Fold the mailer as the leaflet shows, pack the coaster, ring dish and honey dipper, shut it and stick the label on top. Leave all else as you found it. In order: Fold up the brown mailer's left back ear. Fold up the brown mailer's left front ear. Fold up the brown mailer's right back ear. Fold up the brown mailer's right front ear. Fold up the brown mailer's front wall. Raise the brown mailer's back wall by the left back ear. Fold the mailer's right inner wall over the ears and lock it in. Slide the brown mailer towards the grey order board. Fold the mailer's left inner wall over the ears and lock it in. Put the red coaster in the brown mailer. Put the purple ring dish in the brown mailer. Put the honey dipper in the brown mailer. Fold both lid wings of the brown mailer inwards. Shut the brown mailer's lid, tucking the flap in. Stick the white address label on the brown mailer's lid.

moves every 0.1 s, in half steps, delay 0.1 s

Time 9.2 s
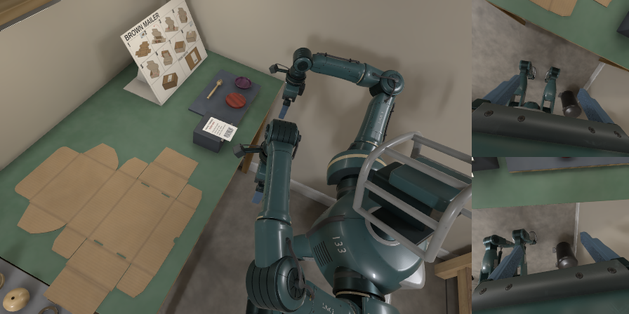C554 R575687448500600499525501597110e648636435 L543669348500600500524500597110e537626274

hold
R500494500 L500496500
R500482500e500482500 L500482500e500482500
R500466500e500464500 L500466500e500464500
R500454500e500456500 L500452500e500454500
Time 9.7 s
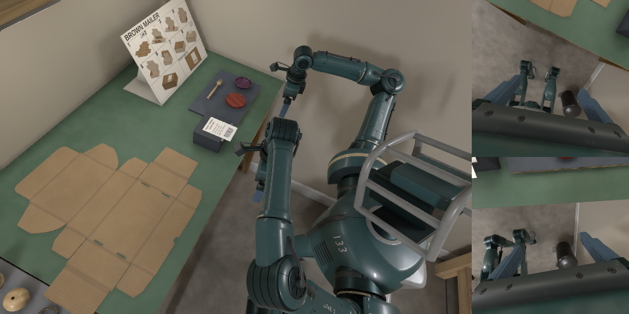C554 R575682448500600499525501597110e648632435 L543664348500600500524500597110e537622274

R500448500e499454498 L500446500e503454501
R500450500e499456498 L500450500e503456501
R500458500e500460500 L500458500e500460500
R500462500e500460500 L500462500e500460500
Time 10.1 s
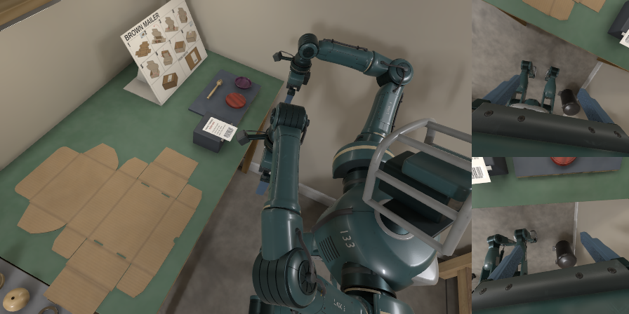C554 R575672448500600499525501597110e648622435 L543654348500600500524500597110e537612274

R500462500e500460500 L500464500e500460500
R500470500e501464502 L500470500e497464499
R500484500e501476504 L500484500e496474499
hold
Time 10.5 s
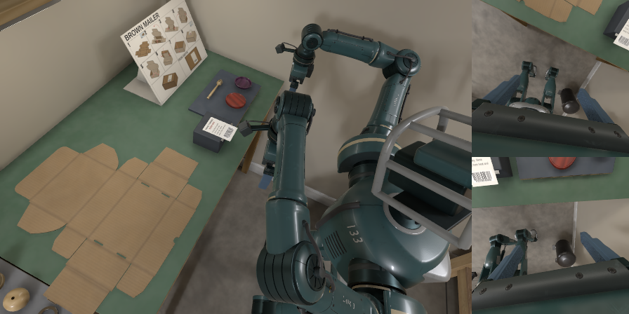C554 R575665448500600499525501597110e648615435 L543648348500600500524500597110e537605274

hold
hold
hold
hold
B502502499
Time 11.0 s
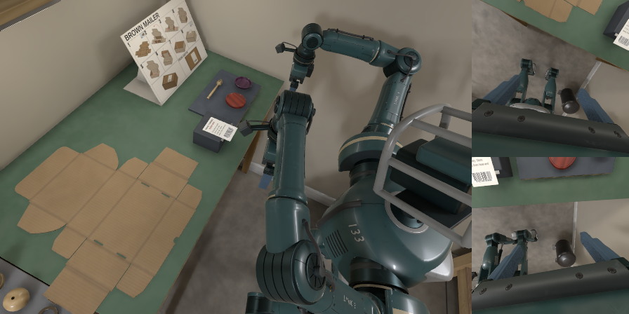C554 R575666448500600499525501597110e648615435 L543648348500600500524500597110e537605274

B506507496
B512513492
B518519488
B523524485
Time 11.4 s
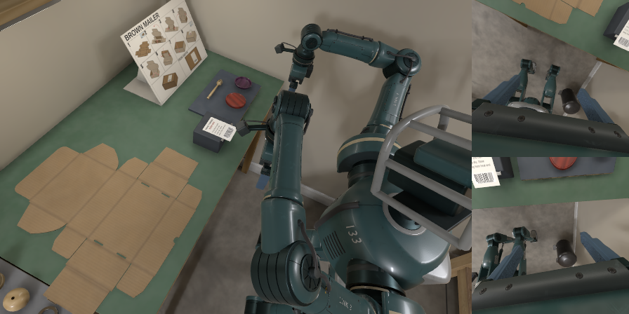C554 R573666446500600499526501597110e645615431 L539648346500600500526500597110e530605272

B526528483
B529531481
B531533479
B533534478
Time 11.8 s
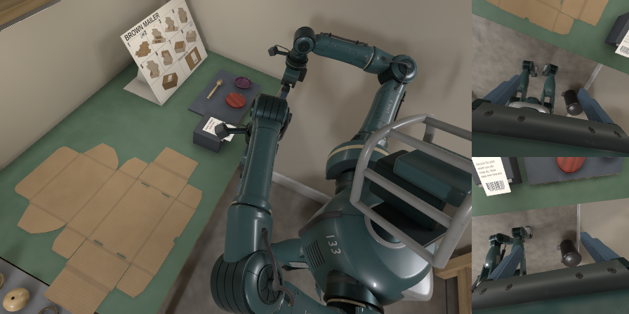C554 R566665439500600499531501595110e637615419 L526648342500600500531500595110e513605268

B533534479
B532534479
B530533480
B528530481
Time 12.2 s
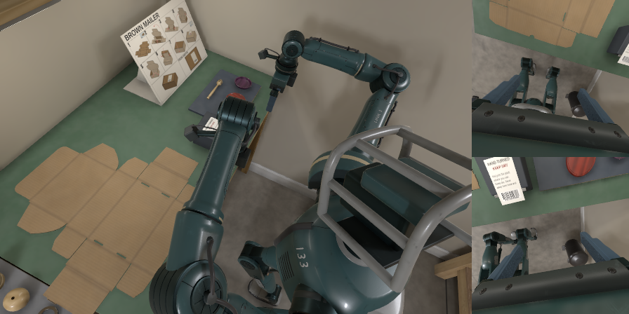C554 R556666432500600499538501593110e626615408 L511648337500600500537500593110e493605264

B525526484
B520521486
B515516490
B510511493
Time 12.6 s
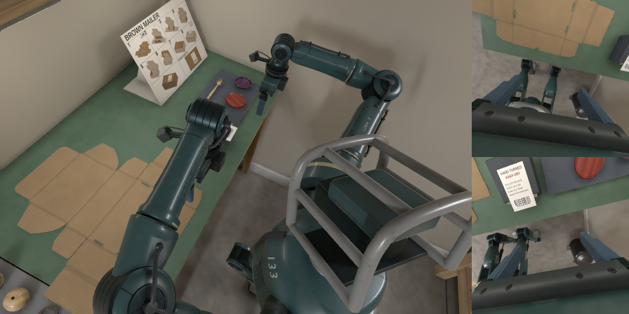C554 R549666427500600499542500591110e619615400 L499648334500600500542500591110e479605262

B505506497
hold
hold
hold
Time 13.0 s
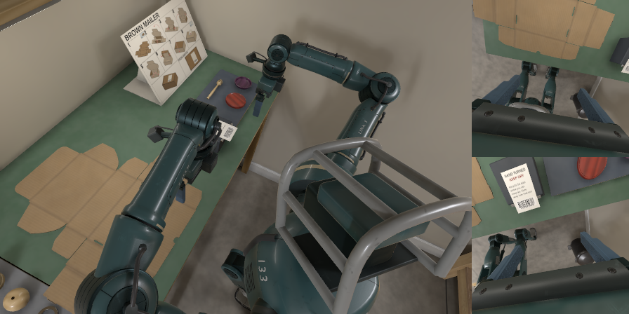C554 R548665426500600499543501590110e618615399 L497648334500600500542500591110e478605262

hold
hold
hold
R499504503503496501500
R496508508505492502500
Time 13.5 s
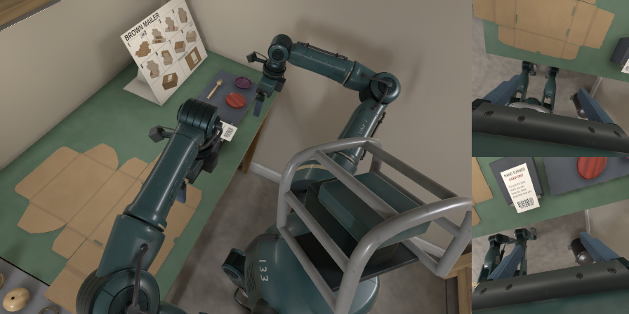C554 R548666426500600500542500591110e618615399 L497648334500600500542500591110e478605262

R494512513508488504500
R489516517510482505500
R483518519515476507500
R480520522520470508500
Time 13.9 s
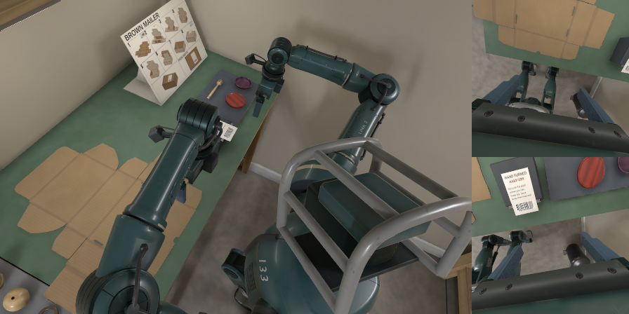C554 R546669429497600506532495595110e619618400 L497648334500600500542500591110e478605262

R475522524522464509500
R468522524525458510500e507534512
R458520524531452510500e507538514
R449516523536446511500e503538514
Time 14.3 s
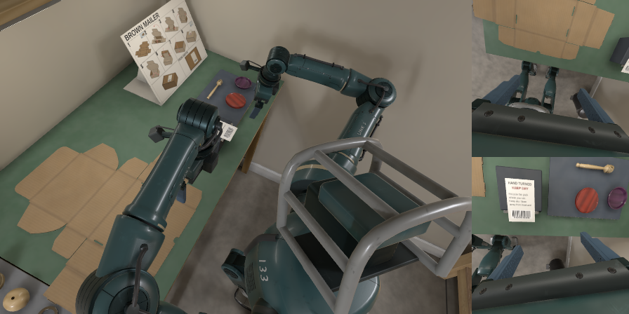C554 R538674434483596524499476597110e620625403 L497647334500600500542500591110e477605262

R440510515540440511500e503542514
R428504507545434512500e499544515
R416494496551430511500e495544517
R406482481558426513500e489542517
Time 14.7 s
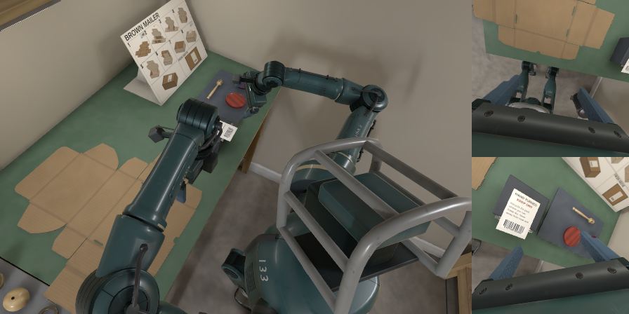C554 R525675436463585538464449578110e619634406 L497648334500600500542500591110e478605262

R399468462563422516500e489546517
R396454446570420517500e481548518
R391438433578422521500e473548520
R393422428580426528500e470544522
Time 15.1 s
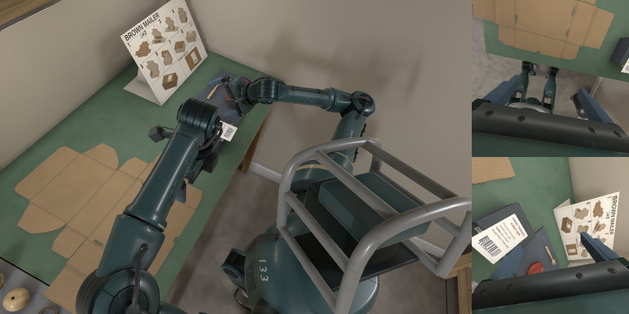C554 R500666425425552541444417504110e615645410 L497648334500600500542500591110e478605262

R397408426581432535500
R404402433581440541500
R414408437579446544500e447540519
R424416436579450544500e442534517
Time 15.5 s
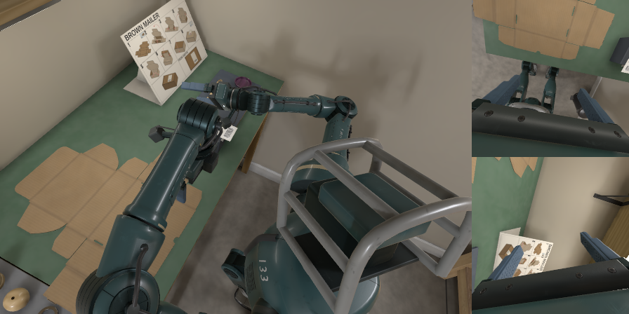C554 R481648412403513522476422442110e605655415 L497648334500600500542500591110e478605262

R435430426581452541500e437526514
R445454411583454536500e432522512
R455476397587454535500
R464500388590454531500
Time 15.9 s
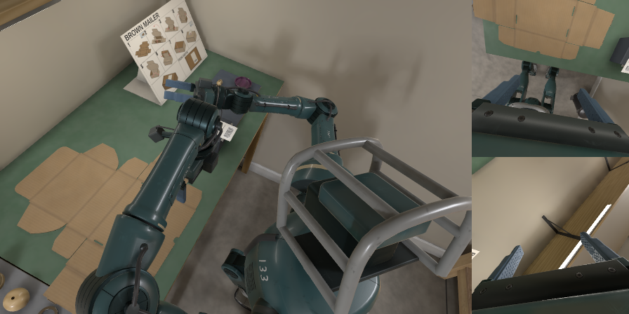C554 R467635393403482482523473407110e591660417 L497648334500600500542500591110e478605262

R471526385590454527500e427506503
R480550386590452525500e428504500
R488576396590452521500e431496497
R495590410592452518500
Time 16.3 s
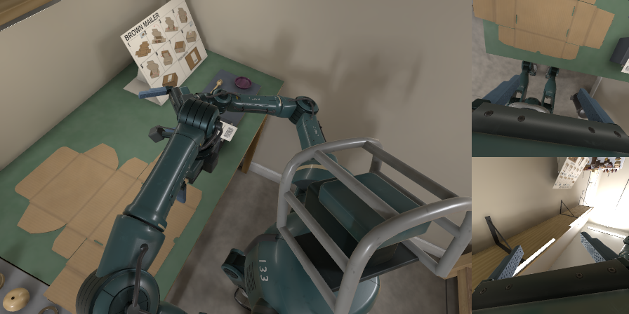C554 R461642368422492438553542426110e575660417 L497648334500600500542500591110e478605262

R500604430589450512500
R503614450588450509500
R508612476584454504500
R512608498583454500500
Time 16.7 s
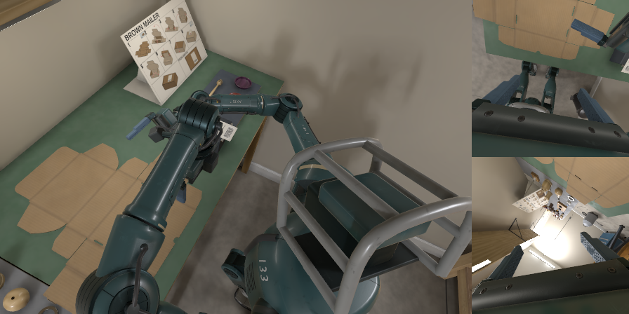C554 R462668354451541423564577500110e561656415 L497648334500600500542500591110e478605262

R513598519577458496500
R513588536574460493500
R512572551569464490500
R511556560564468488500
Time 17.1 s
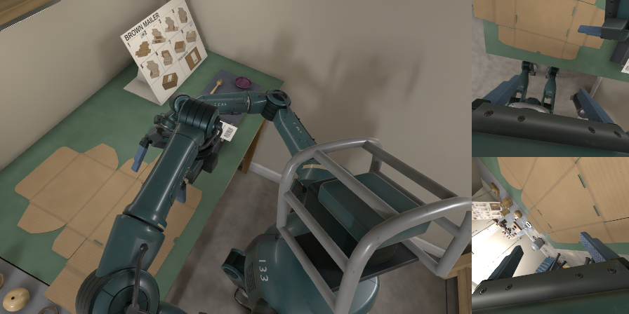C554 R464685360473576442559561553110e550650411 L497648334500600500542500591110e478605262

R512540562557472488500
R512526562551478488500
R511516560547482488500
R508506552540484488500
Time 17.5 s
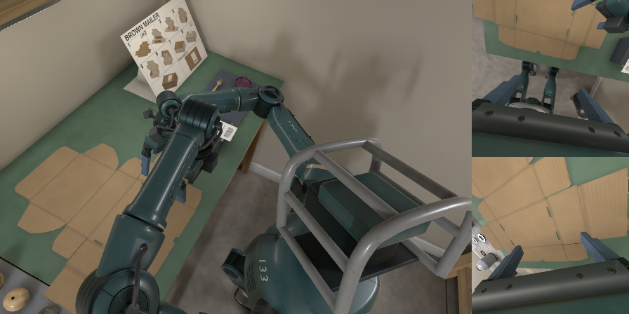C554 R467693375491597478548524584110e544644408 L497648334500600500542500591110e478605262

R506500547532488489500
R505498537524492491500
R504498528519494493500
R502498518511496496500
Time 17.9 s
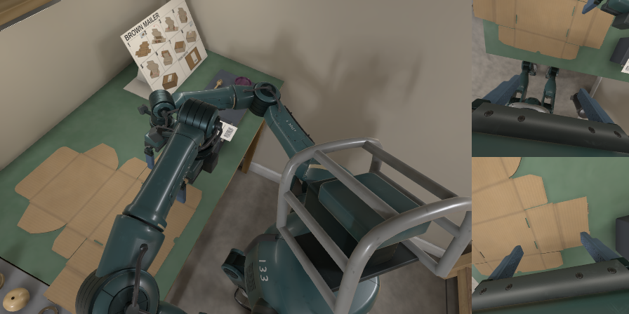C554 R468693384499600497543503590110e541641406 L497648334500600500542500591110e478605262

R501498508506500498500
hold
hold
R498506488500500500460 L461520486500500500460
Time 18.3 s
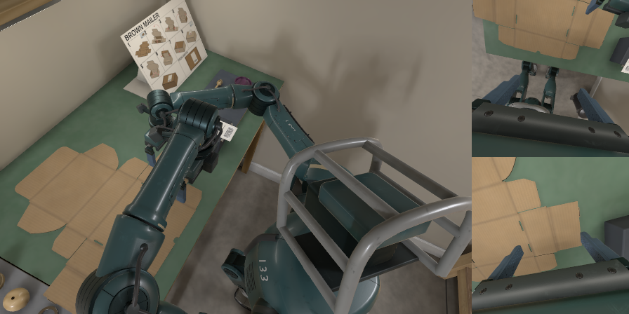C554 R468693385500600500543500590110e541640405 L497648334500600500542500591110e478605262

R496512476500498500460 L425540474500500500460
R492516471500498500460 L407548465500500500460
R492514473500500500468 L408546467500500500460
R493514475 L410546469500500500460
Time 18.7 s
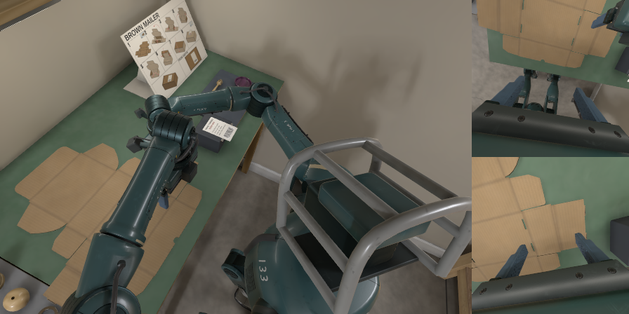C554 R467695380500600500542500591082e538641404 L482656328500600500542500591085e469612253

R493514475 L410546469500500500460
R492514473 L410546469500500500460e479528465
R494514472 L410546469501500502460
R494514472 L410544469501500502460
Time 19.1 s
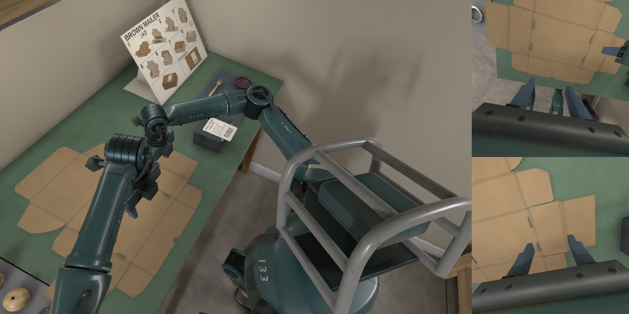C554 R466698375500600500542500591064e535643402 L462666321501600500543500590049e464619245

R493514475 L410546469500500500460
R493514475 L410546469498500501464
R492514473 L410546469
R493514475 L412546468
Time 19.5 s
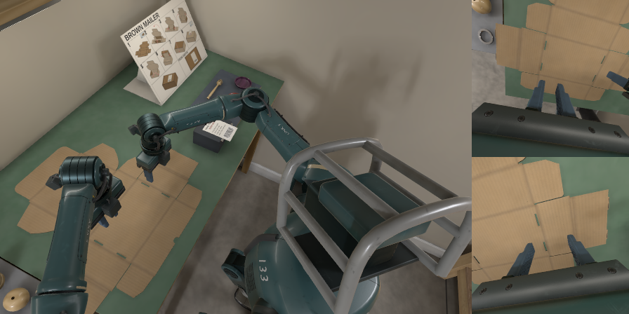C554 R464702368500600500542500591064e532644400 L440677314500600500543500590009e460627242

R493514475 L414550467
R493514475 L417556470
R494514472499500498500 L422562473
R494514472 L430570476
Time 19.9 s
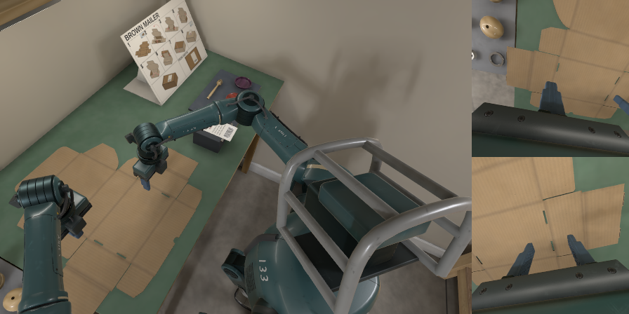C554 R463704363500600500542500591064e529646397 L424687308500600500543500590000e458635241

R493514475 L435580479
R493514475 L439586479
R494514477 L448582480
R496508484 L468550488
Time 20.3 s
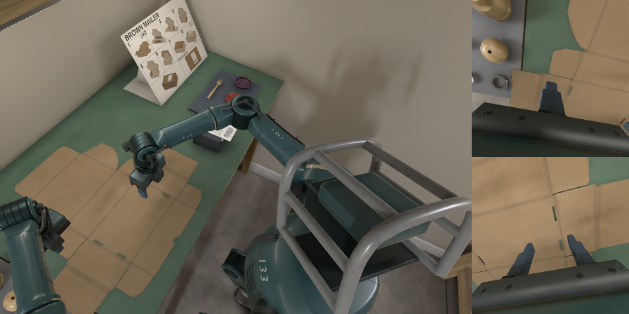C554 R461708357501600500542499591064e526647394 L409707302500600500543500590000e457645245

L490516497
L501498502
hold
hold
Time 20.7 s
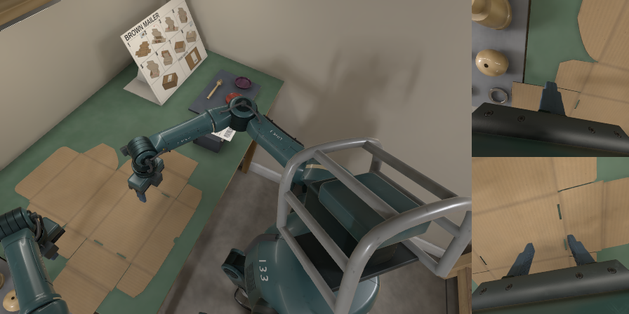C554 R461708356500600500542500591064e526647394 L407709302500600500543500590000e457647246

hold
R498526501 L497524499501498502500
R495550504 L495548498501498504500
R495552504 L495552498
R495538504 L497538497e501512502
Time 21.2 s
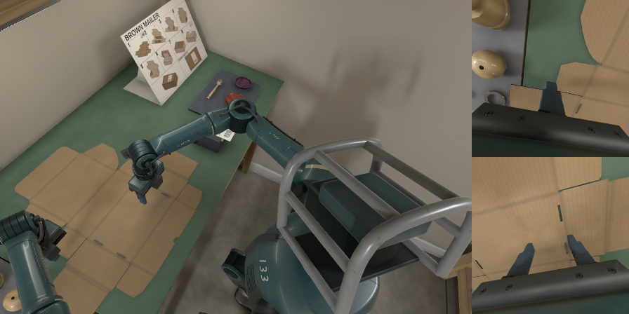C554 R460716357501600500542499591064e525651393 L407717302498600500542500591000e457650245

R498526501 L499526498
R500520500 L500520500
hold
hold
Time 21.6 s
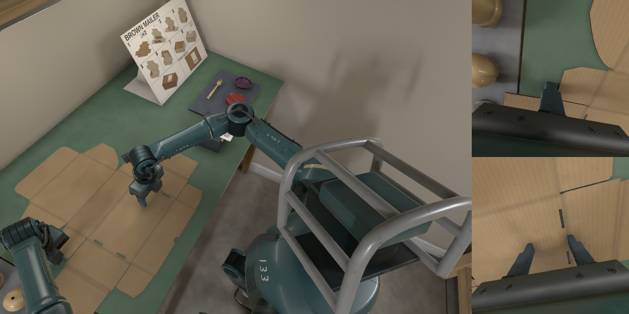C554 R460719357500600501542499591064e525652393 L407720301498600501542500591000e457651246

R500520500 L502504506500500500500
R500526500 L504502511
R500528500 L506500517
L504500516
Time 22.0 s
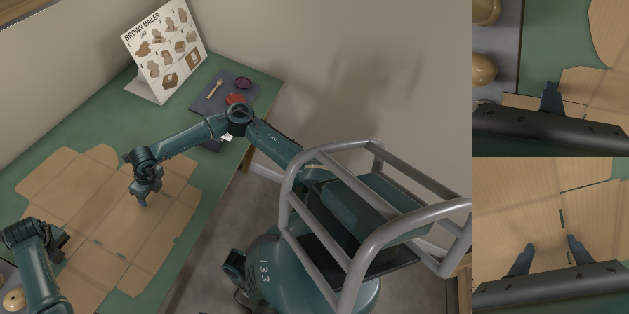C554 R460719357500600501542499591064e524653393 L408720303498600501542500591000e457651247

L502492512
L503484514
L504474516
L507464521
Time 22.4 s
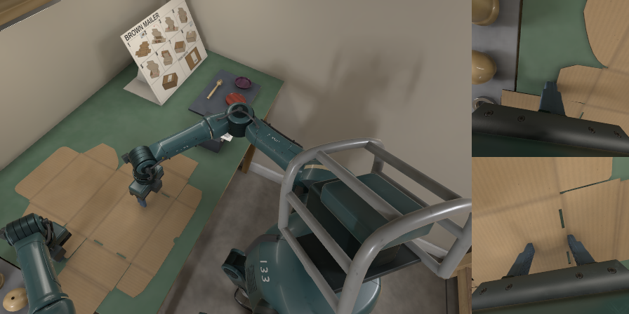C554 R460719357500600501542499591064e524653393 L408718303497600500542501591000e457650247

L513458529
L517456543
L527470563
L535488581
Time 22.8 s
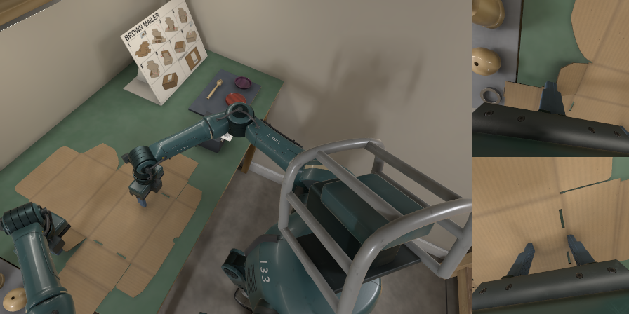C554 R460719357500600501542499591064e524653393 L410706309496600499541502591000e458645251

L543516595
L535530585
L529548568
L520564550
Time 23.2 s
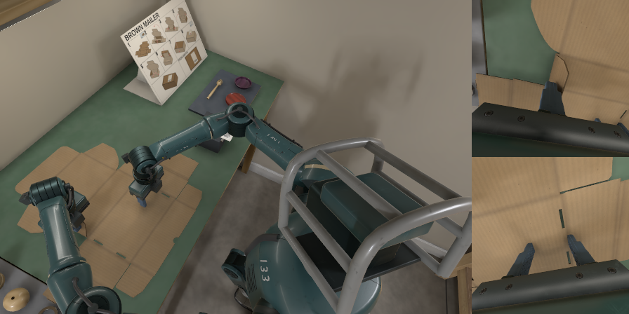C554 R460719357500600501542499591064e524653393 L418710326498600500542501591000e462649265

L509548526
L501518510
hold
hold
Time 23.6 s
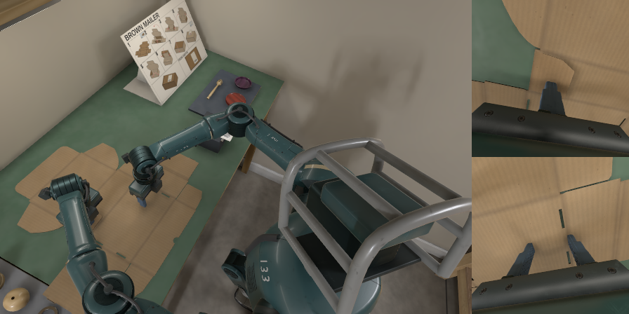C554 R460719357500600501542499591064e524653393 L420718330498600501542500591000e463652269

L486470478
L474440450
L465448421
L474478410
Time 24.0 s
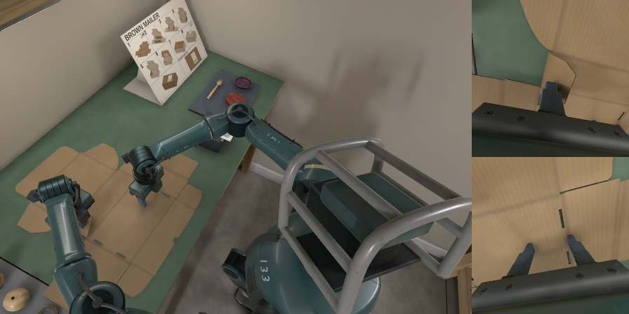C554 R460719357500600501542499591064e524653393 L416708318498600501542500591000e459647258

L508498410e480476392
L546508422499500498500e490474389
L570512428
L577512430
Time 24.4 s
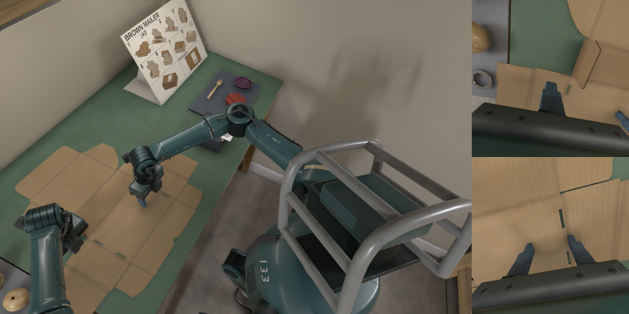C554 R460719357500600501542499591064e524653393 L425709302498600501542500591000e457642235

L578512434499500496500
L578512434
L575516437
L574522439
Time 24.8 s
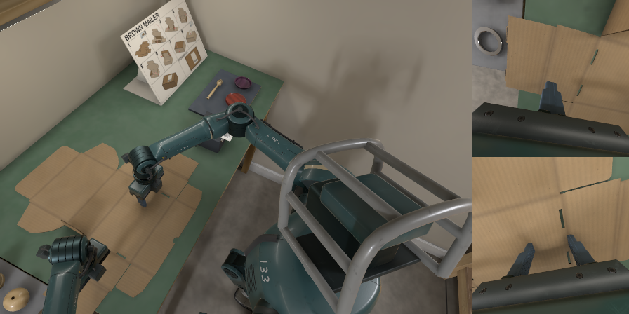C554 R460719357500600501542499591064e524653393 L442711288499600501542500591000e460641216

L560534455
L544544474e507510478
L521542488
L503528497
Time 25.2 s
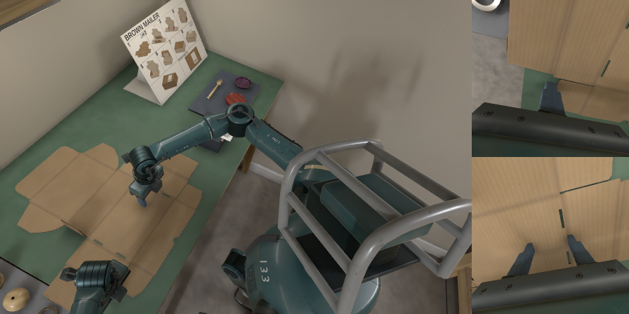C554 R460719357500600501542499591064e524653393 L452719280499600501542500591000e462644208

L498516501
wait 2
L501504504
L505502507
L506502511
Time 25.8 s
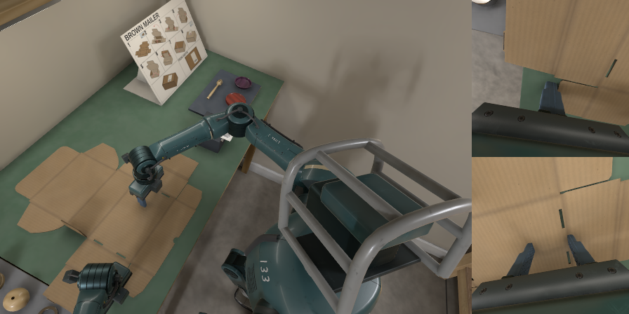C554 R460719357500600501542499591064e524653393 L453720281499600500542500591000e462644209

L505500513
L501492510
L501484510
L502474512
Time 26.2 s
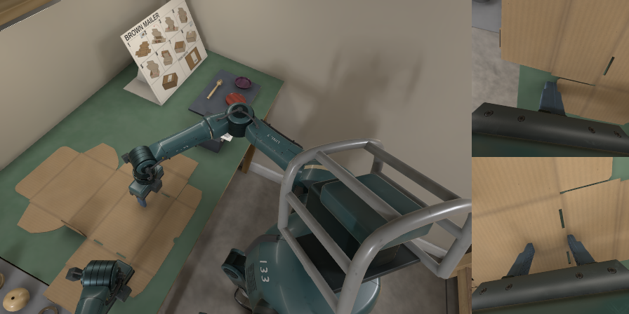C554 R460719357500600501542499591064e524653393 L454719281499600500542501591000e461643210

L504466518
L508458527
L514454540
L524468560
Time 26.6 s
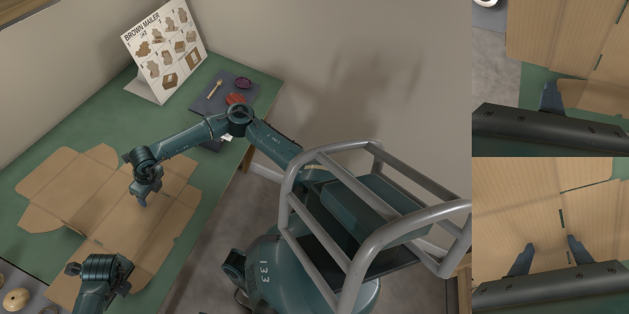C554 R460719357500600501542499591064e524653393 L455711284499600499542501591000e461640212

L533486580e485484569
L538514595e482494587
R498504505500500500500 L480500469498500501500e507508466
L464492430e514508427
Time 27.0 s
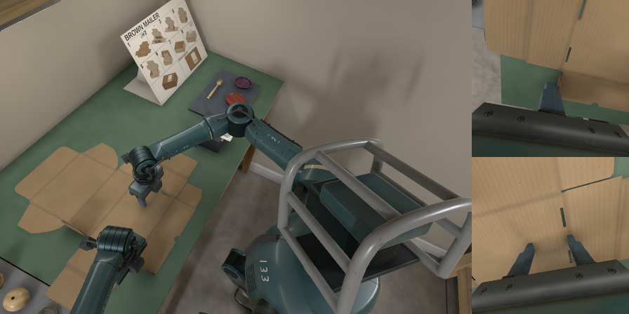C554 R460719357500600501542499591063e524652392 L461708298499600499543501590000e459638220

Le508498469
L501498504500500500500
hold
hold
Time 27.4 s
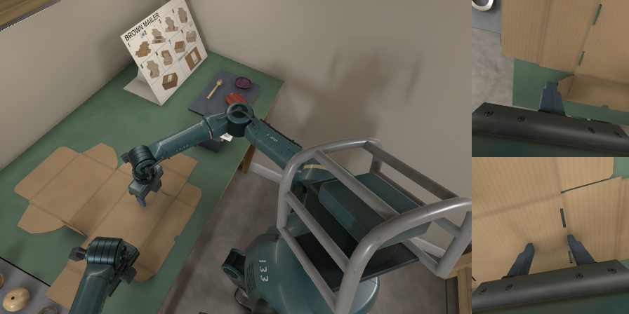C554 R460719358500600501542499591063e524653393 L457706289499600499542502591000e460638216

hold
hold
R500512500
R500518500 L502502506
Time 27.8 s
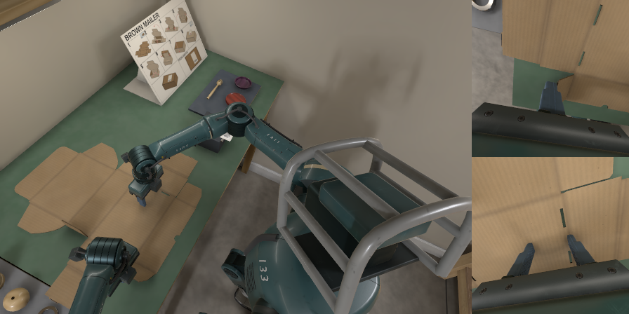C554 R460719358500600502542499591064e524653393 L457706289499600499542502591000e460638215

L513504531502500499500
L526506561
L533516575501500497500
L531528574
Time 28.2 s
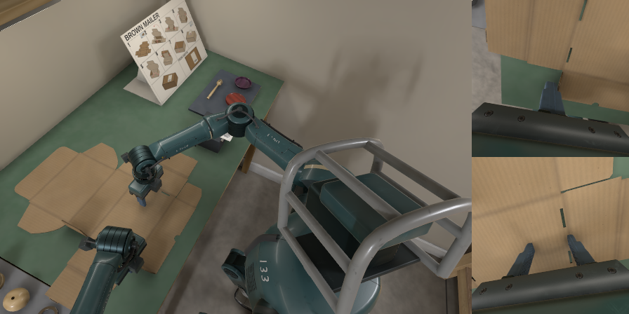C554 R460719358500600502542499591064e524653393 L462708299500600500542500591000e458638226

L526550561
L518564544
L508546523
hold
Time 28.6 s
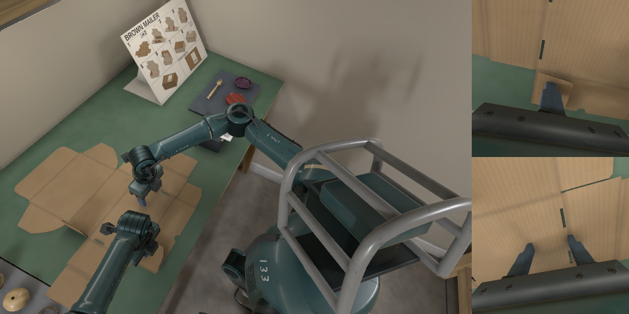C554 R460719358500600502542499591064e524653393 L466718309500600499542501591000e457644237

hold
L480476499502500499530
L461454497502500499540
L438464512500500500540e503480501
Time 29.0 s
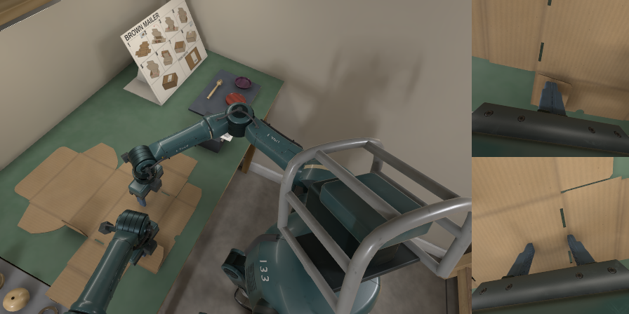C554 R460719358500600502542499591064e524653393 L461712309500600500542500591013e457642235

R501512502 L424488531500500500540
R499484515497500499500 L419504542500500500540
R500454534496500499500 L425514540500500500538
R495450563 L448526527
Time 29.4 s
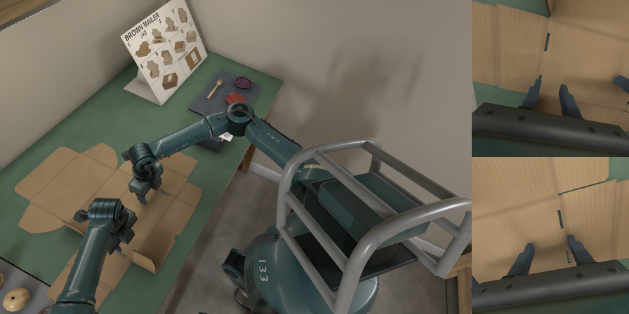C554 R459713363500600500542500591064e526651394 L444713317501600500542500591049e457643243

R493474587500500500460 L475538513
R485494599500500500460 L489538504
R476500600501500502460 L496526501
R469508596501500502460 L500512500
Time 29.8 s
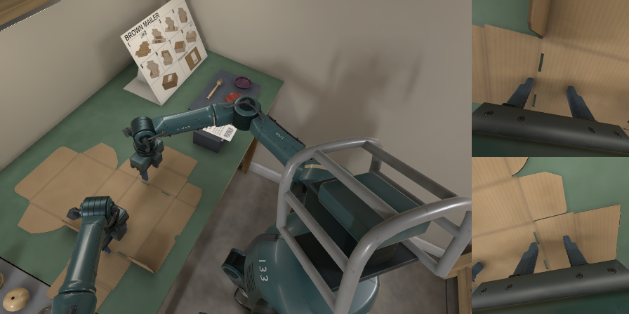C554 R456711381500600499542501591040e529650398 L442719318500600500542500591065e457647246

R463516588501500504460
R469536562
R482550532
R491544512
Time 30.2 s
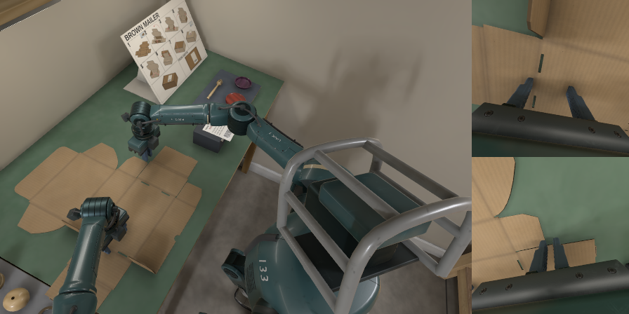C554 R450717395498600500542501591004e526655394 L442719318500600500542500591065e457647246

R497528503
R498518501
hold
hold
R492512501 L500516500
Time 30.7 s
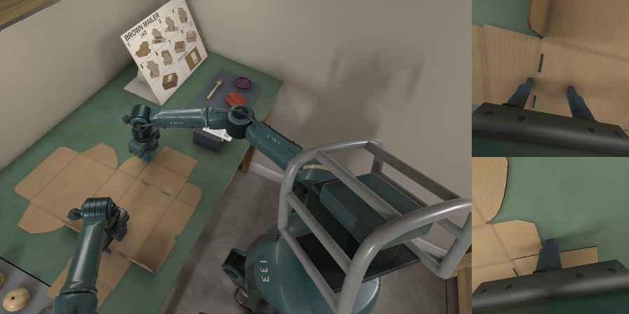C554 R450719396498600500542500591000e525656393 L442719318500600500542500591065e457647246

R487508500 L500526500
R483508493 L500528500
R485506488
R487498488
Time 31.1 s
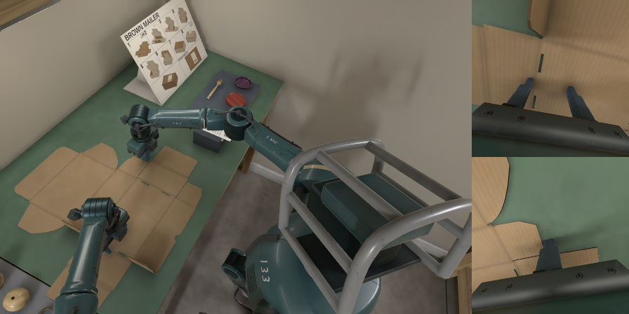C554 R449719395499600501542500591000e523656391 L442719318499600500542500591065e457648246

R490490491
R490476491
R490464484
R485456476
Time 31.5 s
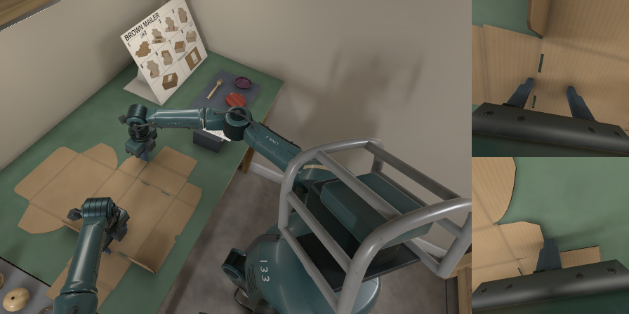C554 R448715394499600501542500591000e523654391 L442719318500600500542500591065e457648246

R480456463
R470468441
R461486421
R454512402
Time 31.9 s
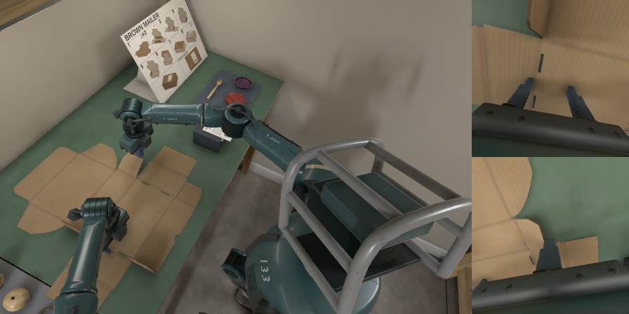C554 R445705388498600502543499590000e519650386 L442719318499600500541500591064e457648246

R457534411
R467550433
R475566449
R487550475
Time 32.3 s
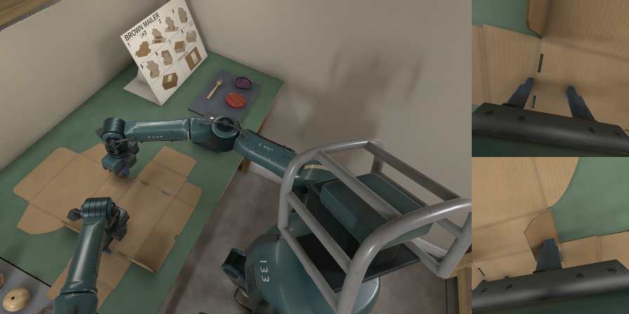C554 R437714370498600501542500591000e512655373 L442719318500600500541500591064e457648246

R493520492
hold
R495510498499500498500
hold
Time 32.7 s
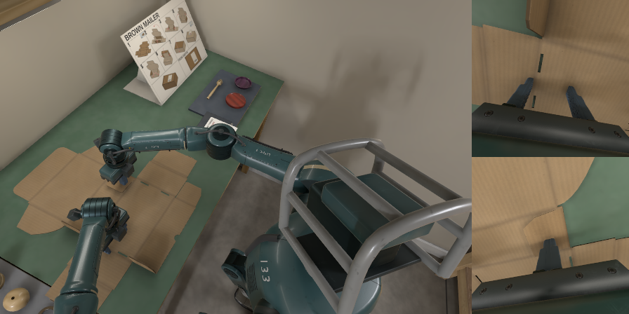C554 R436717368498600501542500591000e511656372 L442719318500600500541500591064e457648246

hold
R506474523
R518444551
R537448578
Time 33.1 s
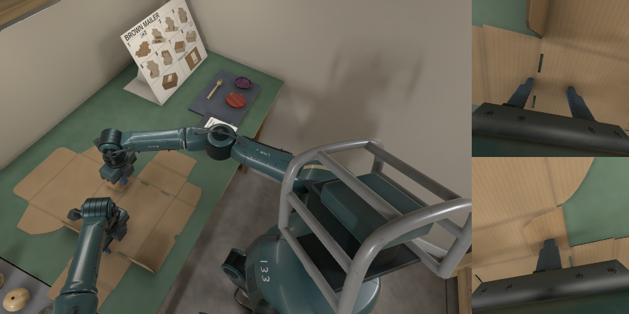C554 R438711373498600501542500591000e513653377 L442719318500600500541500591064e457647246

R552476579
R570496553500500500500
R586502516e580482588
R596506495e578486576
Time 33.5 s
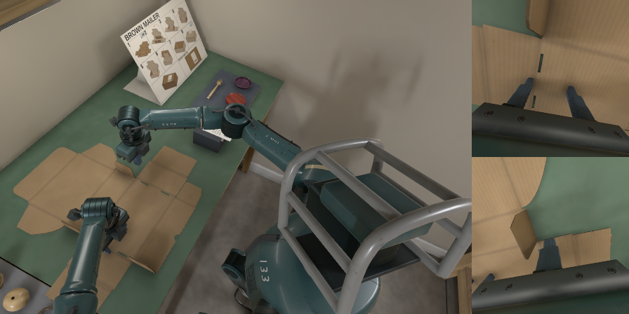C554 R451708383498600501542500591000e528649396 L442719318500600500541500591064e457648246

R600510488
R601510485
R602512482499500496500
R600514483
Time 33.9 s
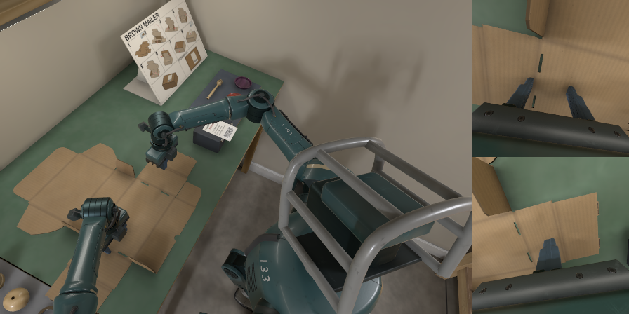C554 R473710380498600500542500591000e545648409 L442719318500600500541500591064e457647246

R596520483
R575532484
R550542484
R526542491
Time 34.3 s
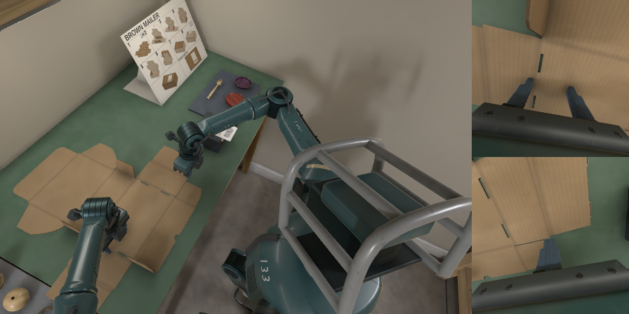C554 R492715376499600500542500591000e557651414 L442719318500600500541500591064e457647246

R506530498e498506501
R498518501e495500498
hold
hold
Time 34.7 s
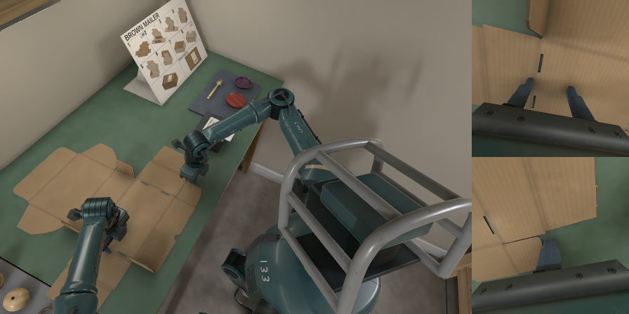C554 R495720375500600500542500591000e557652414 L442719318500600500541500591064e457647246

R499504498
R500506494
R497506491
R496504489
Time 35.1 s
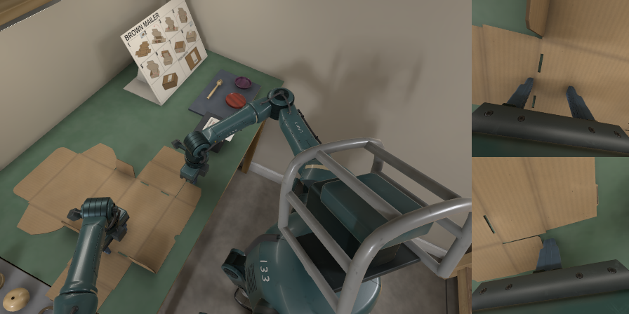C554 R495720375500600500542500591000e557652414 L442719318500600500541500591064e457647246

R495498491
R496488495
R493474492
R492466488
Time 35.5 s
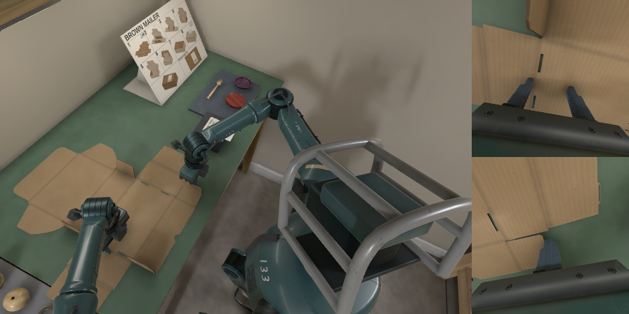C554 R494716373500600501542499591000e556651414 L442719318500600500541500591064e457647246

R486458479
R482456466
R472466444
R462486422
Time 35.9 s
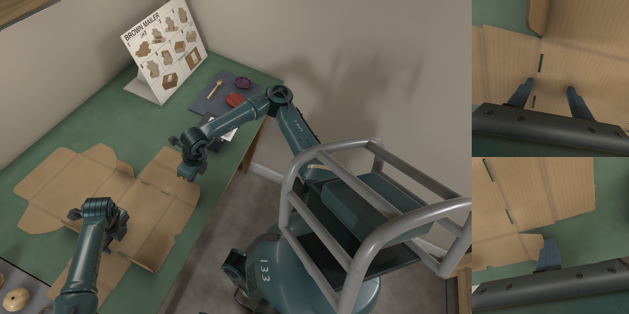C554 R492707368500600501542499591000e551647412 L442719318499600501542500591065e457648246

R453510411e424498461
R455536410e422510456
R465550432e439518460
R475570447496500499500e455534469
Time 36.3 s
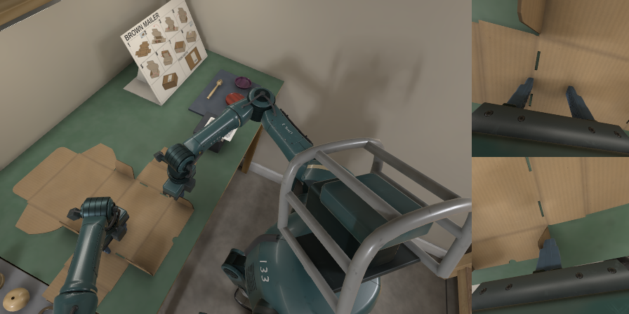C554 R484712351500600501542499591000e536648403 L442719318499600500542500591064e457648246

R484550474
R493518492
hold
hold
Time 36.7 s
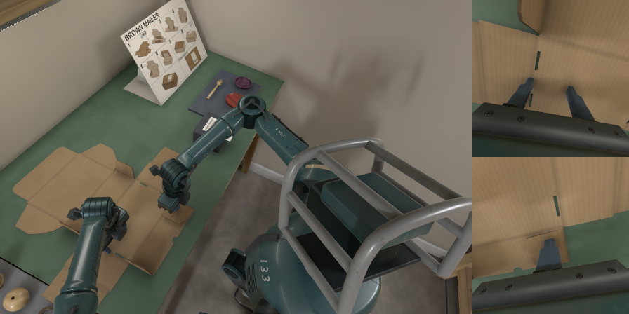C554 R482718348500600500542500591000e533651401 L442719318499600500542500591064e457647246

R509470524500502500500
R522440549500508500500
R530448555500520500500
R531476546500530500500 L502524499500498500513
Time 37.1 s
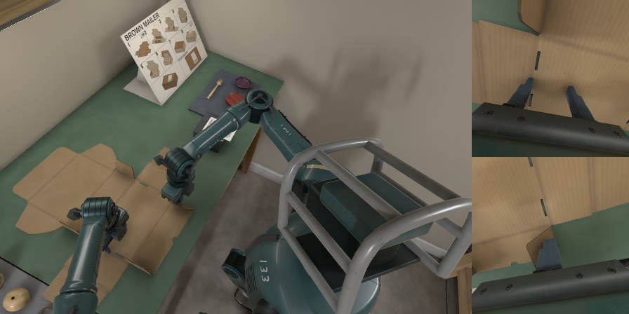C554 R488709356500600500551500586000e541647406 L442719318499600500542500591064e457647246

R529496534500536500500 L502496499499484498500
R530500523500538500500 L501470504499468498500
R531500510501538502500 L498462511501462502500
R532500499499538504500 L498476513501460502500
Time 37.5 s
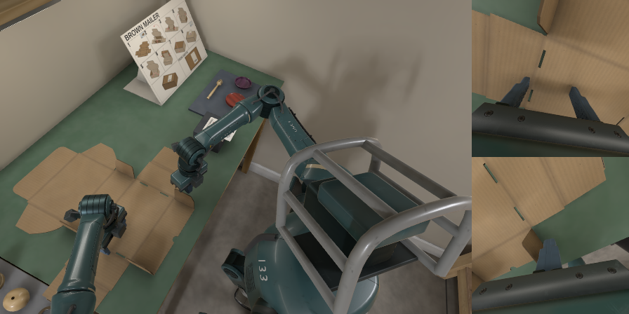C554 R494708360499600500571501570000e549647411 L442715319500600500524500597077e457645246

R529504492499536504500 L497494514500460500500
R528506488499536504500 L493498515500462500500
R529506485500536506500e515494505 L495498515500462500500
R529504485502538506500 L497496514500462500500e504490518
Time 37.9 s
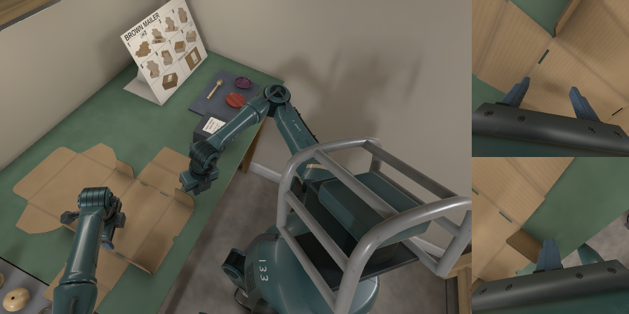C554 R500709358494600501587505548000e553647413 L441713322500600500494500600077e458645250

R529504485499538504500 L497496514500462500500
R529504485499536504500 L496498512500462500500
R529506485499536504500 L497504510500462500500
R524504485500538506540 L497504510502462499500
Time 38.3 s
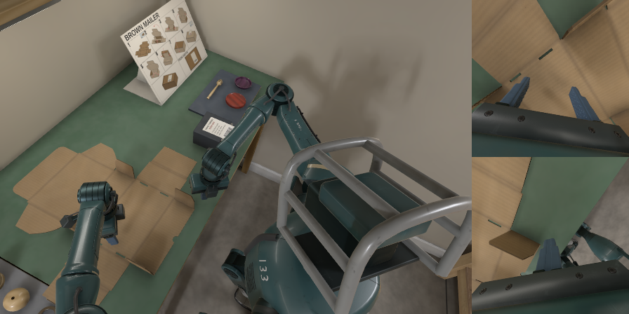C554 R506710355491600503597508523000e555646413 L440713325500600500466500594077e458643253

R520504484500538506500 L497504510502462499500
R513506483498536505500 L496504508500462500500
R505506483497536503500 L498506507500462500500
R500506483495538504500 L498508507500462500500
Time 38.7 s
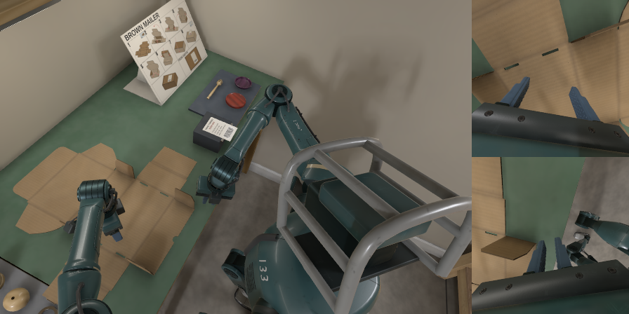C554 R509711351488599505599512495027e553648413 L440714326500600500440500580077e459644255

R498506482496538506500 L498508505501462502500
R498506482496536506500 L498508505501462502500
R493504486498536505500 L498506505500462500500
R488502490498534505500 L498508505500462500500
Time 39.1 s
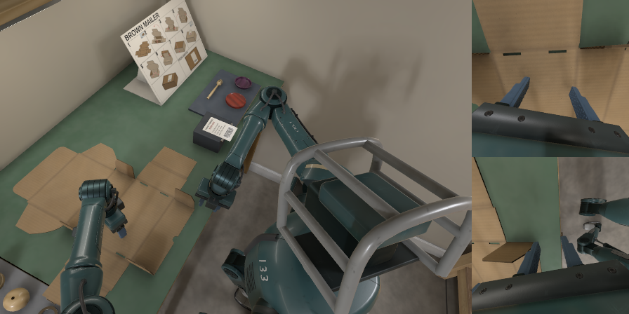C554 R508712347485599507592517464040e549649411 L439715328500600500417500556077e459645257

R492502495497522503500 L499514504500466500500
R497500499 L499520504500472500500
L499530503500484500500
L498534501
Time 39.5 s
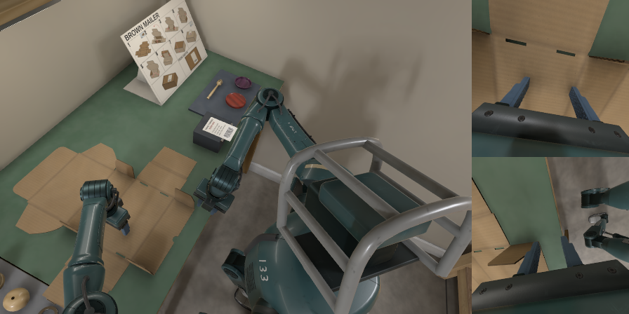C554 R507712347484599507589517458040e548650410 L439719329500600500409500542077e459647258

L500526500
hold
L500528500
hold
hold
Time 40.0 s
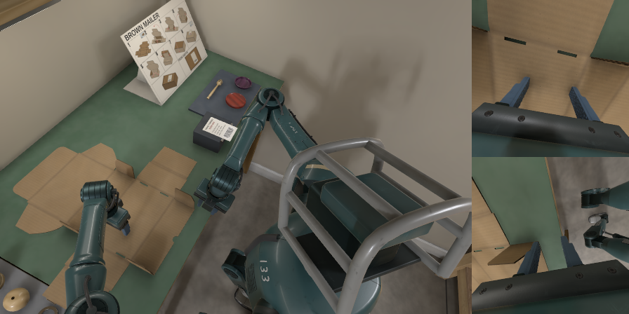C554 R508712347484598507589517458040e548650410 L439719329500600500409500542077e460647259

hold
R494502502
hold
R494502502
hold
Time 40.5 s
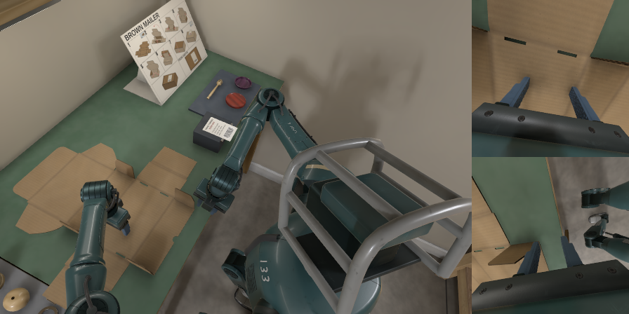C554 R507712347484598507589517458040e548650410 L439719329500600500409500542077e460647259

hold
hold
R485498505501500502500
R469492509501500504500
R464480511506500511500
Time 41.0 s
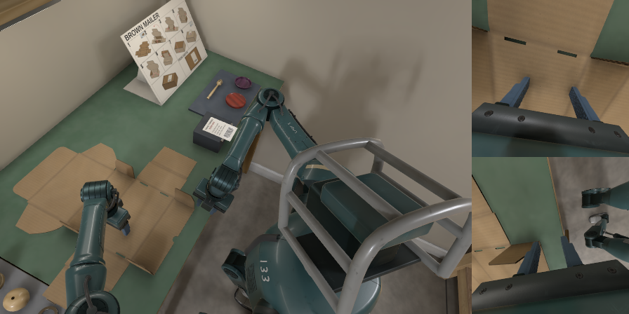C554 R505712347483598508589519458040e547649410 L439719329500600500409500542077e460647259

R461470516509500518500e500478500
R454468521511500524500e502474499
R447472525511500526500
R442482527511500524500
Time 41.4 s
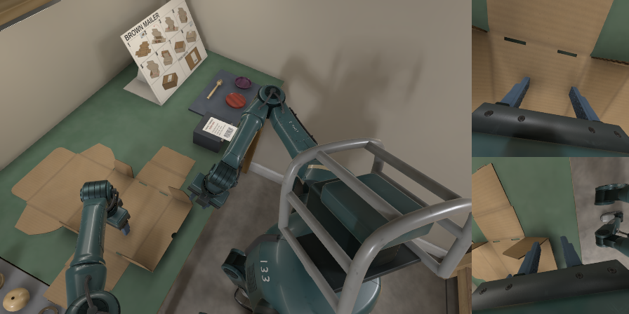C554 R498705350470595514586532461039e547645410 L439719329500600500409500541076e460647259

R438488529510502522500
R440496528507502514500
R440500528
R440502528
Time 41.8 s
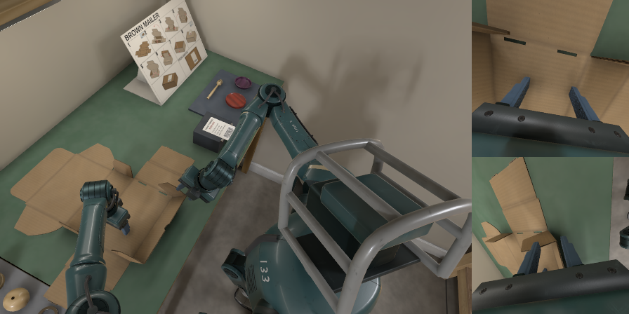C554 R485701356458589519580547463040e546645409 L439719329500600500409500541076e460647259

R444504520498500494500
R456506490492500484500
R470512458486500473500
R480526444484500467500
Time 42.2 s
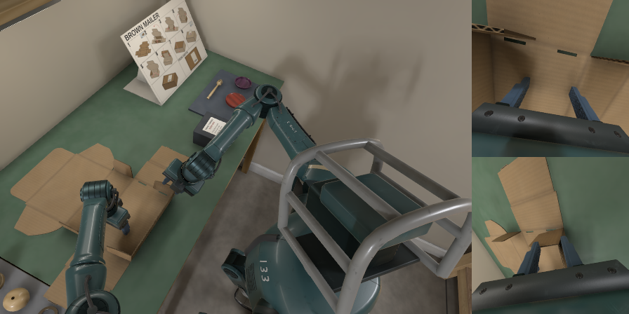C554 R476701354467593515585536461040e539645405 L439719329500600500409500541076e460647259

R482542445484498467500
R486556448483498466500
R487576445483498464500
R486570460487498471500
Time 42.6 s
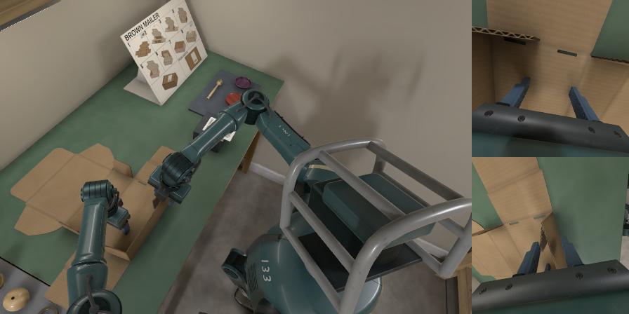C554 R473710343490599505590511458040e528650396 L439719329500600500409500541076e460647259

R493548475489498481470
R495542487493500488500
R494534496
R498522501
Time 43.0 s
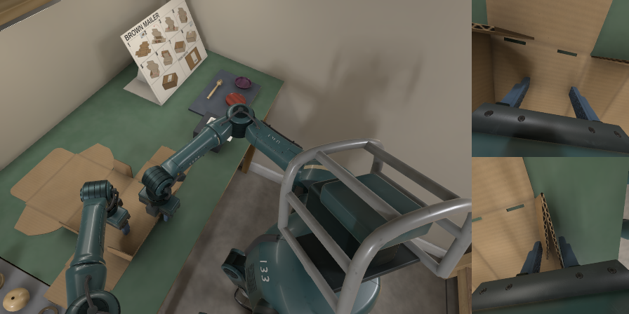C554 R471718340499600500591501458024e524655392 L439719329500600500409500541076e460647259

R508516497499500496490
R509512497498500494493
R509512497498500494493
R509512497498500494493
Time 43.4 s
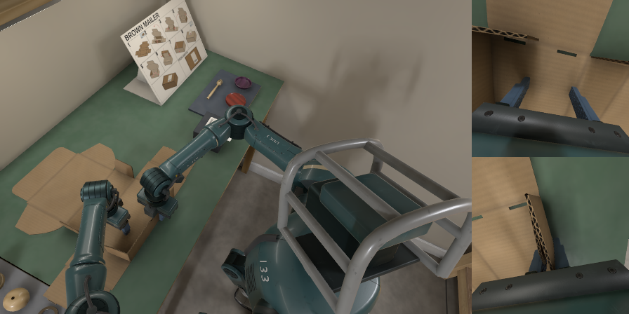C554 R470719340498600501591502458013e524655392 L439719329500600500409500541076e460647259

hold
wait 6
L498502501500500500500
hold
hold
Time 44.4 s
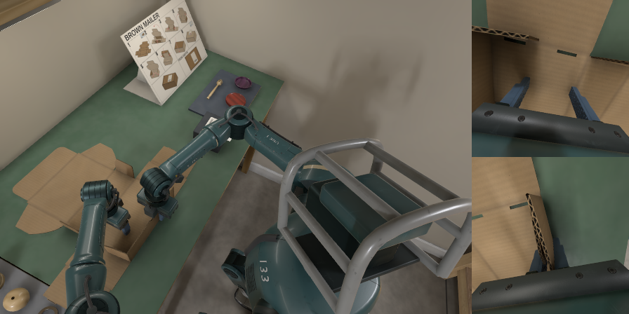C554 R471719340499600500591501459012e524655392 L439719329501600500409501542077e460647259

hold
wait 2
L500500500
hold
hold
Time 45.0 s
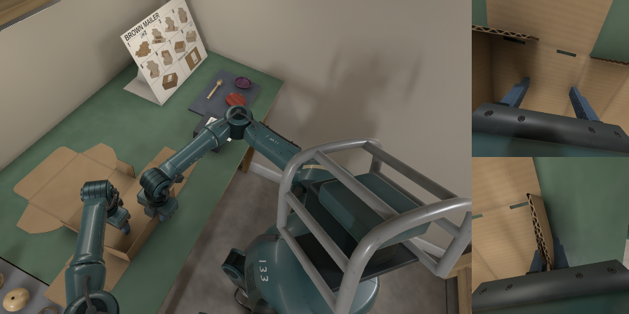C554 R471719340499600500591501459012e524655392 L439719329500600500409500542077e460647259

hold
R506516500 L498502501500500500532
R504522501 L494498502
R504528501 L479480506
R506534500 L458462509
L437466514
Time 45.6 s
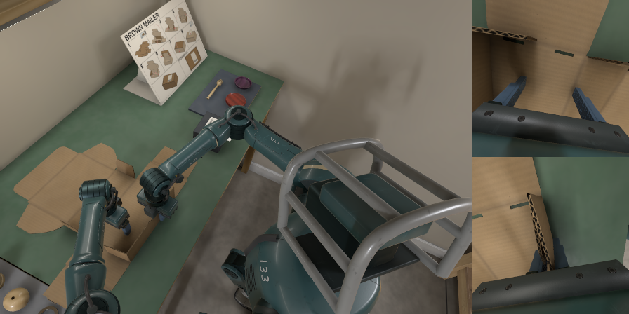C554 R471719340499600500591501459012e524655392 L435715330500600500409500541103e460646261

L424480519
L424492508
L433496486
L445502465
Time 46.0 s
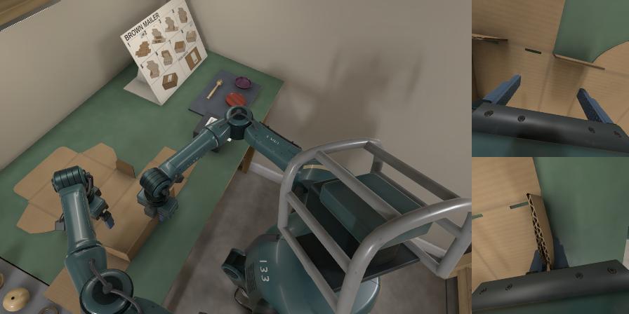C554 R471719340499600500591501459012e524655392 L421711331500600500409500542109e464649271

L456504450
L470506453
L486504478
hold
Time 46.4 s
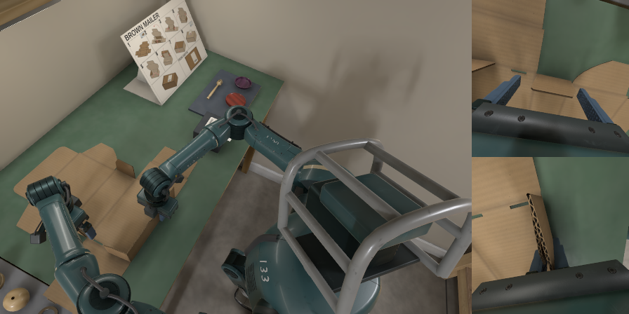C554 R471719340499600500591501459012e524655392 L414711322500600500409500542109e462649265

hold
hold
hold
L496506501
hold
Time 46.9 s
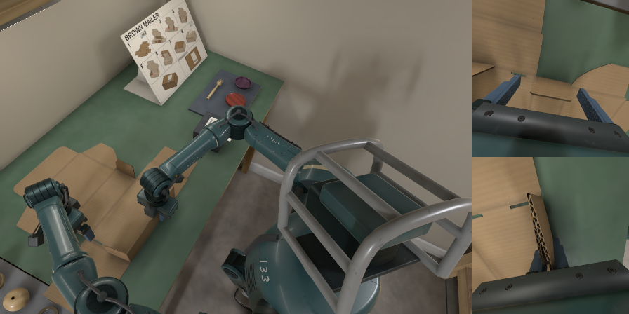C554 R471719340499600500591501459012e524655392 L414712322500600500409500542109e462649265

L496504501
hold
hold
L508504493
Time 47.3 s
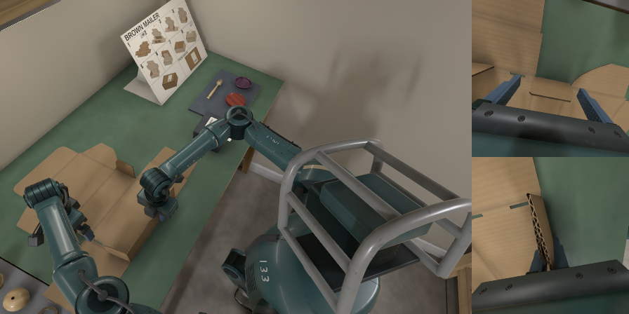C554 R471719340499600500591501459012e524655392 L414712322500600500409500542109e462649265

L520500484
L522486484
L521472488
L532464489499500498497
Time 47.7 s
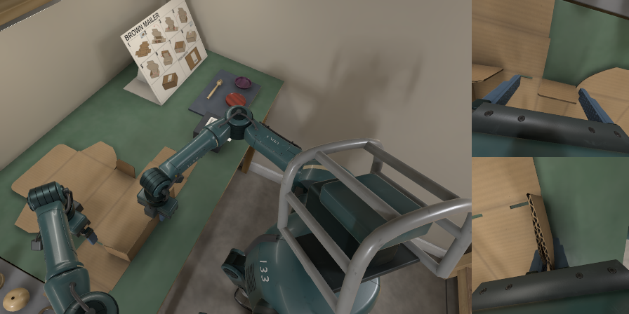C554 R471719340499600500591501459013e524655392 L418708319499600501409499541110e459645256

L541462483499500496500
L548468481497500491500
L553478477493500488479
L559494475493502486500
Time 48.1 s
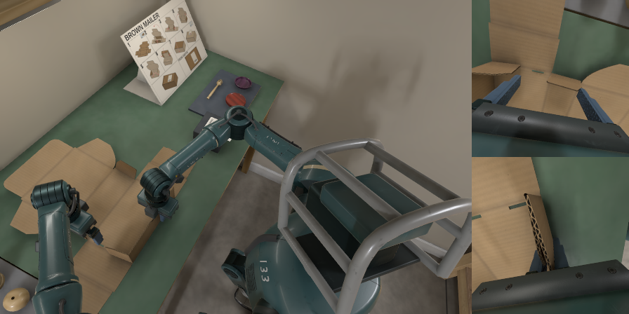C554 R471719339499600500592500460012e524656392 L426699316499600501409499541100e458638247

L561510474493502486481
L555526476493500486500
L544536480494500489493e499502479
L527542486497500492500
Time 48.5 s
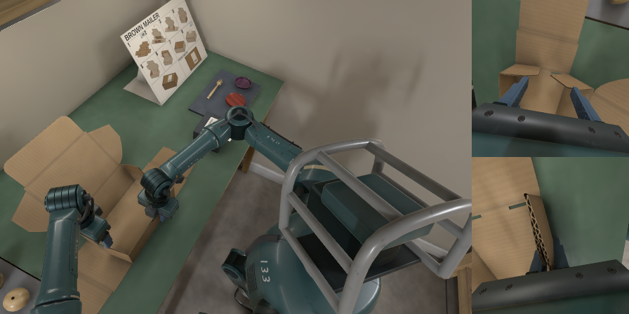C554 R471719339499600500592501460012e524656392 L437697311502600499409502541074e458636240

L512542492498500494500
L502544495499500496500
L499546496497500497500
L497546497
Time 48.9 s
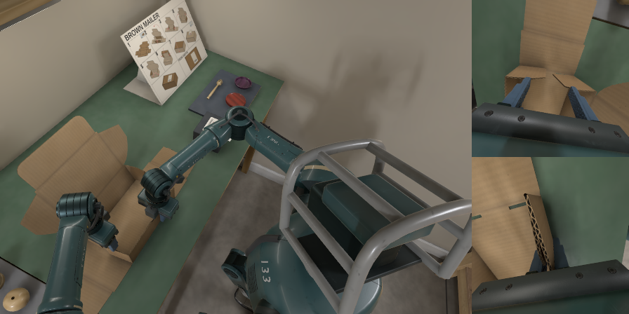C554 R471719339498600500592501460012e524656392 L439699310497600502409497541073e458635237

hold
hold
R503520501499504496510 L500544494
R503508501499504496508 L504544492
R501506502
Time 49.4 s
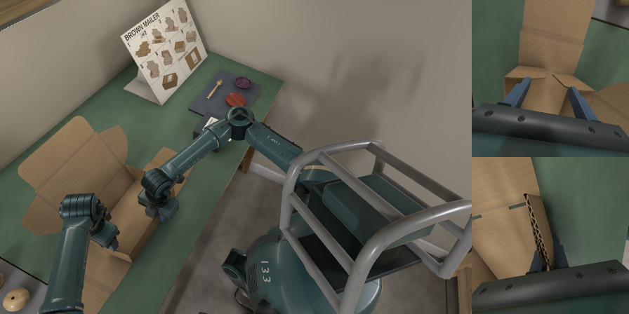C554 R472719339499600500591501460017e524656392 L439699310496600502409496541073e458635237

R494498506
R496460506499500498497
R495414504
R499390503499496498500
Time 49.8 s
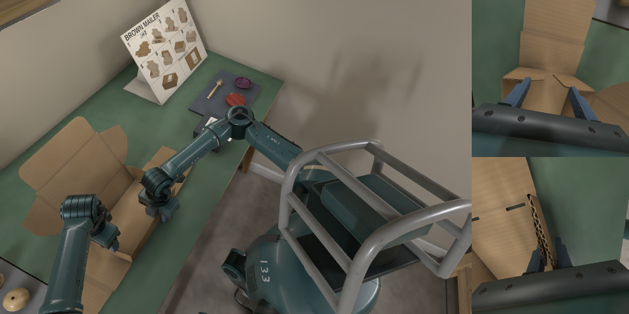C554 R472710339499600500591500459018e524651393 L439699310496600502409496540073e458635237

R499396509499492498500
R502432529499482498500
R507470549500470500500
R508494559502464499503
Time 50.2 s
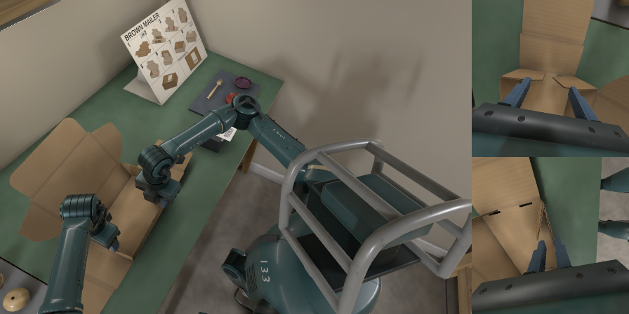C554 R473694343500600499595500469018e528644396 L439699310497600502409496541073e458635237

R508502559502462499500
R509506561500462500500
R509506561500462500500
R509506561499462498500
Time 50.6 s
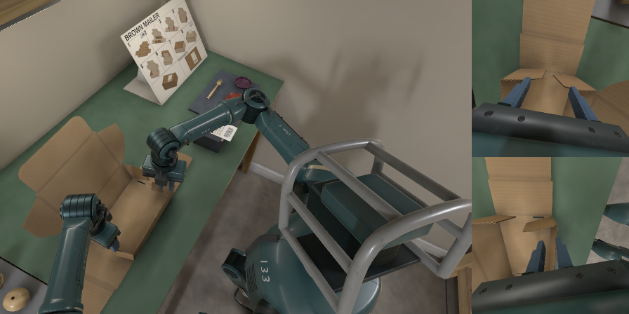C554 R476694356499600500600501497021e536645403 L440699310497600502409497541073e458635237

R508504559501462497500
R508506559502462499500
R506508559500462500500
R507510561500462500500
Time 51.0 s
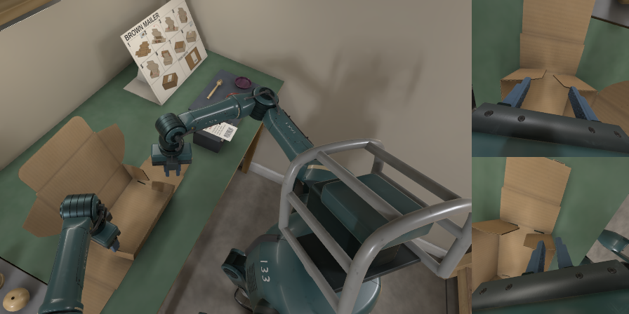C554 R479694369500600500597500525021e543647408 L440699310497600502409497541073e458635237

R505512562500462500479
R503518561502462499500
R501520561502462499500e526502512
R501522561500462500500
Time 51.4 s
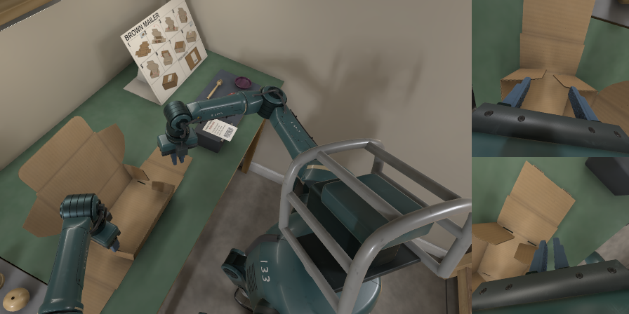C554 R481696382500600500586500552004e550648411 L440699310497600502409497541073e458635237

R500520564500462500500
R501522563501462497500
R500520564502462499500
R501524563500462500500
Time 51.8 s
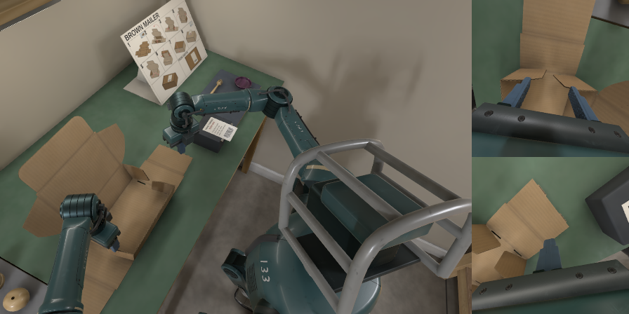C554 R482700397500600500565500576000e555650413 L440699310497600502409497541073e458635237

R500528559500464500500
R500544553500466500500
R499560545500472500500
R497574527502484499500
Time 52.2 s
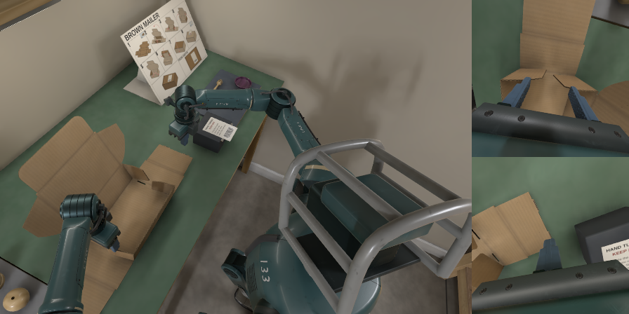C554 R483707407500600499546501589000e558654414 L440699310497600502409497541073e458635237

R495572508
R496556499
R496536499
R496518501
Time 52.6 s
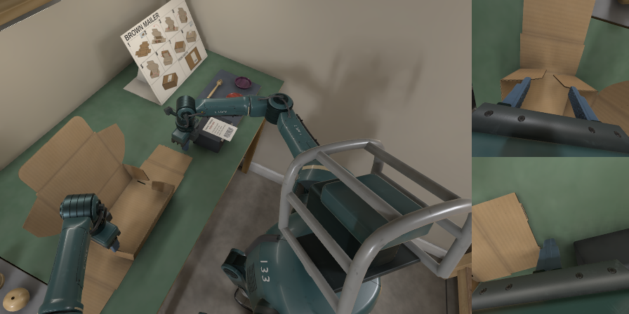C554 R483720409500600500542500591000e557658414 L440699310497600502409497541073e458635237

R496516501
hold
hold
R487514500497498499500 L498542494495500491493
R479514501497494499500 L498542494495500491485
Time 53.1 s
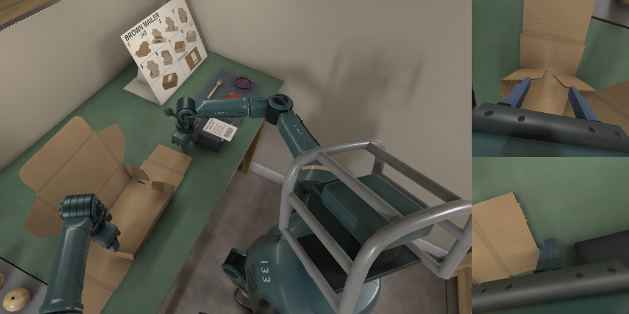C554 R483720409500600500542500591000e557658414 L440699310497600502409497541073e458635237

R470512500500492500500
R467510501501494502500 L499536498495500491491
R466510500499494503500
R470508498499492503500 L497532497498498494500
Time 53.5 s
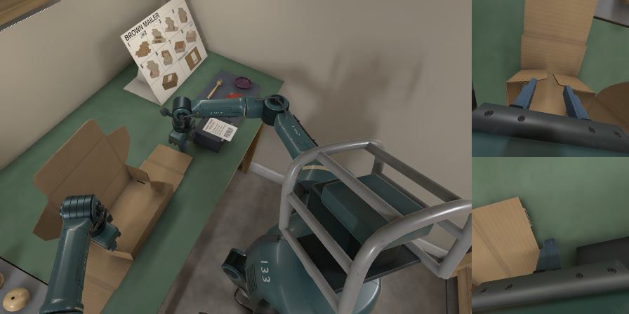C554 R480719410501600500538499592000e552658412 L440700310499600500409499542049e458636237

R476508492
R483508487
hold
hold
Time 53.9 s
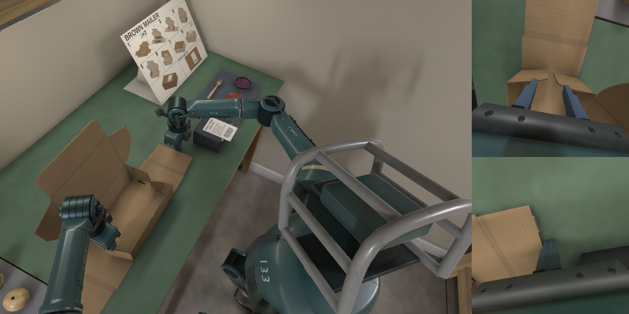C554 R476719409500600501536499593000e550658411 L440700310500600501409499541048e458636237

hold
R492498495496500501500
R492486495492500503500
R492470495483500506500
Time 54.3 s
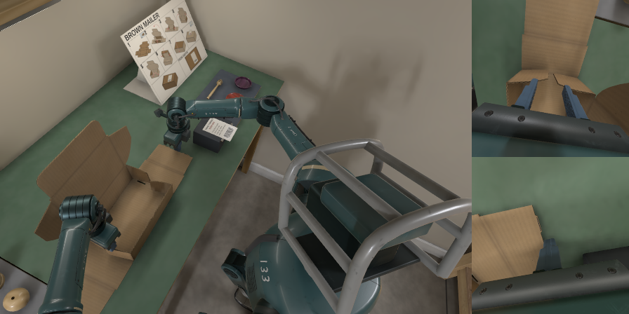C554 R476719408500600500535500594000e551658411 L440700309500600501409500541048e458636237

R492462490474500509500
R491464486468500511500
R489468483464500513500
R487474477464500513500
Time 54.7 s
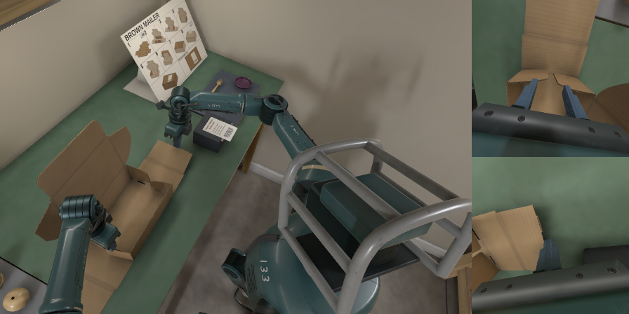C554 R475711407493598480535521591000e554658413 L440700310500600501409500541048e458636237

R487478475467500514500e510504505
R485482471467500514500
R483486466464500513500
R483492464464500513500
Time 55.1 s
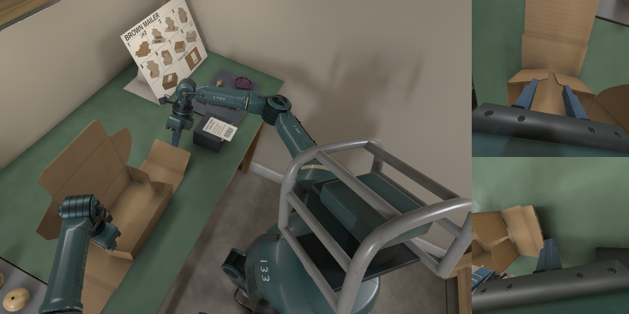C554 R473706401483587454531549582000e556660413 L440700310500600501409500541048e458636237

R483498464466500512500
R483516466470500511500
R484536467476500509500
R485550469485500505500e496548489
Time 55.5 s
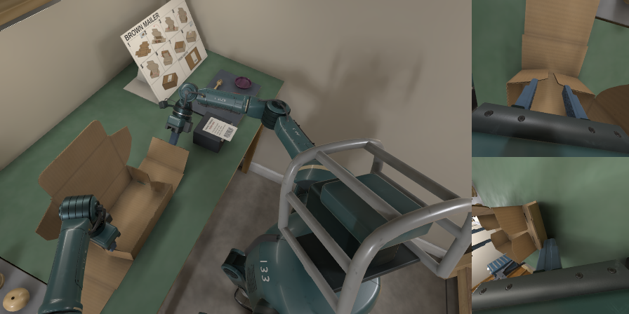C554 R471709395476574437526567569000e557666413 L440700310500600500409500541048e458636237

R485554471e492556484
R492538488e496538489
hold
hold
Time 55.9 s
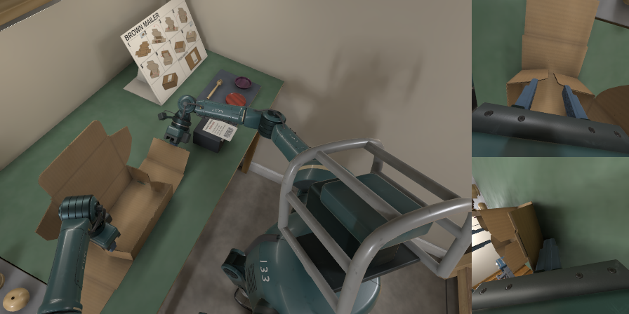C554 R469716391475572435525570567000e556674410 L440701309500600500409500541048e458636237

hold
R496484495494500502513
R494470489489500504527
R492472488488500502500
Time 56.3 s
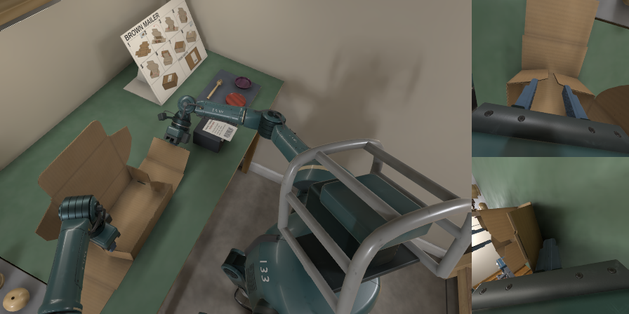C554 R469713390474570433524572565007e556673411 L440701309500600500409500541048e458636237

R492484490490500501529 L498530501
R492492490491500503500
R492496488491500503525
R491496486491500503500
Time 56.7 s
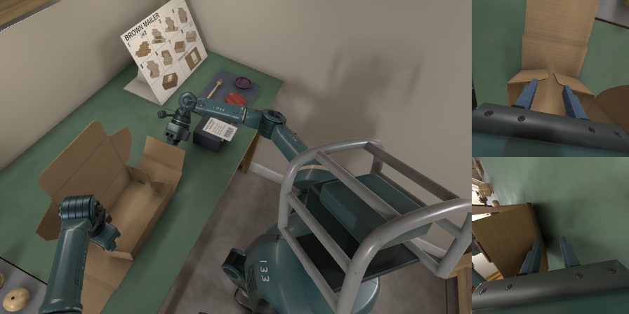C554 R468709388473564428522577560043e556674410 L440701309500600500409500541048e458636237

R490496484492500503517
R486490473492500503500
R482482462492500501495
R478472451494500500500
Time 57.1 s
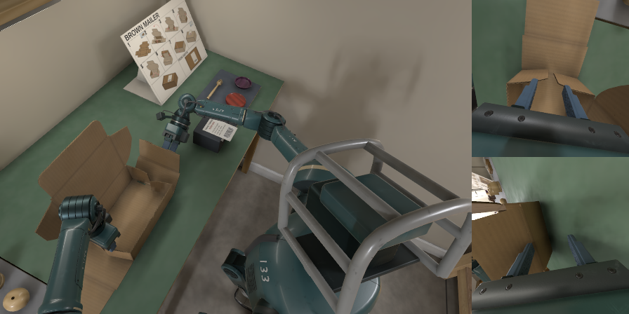C554 R466707383471558424520581555064e555675410 L440701309500600500409500541048e458636237

R474464446498500501496
R471472438
R473490437504500499500
R478504451514500493500
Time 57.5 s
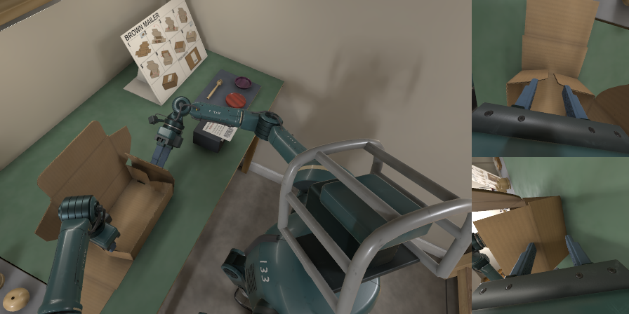C554 R462700370471558424520582554057e551674408 L440701309500600500409500541048e458636237

R485508469528500488500
R489512481533500486500
R492514488535500485497
R494516494537500485500
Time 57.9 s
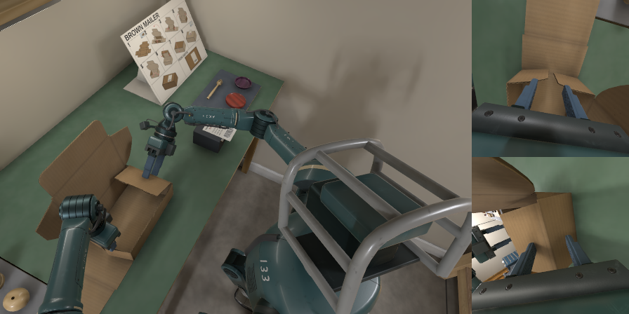C554 R459701364476574437526568569057e546668407 L440700310500600500409500541048e458636237

R496516495537500485493
R497518499537500485500
R498522501537500485496
R498524501537500485500
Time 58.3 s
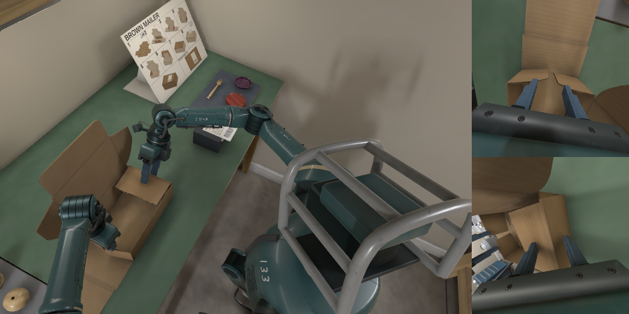C554 R459703363485591461532542585046e539662404 L440701309500600500409500541048e458636237

R497524503540500486496
R494528506538502495500
R491540510539504503496
R488546513539504509500
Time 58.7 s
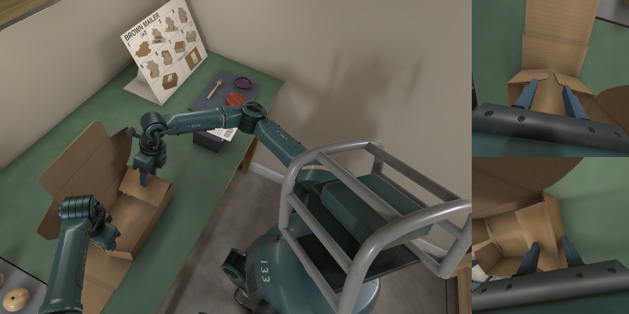C554 R458706364487598488535516592039e533658401 L440701309500600500409500541048e458636237

R483534512536504517500
R481526513530504523500
R479524514523502528500
R478522514520502531500
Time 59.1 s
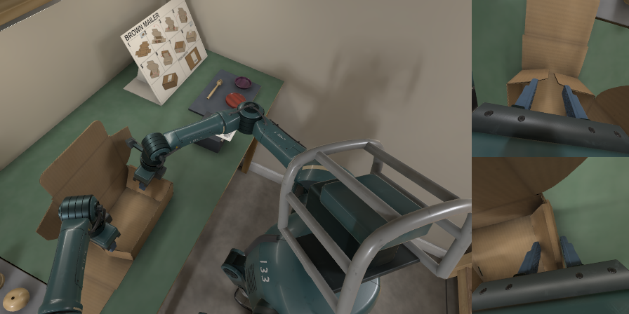C554 R455711365473596508535502594039e534658401 L440701309500600500409500541048e458636237

R479520514518502532489
R488514513511500519500
R497510514504500505479
R500504513502500499500
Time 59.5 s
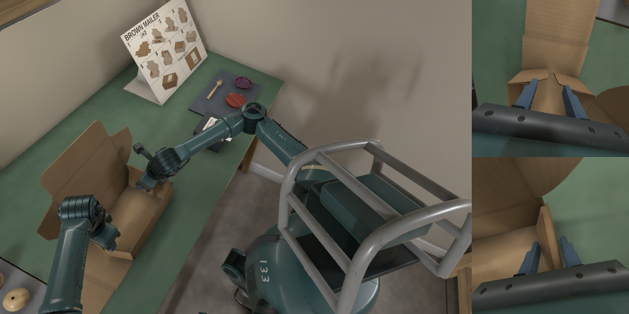C554 R453714368456588517535499594039e536660403 L440701309500600500409500541048e458636237

R500498511502500499470
R500494511500500500500
R500492513498502501500
R500494513497502499500
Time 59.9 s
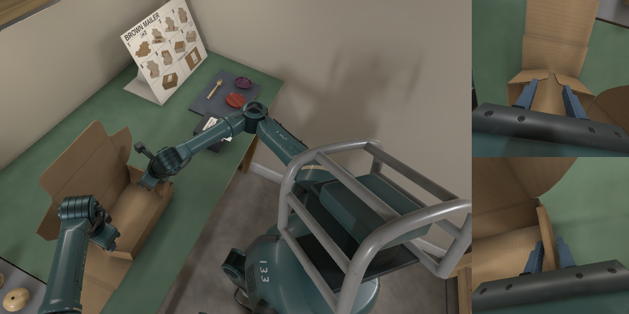C554 R453713368456588517535500594018e538659404 L440701309500600500409500541049e458636237

hold
hold
R498500505500500500495
hold
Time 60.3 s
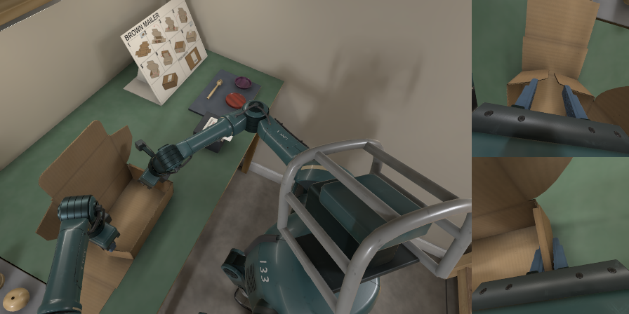C554 R453713369456588517535500594011e538659404 L440701309500600500409500541048e458636237

R498498505
hold
hold
hold
R497502503
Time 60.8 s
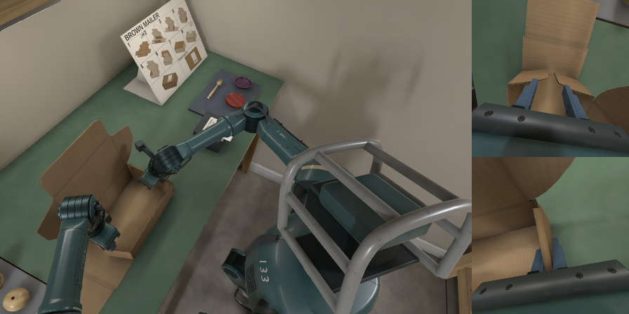C554 R453713369457588518535498593009e537659404 L440701309500600500409500541048e458636237

R497506503 L499524498499502498500
R497510503 L495498493499510498500
R496512501 L490472484500522500500
R496512501 L486464478501530502500
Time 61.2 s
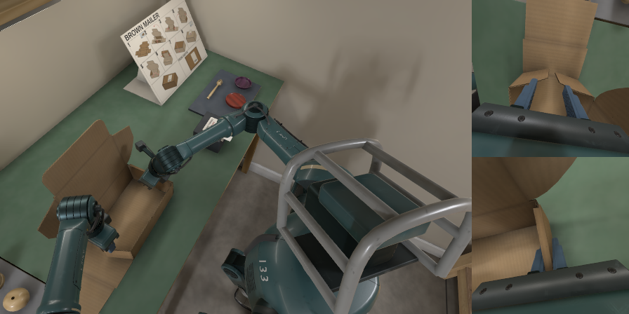C554 R453714370456588517535499594009e538660404 L439697307500600500414500551050e458635235

R498518501 L483474470501536502460
R497524499 L480486469500538500460
R497528499 L481490471499536498460
R497534499 L486496484499522498460
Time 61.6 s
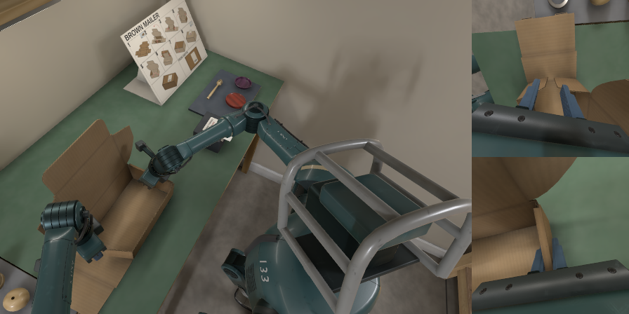C554 R453714370456588517535500593009e538660404 L436693301500600501429499570031e459634229

R497538499
L496504501
R499538498 L496504501498500501500
hold
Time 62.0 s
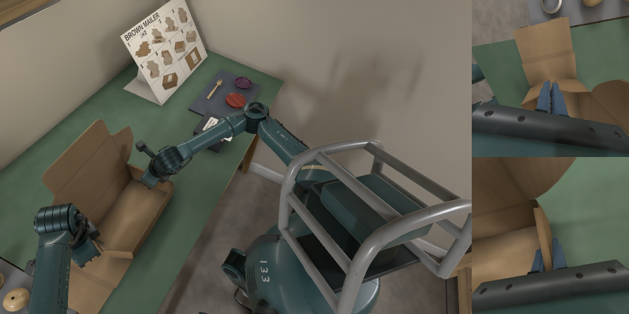C554 R453714370455588518535499594009e538660404 L435693300500600500431500573000e459635229

hold
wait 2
R500542500497500497504
R500548500
R501548504
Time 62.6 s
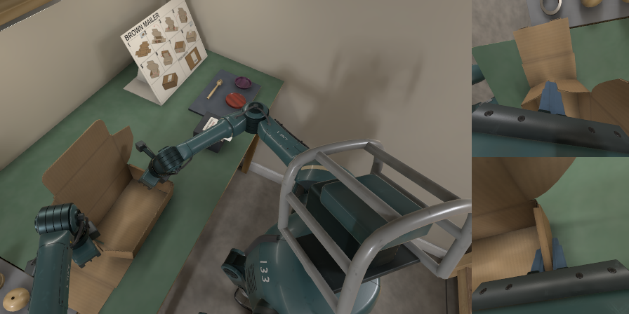C554 R453715370456588517536500593013e538660404 L435693300500600500431500572000e459635229

R500548506
R500548506
hold
hold
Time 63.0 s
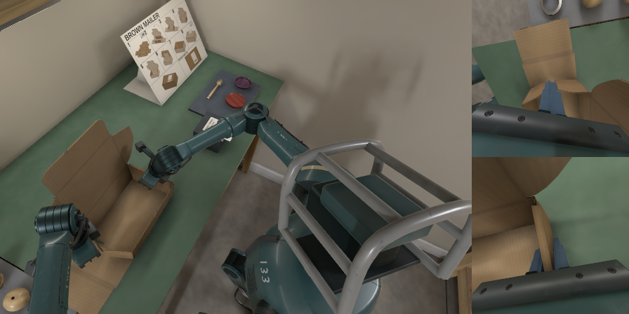C554 R453716369457589515535501594013e538661404 L435693300499600500431500572000e459635229

R499550509
R499552509
R499554509
R500556511
hold
R500556511
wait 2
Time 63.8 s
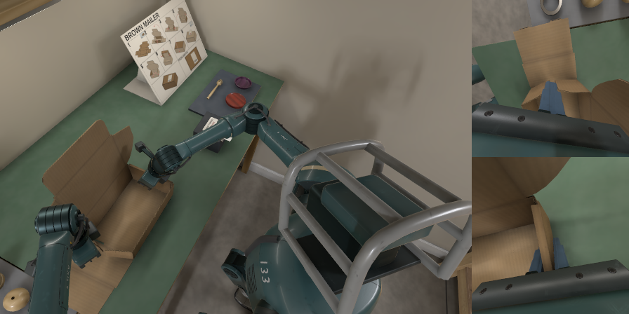C554 R453716369458590515535501594013e538661404 L435693300499600500431500572000e459635229

R500548511504500505487
R500542511
R500534511
R500528511
R499526509
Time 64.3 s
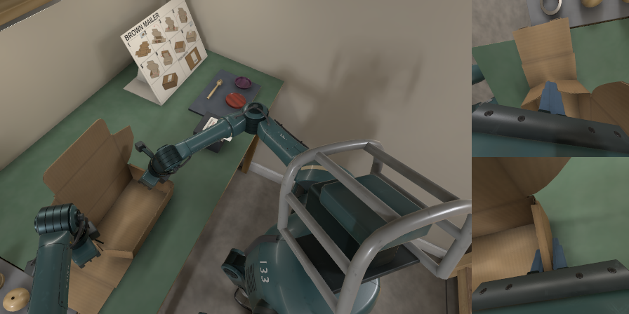C554 R454716370458590515535501594009e538660404 L435693300500600500431500572000e459635229

R499526509
hold
hold
R499530509504500505507
R499534509
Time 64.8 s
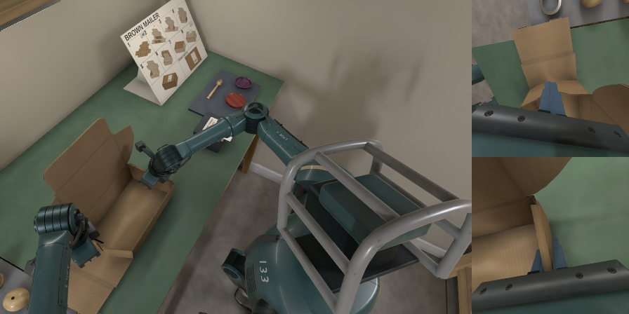C554 R454716370458590515535501594009e538660404 L435693300500600500431500572000e459635229

R499538509
R499542509
R499546509
R499550509
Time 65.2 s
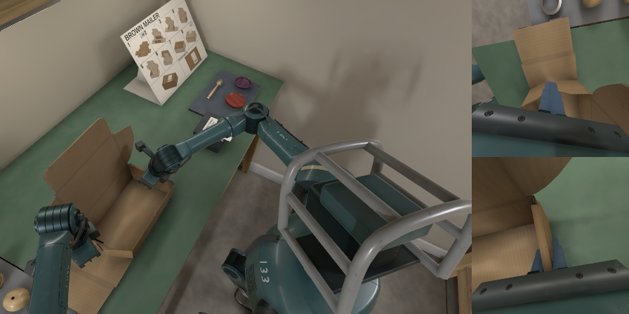C554 R454716370459590515535501594009e538660404 L435693300500600500431500572000e459635229

hold
hold
R499552509504500505510
R499554509504500505504
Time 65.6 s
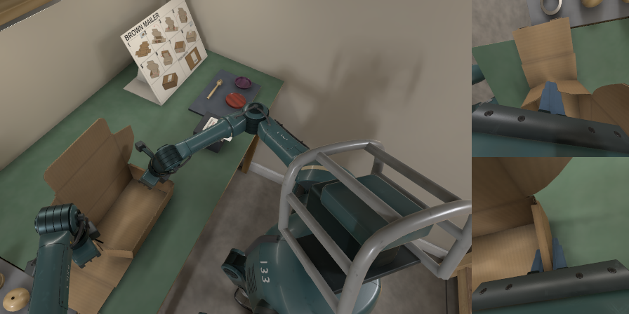C554 R454716370459590515535501594009e538661404 L435693300499600500431500573000e459635229

hold
R500556511
hold
R500558513
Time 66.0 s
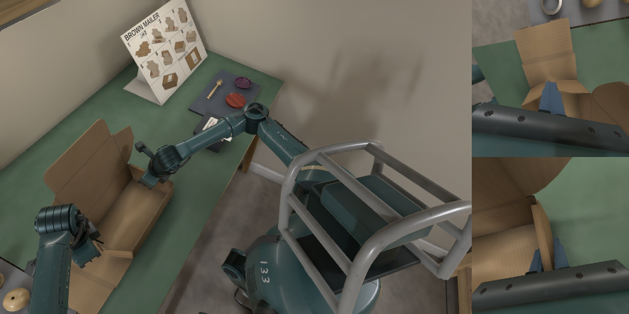C554 R454716370458590515535501594013e538661404 L435693300499600500431500572000e459635229

hold
hold
hold
hold
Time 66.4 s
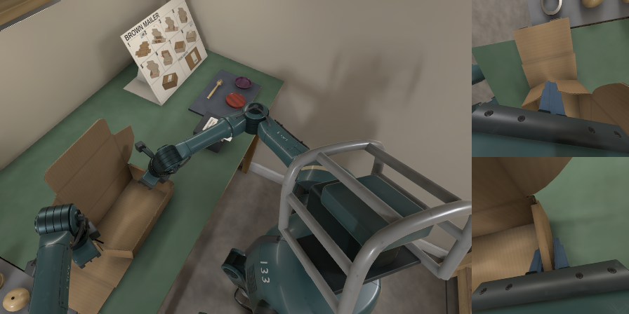C554 R454716370459590515535501594013e538661404 L435693300499600500431500572000e459635229

hold
hold
hold
hold
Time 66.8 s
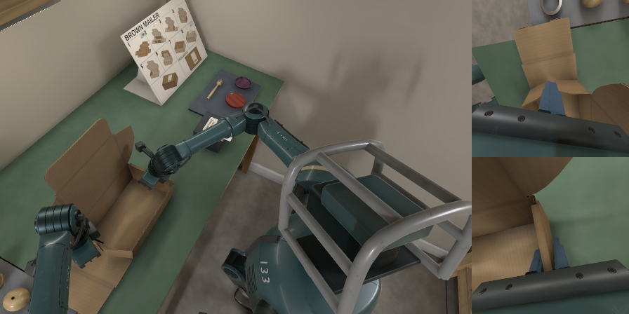C554 R454716370459590515535501594013e538661404 L435693300499600500431500572000e459635229

R500542511505500507495 L496506484500516500500
R500528511 L496508465500532500500
R499512509 L495506457499536498500
R498498511505500507497 L497506456499536498500
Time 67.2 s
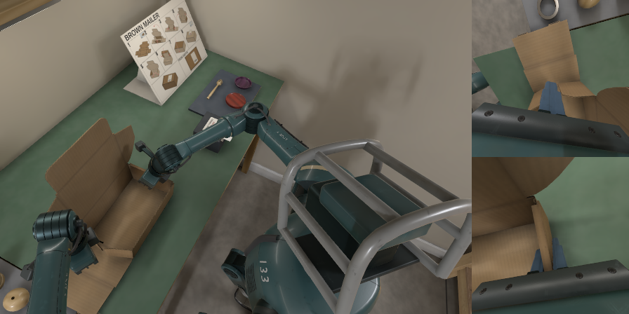C554 R454716370459590515535501594009e538660404 L435694295499600501443499582000e459636222

R497496510 L500506458500538500500
R498496501 L501506455500538500500
R507500495 L498508454498536501500e510500462
R514502493 L497510456498536501500
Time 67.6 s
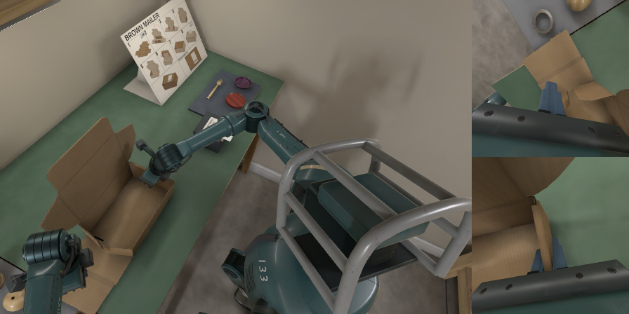C554 R454715371457589516535500594009e539660405 L435695284500600500471500596000e461637213

R518502491 L496514459500538500500
R520502491 L492518460499536498500
R520502491 L488520462500536500500
R518502491 L488522462500536500500
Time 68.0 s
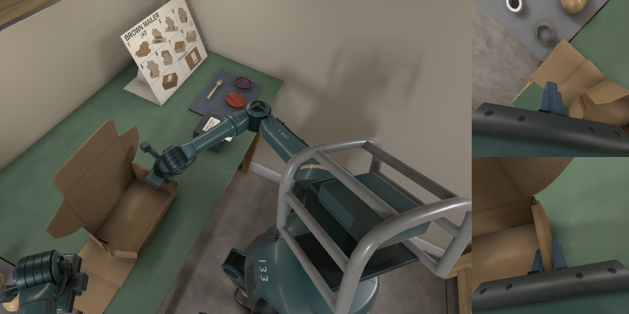C554 R459715369457589516535500594009e541660406 L433698275500600501499499600000e464639206

L489524464500536500500
L487526464498538501500
L485526465498538501500
R500502500 L486524467500534500500
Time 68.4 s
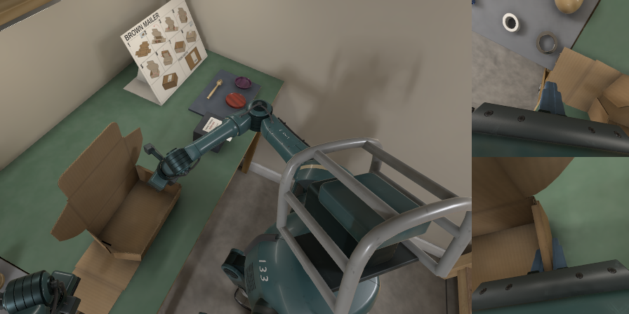C554 R460715368457589516535500594009e542660406 L431703268500600500523500597000e466643201

L492516477500520500500
L497506492500508500500
hold
hold
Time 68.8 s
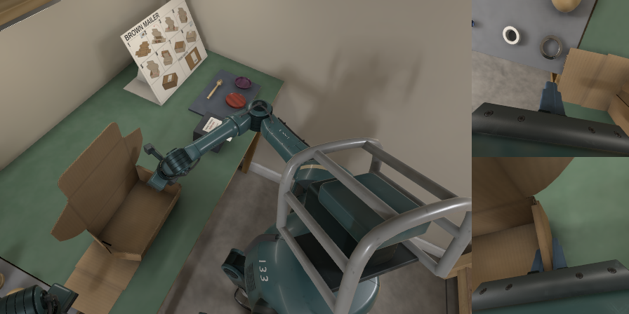C554 R460715368457589516535500594009e542660406 L429705264500600500536500593000e466644199

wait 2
L502500499
hold
L502498499
hold
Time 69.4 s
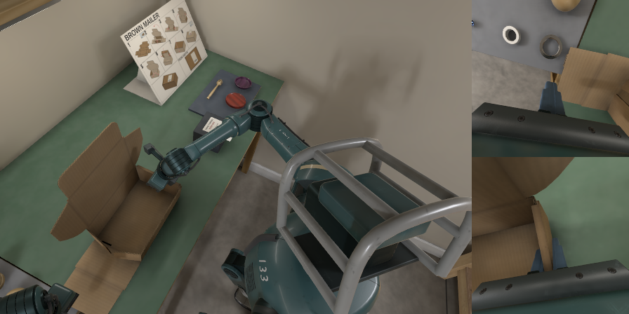C554 R460715368457589516535500594009e542660406 L429705264500600500536500593000e466644199

hold
hold
B500498500
B500494500
B500487500
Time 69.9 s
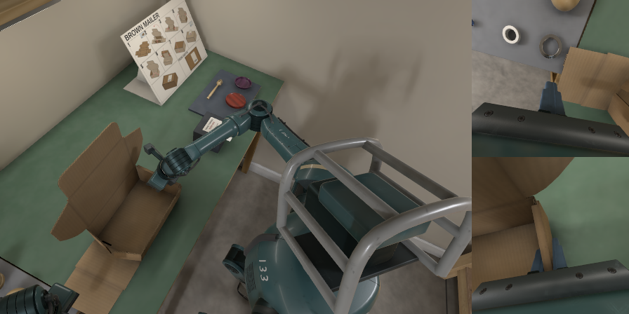C554 R460715369457589516535500594009e542660407 L430705265500600501536500593000e467644200

B500480500
B501474500
B501471500
B501468500
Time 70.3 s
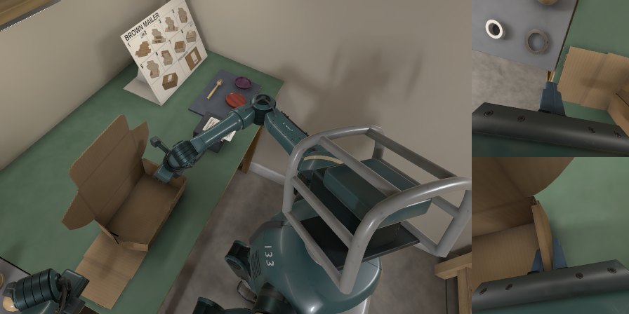C554 R465715380457589516535500594009e546660417 L435705276500600500536500593000e471644209

B501466500
B501466500
B500468500
B500471500
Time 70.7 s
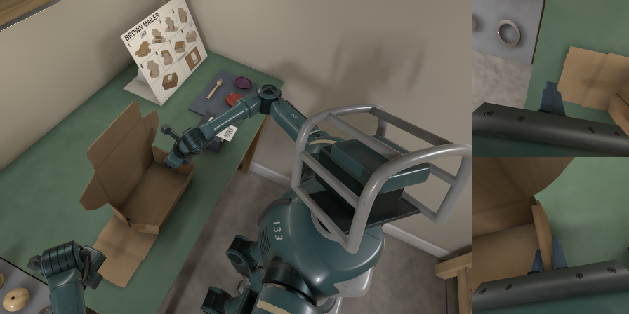C554 R470715392457589516535500594009e552660430 L440705288500600500536500593000e477644223

B500476500
B501482500
B501488500
hold
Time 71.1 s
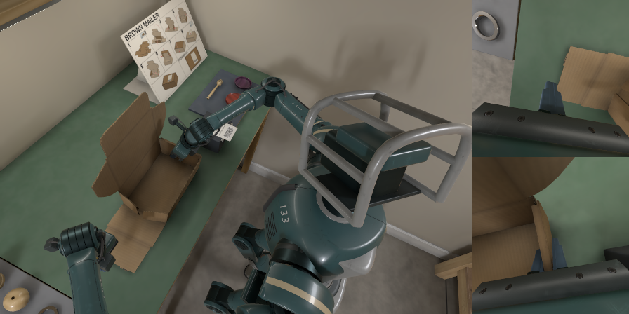C554 R474715400457589516535500594009e555660438 L443705296500600500536500593000e480644230

hold
hold
hold
hold
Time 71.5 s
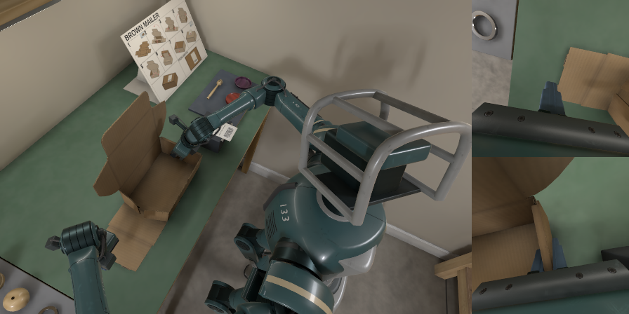C554 R474715400457589516535500594009e555660438 L443705296500600500536500593000e480644230

R500504500500500500500 L500532506
R500508500 L500564511
R498512501 L498566511
R498514501 L499552509
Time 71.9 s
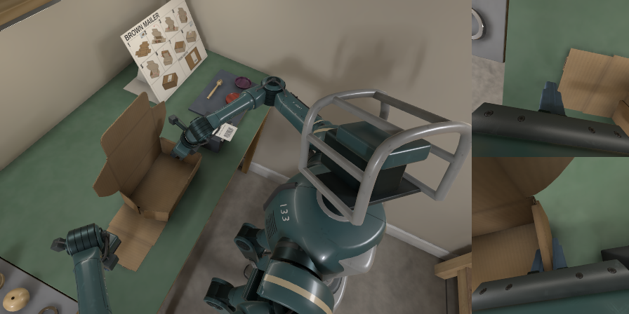C554 R474715400459590516535499594009e555660438 L443715298500600500536500593000e479647232

R498518501 L499536504
R498520501 L501526502
L498512501
L498508501
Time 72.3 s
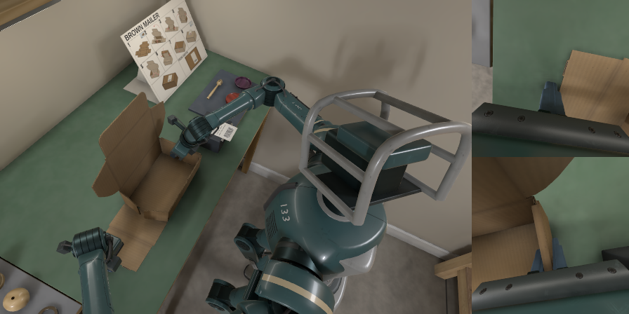C554 R474716400460590516535499594009e555660438 L443720298500600501536500593000e478649233

hold
hold
R499520503 L502504506
R497522503 L504502511
R497524503 L508500516
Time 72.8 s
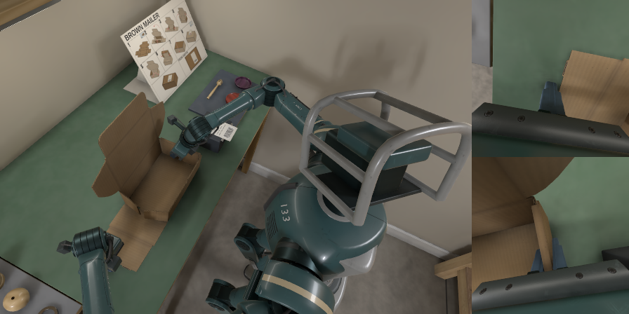C554 R474716400460590516535499594009e555660438 L444720299500600500536500593000e478649234

R495526504 L507500519
hold
hold
L501490508
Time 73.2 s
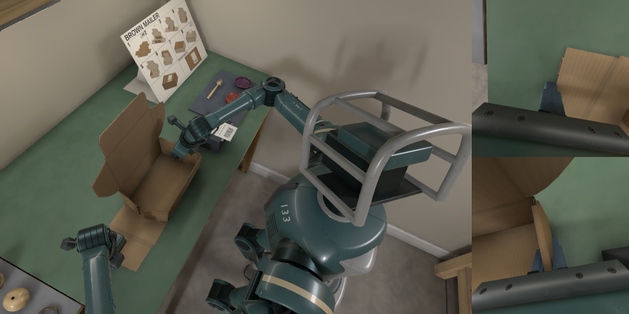C554 R474716400460590516535499594009e555660438 L445720300500600500536500593000e478649235

L501478510505500496500
L500468513516500492500
L502462516528500490500
L505464519534500488500
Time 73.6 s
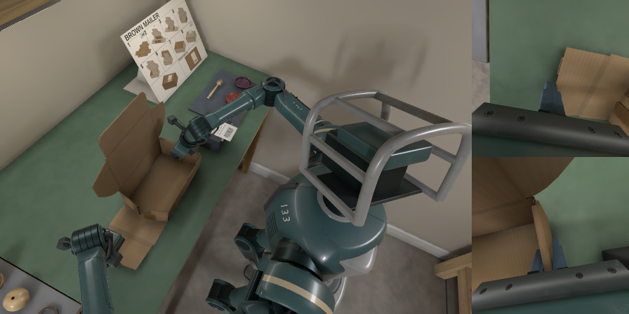C554 R474716400460590516535499594009e555660438 L445714301504599510535489593000e479649231

L506468523536502487500
L508472527535502485500
L508478529535500485500
L511484532535500485500e513510483
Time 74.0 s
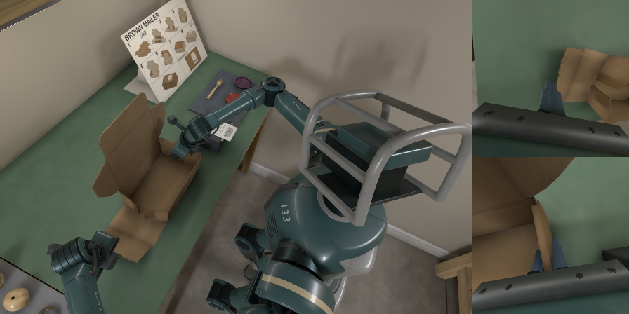C554 R474716400460590516535499594009e555660438 L446707305513593534533463587000e483650226

L513488536536500487500e508510487
L512494540533500486500e509514488
L509498537534500488500e504518494
L510516535528500490500
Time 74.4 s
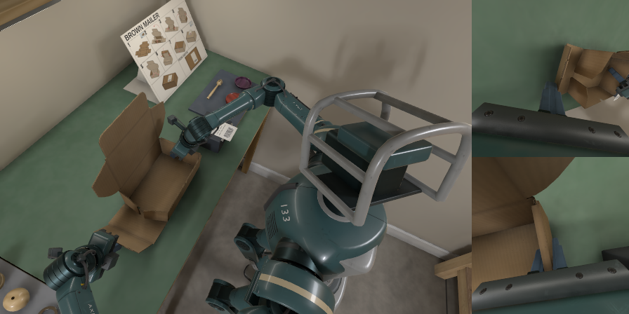C554 R474716400460590516535499594009e555660438 L449705312521580556528440575000e484653224

L510534535523500492500
L510550533514502493500
L506554523
L503536514502500499500
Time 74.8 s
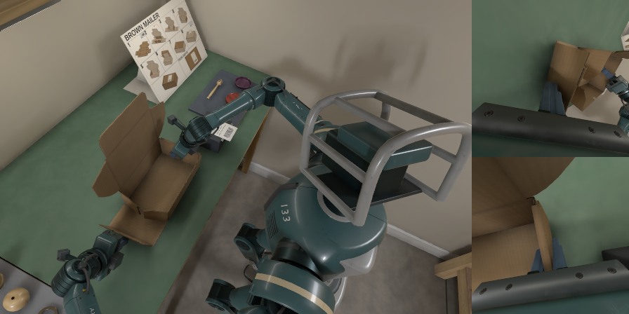C554 R474716400460590516535499594009e555660438 L451715318525572565526430567000e483659225

hold
hold
hold
L504488511504500499513
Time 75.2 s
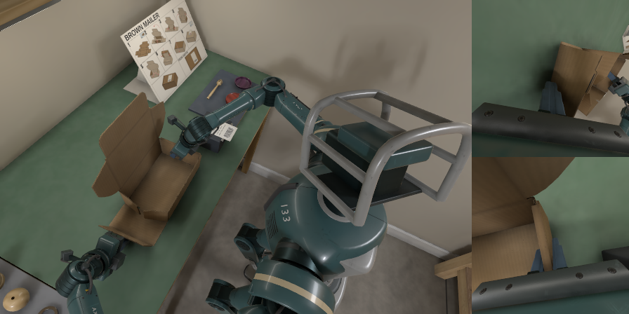C554 R474716400460590516535499594009e555660438 L451715318524571566525430567000e484659225

L506472517509500497527
L506472517511502494500
L505482513511502494532
L503490514509500495500
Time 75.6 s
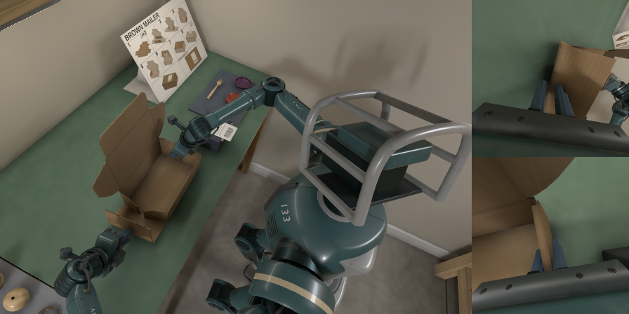C554 R474716400460590516535499594009e555660438 L452709320527565571523424561031e484660225

L504494516508500497528
L504494518508502497500
L507492521509502497521
L509488531509500495500
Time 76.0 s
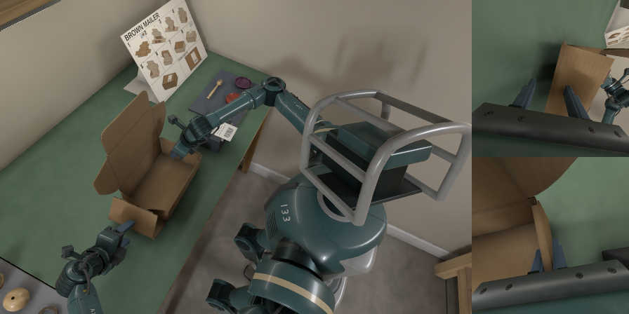C554 R474716400459590514535501594009e555660438 L453708323528561574522420557062e484661225

L514480544507500495496
L517468553504500499500
L521462558502500499492e482482526
L526466572500502500500
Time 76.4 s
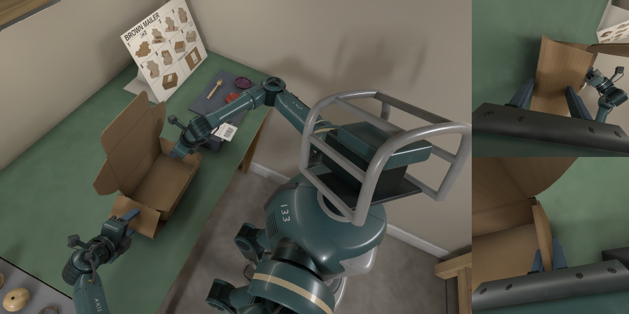C554 R474716401459590514534501594010e556660438 L456703331528558576520419555060e482659228

R495526498506502504504 L532480582498502501500
L533494575489502504500
L528508560476502509497
L506510523468500511500
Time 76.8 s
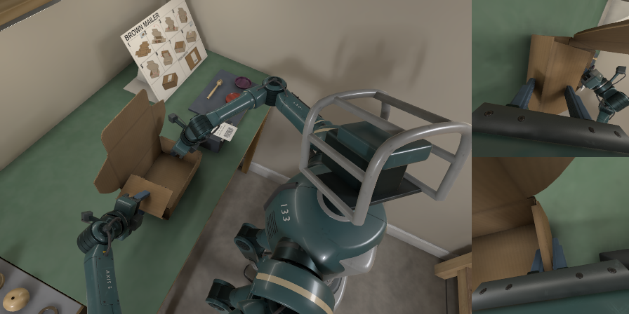C554 R474716402459590516534499594009e556660438 L462701344527567569524426563056e476655238

L498508507466498512500
L497510503464498513500
L497510503464500513494e487454552
L497512503464500513500
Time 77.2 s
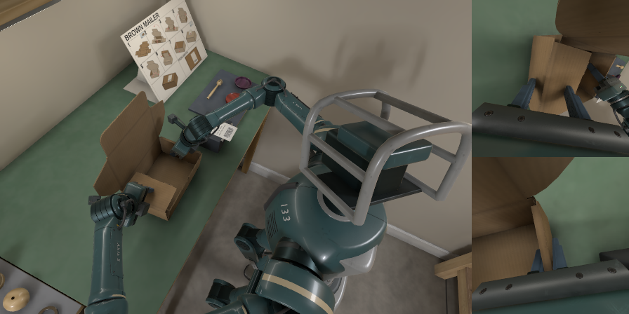C554 R474716401459590516534499594009e555660438 L462702345519585549530448580050e473646247

L496512501465500515496
L497514499465500515500
L496518499466500517494
L491526499470498522496
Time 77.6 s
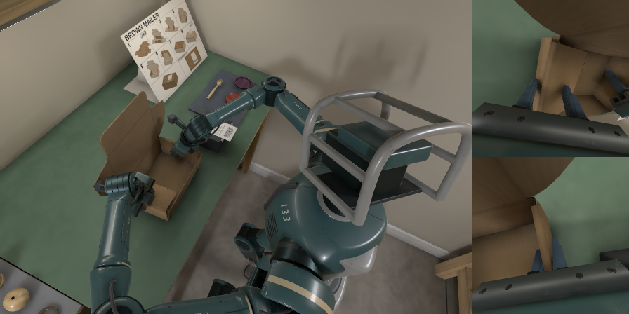C554 R473716401459590516534499594009e555660438 L462705346506597523535476591042e472638259

L487530500476496528497
L484530502482496532500
L482528502487498534500
L481522505496498536500
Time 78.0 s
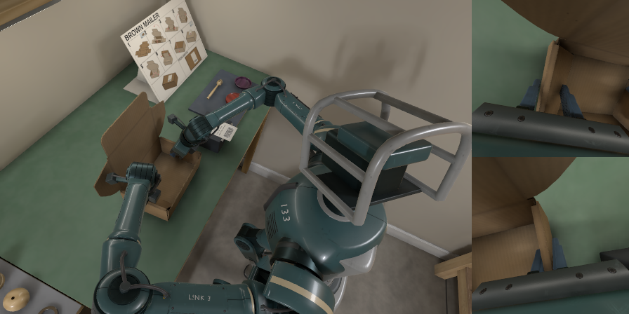C554 R473716401459590516535499594009e555660438 L459709346485598512536495593039e472633268

L479520506503498537500e504482518
L476520504505500538500
L478518504506500534488
L485514499506500521500
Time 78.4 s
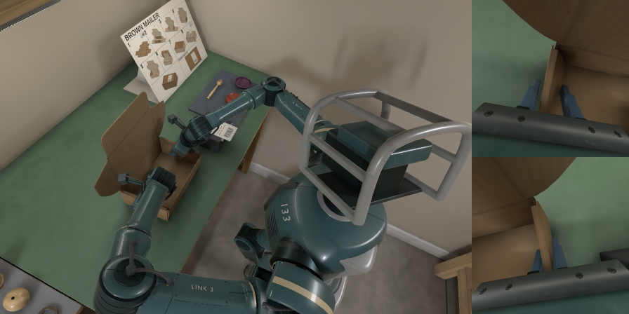C554 R473716401459590516535499594009e555660438 L455713347457589515536502593033e473631271

L492508495501500508480
L492502490
L491500486497498499490
L492496488499500498490
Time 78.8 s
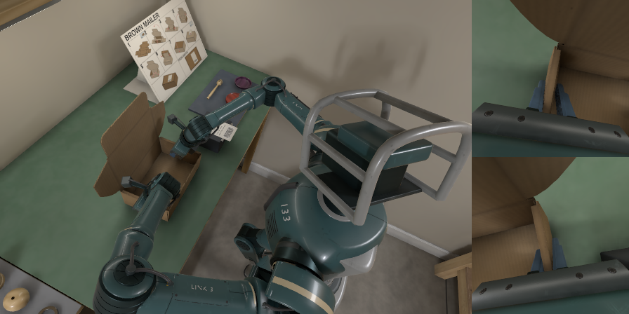C554 R473716401459590516535499594009e555660438 L454713346456588517536500593017e473631270

L493494492500500500492
L494494496
hold
hold
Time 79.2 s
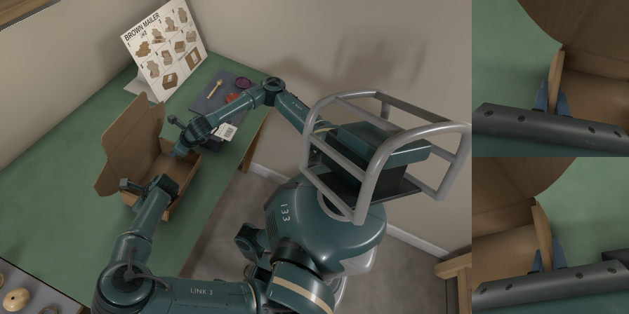C554 R473716401459590515535500594009e555660438 L454712345456588517535500594010e473631268

L495500498500500500497
L496500499500500500497
L496498499500500500497
hold
L496498499
hold
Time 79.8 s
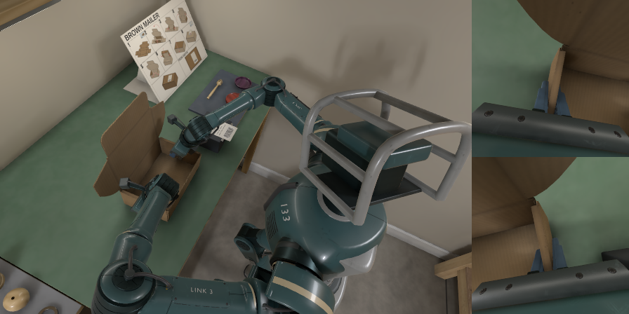C554 R473716401459590516535500594009e555660438 L454712345456588516535501594009e473631269

hold
L496506499
L496514499
L496518501
L496524501
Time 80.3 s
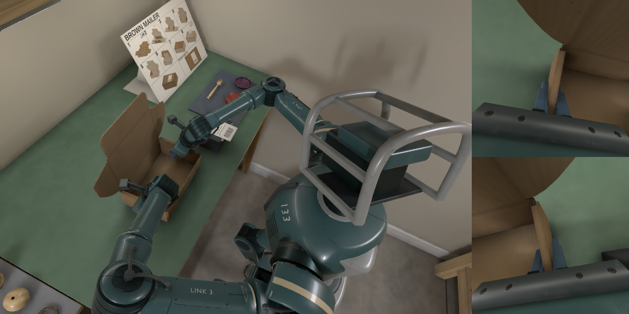C554 R473716401459590516535499594009e555660438 L454713345456588517535500594009e473631268

L494532502
L496538501
L496544501
L496546501
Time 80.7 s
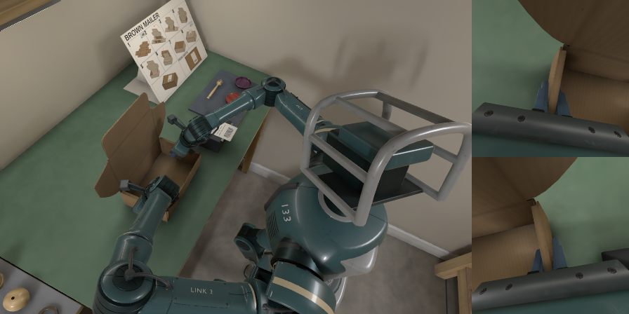C554 R473716401459590516535499594009e555660438 L453715345455588517535500594010e472633269

hold
hold
R499520498501500504527 L498528501499502498527
R499512498 L498516501
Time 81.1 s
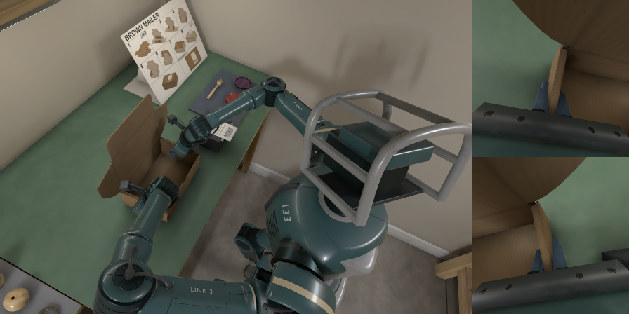C554 R473716400459590515534499594018e555660438 L454715345456588516535500594017e472633269

R500504500 L498504501499502498500
R503492501501502504500 L497486499499502498500
R516456496498502494500 L513452495496500489500
R529416492492502484500 L532418489491500476500
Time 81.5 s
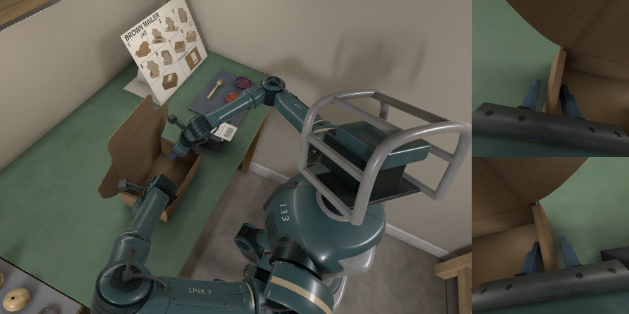C554 R475709400463592514535500594036e555658438 L456708344462592514535500594037e473630267

R534404494489500474500 L534410482489500468500e515454478
R536414506489500468540 L523418477490498465500e513466476
R543440536490508472540 L509440473497490467500e508486469
R553464564491516480540 L497456467504480471500
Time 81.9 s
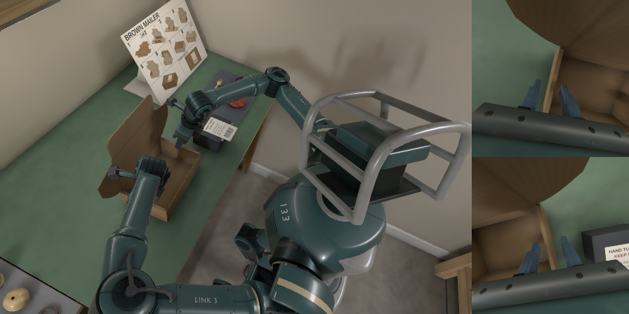C554 R483694403481598508538500593048e556649439 L459694339483598509532497595037e476623261

R558488583493520488540 L490472465510474475500
R558500592495520493540 L485480465512472479500
R558506592496520495540 L483486464512472481500
R559506594496522495534 L483488466512472481500
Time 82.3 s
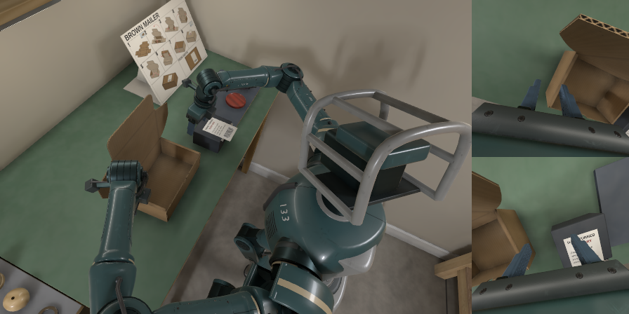C554 R496692421488599505552502586084e571649446 L457688332497599515511486598037e477626251

R558504592498522494500 L483488466512470481500
R559504594498522494500 L482488466514470480500
R557504594496522495500 L482488468514472480500
R557506592496522495500 L482488473512472479500
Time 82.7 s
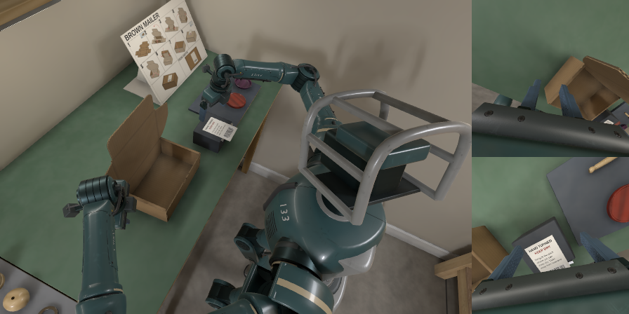C554 R509693441493600504565502576109e586650449 L453685324507596525486476596037e478630241

R559506594498522494500e556494503 L481490477512470479500
R558504592498522494500 L481490483510472480500
R558502592497522497500 L481492488510472480500
R558506592496522495500 L480494492511472477500
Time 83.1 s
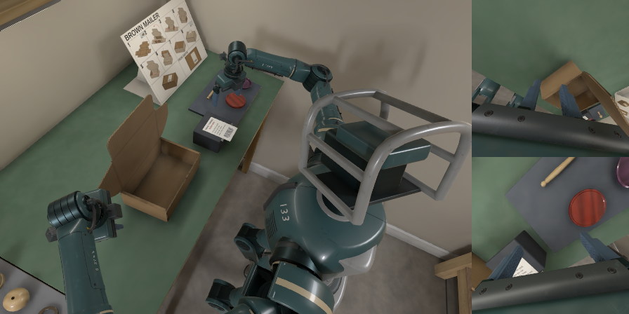C554 R522694462496600502577502564109e597650450 L449683320516592535462473588037e479632237

R556512590498520494500 L480494497511472477500
R554524585498520494500 L479494501511474477500e498506501
R538556559499514496500 L479496506509474478500
R520580531499508498500 L478496510509474478500
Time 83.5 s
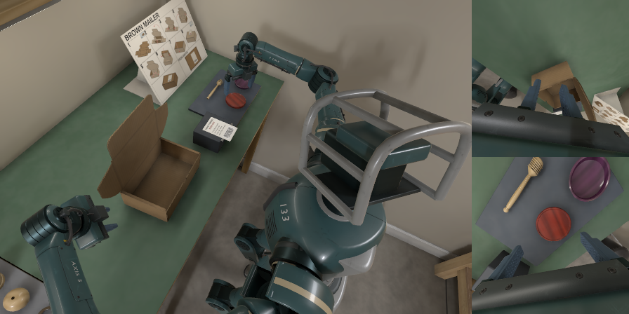C554 R533703479500600500585500552109e601652450 L443681321524585548437476574037e479634237

R507558512 L478496510508474476500
R501520504 L478496510510472475500
L479496512510472475500
L478498510508474476500
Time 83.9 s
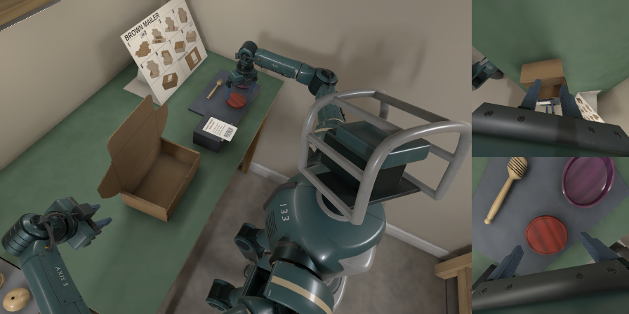C554 R533708480500600500586500552109e602653450 L439680323528577558422483560037e478637238

L479496512509474478500
L479496512509472478500
L476496511510472475500
L478496510509476478500
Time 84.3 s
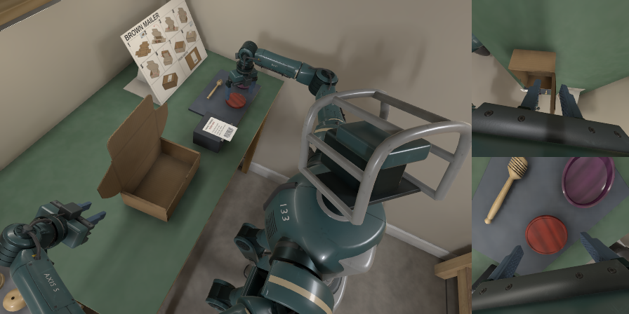C554 R533707480500600500586500552109e602653450 L434679325528568568409495542037e476640239

L488498507506484487500
L496500501502494495500
hold
hold
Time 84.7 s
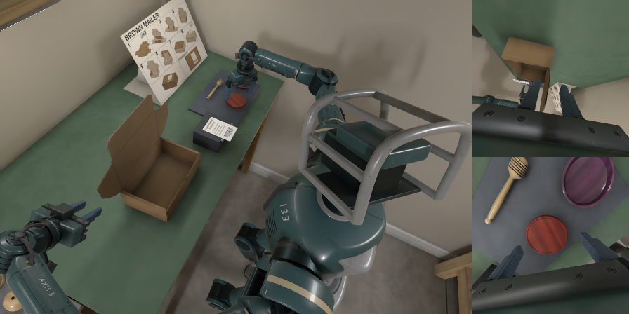C554 R533707480500600500586500552109e602653450 L433679326527564572407500535037e476641240

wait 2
R502500499
hold
R502500499
hold
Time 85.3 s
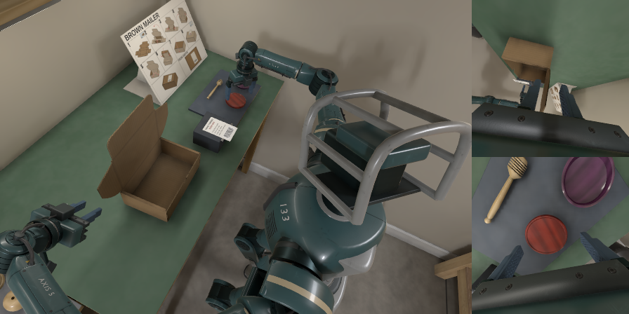C554 R534707480500600500586500552109e602653450 L433679326527564572407500536037e476641240

hold
R493518498500498500500
R485536499
R487542500500498500500
R496536499
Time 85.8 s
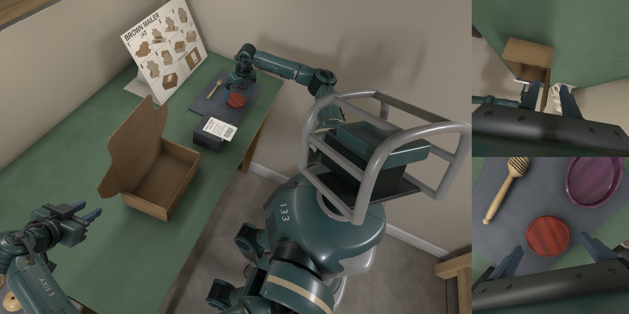C554 R532713480500600500585500553109e600655450 L433679326527564572407500536037e476641240

R500520500
hold
R500500500
R500500500500500500471
hold
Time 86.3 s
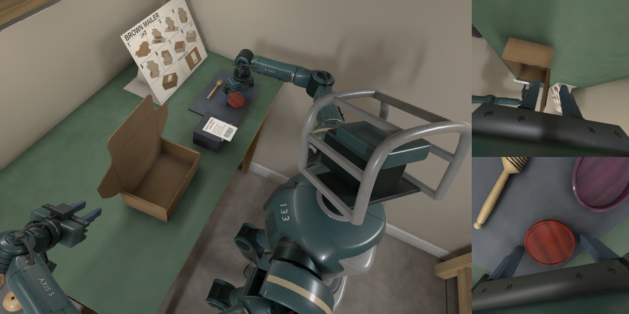C554 R532716480500600500585500553108e600655450 L433679326527564572407500536037e476641240

hold
hold
hold
hold
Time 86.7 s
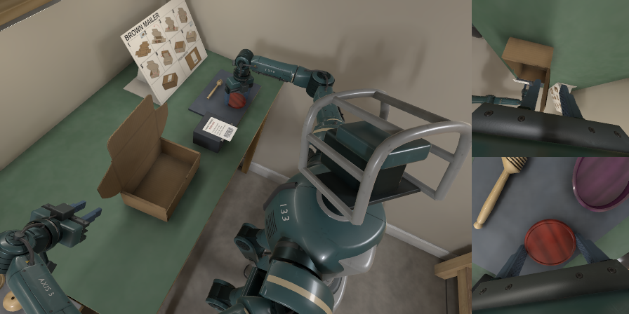C554 R532716480500600500585500553090e600655450 L433679326527564572407500536037e476641240

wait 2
R498472494
R493446486
R481430464
R470428441 L500500500
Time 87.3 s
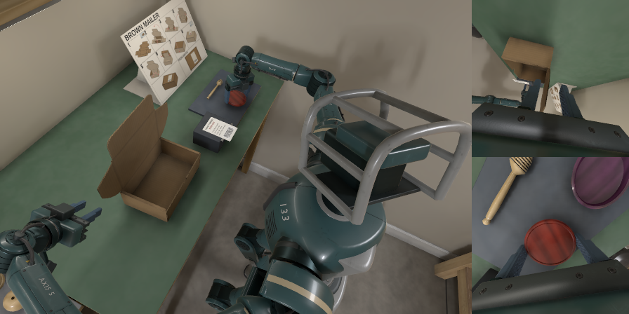C554 R530709478500600500585500553090e600653450 L433679326527564572407500536037e476641240

R460434425
R458448417e473482501 Le500500500
R454466413e466482500
R452482407
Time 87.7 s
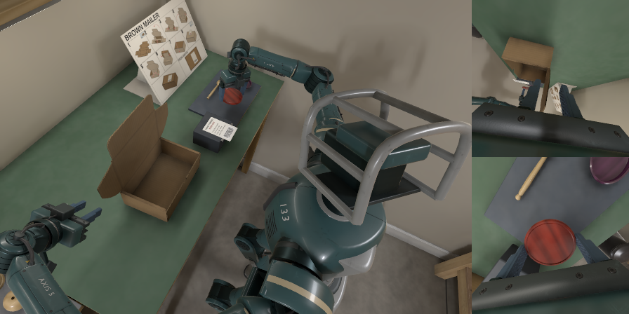C554 R522695461500600500585500553090e594650450 L433679326527564572407500536037e476641240

R449492406
R448496404
R448498402
R450498403
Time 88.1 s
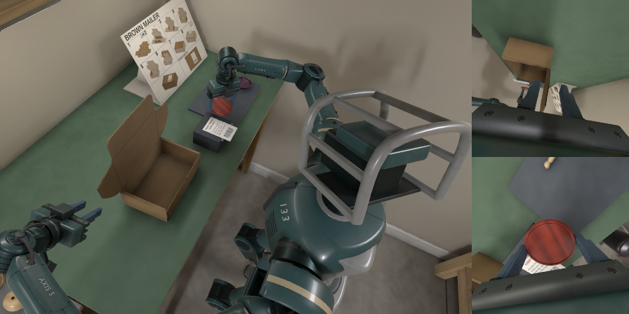C554 R511694440501600501585499553090e583650449 L433679326527564572407500536037e476641240

R450498403
R450498403
R451496405498500501500e427492475
R449496406e428492471
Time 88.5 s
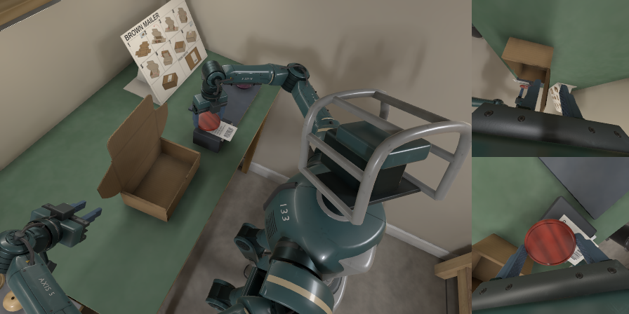C554 R498693417501600500585499553090e567649444 L433679326527564572407500536037e476641240

R449498406e425490463
R450498403e423494458 Le501496502
R450494403
R451496405498498501500
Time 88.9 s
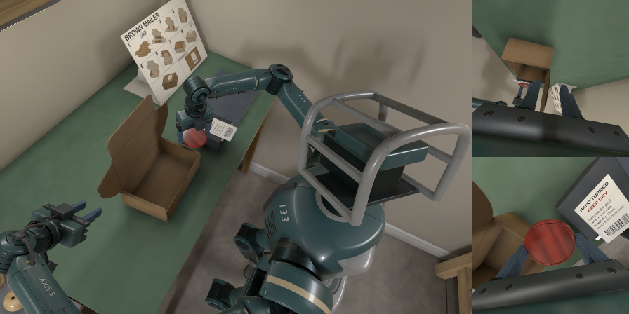C554 R489692399501600501585499553090e550647435 L432679326527564572407500536037e476640240

R450500403
R448496404
R450496403
R451500405
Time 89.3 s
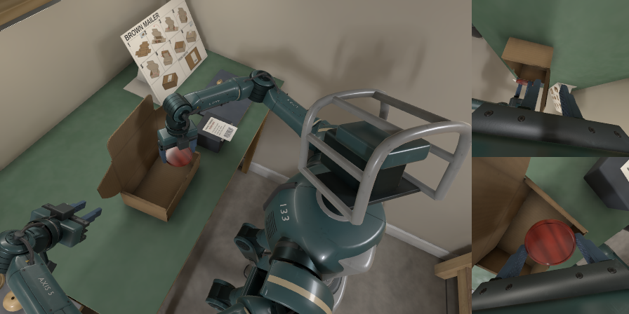C554 R478692378501600500585499553090e535646420 L433679326527564572407500536037e476640240

R457516416
R464534428
R479560461498500501500
R493580486
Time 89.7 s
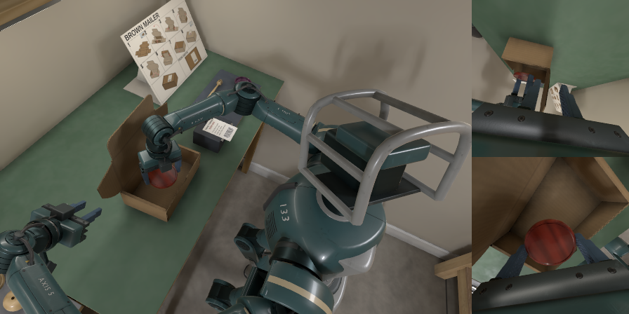C554 R469697361500600500585500553090e527650408 L433679326527564572407500536037e476640240

R500586500
R501582502
R501562502
R500540500
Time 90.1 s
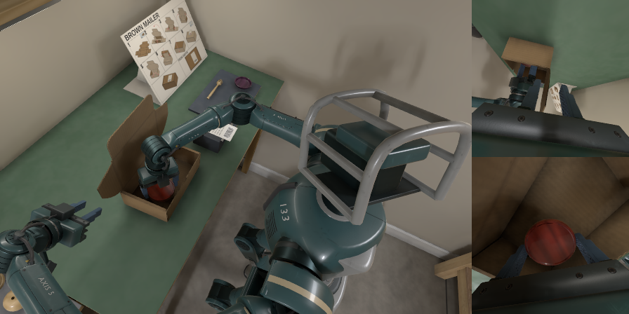C554 R469716360500600500585500553090e527658408 L433679326527564572407500536037e476640240

R500518500
hold
R500502500500502500500
hold
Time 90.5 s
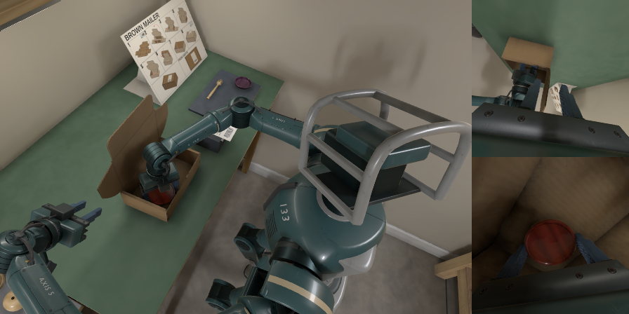C554 R469718360500600500585500553090e527659407 L433679326527564572407500536037e476640240

hold
R500502500500500500510
hold
hold
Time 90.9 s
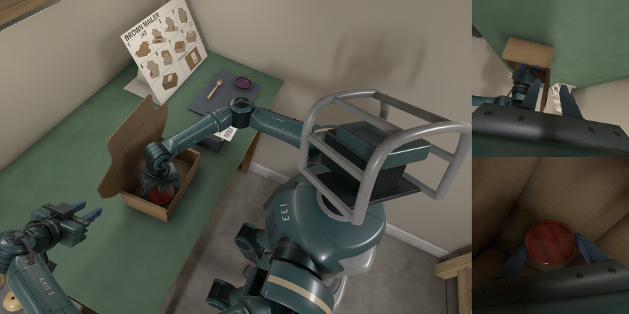C554 R469718360500600500585500553095e527659407 L433679326527564572407500536037e476640240

hold
R500494500
R500466500
R500434500
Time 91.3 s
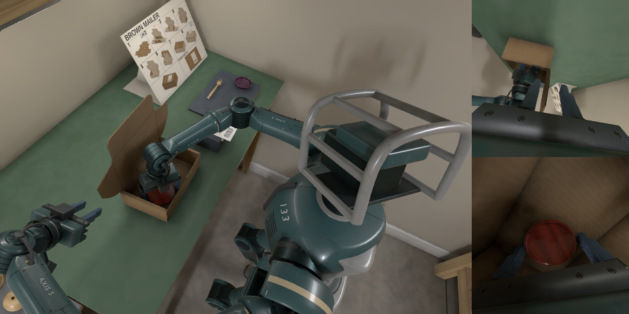C554 R469716360500600500585500553100e527658408 L433679326527564572407500536037e476640240

R501410502
R502400506
R513416529
R527442556
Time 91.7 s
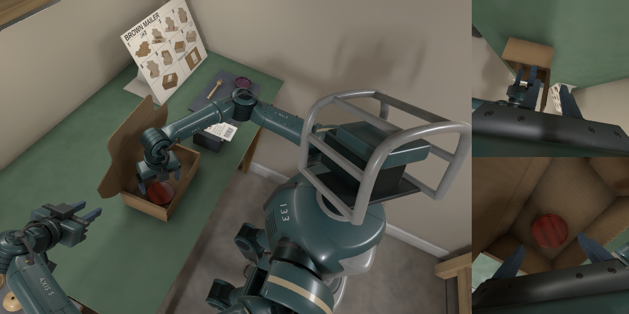C554 R469698361500600500585500553100e528648410 L433679326527564572407500536037e476640240

R537470580500502500500
R544492593
R548502598500502500500
R548504599
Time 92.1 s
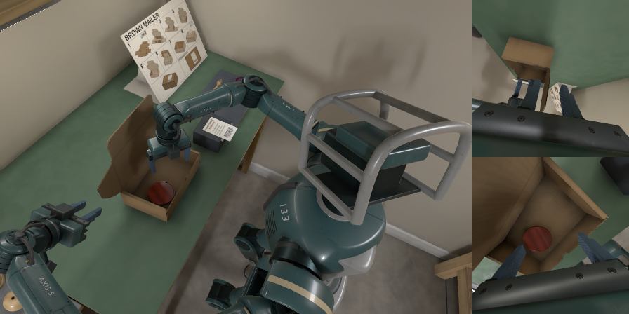C554 R479693382500600500586500551100e540647426 L433679326527564572407500536037e476640240

R547502600502502499500
R547502600502504499500
R548502599
R548502598
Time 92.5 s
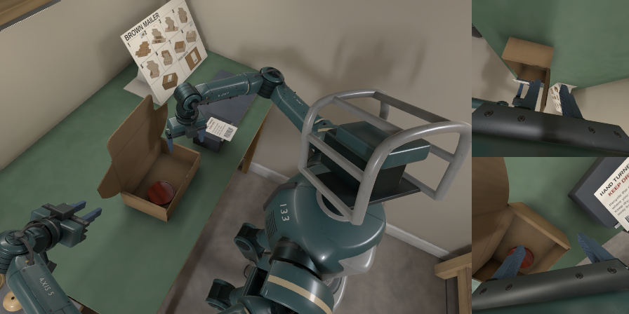C554 R490693403500600500587500550100e555649439 L433679326527564572407500536037e476640240

R545502596502502499500e573496538
R546502598
R548500598500502500500
R548500599500504500500
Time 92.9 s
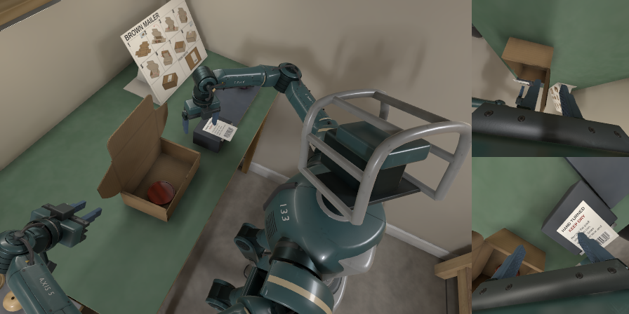C554 R499693422500600500587500549100e571649446 L433679326527564572407500536037e476640240

R548502598
R548502599502502499500
R546502598502502499500
R545502596
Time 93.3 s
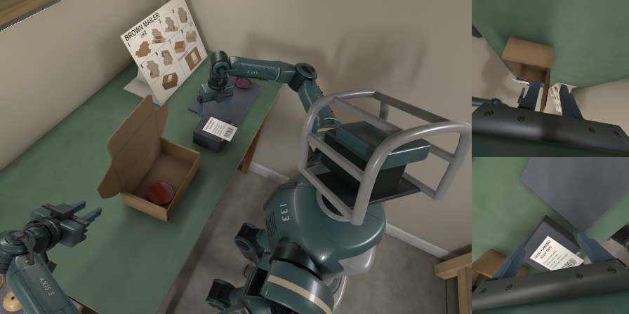C554 R509694443500600500588500547100e585650449 L433679326527564572407500536037e476640240

R548502598500502500500
R548500598500504500500
R548500598
R548502598502502499500
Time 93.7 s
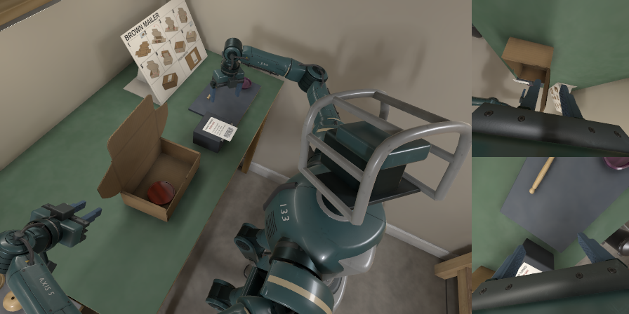C554 R519694465499600499589501545100e593650450 L433679326527564572407500536037e476640240

R548502598502502499500e513492500
R548502599
R546502598502502499500
R546504598502504499500
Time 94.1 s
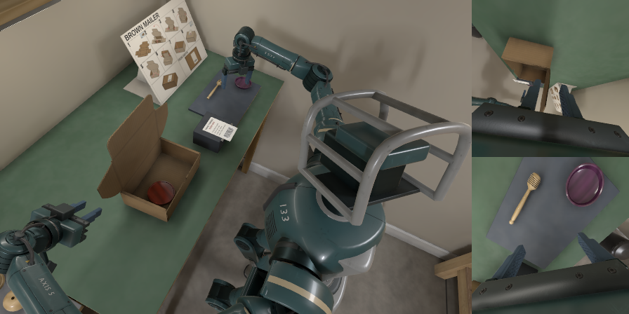C554 R530694486500600500590500544100e595650450 L433679326527564572407500536037e476641240

R545510594
R543522591500502500500
R529554562
R514580533
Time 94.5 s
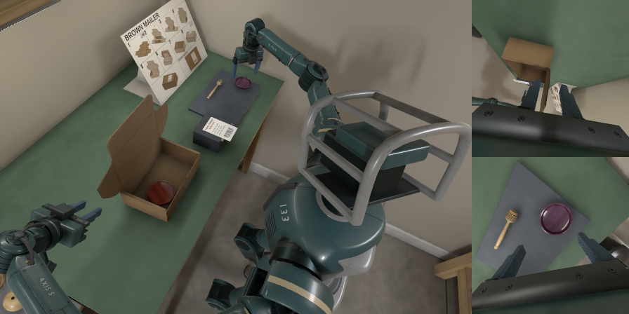C554 R540698506500600499591501542100e588651449 L433679326527564572407500536037e476641240

R505558513
R501522504
hold
hold
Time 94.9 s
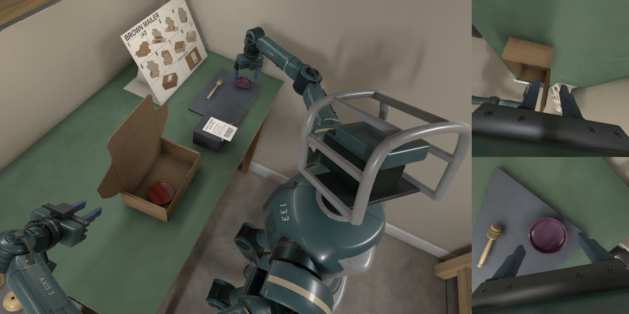C554 R541707509500600500590500543100e587654449 L433679326527564572407500536037e476641240

R493518505
R490536508
R492542507
R497536503
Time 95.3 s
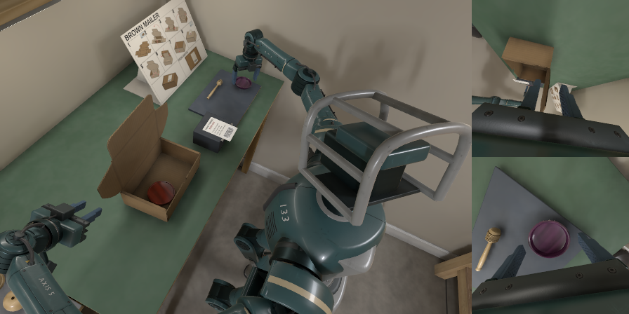C554 R539713510500600500590500543100e583656449 L433679326527564572407500536037e476641240

R500520500
R500506500
hold
R500500500500500500470
hold
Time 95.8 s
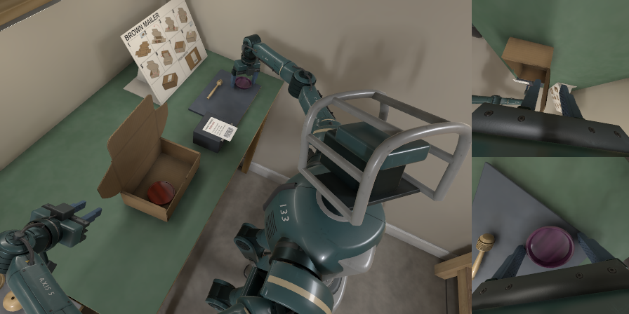C554 R539716510500600500590500543100e583657449 L433679326527564572407500536037e476641240

hold
hold
hold
hold
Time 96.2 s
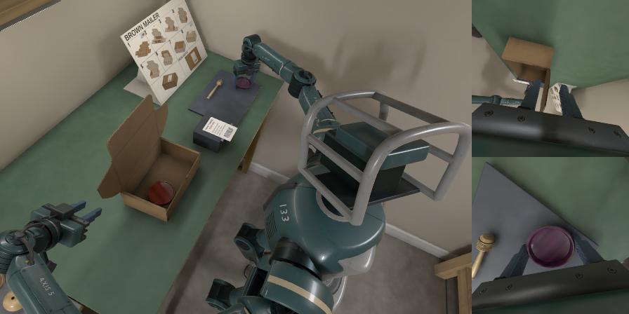C554 R539716510500600500590500543080e583657449 L433679326527564572407500536037e476641240

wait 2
R498472494
R493444486
R481426460
R469426437
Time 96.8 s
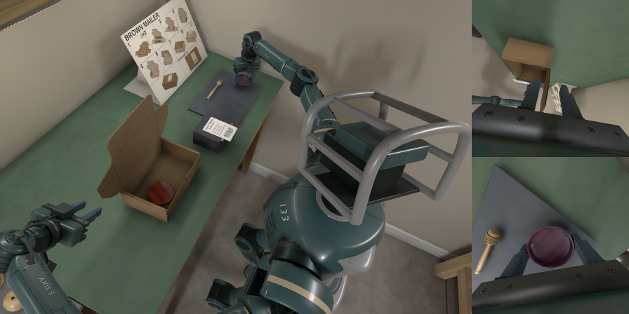C554 R538708508500600500591500543080e587653449 L433679326527564572407500536037e476641240

R461434421
R457448411
R455464404
R452480402e504488499
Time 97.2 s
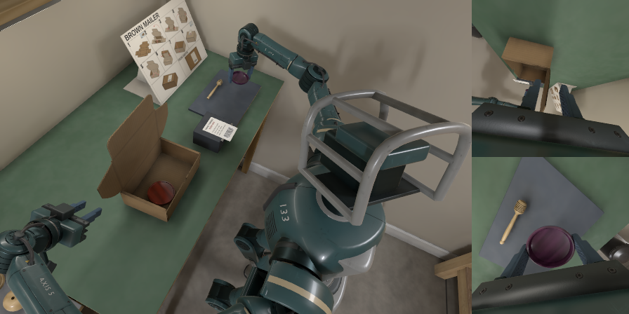C554 R529695487500600500591500543080e593650450 L433679326527564572407500536037e476641240

R448492397e494492500
R450496397
R451498399
R450498397
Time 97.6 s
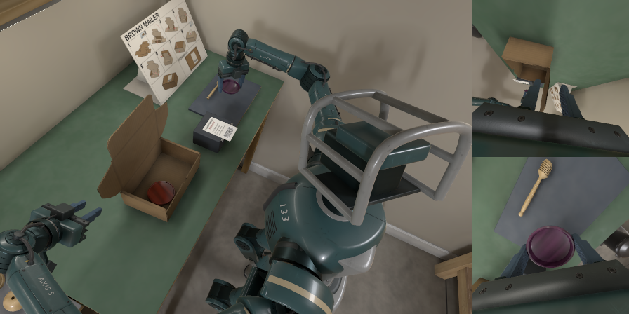C554 R519694468500600500591500543080e591650450 L433679326527564572407500536037e476640240

R451496399
R451496399
R451498399
R451498399
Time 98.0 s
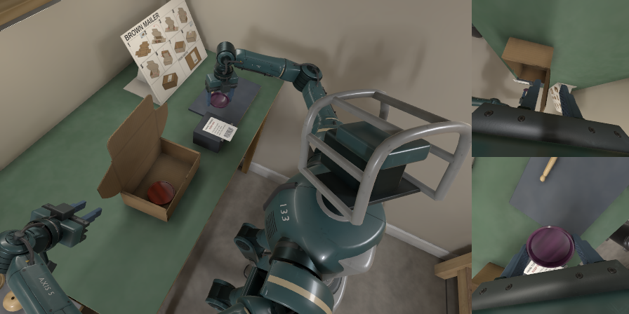C554 R507693443500600500591500542080e581650448 L433679326527564572407500536037e476640240

R450498397e437492484
R451498399
R451496399
R451496399
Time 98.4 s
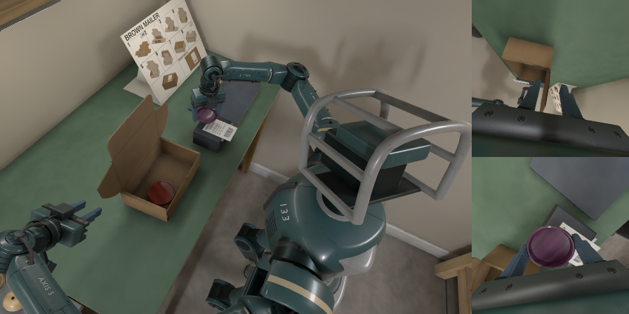C554 R498693424500600500591500542080e567648444 L433679326527564572407500536037e476640240

R450496397498500501500
R451498399
R451498399
R452500401
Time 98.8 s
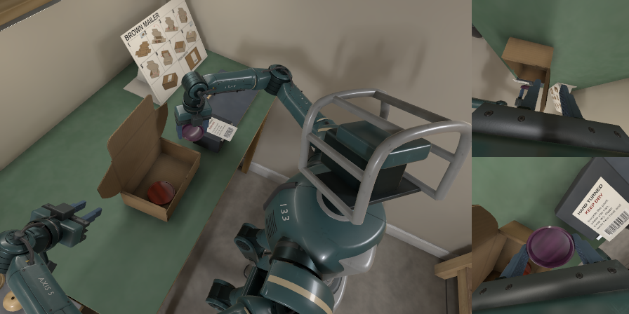C554 R486692399500600500591500542080e550648435 L433679326527564572407500536037e476640240

R454510406
R460526419
R475554449
R492578484
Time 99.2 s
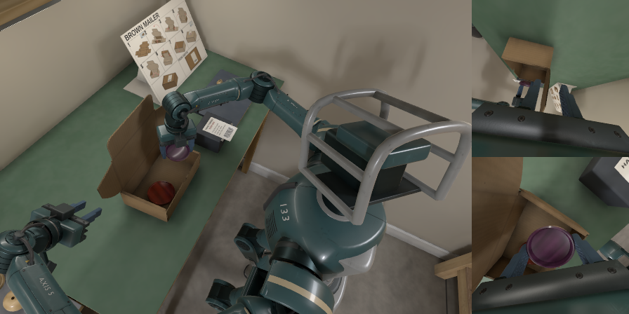C554 R477698382500600501591500542080e538650425 L433679326527564572407500536037e476640240

R500590500498500501500e503536503
R501586502
R500564500
R500542500
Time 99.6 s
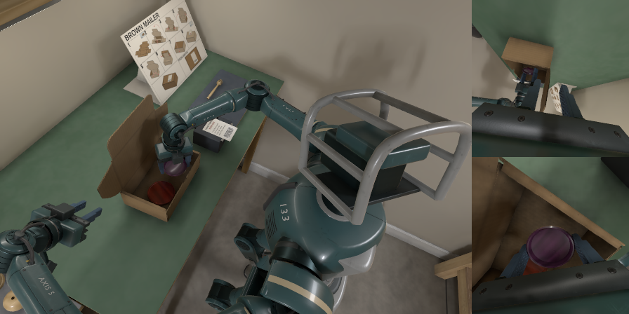C554 R477714382500600500591500542080e539658425 L433679326527564572407500536037e476640240

R500518500
hold
hold
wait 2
R500500500500500500510
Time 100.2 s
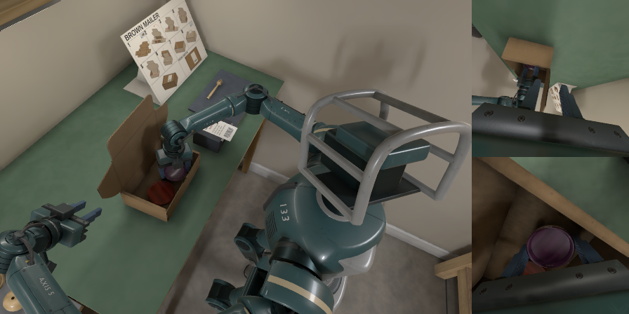C554 R477718382500600500590500543080e539659425 L433679326527564572407500536037e476640240

hold
hold
hold
R500482500
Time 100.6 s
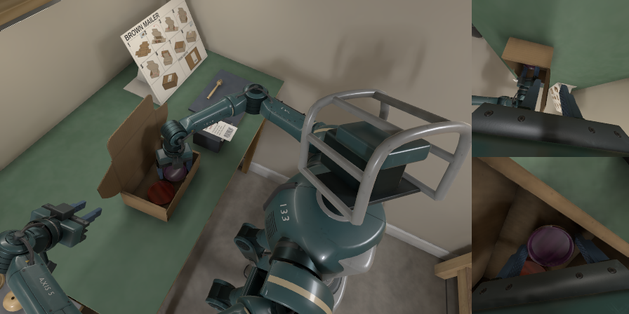C554 R477718382500600500590500543090e539659425 L433679326527564572407500536037e476640240

R500452500
R500422500
R500404500
R508406516
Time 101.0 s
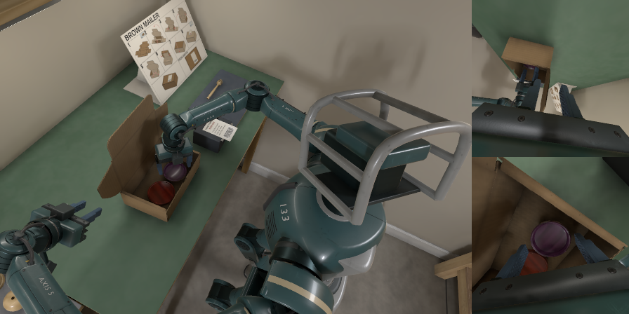C554 R477706382500600500591500543090e539652425 L433679326527564572407500536037e476640240

R519426542500498500500
R529452570500496500500
R538478588
R541492596502496499500
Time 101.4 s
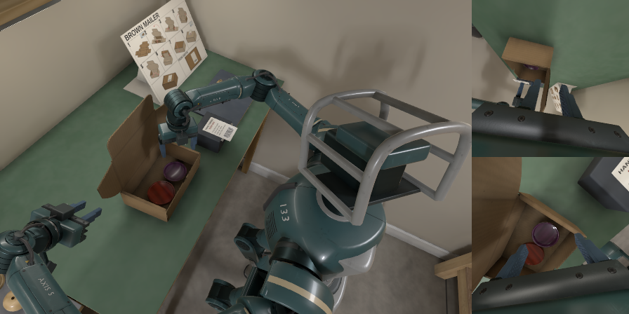C554 R482692393500600500590501544090e548647433 L433679326527564572407500536037e476640240

R542496600502494499500
R542496600500494500500
R542496600500496500500
R540498598502500499500
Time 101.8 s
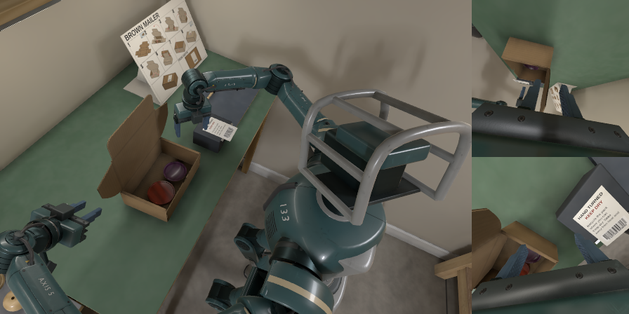C554 R491691414499600500588501547090e562648442 L433679326527564572407500536037e476640240

R536498600502506499500
R531500604499516498500
R526504603499526498500
R522506603502532499460
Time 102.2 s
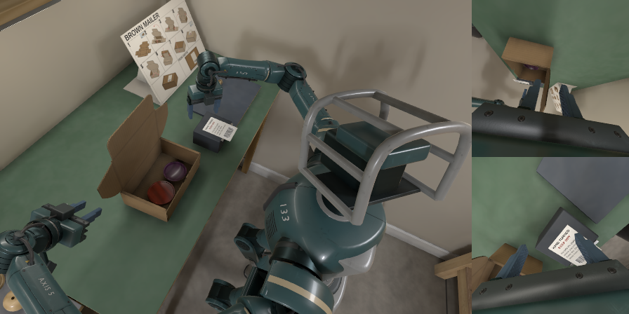C554 R499690436500600499592500540090e573649446 L433679326527564572407500536037e476640240

R519506595502534499460e524496506
R516506592500536500460e514492503
R513508591500538500460
R513508591502538499465
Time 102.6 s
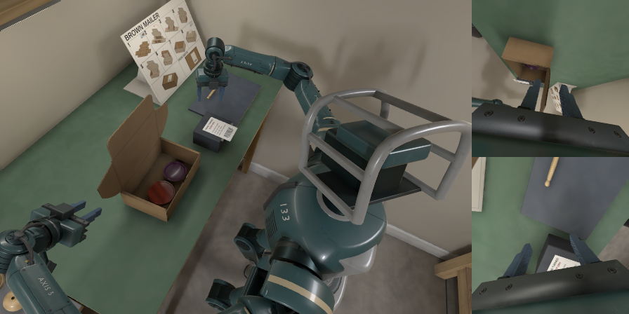C554 R503692457500600499599500515064e576648447 L433680326527564572407500536037e476641240

R515508590502536499500
R515508590500536500500
R513508591500538500500
R514512586502536499500
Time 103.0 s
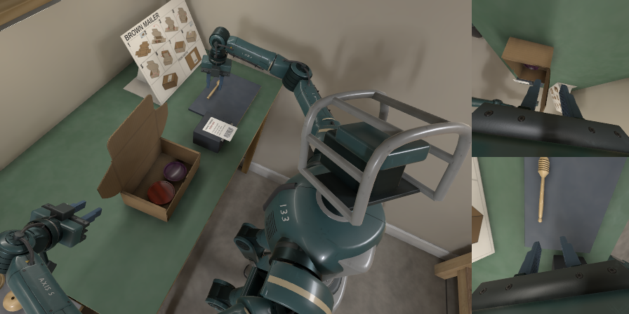C554 R506693477500600499599500487033e573648446 L433679326527564572407500536037e476641240

R513520583502534499500
R511534572500530500500
R507564549500520500500
R503578526502510499500
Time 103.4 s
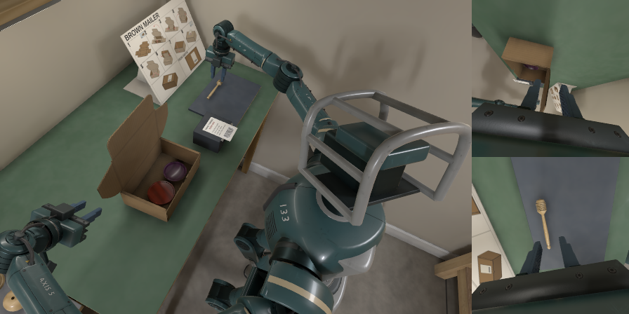C554 R509699494500600499593500463033e563651443 L433679326527564572407500536037e476641240

R501552510502504499500
hold
hold
R498500501
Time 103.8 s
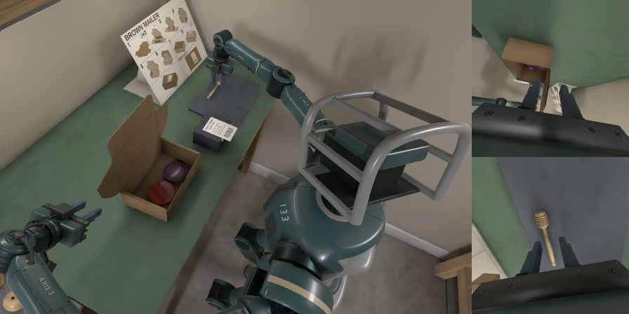C554 R509707496500600500592500461033e562654442 L433679326527564572407500536037e476641240

hold
hold
R499518509500506500500
R501536515500510500500
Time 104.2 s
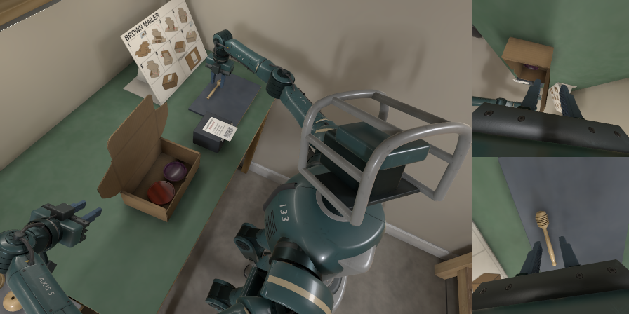C554 R509708496500600500592500460033e559654441 L433679326527564572407500536037e476641240

R501542508e451516471
R501536502500502500500
R502522499
hold
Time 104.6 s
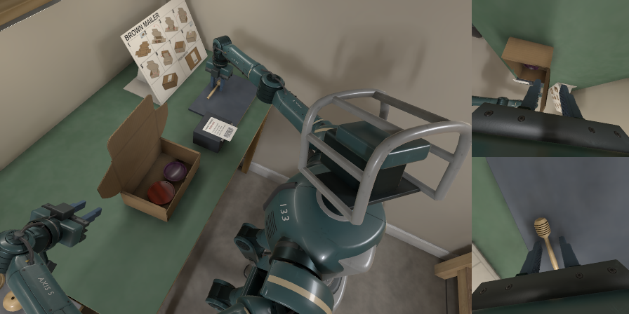C554 R509715498500600500590500456033e553657437 L433679326527564572407500536037e476640240

hold
R501506502500500500466
hold
hold
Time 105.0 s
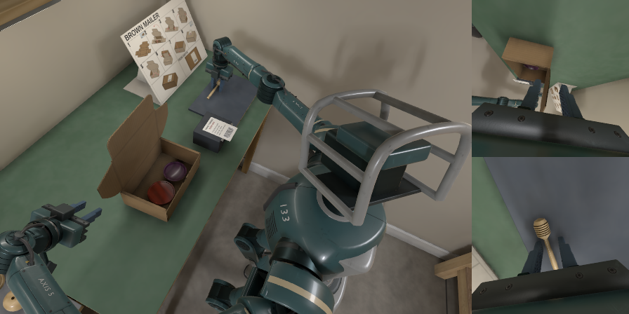C554 R509715498500600500590500456020e553657437 L433679326527564572407500536037e476640240

hold
R502506499
hold
hold
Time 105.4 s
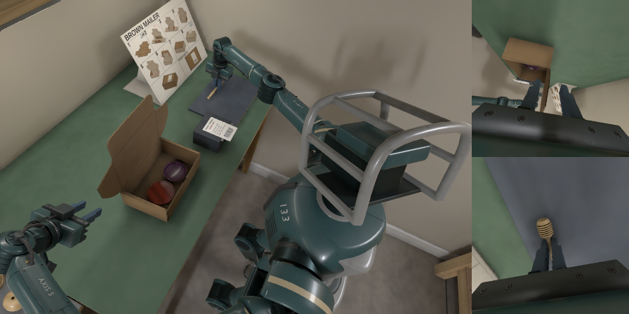C554 R509715498500600500590500457007e554657437 L433679326527564572407500536037e476640240

hold
R497478497
R494450489
R490436472
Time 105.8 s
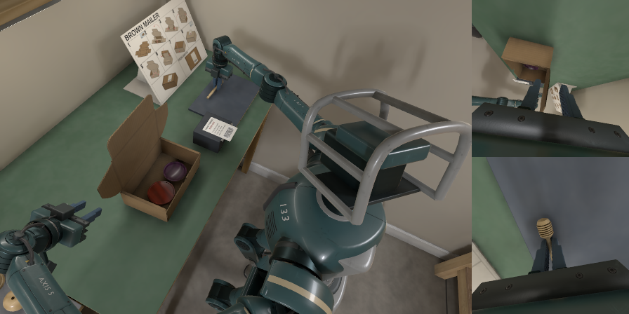C554 R508709496500600500590500456007e558655440 L433679326527564572407500536037e476640240

R488440455
R485442442500496500500
R483444423500486500500
R483450412500474500500
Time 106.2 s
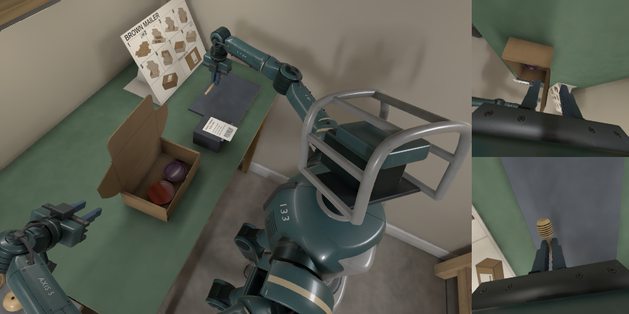C554 R505697482500600501593500463007e570650445 L433679326527564572407500536037e476640240

R486466414498466501500
R487480417498462501500
R489488421500462500500
R488490426500462500500
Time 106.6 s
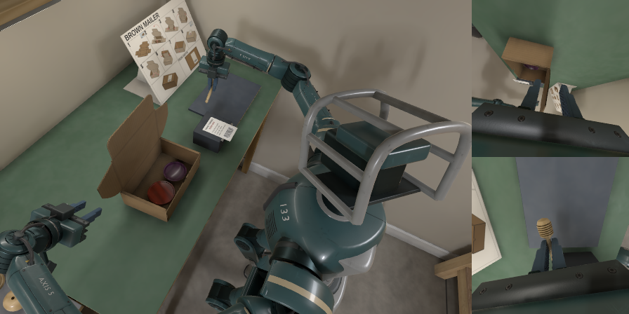C554 R503693466500600501599500486007e575649447 L433679326527564572407500536037e476640240

R490492429497462499500
R491494429497462499500
R491494429500462500500
R490494425501462502500
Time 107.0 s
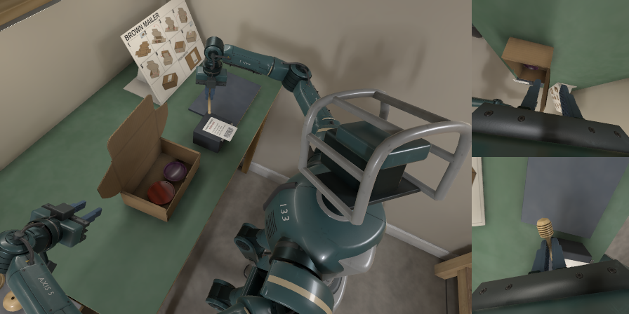C554 R501692451500600500599500515007e575649447 L433679326527564572407500536037e476640240

R487492417499462503500
R483492411499466503500e481492494
R475494401500478506500e476490492
R467496397500494511500
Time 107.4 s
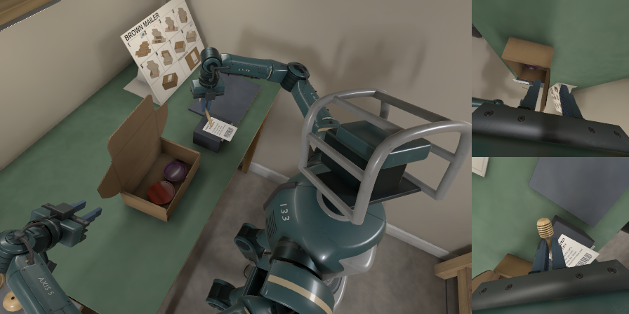C554 R497690431497600501593502538007e571648446 L433679326527564572407500536037e476640240

R463498403498512513500
R459500410497526516500
R459502417497532516500
R458502419498534518500
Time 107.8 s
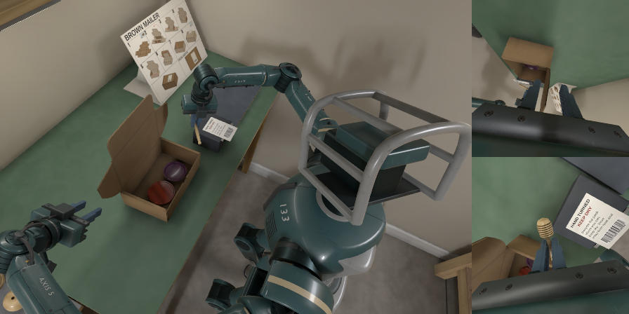C554 R489690411487599501597513523007e563648442 L433679326527564572407500536037e476640240

R459500421498536518500
R462500422497536516500
R461502421497534516500
R462502422497534516500
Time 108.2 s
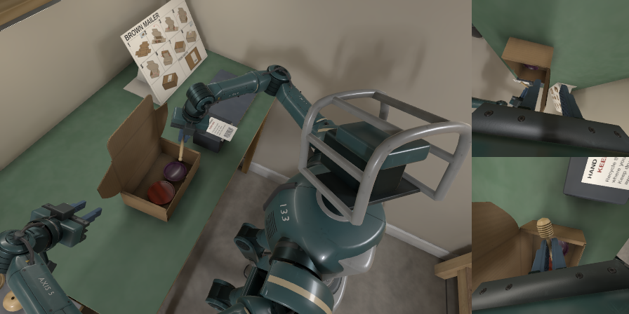C554 R480691394475597505597525497007e552648437 L433679326527564572407500536037e476640240

R461502421498536518500
R460508425498534518500
R458522436497530514500
R458542454498524511500
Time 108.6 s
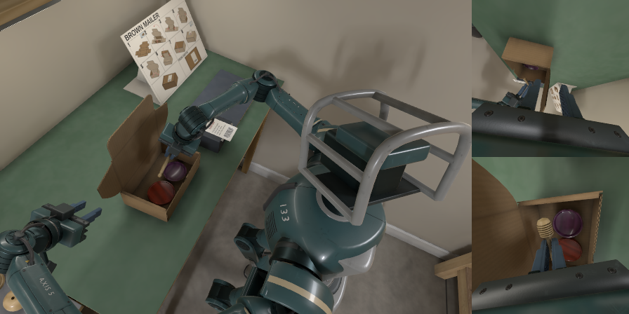C554 R471693378465593512589537474007e541649427 L433679326527564572407500536037e476640240

R461564480
R465578502499504503500
R466582512
R471574513
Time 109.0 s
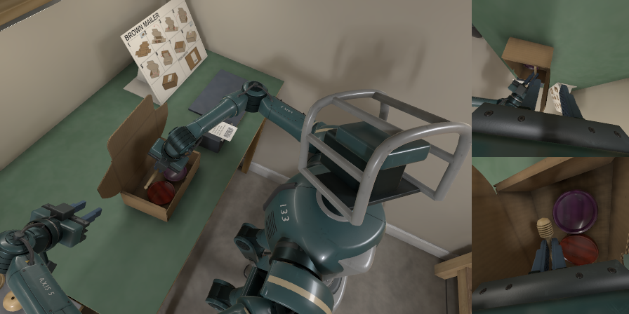C554 R463709377464592513586539468007e536657422 L433679326527564572407500536037e476640240

R480554509
R489534504
R494514502
hold
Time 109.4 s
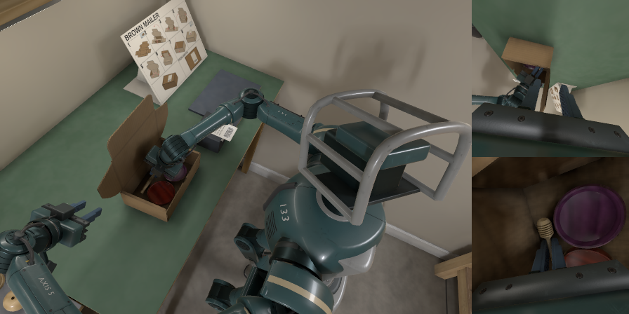C554 R460717378463592513586539468007e536661421 L433679326527564572407500536037e476640240

hold
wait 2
R500500500500500500510
R500500500500500500509
hold
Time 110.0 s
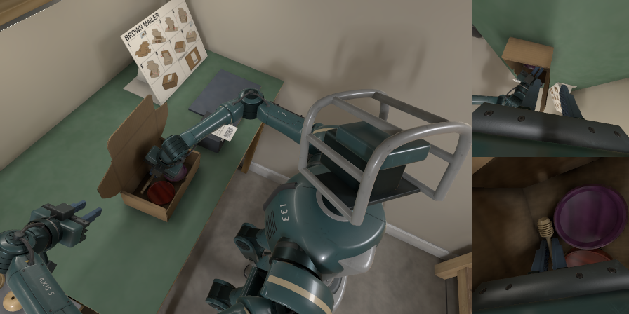C554 R460717378463592513586539468016e536661421 L433679326527564572407500536037e476640240

hold
R504490499
R515464495
R526434491
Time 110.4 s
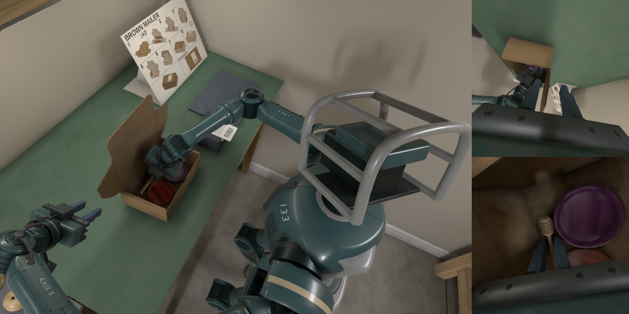C554 R461714377463592513586539468016e536660421 L433679326527564572407500536037e476640240

R534414488
R540408492500496500500
R540418511497488499500
R538440535494478496500
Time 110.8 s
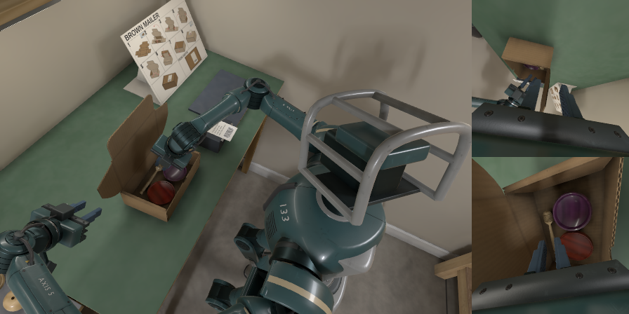C554 R469695377463592511588539471016e540651426 L433679326527564572407500536037e476640240

R532462554494470494500
R526478565492466495500
R523486570492464495500
R526488572492464495500e564500541
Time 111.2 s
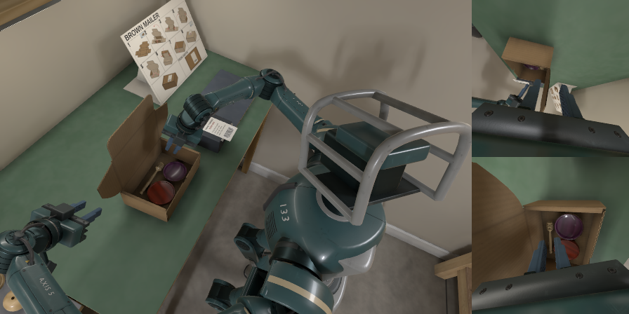C554 R476689392467594494594533494016e553651437 L433679326527564572407500536037e476640240

R525488570490464495500
R525486570492464495500
R525486570492464496500
R526488572492464495500
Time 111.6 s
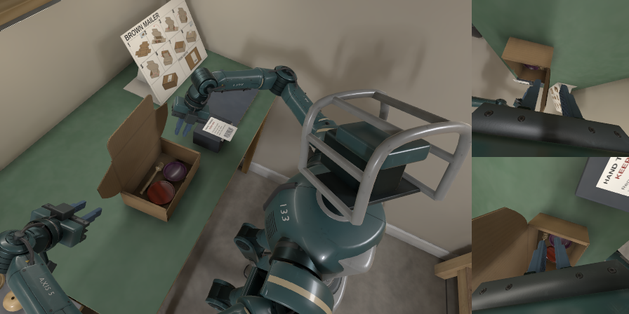C554 R481686405472594481594531515016e564651443 L433679326527564572407500536037e476640240

R525488570492464495500
R522486568487466494520
R514486567480478492500
R502488559474492488500
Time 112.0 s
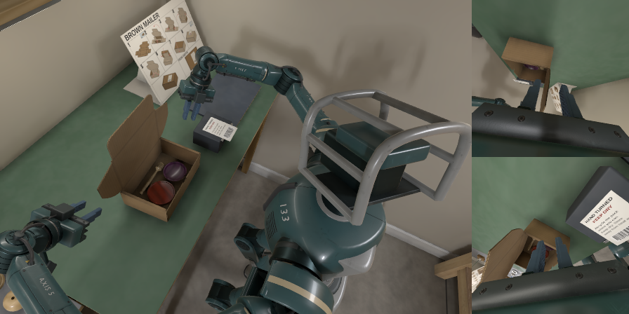C554 R486682422484591463590529532034e567652445 L433679326527564572407500536037e476640240

R490490542474506486500
R480494522474518486500
R477496513476524487500
R476496509478526487500
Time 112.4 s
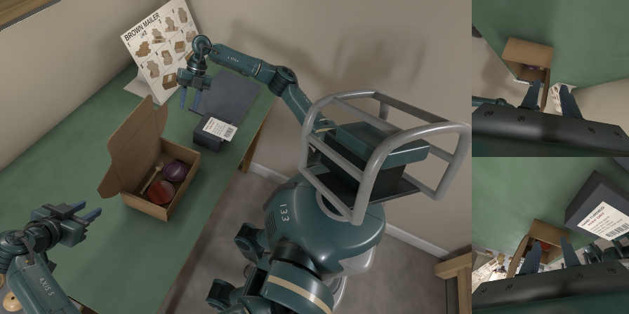C554 R482681426487585449595525517036e561652442 L433679326527564572407500536037e476640240

R475496507478526487500
R477496506476528487500
R477498506476528487500
R477498506478526487500
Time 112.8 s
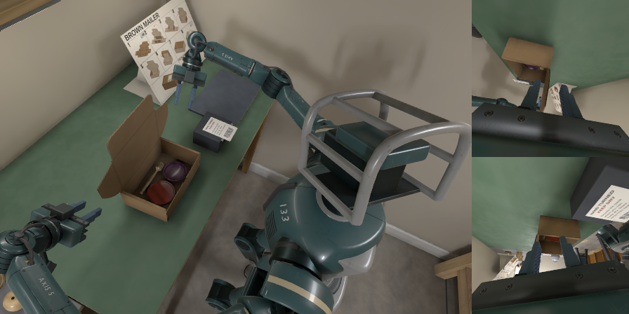C554 R477680428483576438598516493036e556653439 L433679326527564572407500536037e476640240

R477496506478526487500
R474496505477528489500
R475496507477528489500
R479498506481524488500
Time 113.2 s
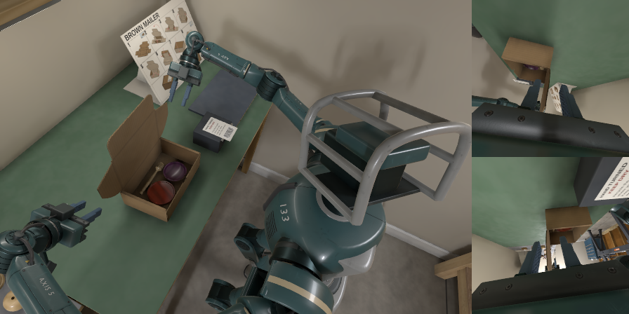C554 R472679429476567430596504471036e552654436 L433679326527564572407500536037e476640240

R488500502489512493500
hold
hold
R484498461500504500494 L515500541500496500494
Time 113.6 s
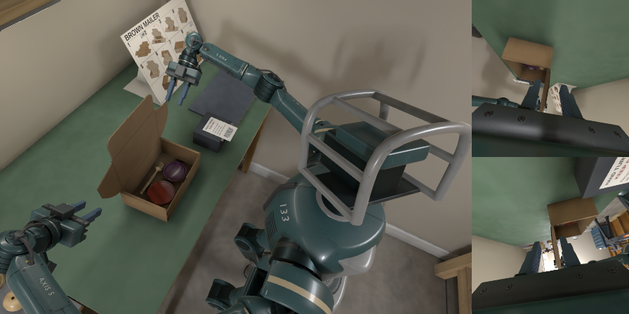C554 R470679429474564428594500466036e551655435 L433679326527564572407500536037e476640240

R469498426500508500500 L528500577500490500500
R473498425502518499500 L531498580500480500500
R480498439500530500481 L525498559500468500481
R495496462501536502500e558506532 L520498531500464500500
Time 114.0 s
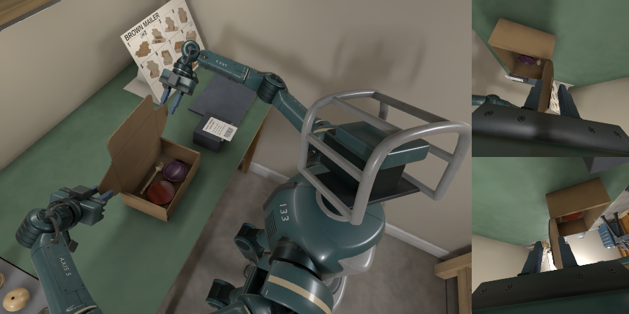C554 R464679415465565432589500454021e556658439 L438679341517565574402501522022e476638241

R504496482500538500488 L515498512501462502488
R508498493500538500500 L511498502501462502500
R507498491498538501500 L511498502502462499500e521458482
R507498491498538501500 L511500502500462500500e521448493
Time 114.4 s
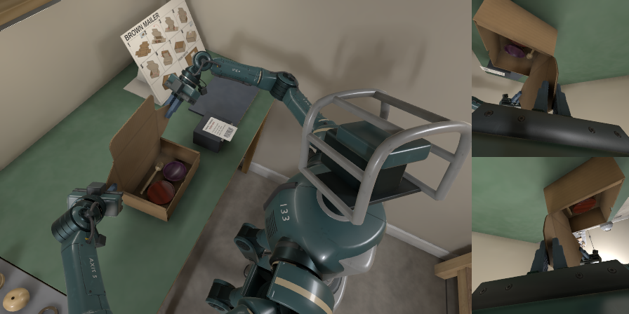C554 R466679412447565445572500431010e569658445 L441679342495564577400500493010e480631236

R509498490500536500500 L511500502498462501500e519448500
R507498489500538500500 L512500504500462500500e519440512
R507498489500536500500 L511500507500464500500e525418534
R505498492500530500500 L510498505500470500500e528410547
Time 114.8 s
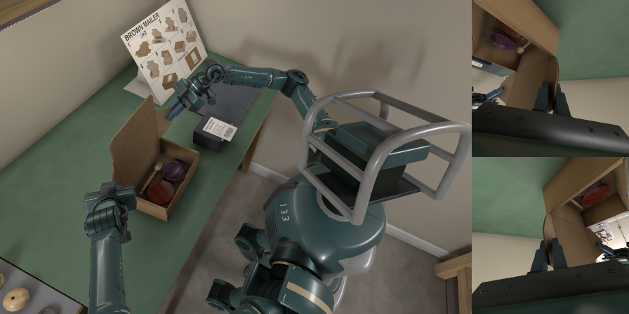C554 R467679410434564461551500414010e576655447 L444679343474564572406500466010e485617238

R504498494500526500500 L507498502500474500500e523432541
R502498495500522500500 L506500500500478500500e509474520
R504500494500526500500 L505502502499474498500
R504500492500532500500 L506500504500466500500e477542489
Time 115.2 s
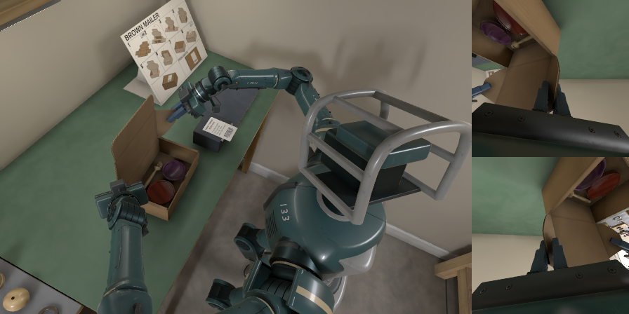C554 R469679408428564475534500406010e578653448 L446679343462565566413500450010e487610243

R502500489499536498500 L506498506500462500500e470554494
R502500487497538499500 L506498506500462500500e472540512
R502500489498538501500 L507498508501462502500
R502498489500538500500 L510498509503462501500
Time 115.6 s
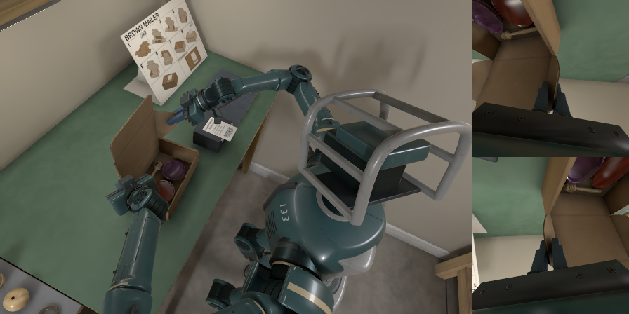C554 R469679406424564495507500400010e575651447 L448679344444564553431499428010e482618245

R502500489500538500500 L510500509502462499500
R502500487498538501500 L512500509500462500500
R503500490498530501500 L509500507500472500500e499482551
L506500504500486500500
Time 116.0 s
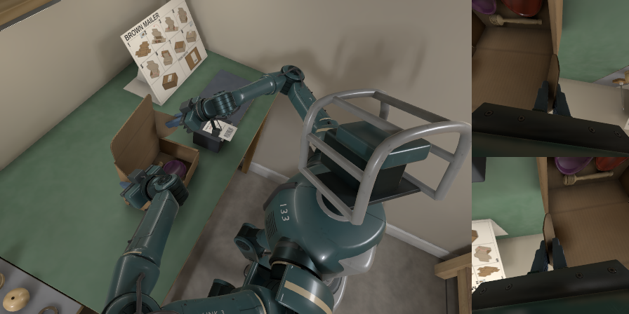C554 R470678403425564516479500402009e568651445 L450679346432564537452500412010e480616256

hold
hold
hold
R499500504499484498514 L497500497499516498514
R501500508500470500500 L494500494499532498500
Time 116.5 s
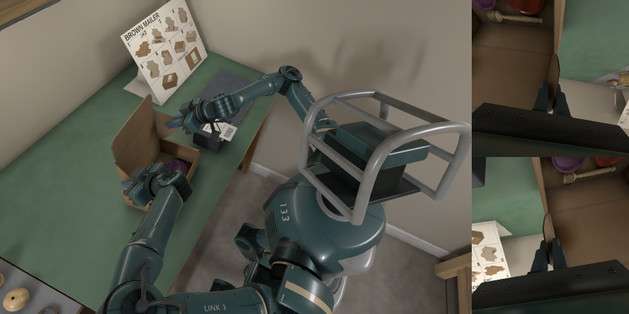C554 R470678403425564515481500402009e569651445 L450679346433564537452500412010e480616255

R501500508500464500500 L492500490500538500500
R501500508502462499507 L495500491501538502505
R501500510502462499500e533492509 L495502491500538500500e506526447
R502500512500462500500e531492508 L495502491498536501500e504534447
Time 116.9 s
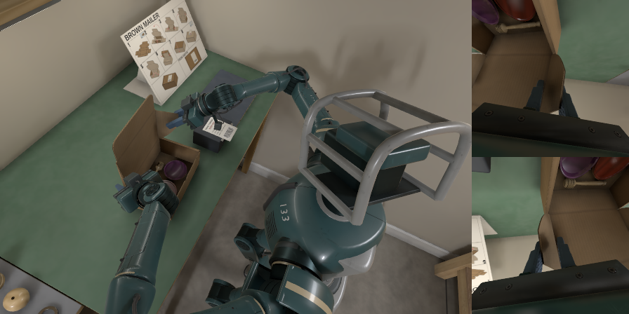C554 R470678405424565494508500400026e577651448 L448679344446564554429500429026e482620242

R505500513500462500500 L495500485498536501500e508532450
R509502518500462500500 L495502481499538498500e510532452
R512500521500462500500 L496502476500538500500e513526455
R517500524500462500503 L498500471500538500503e515524459
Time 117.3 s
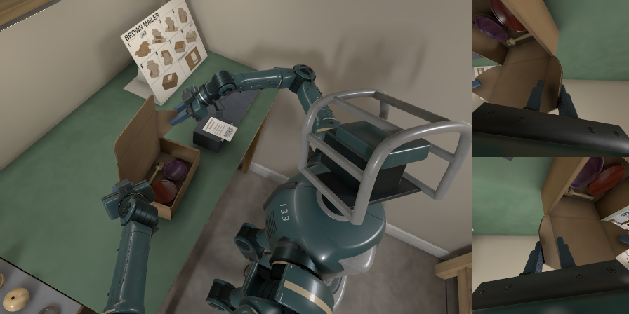C554 R471678409429564473535500406026e581652449 L447679341463565567413501451026e484627232

R532500531500462500500 L503498456498538501500
R545500537502462499500 L509500443498538501500
R536496534503462501500 L505498449498538501500
R517494530502462499500 L494496466498540501500
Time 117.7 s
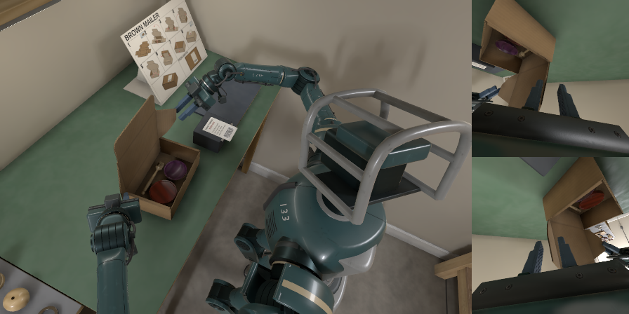C554 R479678416439565454560500420029e586654449 L448679331482565574403500476029e488636221

R494496524503462497500 L483492487496540499500
R477492519505462496500 L473490501494538500500
R469490515508462497500 L469488507494538502500
R469490515506464498500 L469490507494538502500
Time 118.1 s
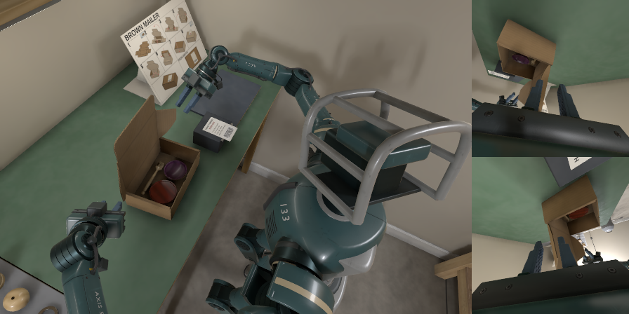C554 R476676421458568440582501443029e572654446 L442676329506568574400500509029e483638227

R469492515505464496500 L469490507494538500500
R469492509505466496500 L473490514494536500500
R470496477503476497500 L492494537496524501500
R473496448502488499500 L512496557498510501500
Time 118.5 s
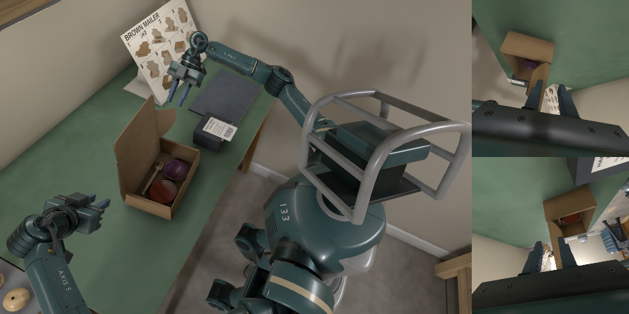C554 R469674421475570433593500464029e554651438 L438675333524570567406500533029e476638241

R483498459 L514496544498504501500
R495500485
hold
hold
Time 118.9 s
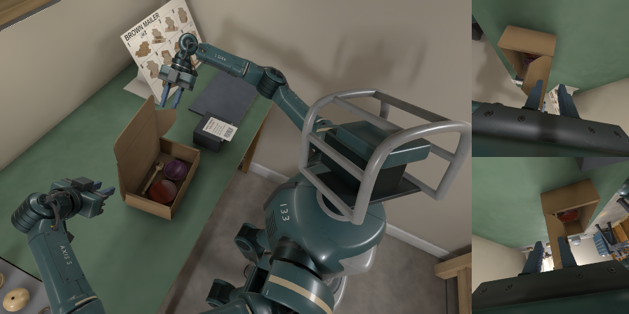C554 R467674416476571433594500466029e552651437 L439674338525571566406500535029e475638245

L500500500
hold
R492500495496496501504 L508500505504496499503e507492489
R479500482491488503500 L523502517512488498500e508498476
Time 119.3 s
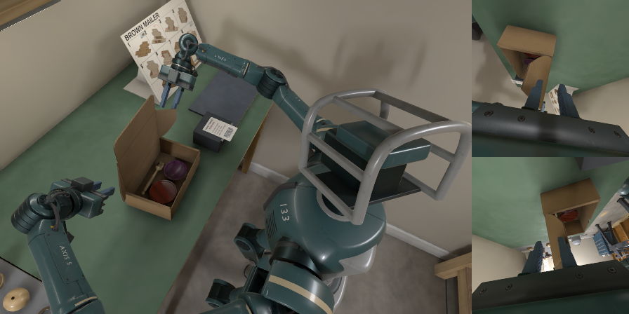C554 R466674416476570432594500467029e551651436 L440674339524570567406500534032e475637244

R478500470482486504515 L530500525518486496513e507512472
R490500461481494505500 L530500530519492493500
R498500458479500506508 L525500535521498493509
R498498458477500508500 L522498543523500494500
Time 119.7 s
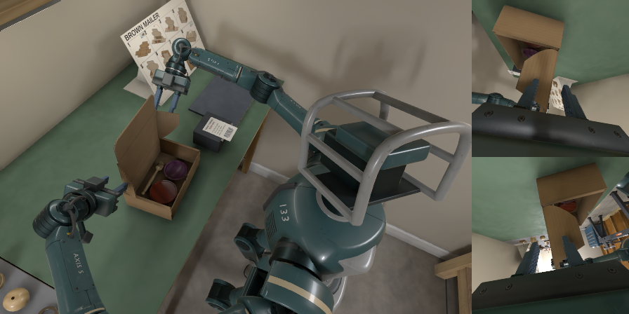C554 R464674407478557421596500472050e548655433 L447674346523557579404500527050e476641240

R492500454475500507495 L518500544525500493495
R488500453473500508500 L516500545527500492500
R487500458473502508484 L511500543527500492486
R485500465477502506500 L507502538523500494500
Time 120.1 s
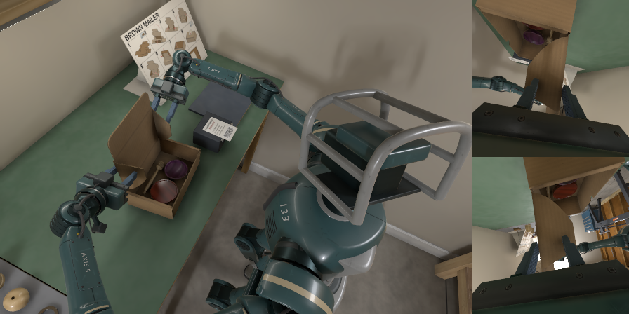C554 R462674398475541412596500473036e548662433 L450674354525542587404500528037e475648242

R486500478485500505483 L499502528516500496484
R485500486492500503500 L494500519508500497500
R487502494498500501490 L491500512504500499483
R487502498500500500490 L490500508
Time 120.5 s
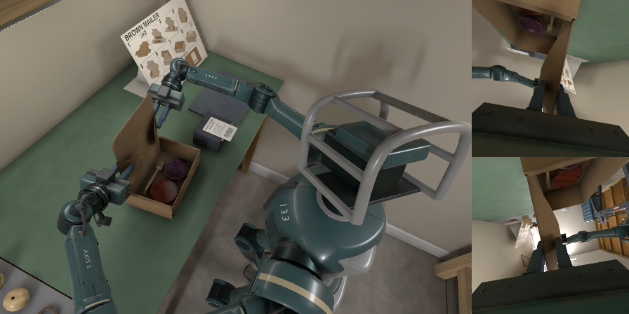C554 R459673395474534410596500473015e546664431 L449674359526534590404500528013e474652245

R490502501 L491500505
R494500500500500500497
hold
hold
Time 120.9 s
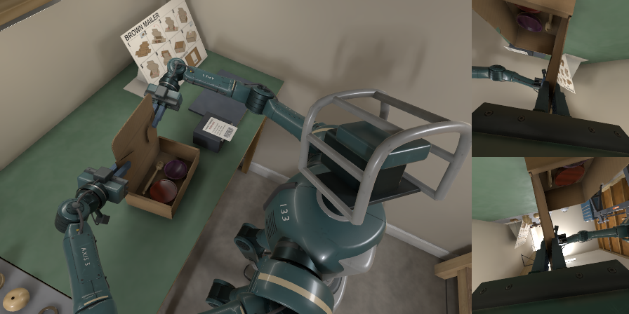C554 R457674395475534409596500473007e544664429 L448674359526534590404500528008e473653246

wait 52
R505500502500502500506
R508500505500502500520
R512500509
R512498510500502500526
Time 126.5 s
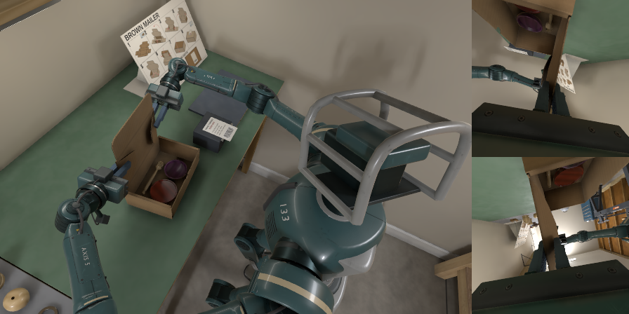C554 R458673396474534410596500473024e546664431 L448674360526534590404500528008e473652246

R516492528 L500500500500500500495
R519484546502500499500 L502500499501500502500
R517474558510500499500 L511502500504500516500
R514468557518502496500 L519504500508500529500
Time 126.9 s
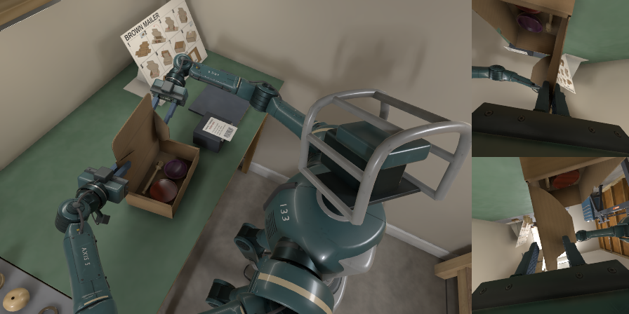C554 R462670405474537411596501472046e548661433 L449674360525534591404495528007e474653245

R509470537528504494500 L524506496510500535500e509498471
R503478514535504492500 L526508495510500535500e512500468
R499478503538504493500 L527512492510500535500
R499478498538504493505 L525514493511500536500
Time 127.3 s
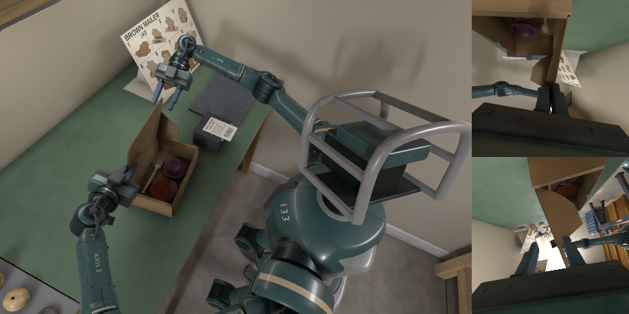C554 R464665410473555421595502469046e549651434 L454675359518533593408472527007e476653239

R502482487538504493500 L525516493510500535500
R505486466536506493512 L524518491510500535500
R509494437533508492500e515464505 L524520491510500535500
R514498414531510493513 L524522491508500535500
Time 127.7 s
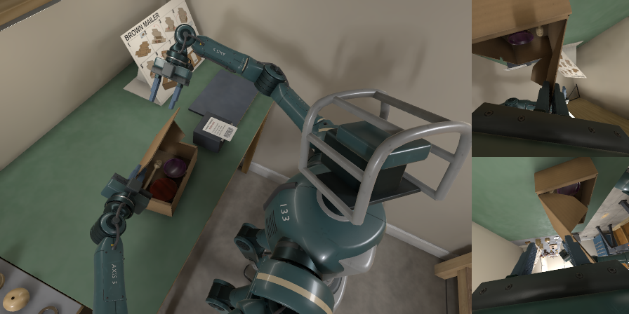C554 R464661405474576440594506466062e550643435 L460678357509529595418447524007e479657233

R515502399532510495500 L523524492508500535500
R516504397530510496508 L521526493510500535500
R518506398530512496500 L518528491510500535500
R523508398530514496500 L516526492510500533500
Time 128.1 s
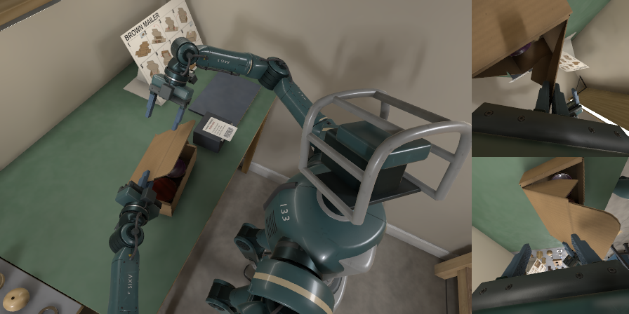C554 R468662384473589462591511461079e548635431 L465682356502523597435426519007e482662229

R527510403528514496500 L509518495505500519500
R533514408526514497500
R536522430521512499500
R538532452513508500500
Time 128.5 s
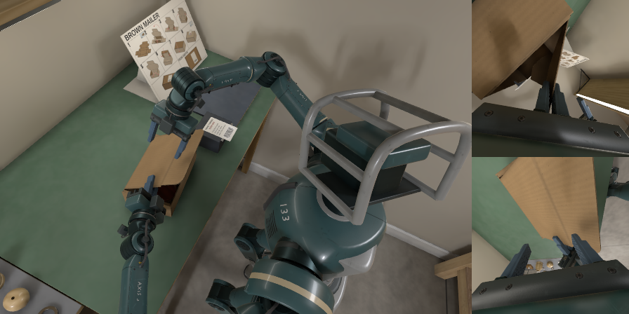C554 R474665363472595485587518455079e542626423 L466685355499520598445418516007e483665228

R531544474
R519556489e500512506
R505562496499500498503e498520507 L496498501
R490562501
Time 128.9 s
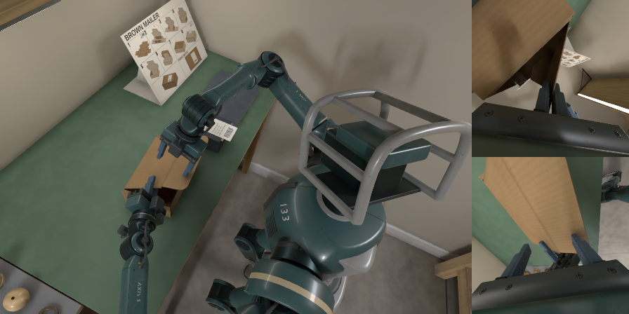C554 R480675359472595490586521453078e542628423 L467686355500520598446417517007e483666228

R474558505
R463548509
R458532513
R462518512499500503493 L503498503502500499500
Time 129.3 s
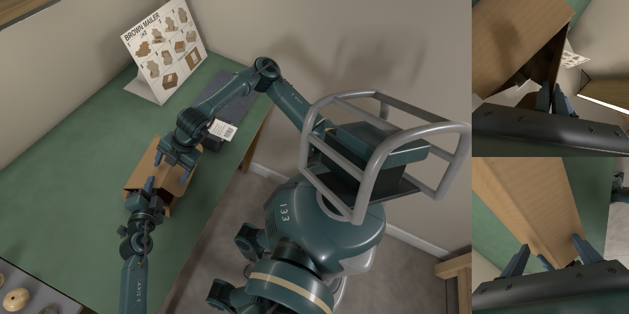C554 R475685360473596490586520454081e539634422 L466686355499520598446418516007e483665228

R477518506 L509504501504502505500
R494522502501502504493 L513512500505504513500
R504520499502502506500 L515514499505502515500
R506518498500502506490 L515514499505502515500
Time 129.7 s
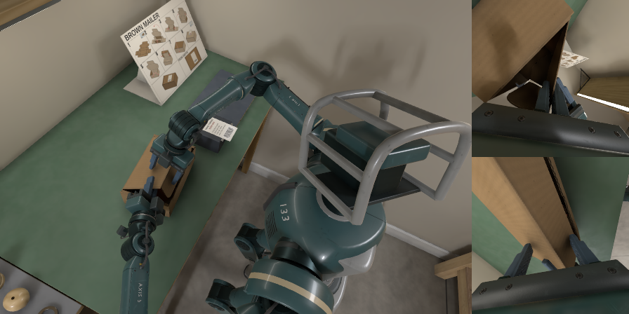C554 R472689361472595491586521454071e538635422 L466687354497518598451414514007e484669227

R506518498500502506490 L513514502505502515500
R509518497499500503512 L511514500505502513500
R512512498497500492500 L507510502503502509500
R511504500495502487500
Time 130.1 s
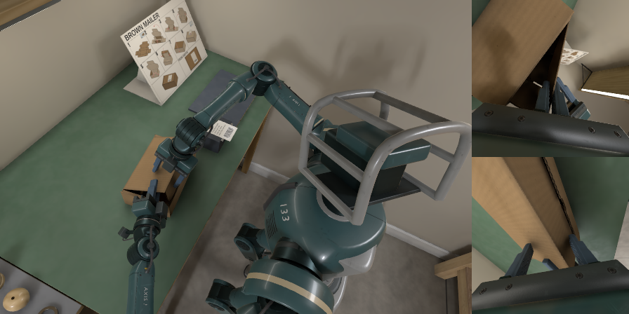C554 R474692360468594491586524454077e539636423 L468689354496514599462408512007e486674226

R510500499 L501502502502500499500
R506502500498500494500
L498500501
hold
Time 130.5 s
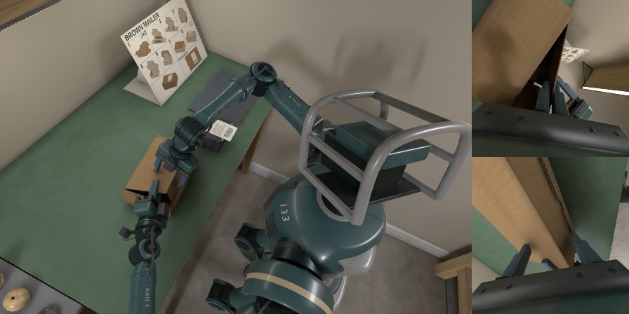C554 R475692360473596490586519453077e539637423 L469690354497514599463408512007e486675227

L498500501501498497510
R502502499 L498502501501498497507
L499502498501498497522
L501502491
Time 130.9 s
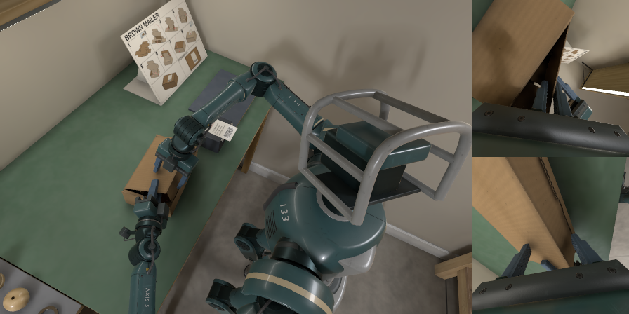C554 R475692360474596490586519453077e539637423 L469690354496514599462408511018e487675226

L503500478500500500500
L502494453
R502504499499500498508 L501490432498502501504
R506506498499500485500 L494488430490502501500
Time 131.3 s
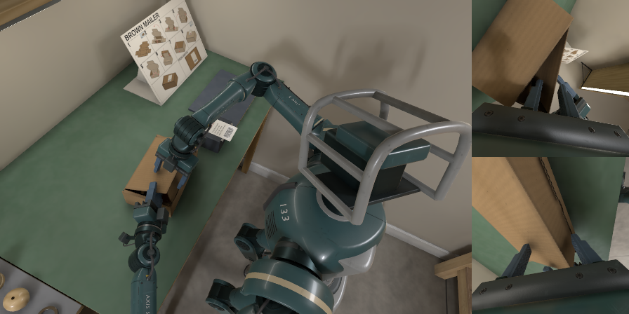C554 R475692360474596490586519453077e539637423 L469689347496514599462408511034e493676218

R511510496501500472511 L487488445482506504500
R509516497506500468500 L478488468474508505500
R508522497508500469500 L475490484468510505500
R507524495511500471500 L473490489464510507500
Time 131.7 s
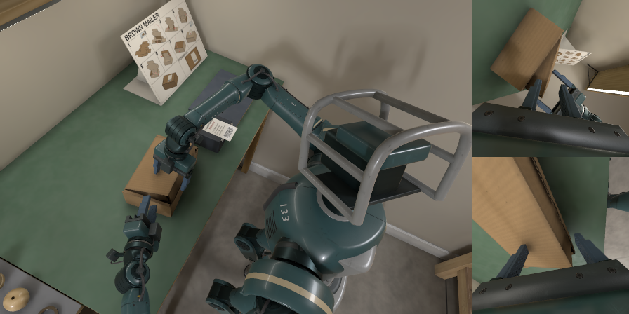C554 R477694359494600494588503453089e533637416 L465686336501532595466411531035e493666215

R505524496510500475500 L473492491464508507500
R503524497 L471492491464508507500e470468528
R502522499501500496500 L471490491464508507500
R500514500 L474490492465510508500
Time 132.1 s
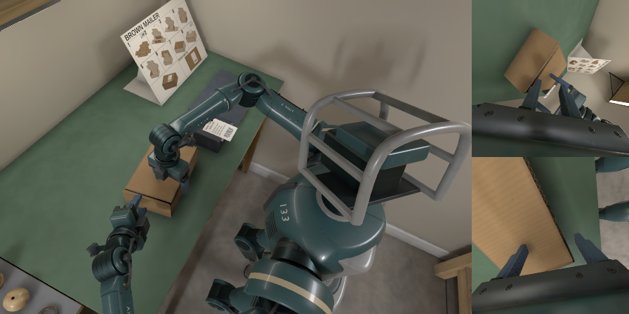C554 R478698359505600499588495453089e530639411 L460685334504554584473419553035e487659220

R501504502 L476492492467510508500
R501482502500500500500 L473492491466510506500
R503458508501498502500 L474490492464510507500
R505454526503494514500 L474490492464508507500
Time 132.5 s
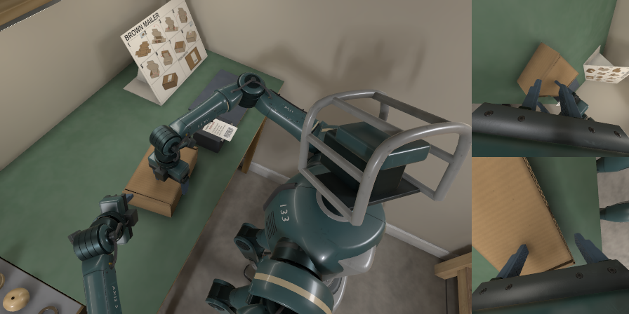C554 R478695359504600499588496453089e531637412 L453683332507576564483437576035e480654229

R510466545506490523460e540466547 L476492492464508507500
R513476555508488529460 L476490492464510507500
R514482557511488530460 L474490492465510508500
R514486557511488532462 L473492491465510508500
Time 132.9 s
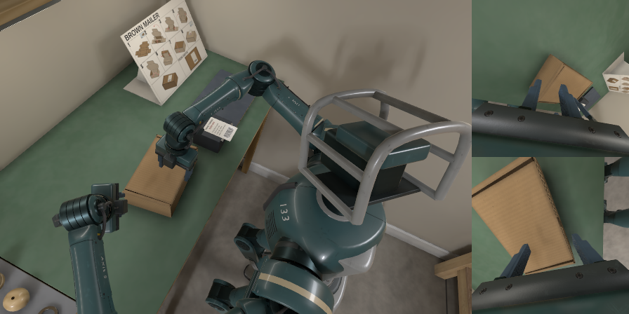C554 R481689370483598505591517461067e541631423 L447681330506591541492459591035e475648241

R514486557509488531500 L475492490464508507500
R514486557509488531500 L474492492464508507500
R512486557511488530500 L474490492464510507500
R514488557511488530500 L476490492467510508500
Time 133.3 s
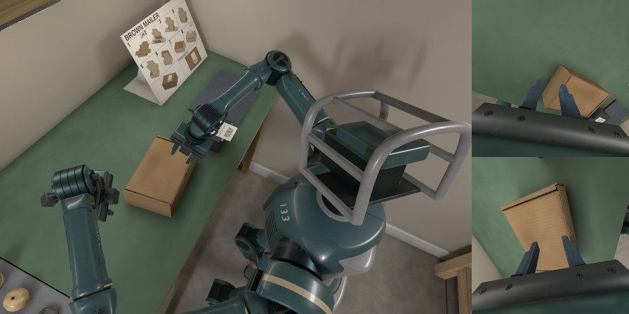C554 R484686383460591509587541472038e554631435 L442679328503599515500485599035e472641254

R514486557509488531500 L476492492469508507500
R515486558509488531500 L485496495478506504500
R513486559511488530500
R514486557511488530500e586520533
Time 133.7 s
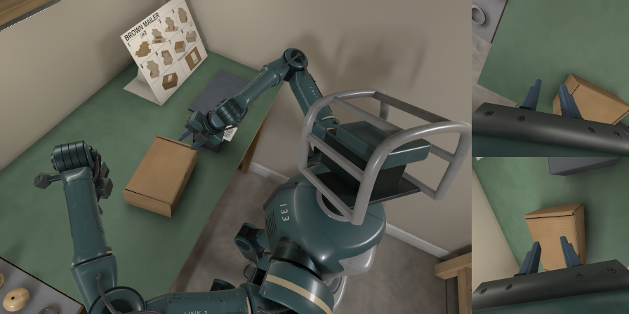C554 R487683393442581510579559482038e571635444 L438678327501600499504501600035e472638262

R514486550510488528500
R509492531506494517500
R502498512502498506500
hold
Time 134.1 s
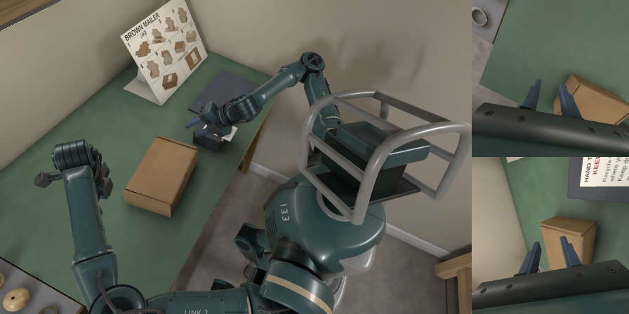C554 R489681402429570510569572490038e583638448 L439677327500600499504500600035e472638262

hold
B499500499
B494501489
B485502473
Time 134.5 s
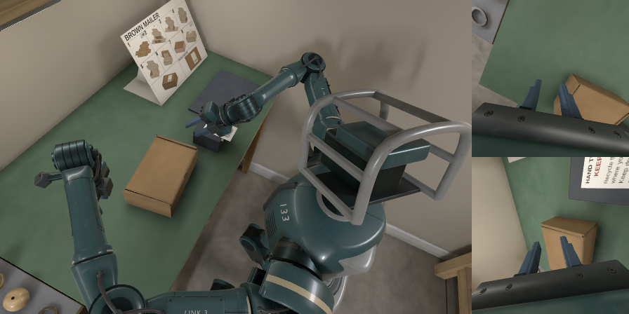C554 R489681402429570510569572491038e585638447 L439678327501600500505500600035e472638262

B476502456
B470503445
B468503441
B471503446
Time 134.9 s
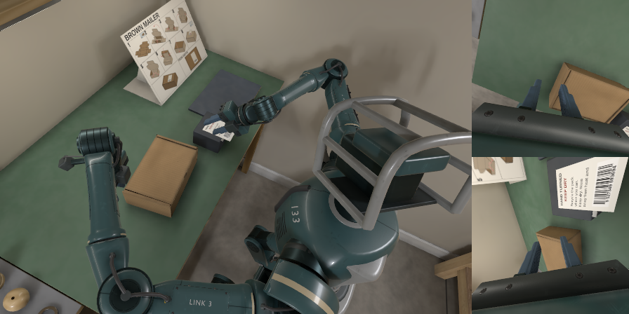C554 R515681409431570521567572479038e616638439 L453678344500600499521500598035e475638274

B478503460
B488502477
hold
L496502501
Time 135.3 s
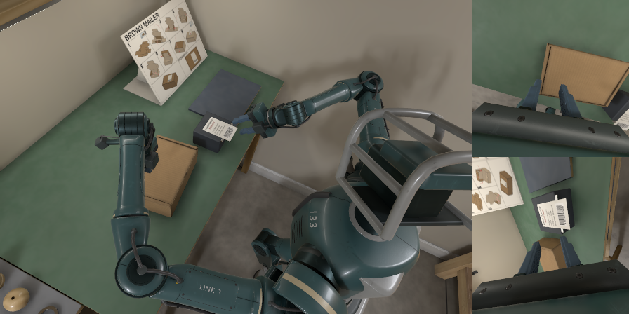C554 R529681411433569527564572474038e631638432 L462677351500600500529500596035e477638279

hold
hold
hold
hold
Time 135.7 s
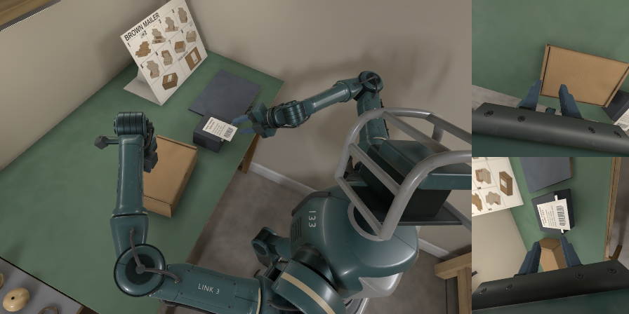C554 R528681411433570527565572474038e630638433 L461678351500600500528500596035e477638279

R507538521503500508497
R514574538505502515497
R504584541505502515500
R486570533504500511500
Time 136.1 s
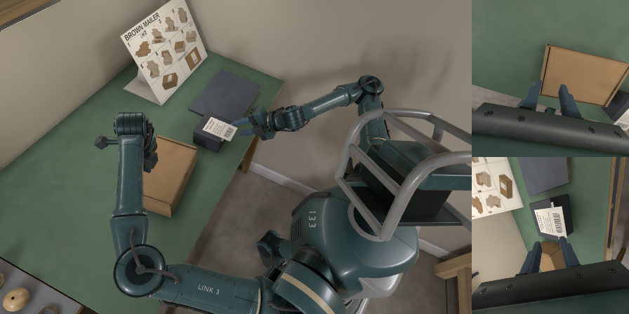C554 R530691416429564529560577476035e635647433 L461678351500600500528500596035e477638279

R476546521
R477530513
R488512507
hold
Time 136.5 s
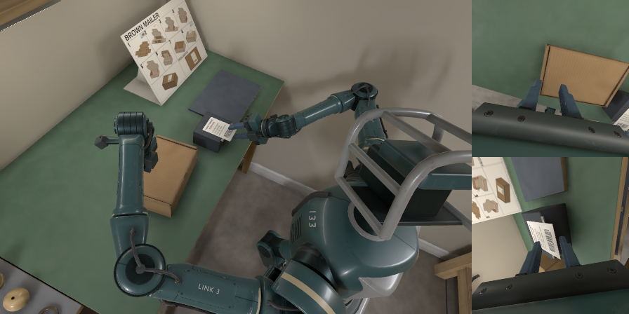C554 R525701421427561529557579477035e632651434 L461678351500600500528500596035e477638279

R500500500
hold
R500500500500500500465
hold
hold
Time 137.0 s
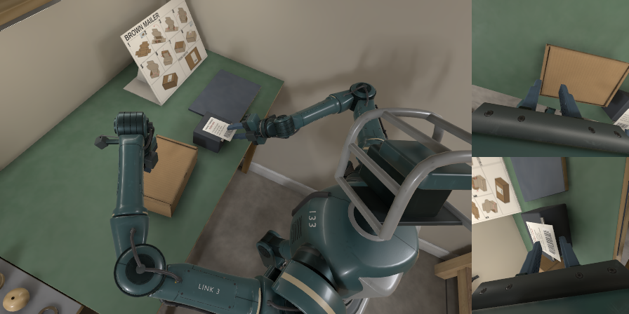C554 R525701421427561529557579477025e632651434 L461678351500600500528500596035e477638279

hold
hold
hold
hold
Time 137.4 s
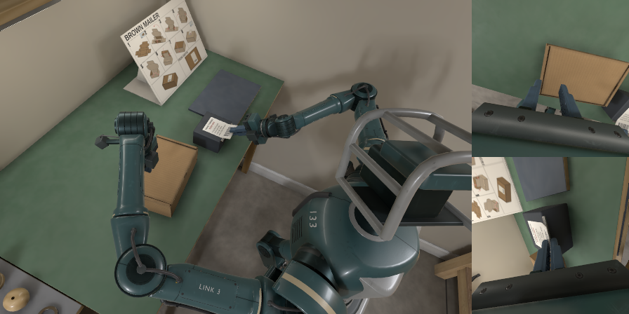C554 R525698421425560530555580478001e633650434 L461677350500600500528500596035e477638279

hold
R502516499
R506504498
R513490495e506482498
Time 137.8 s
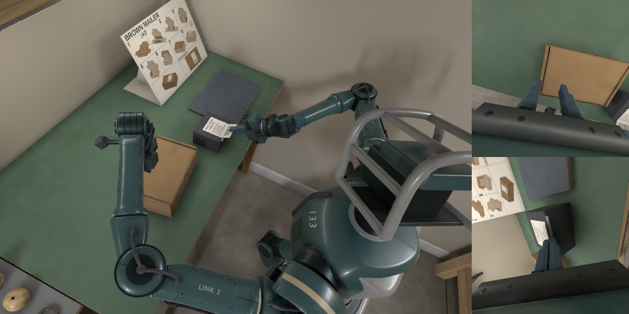C554 R525698421425560530555580478000e633650434 L461678351501600499528500596035e477638279

R519480493
R523464492
R526448489
R533434486
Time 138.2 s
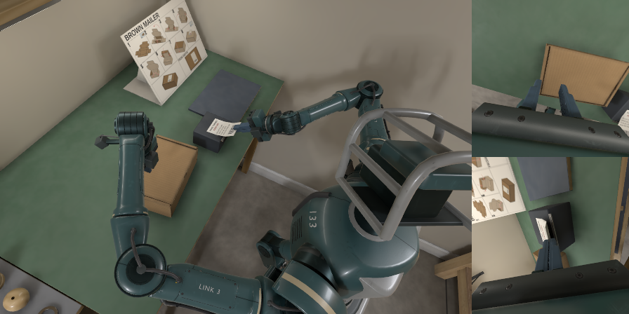C554 R530689418427561529557579477000e638646433 L461678351500600500528500596035e477638279

R540426486
R540428486
R524456491
hold
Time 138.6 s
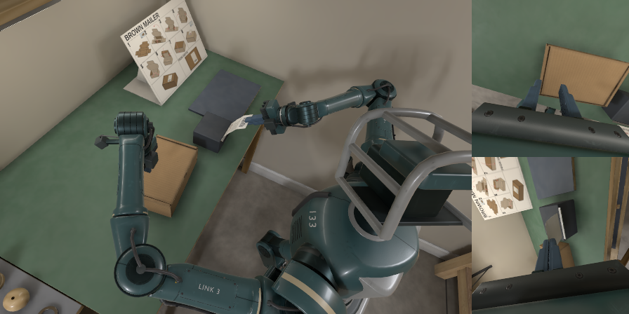C554 R537677416427561529557579477000e646643431 L461677351500600500528500596035e477638279

hold
hold
R499500498502500499500
hold
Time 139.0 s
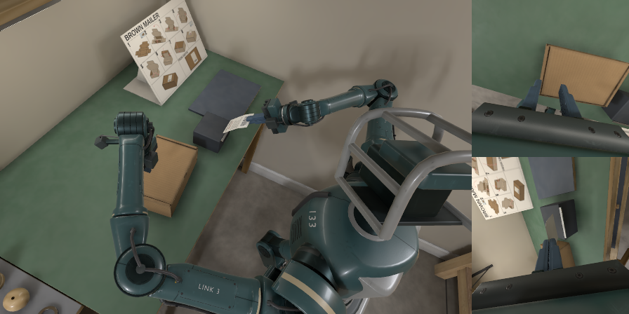C554 R537677416427561529557579477000e645643431 L461678351500600500528500596035e477638279

R478498487500498500500 L497502510
R442496463499496503500e426474512 L495504527
R415494446499494504500 L491508539
R406492440502492506500 L490510542500498500500
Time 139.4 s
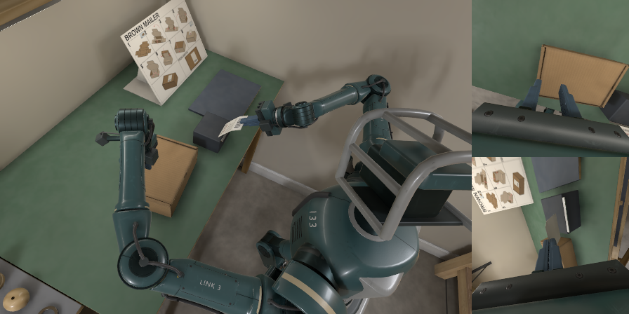C554 R526676409425560528557580479000e631639433 L460678356501600499528500596035e478638284

R408492440502492506500 L492508543
R410494439501492504500 L493506545
R411494441499492504500e394486478 L492508543
R408496440500492506500e399490473 L493510541501498502500
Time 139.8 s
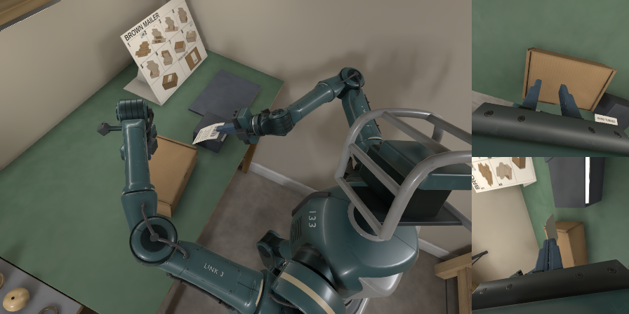C554 R503674395421557524555582483000e607636430 L458680366501600499527500596035e482638295

R411500441501494508500e404502469 L494512536
R413506440501496510500e406510464 L496514531
R411512441501498510500 L499518526
R411516443504500511500 L500518517
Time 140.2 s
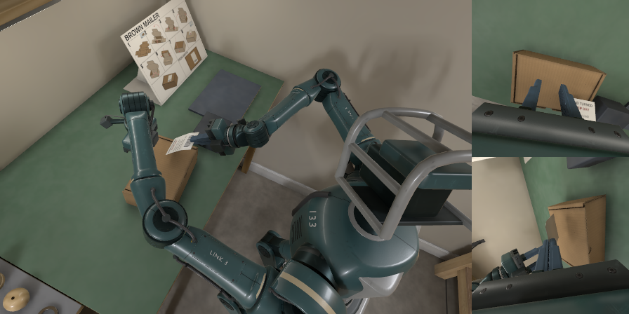C554 R486676383418552522550585486000e585637422 L457683372500600500526500596035e485639303

R432526446505500513500 L502518512
R462540452504500518500 L503518509
R490546467504500516500 L505520509
R507544483501500510500 L505520509
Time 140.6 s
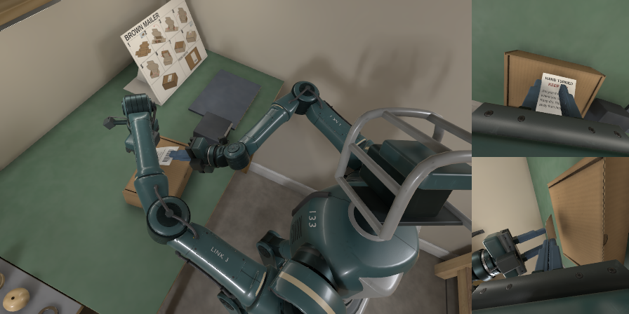C554 R477684372412542524540591489000e573646415 L458688375500600500526500596035e486641305

R511540494 L505520507
R512538498 L503520508
R510534499 L503520508
R510532499e500508500 L503520508
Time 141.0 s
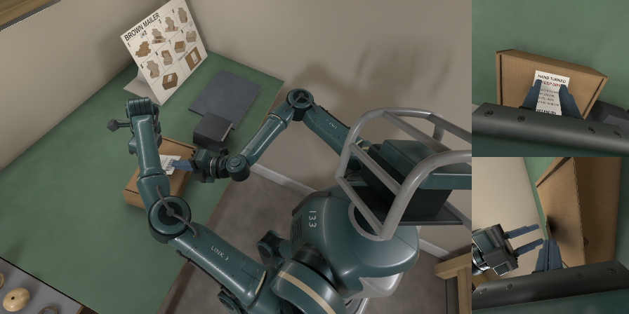C554 R479691372412541524539591489000e573652415 L459692376500600500527500596035e486644306

R506522500e497500499 L501516504
R502510499e497498499 L501508502
hold
hold
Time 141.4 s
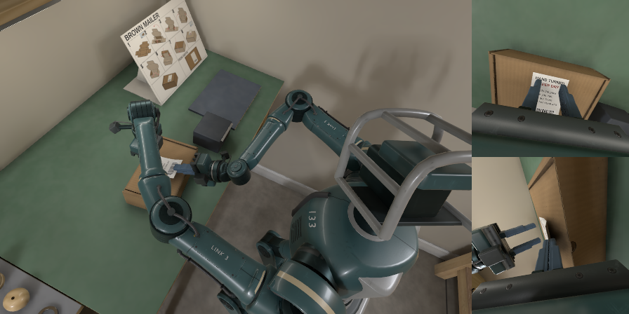C554 R479695372412541524539591489000e573652415 L459694377500600500527500596035e486645307

hold
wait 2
L499498498
hold
hold
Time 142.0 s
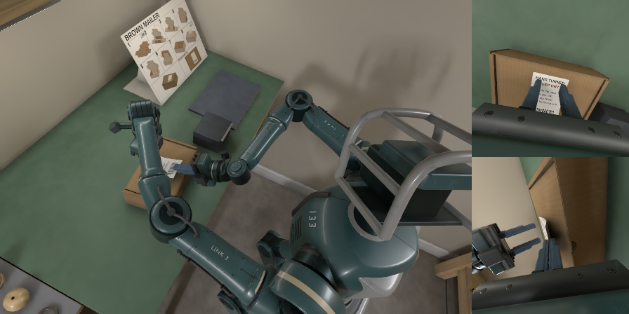C554 R479695372412541524539591489000e573652415 L459694376500600500527500596035e486645307

hold
L502516499
L502530499
L502530499
L502522499
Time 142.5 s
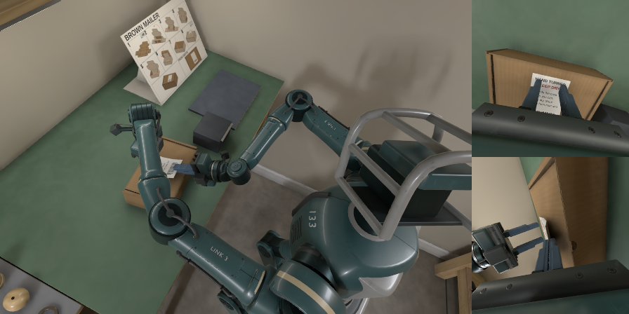C554 R479695372412541524539591489000e573652415 L459698376500600500526500596035e486647306

L500512500
hold
hold
R502500499500500500510 L500508500
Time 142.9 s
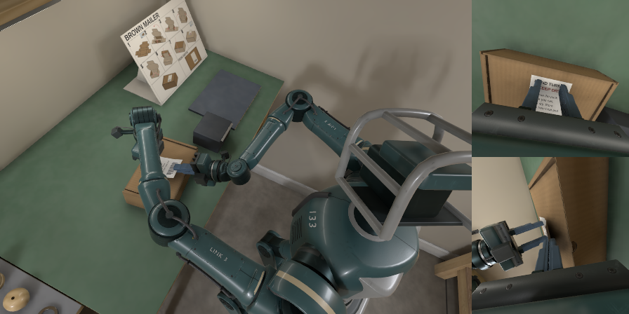C554 R479694372412541524539591489000e573652415 L459699376500600500526500596035e486647306

R503500503 L498510501
R509496520
R516492543499500496500
R518492568496500484500
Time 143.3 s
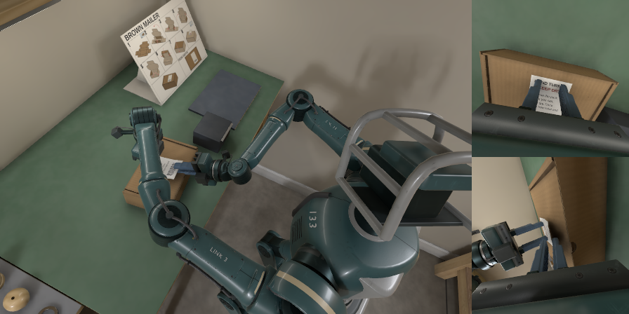C554 R481694375412541524540591489010e577651418 L459699376500600500526500596035e486647306

R518488585493498475530 L500508500
R515478595492498473500e558440530 L500498500
R515472595493500475500e555438523 L506486500
R514468593494500479500e548446515 L539484490
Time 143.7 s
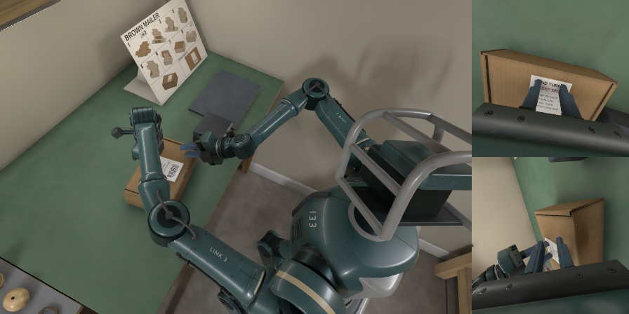C554 R485690393420556521554583485032e589639424 L459699376500600500526500596035e486647306

R515466595494500479500 L568494482
R517466594494500479500 L551512484
R517466594496500476500 L519524495
R519464593495500474500 L502520499
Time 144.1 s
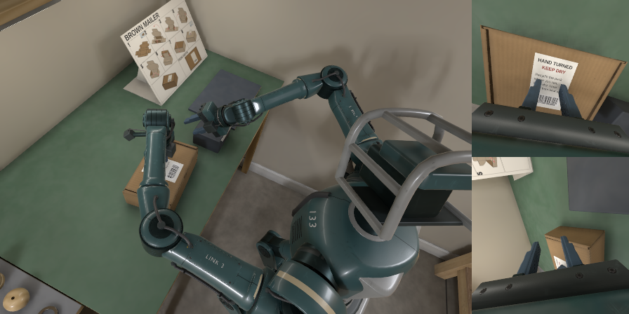C554 R488682414430569519567572481040e597631426 L469699373499600500527500596035e482647299

R519464582494498477500
R512478551495498485500 L500496500
L506484500
L539482490
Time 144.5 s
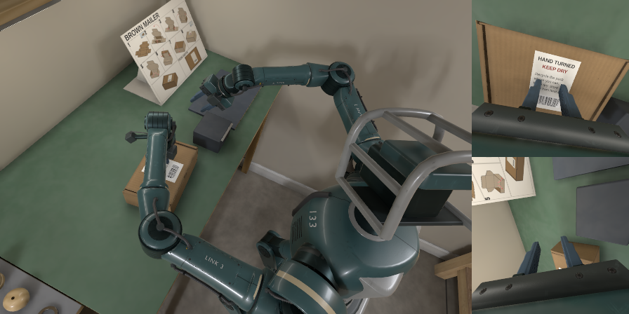C554 R491676428440579516576562479040e599630426 L470699374500600500526500596035e482647299

R502500499 L570494481
R502500499 L552514486
L519526495
L500522500
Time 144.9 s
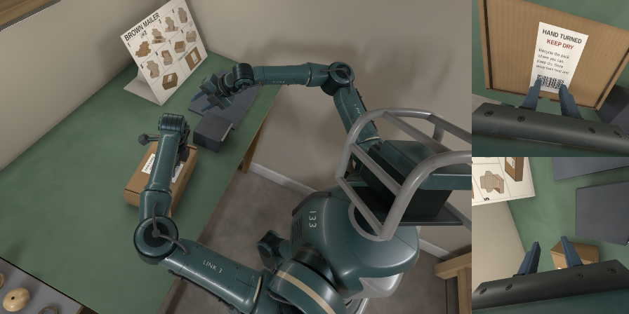C554 R492676428440579516576562479040e599630426 L480700371500600500527500596035e481648296

hold
hold
hold
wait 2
R497502503
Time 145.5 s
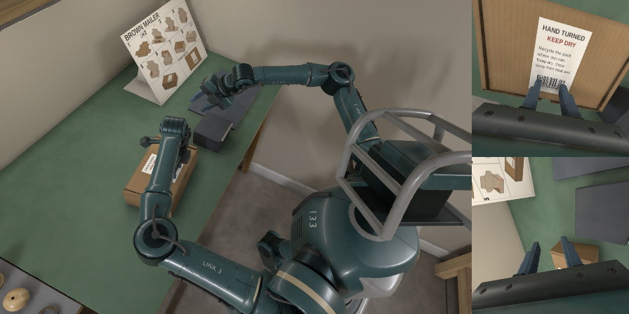C554 R492676428440579516576562479040e599630426 L480700371500600500527500596035e481648296

hold
hold
hold
L497470499
L495432493500500500516
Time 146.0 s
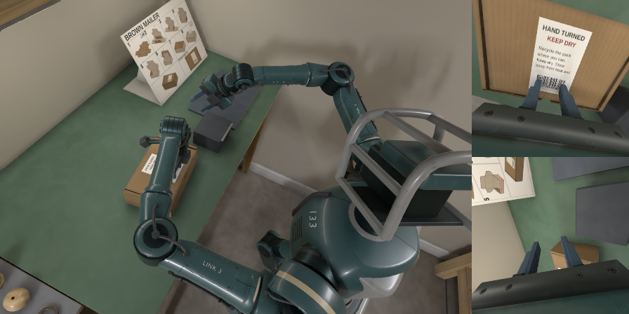C554 R491676428440579516576562479040e599630426 L480699371500600500527500596035e481647296

L489420470
L481438441
L473454425
L471464419
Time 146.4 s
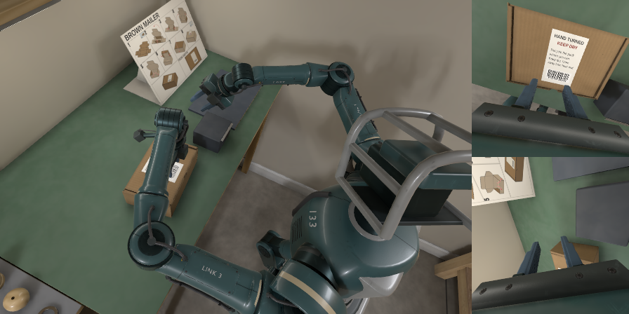C554 R491676428440579516576562479040e599630426 L477685362499600500527500596051e478641286

L471468415
L471470415
L471470415
L470470415
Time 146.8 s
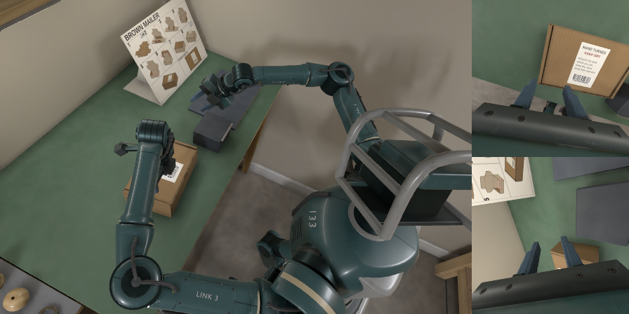C554 R491676428440579516576562479040e599630426 L470677341499600501527500596051e476639268

L470470415e505490426
L473472420
L484482450
L494494483
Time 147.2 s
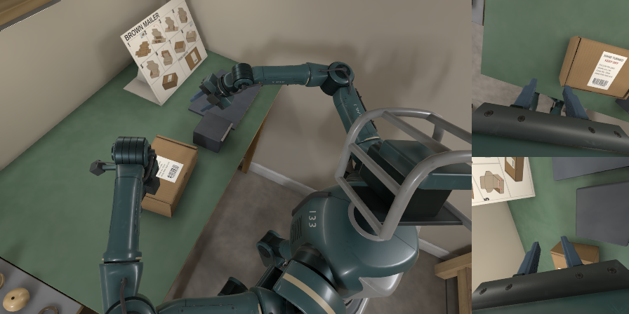C554 R491676428440579516576562479040e599630426 L465671326499600501526500596051e477638255

hold
hold
hold
hold
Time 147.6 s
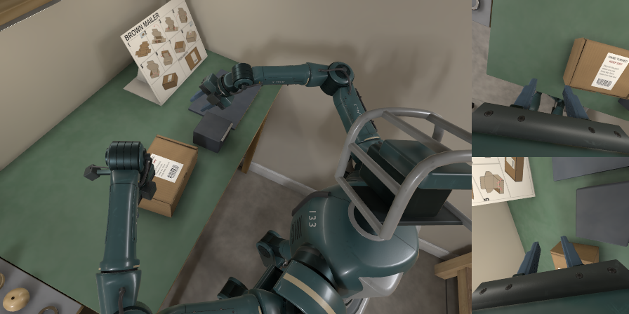C554 R491676428440579516576562479040e599630426 L464671326500600500527500596051e477638255

hold
hold
hold
hold
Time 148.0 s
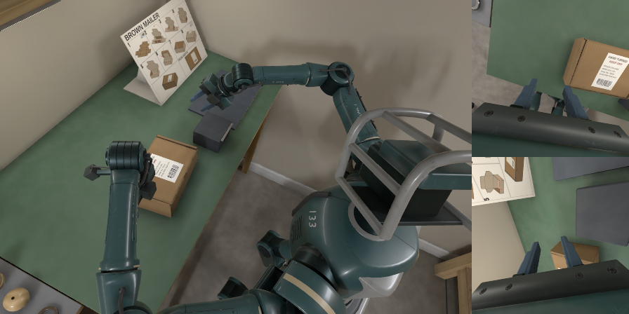C554 R491676428440579516576562479040e599630426 L464671326499600500527500596051e477638255

hold
hold
hold
hold
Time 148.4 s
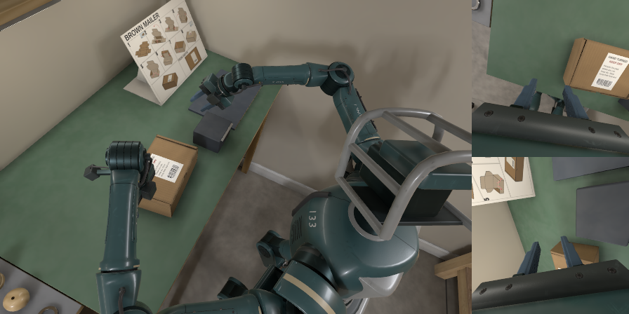C554 R491676428440579516576562479040e599630426 L464671326499600500527500596051e477638255

done
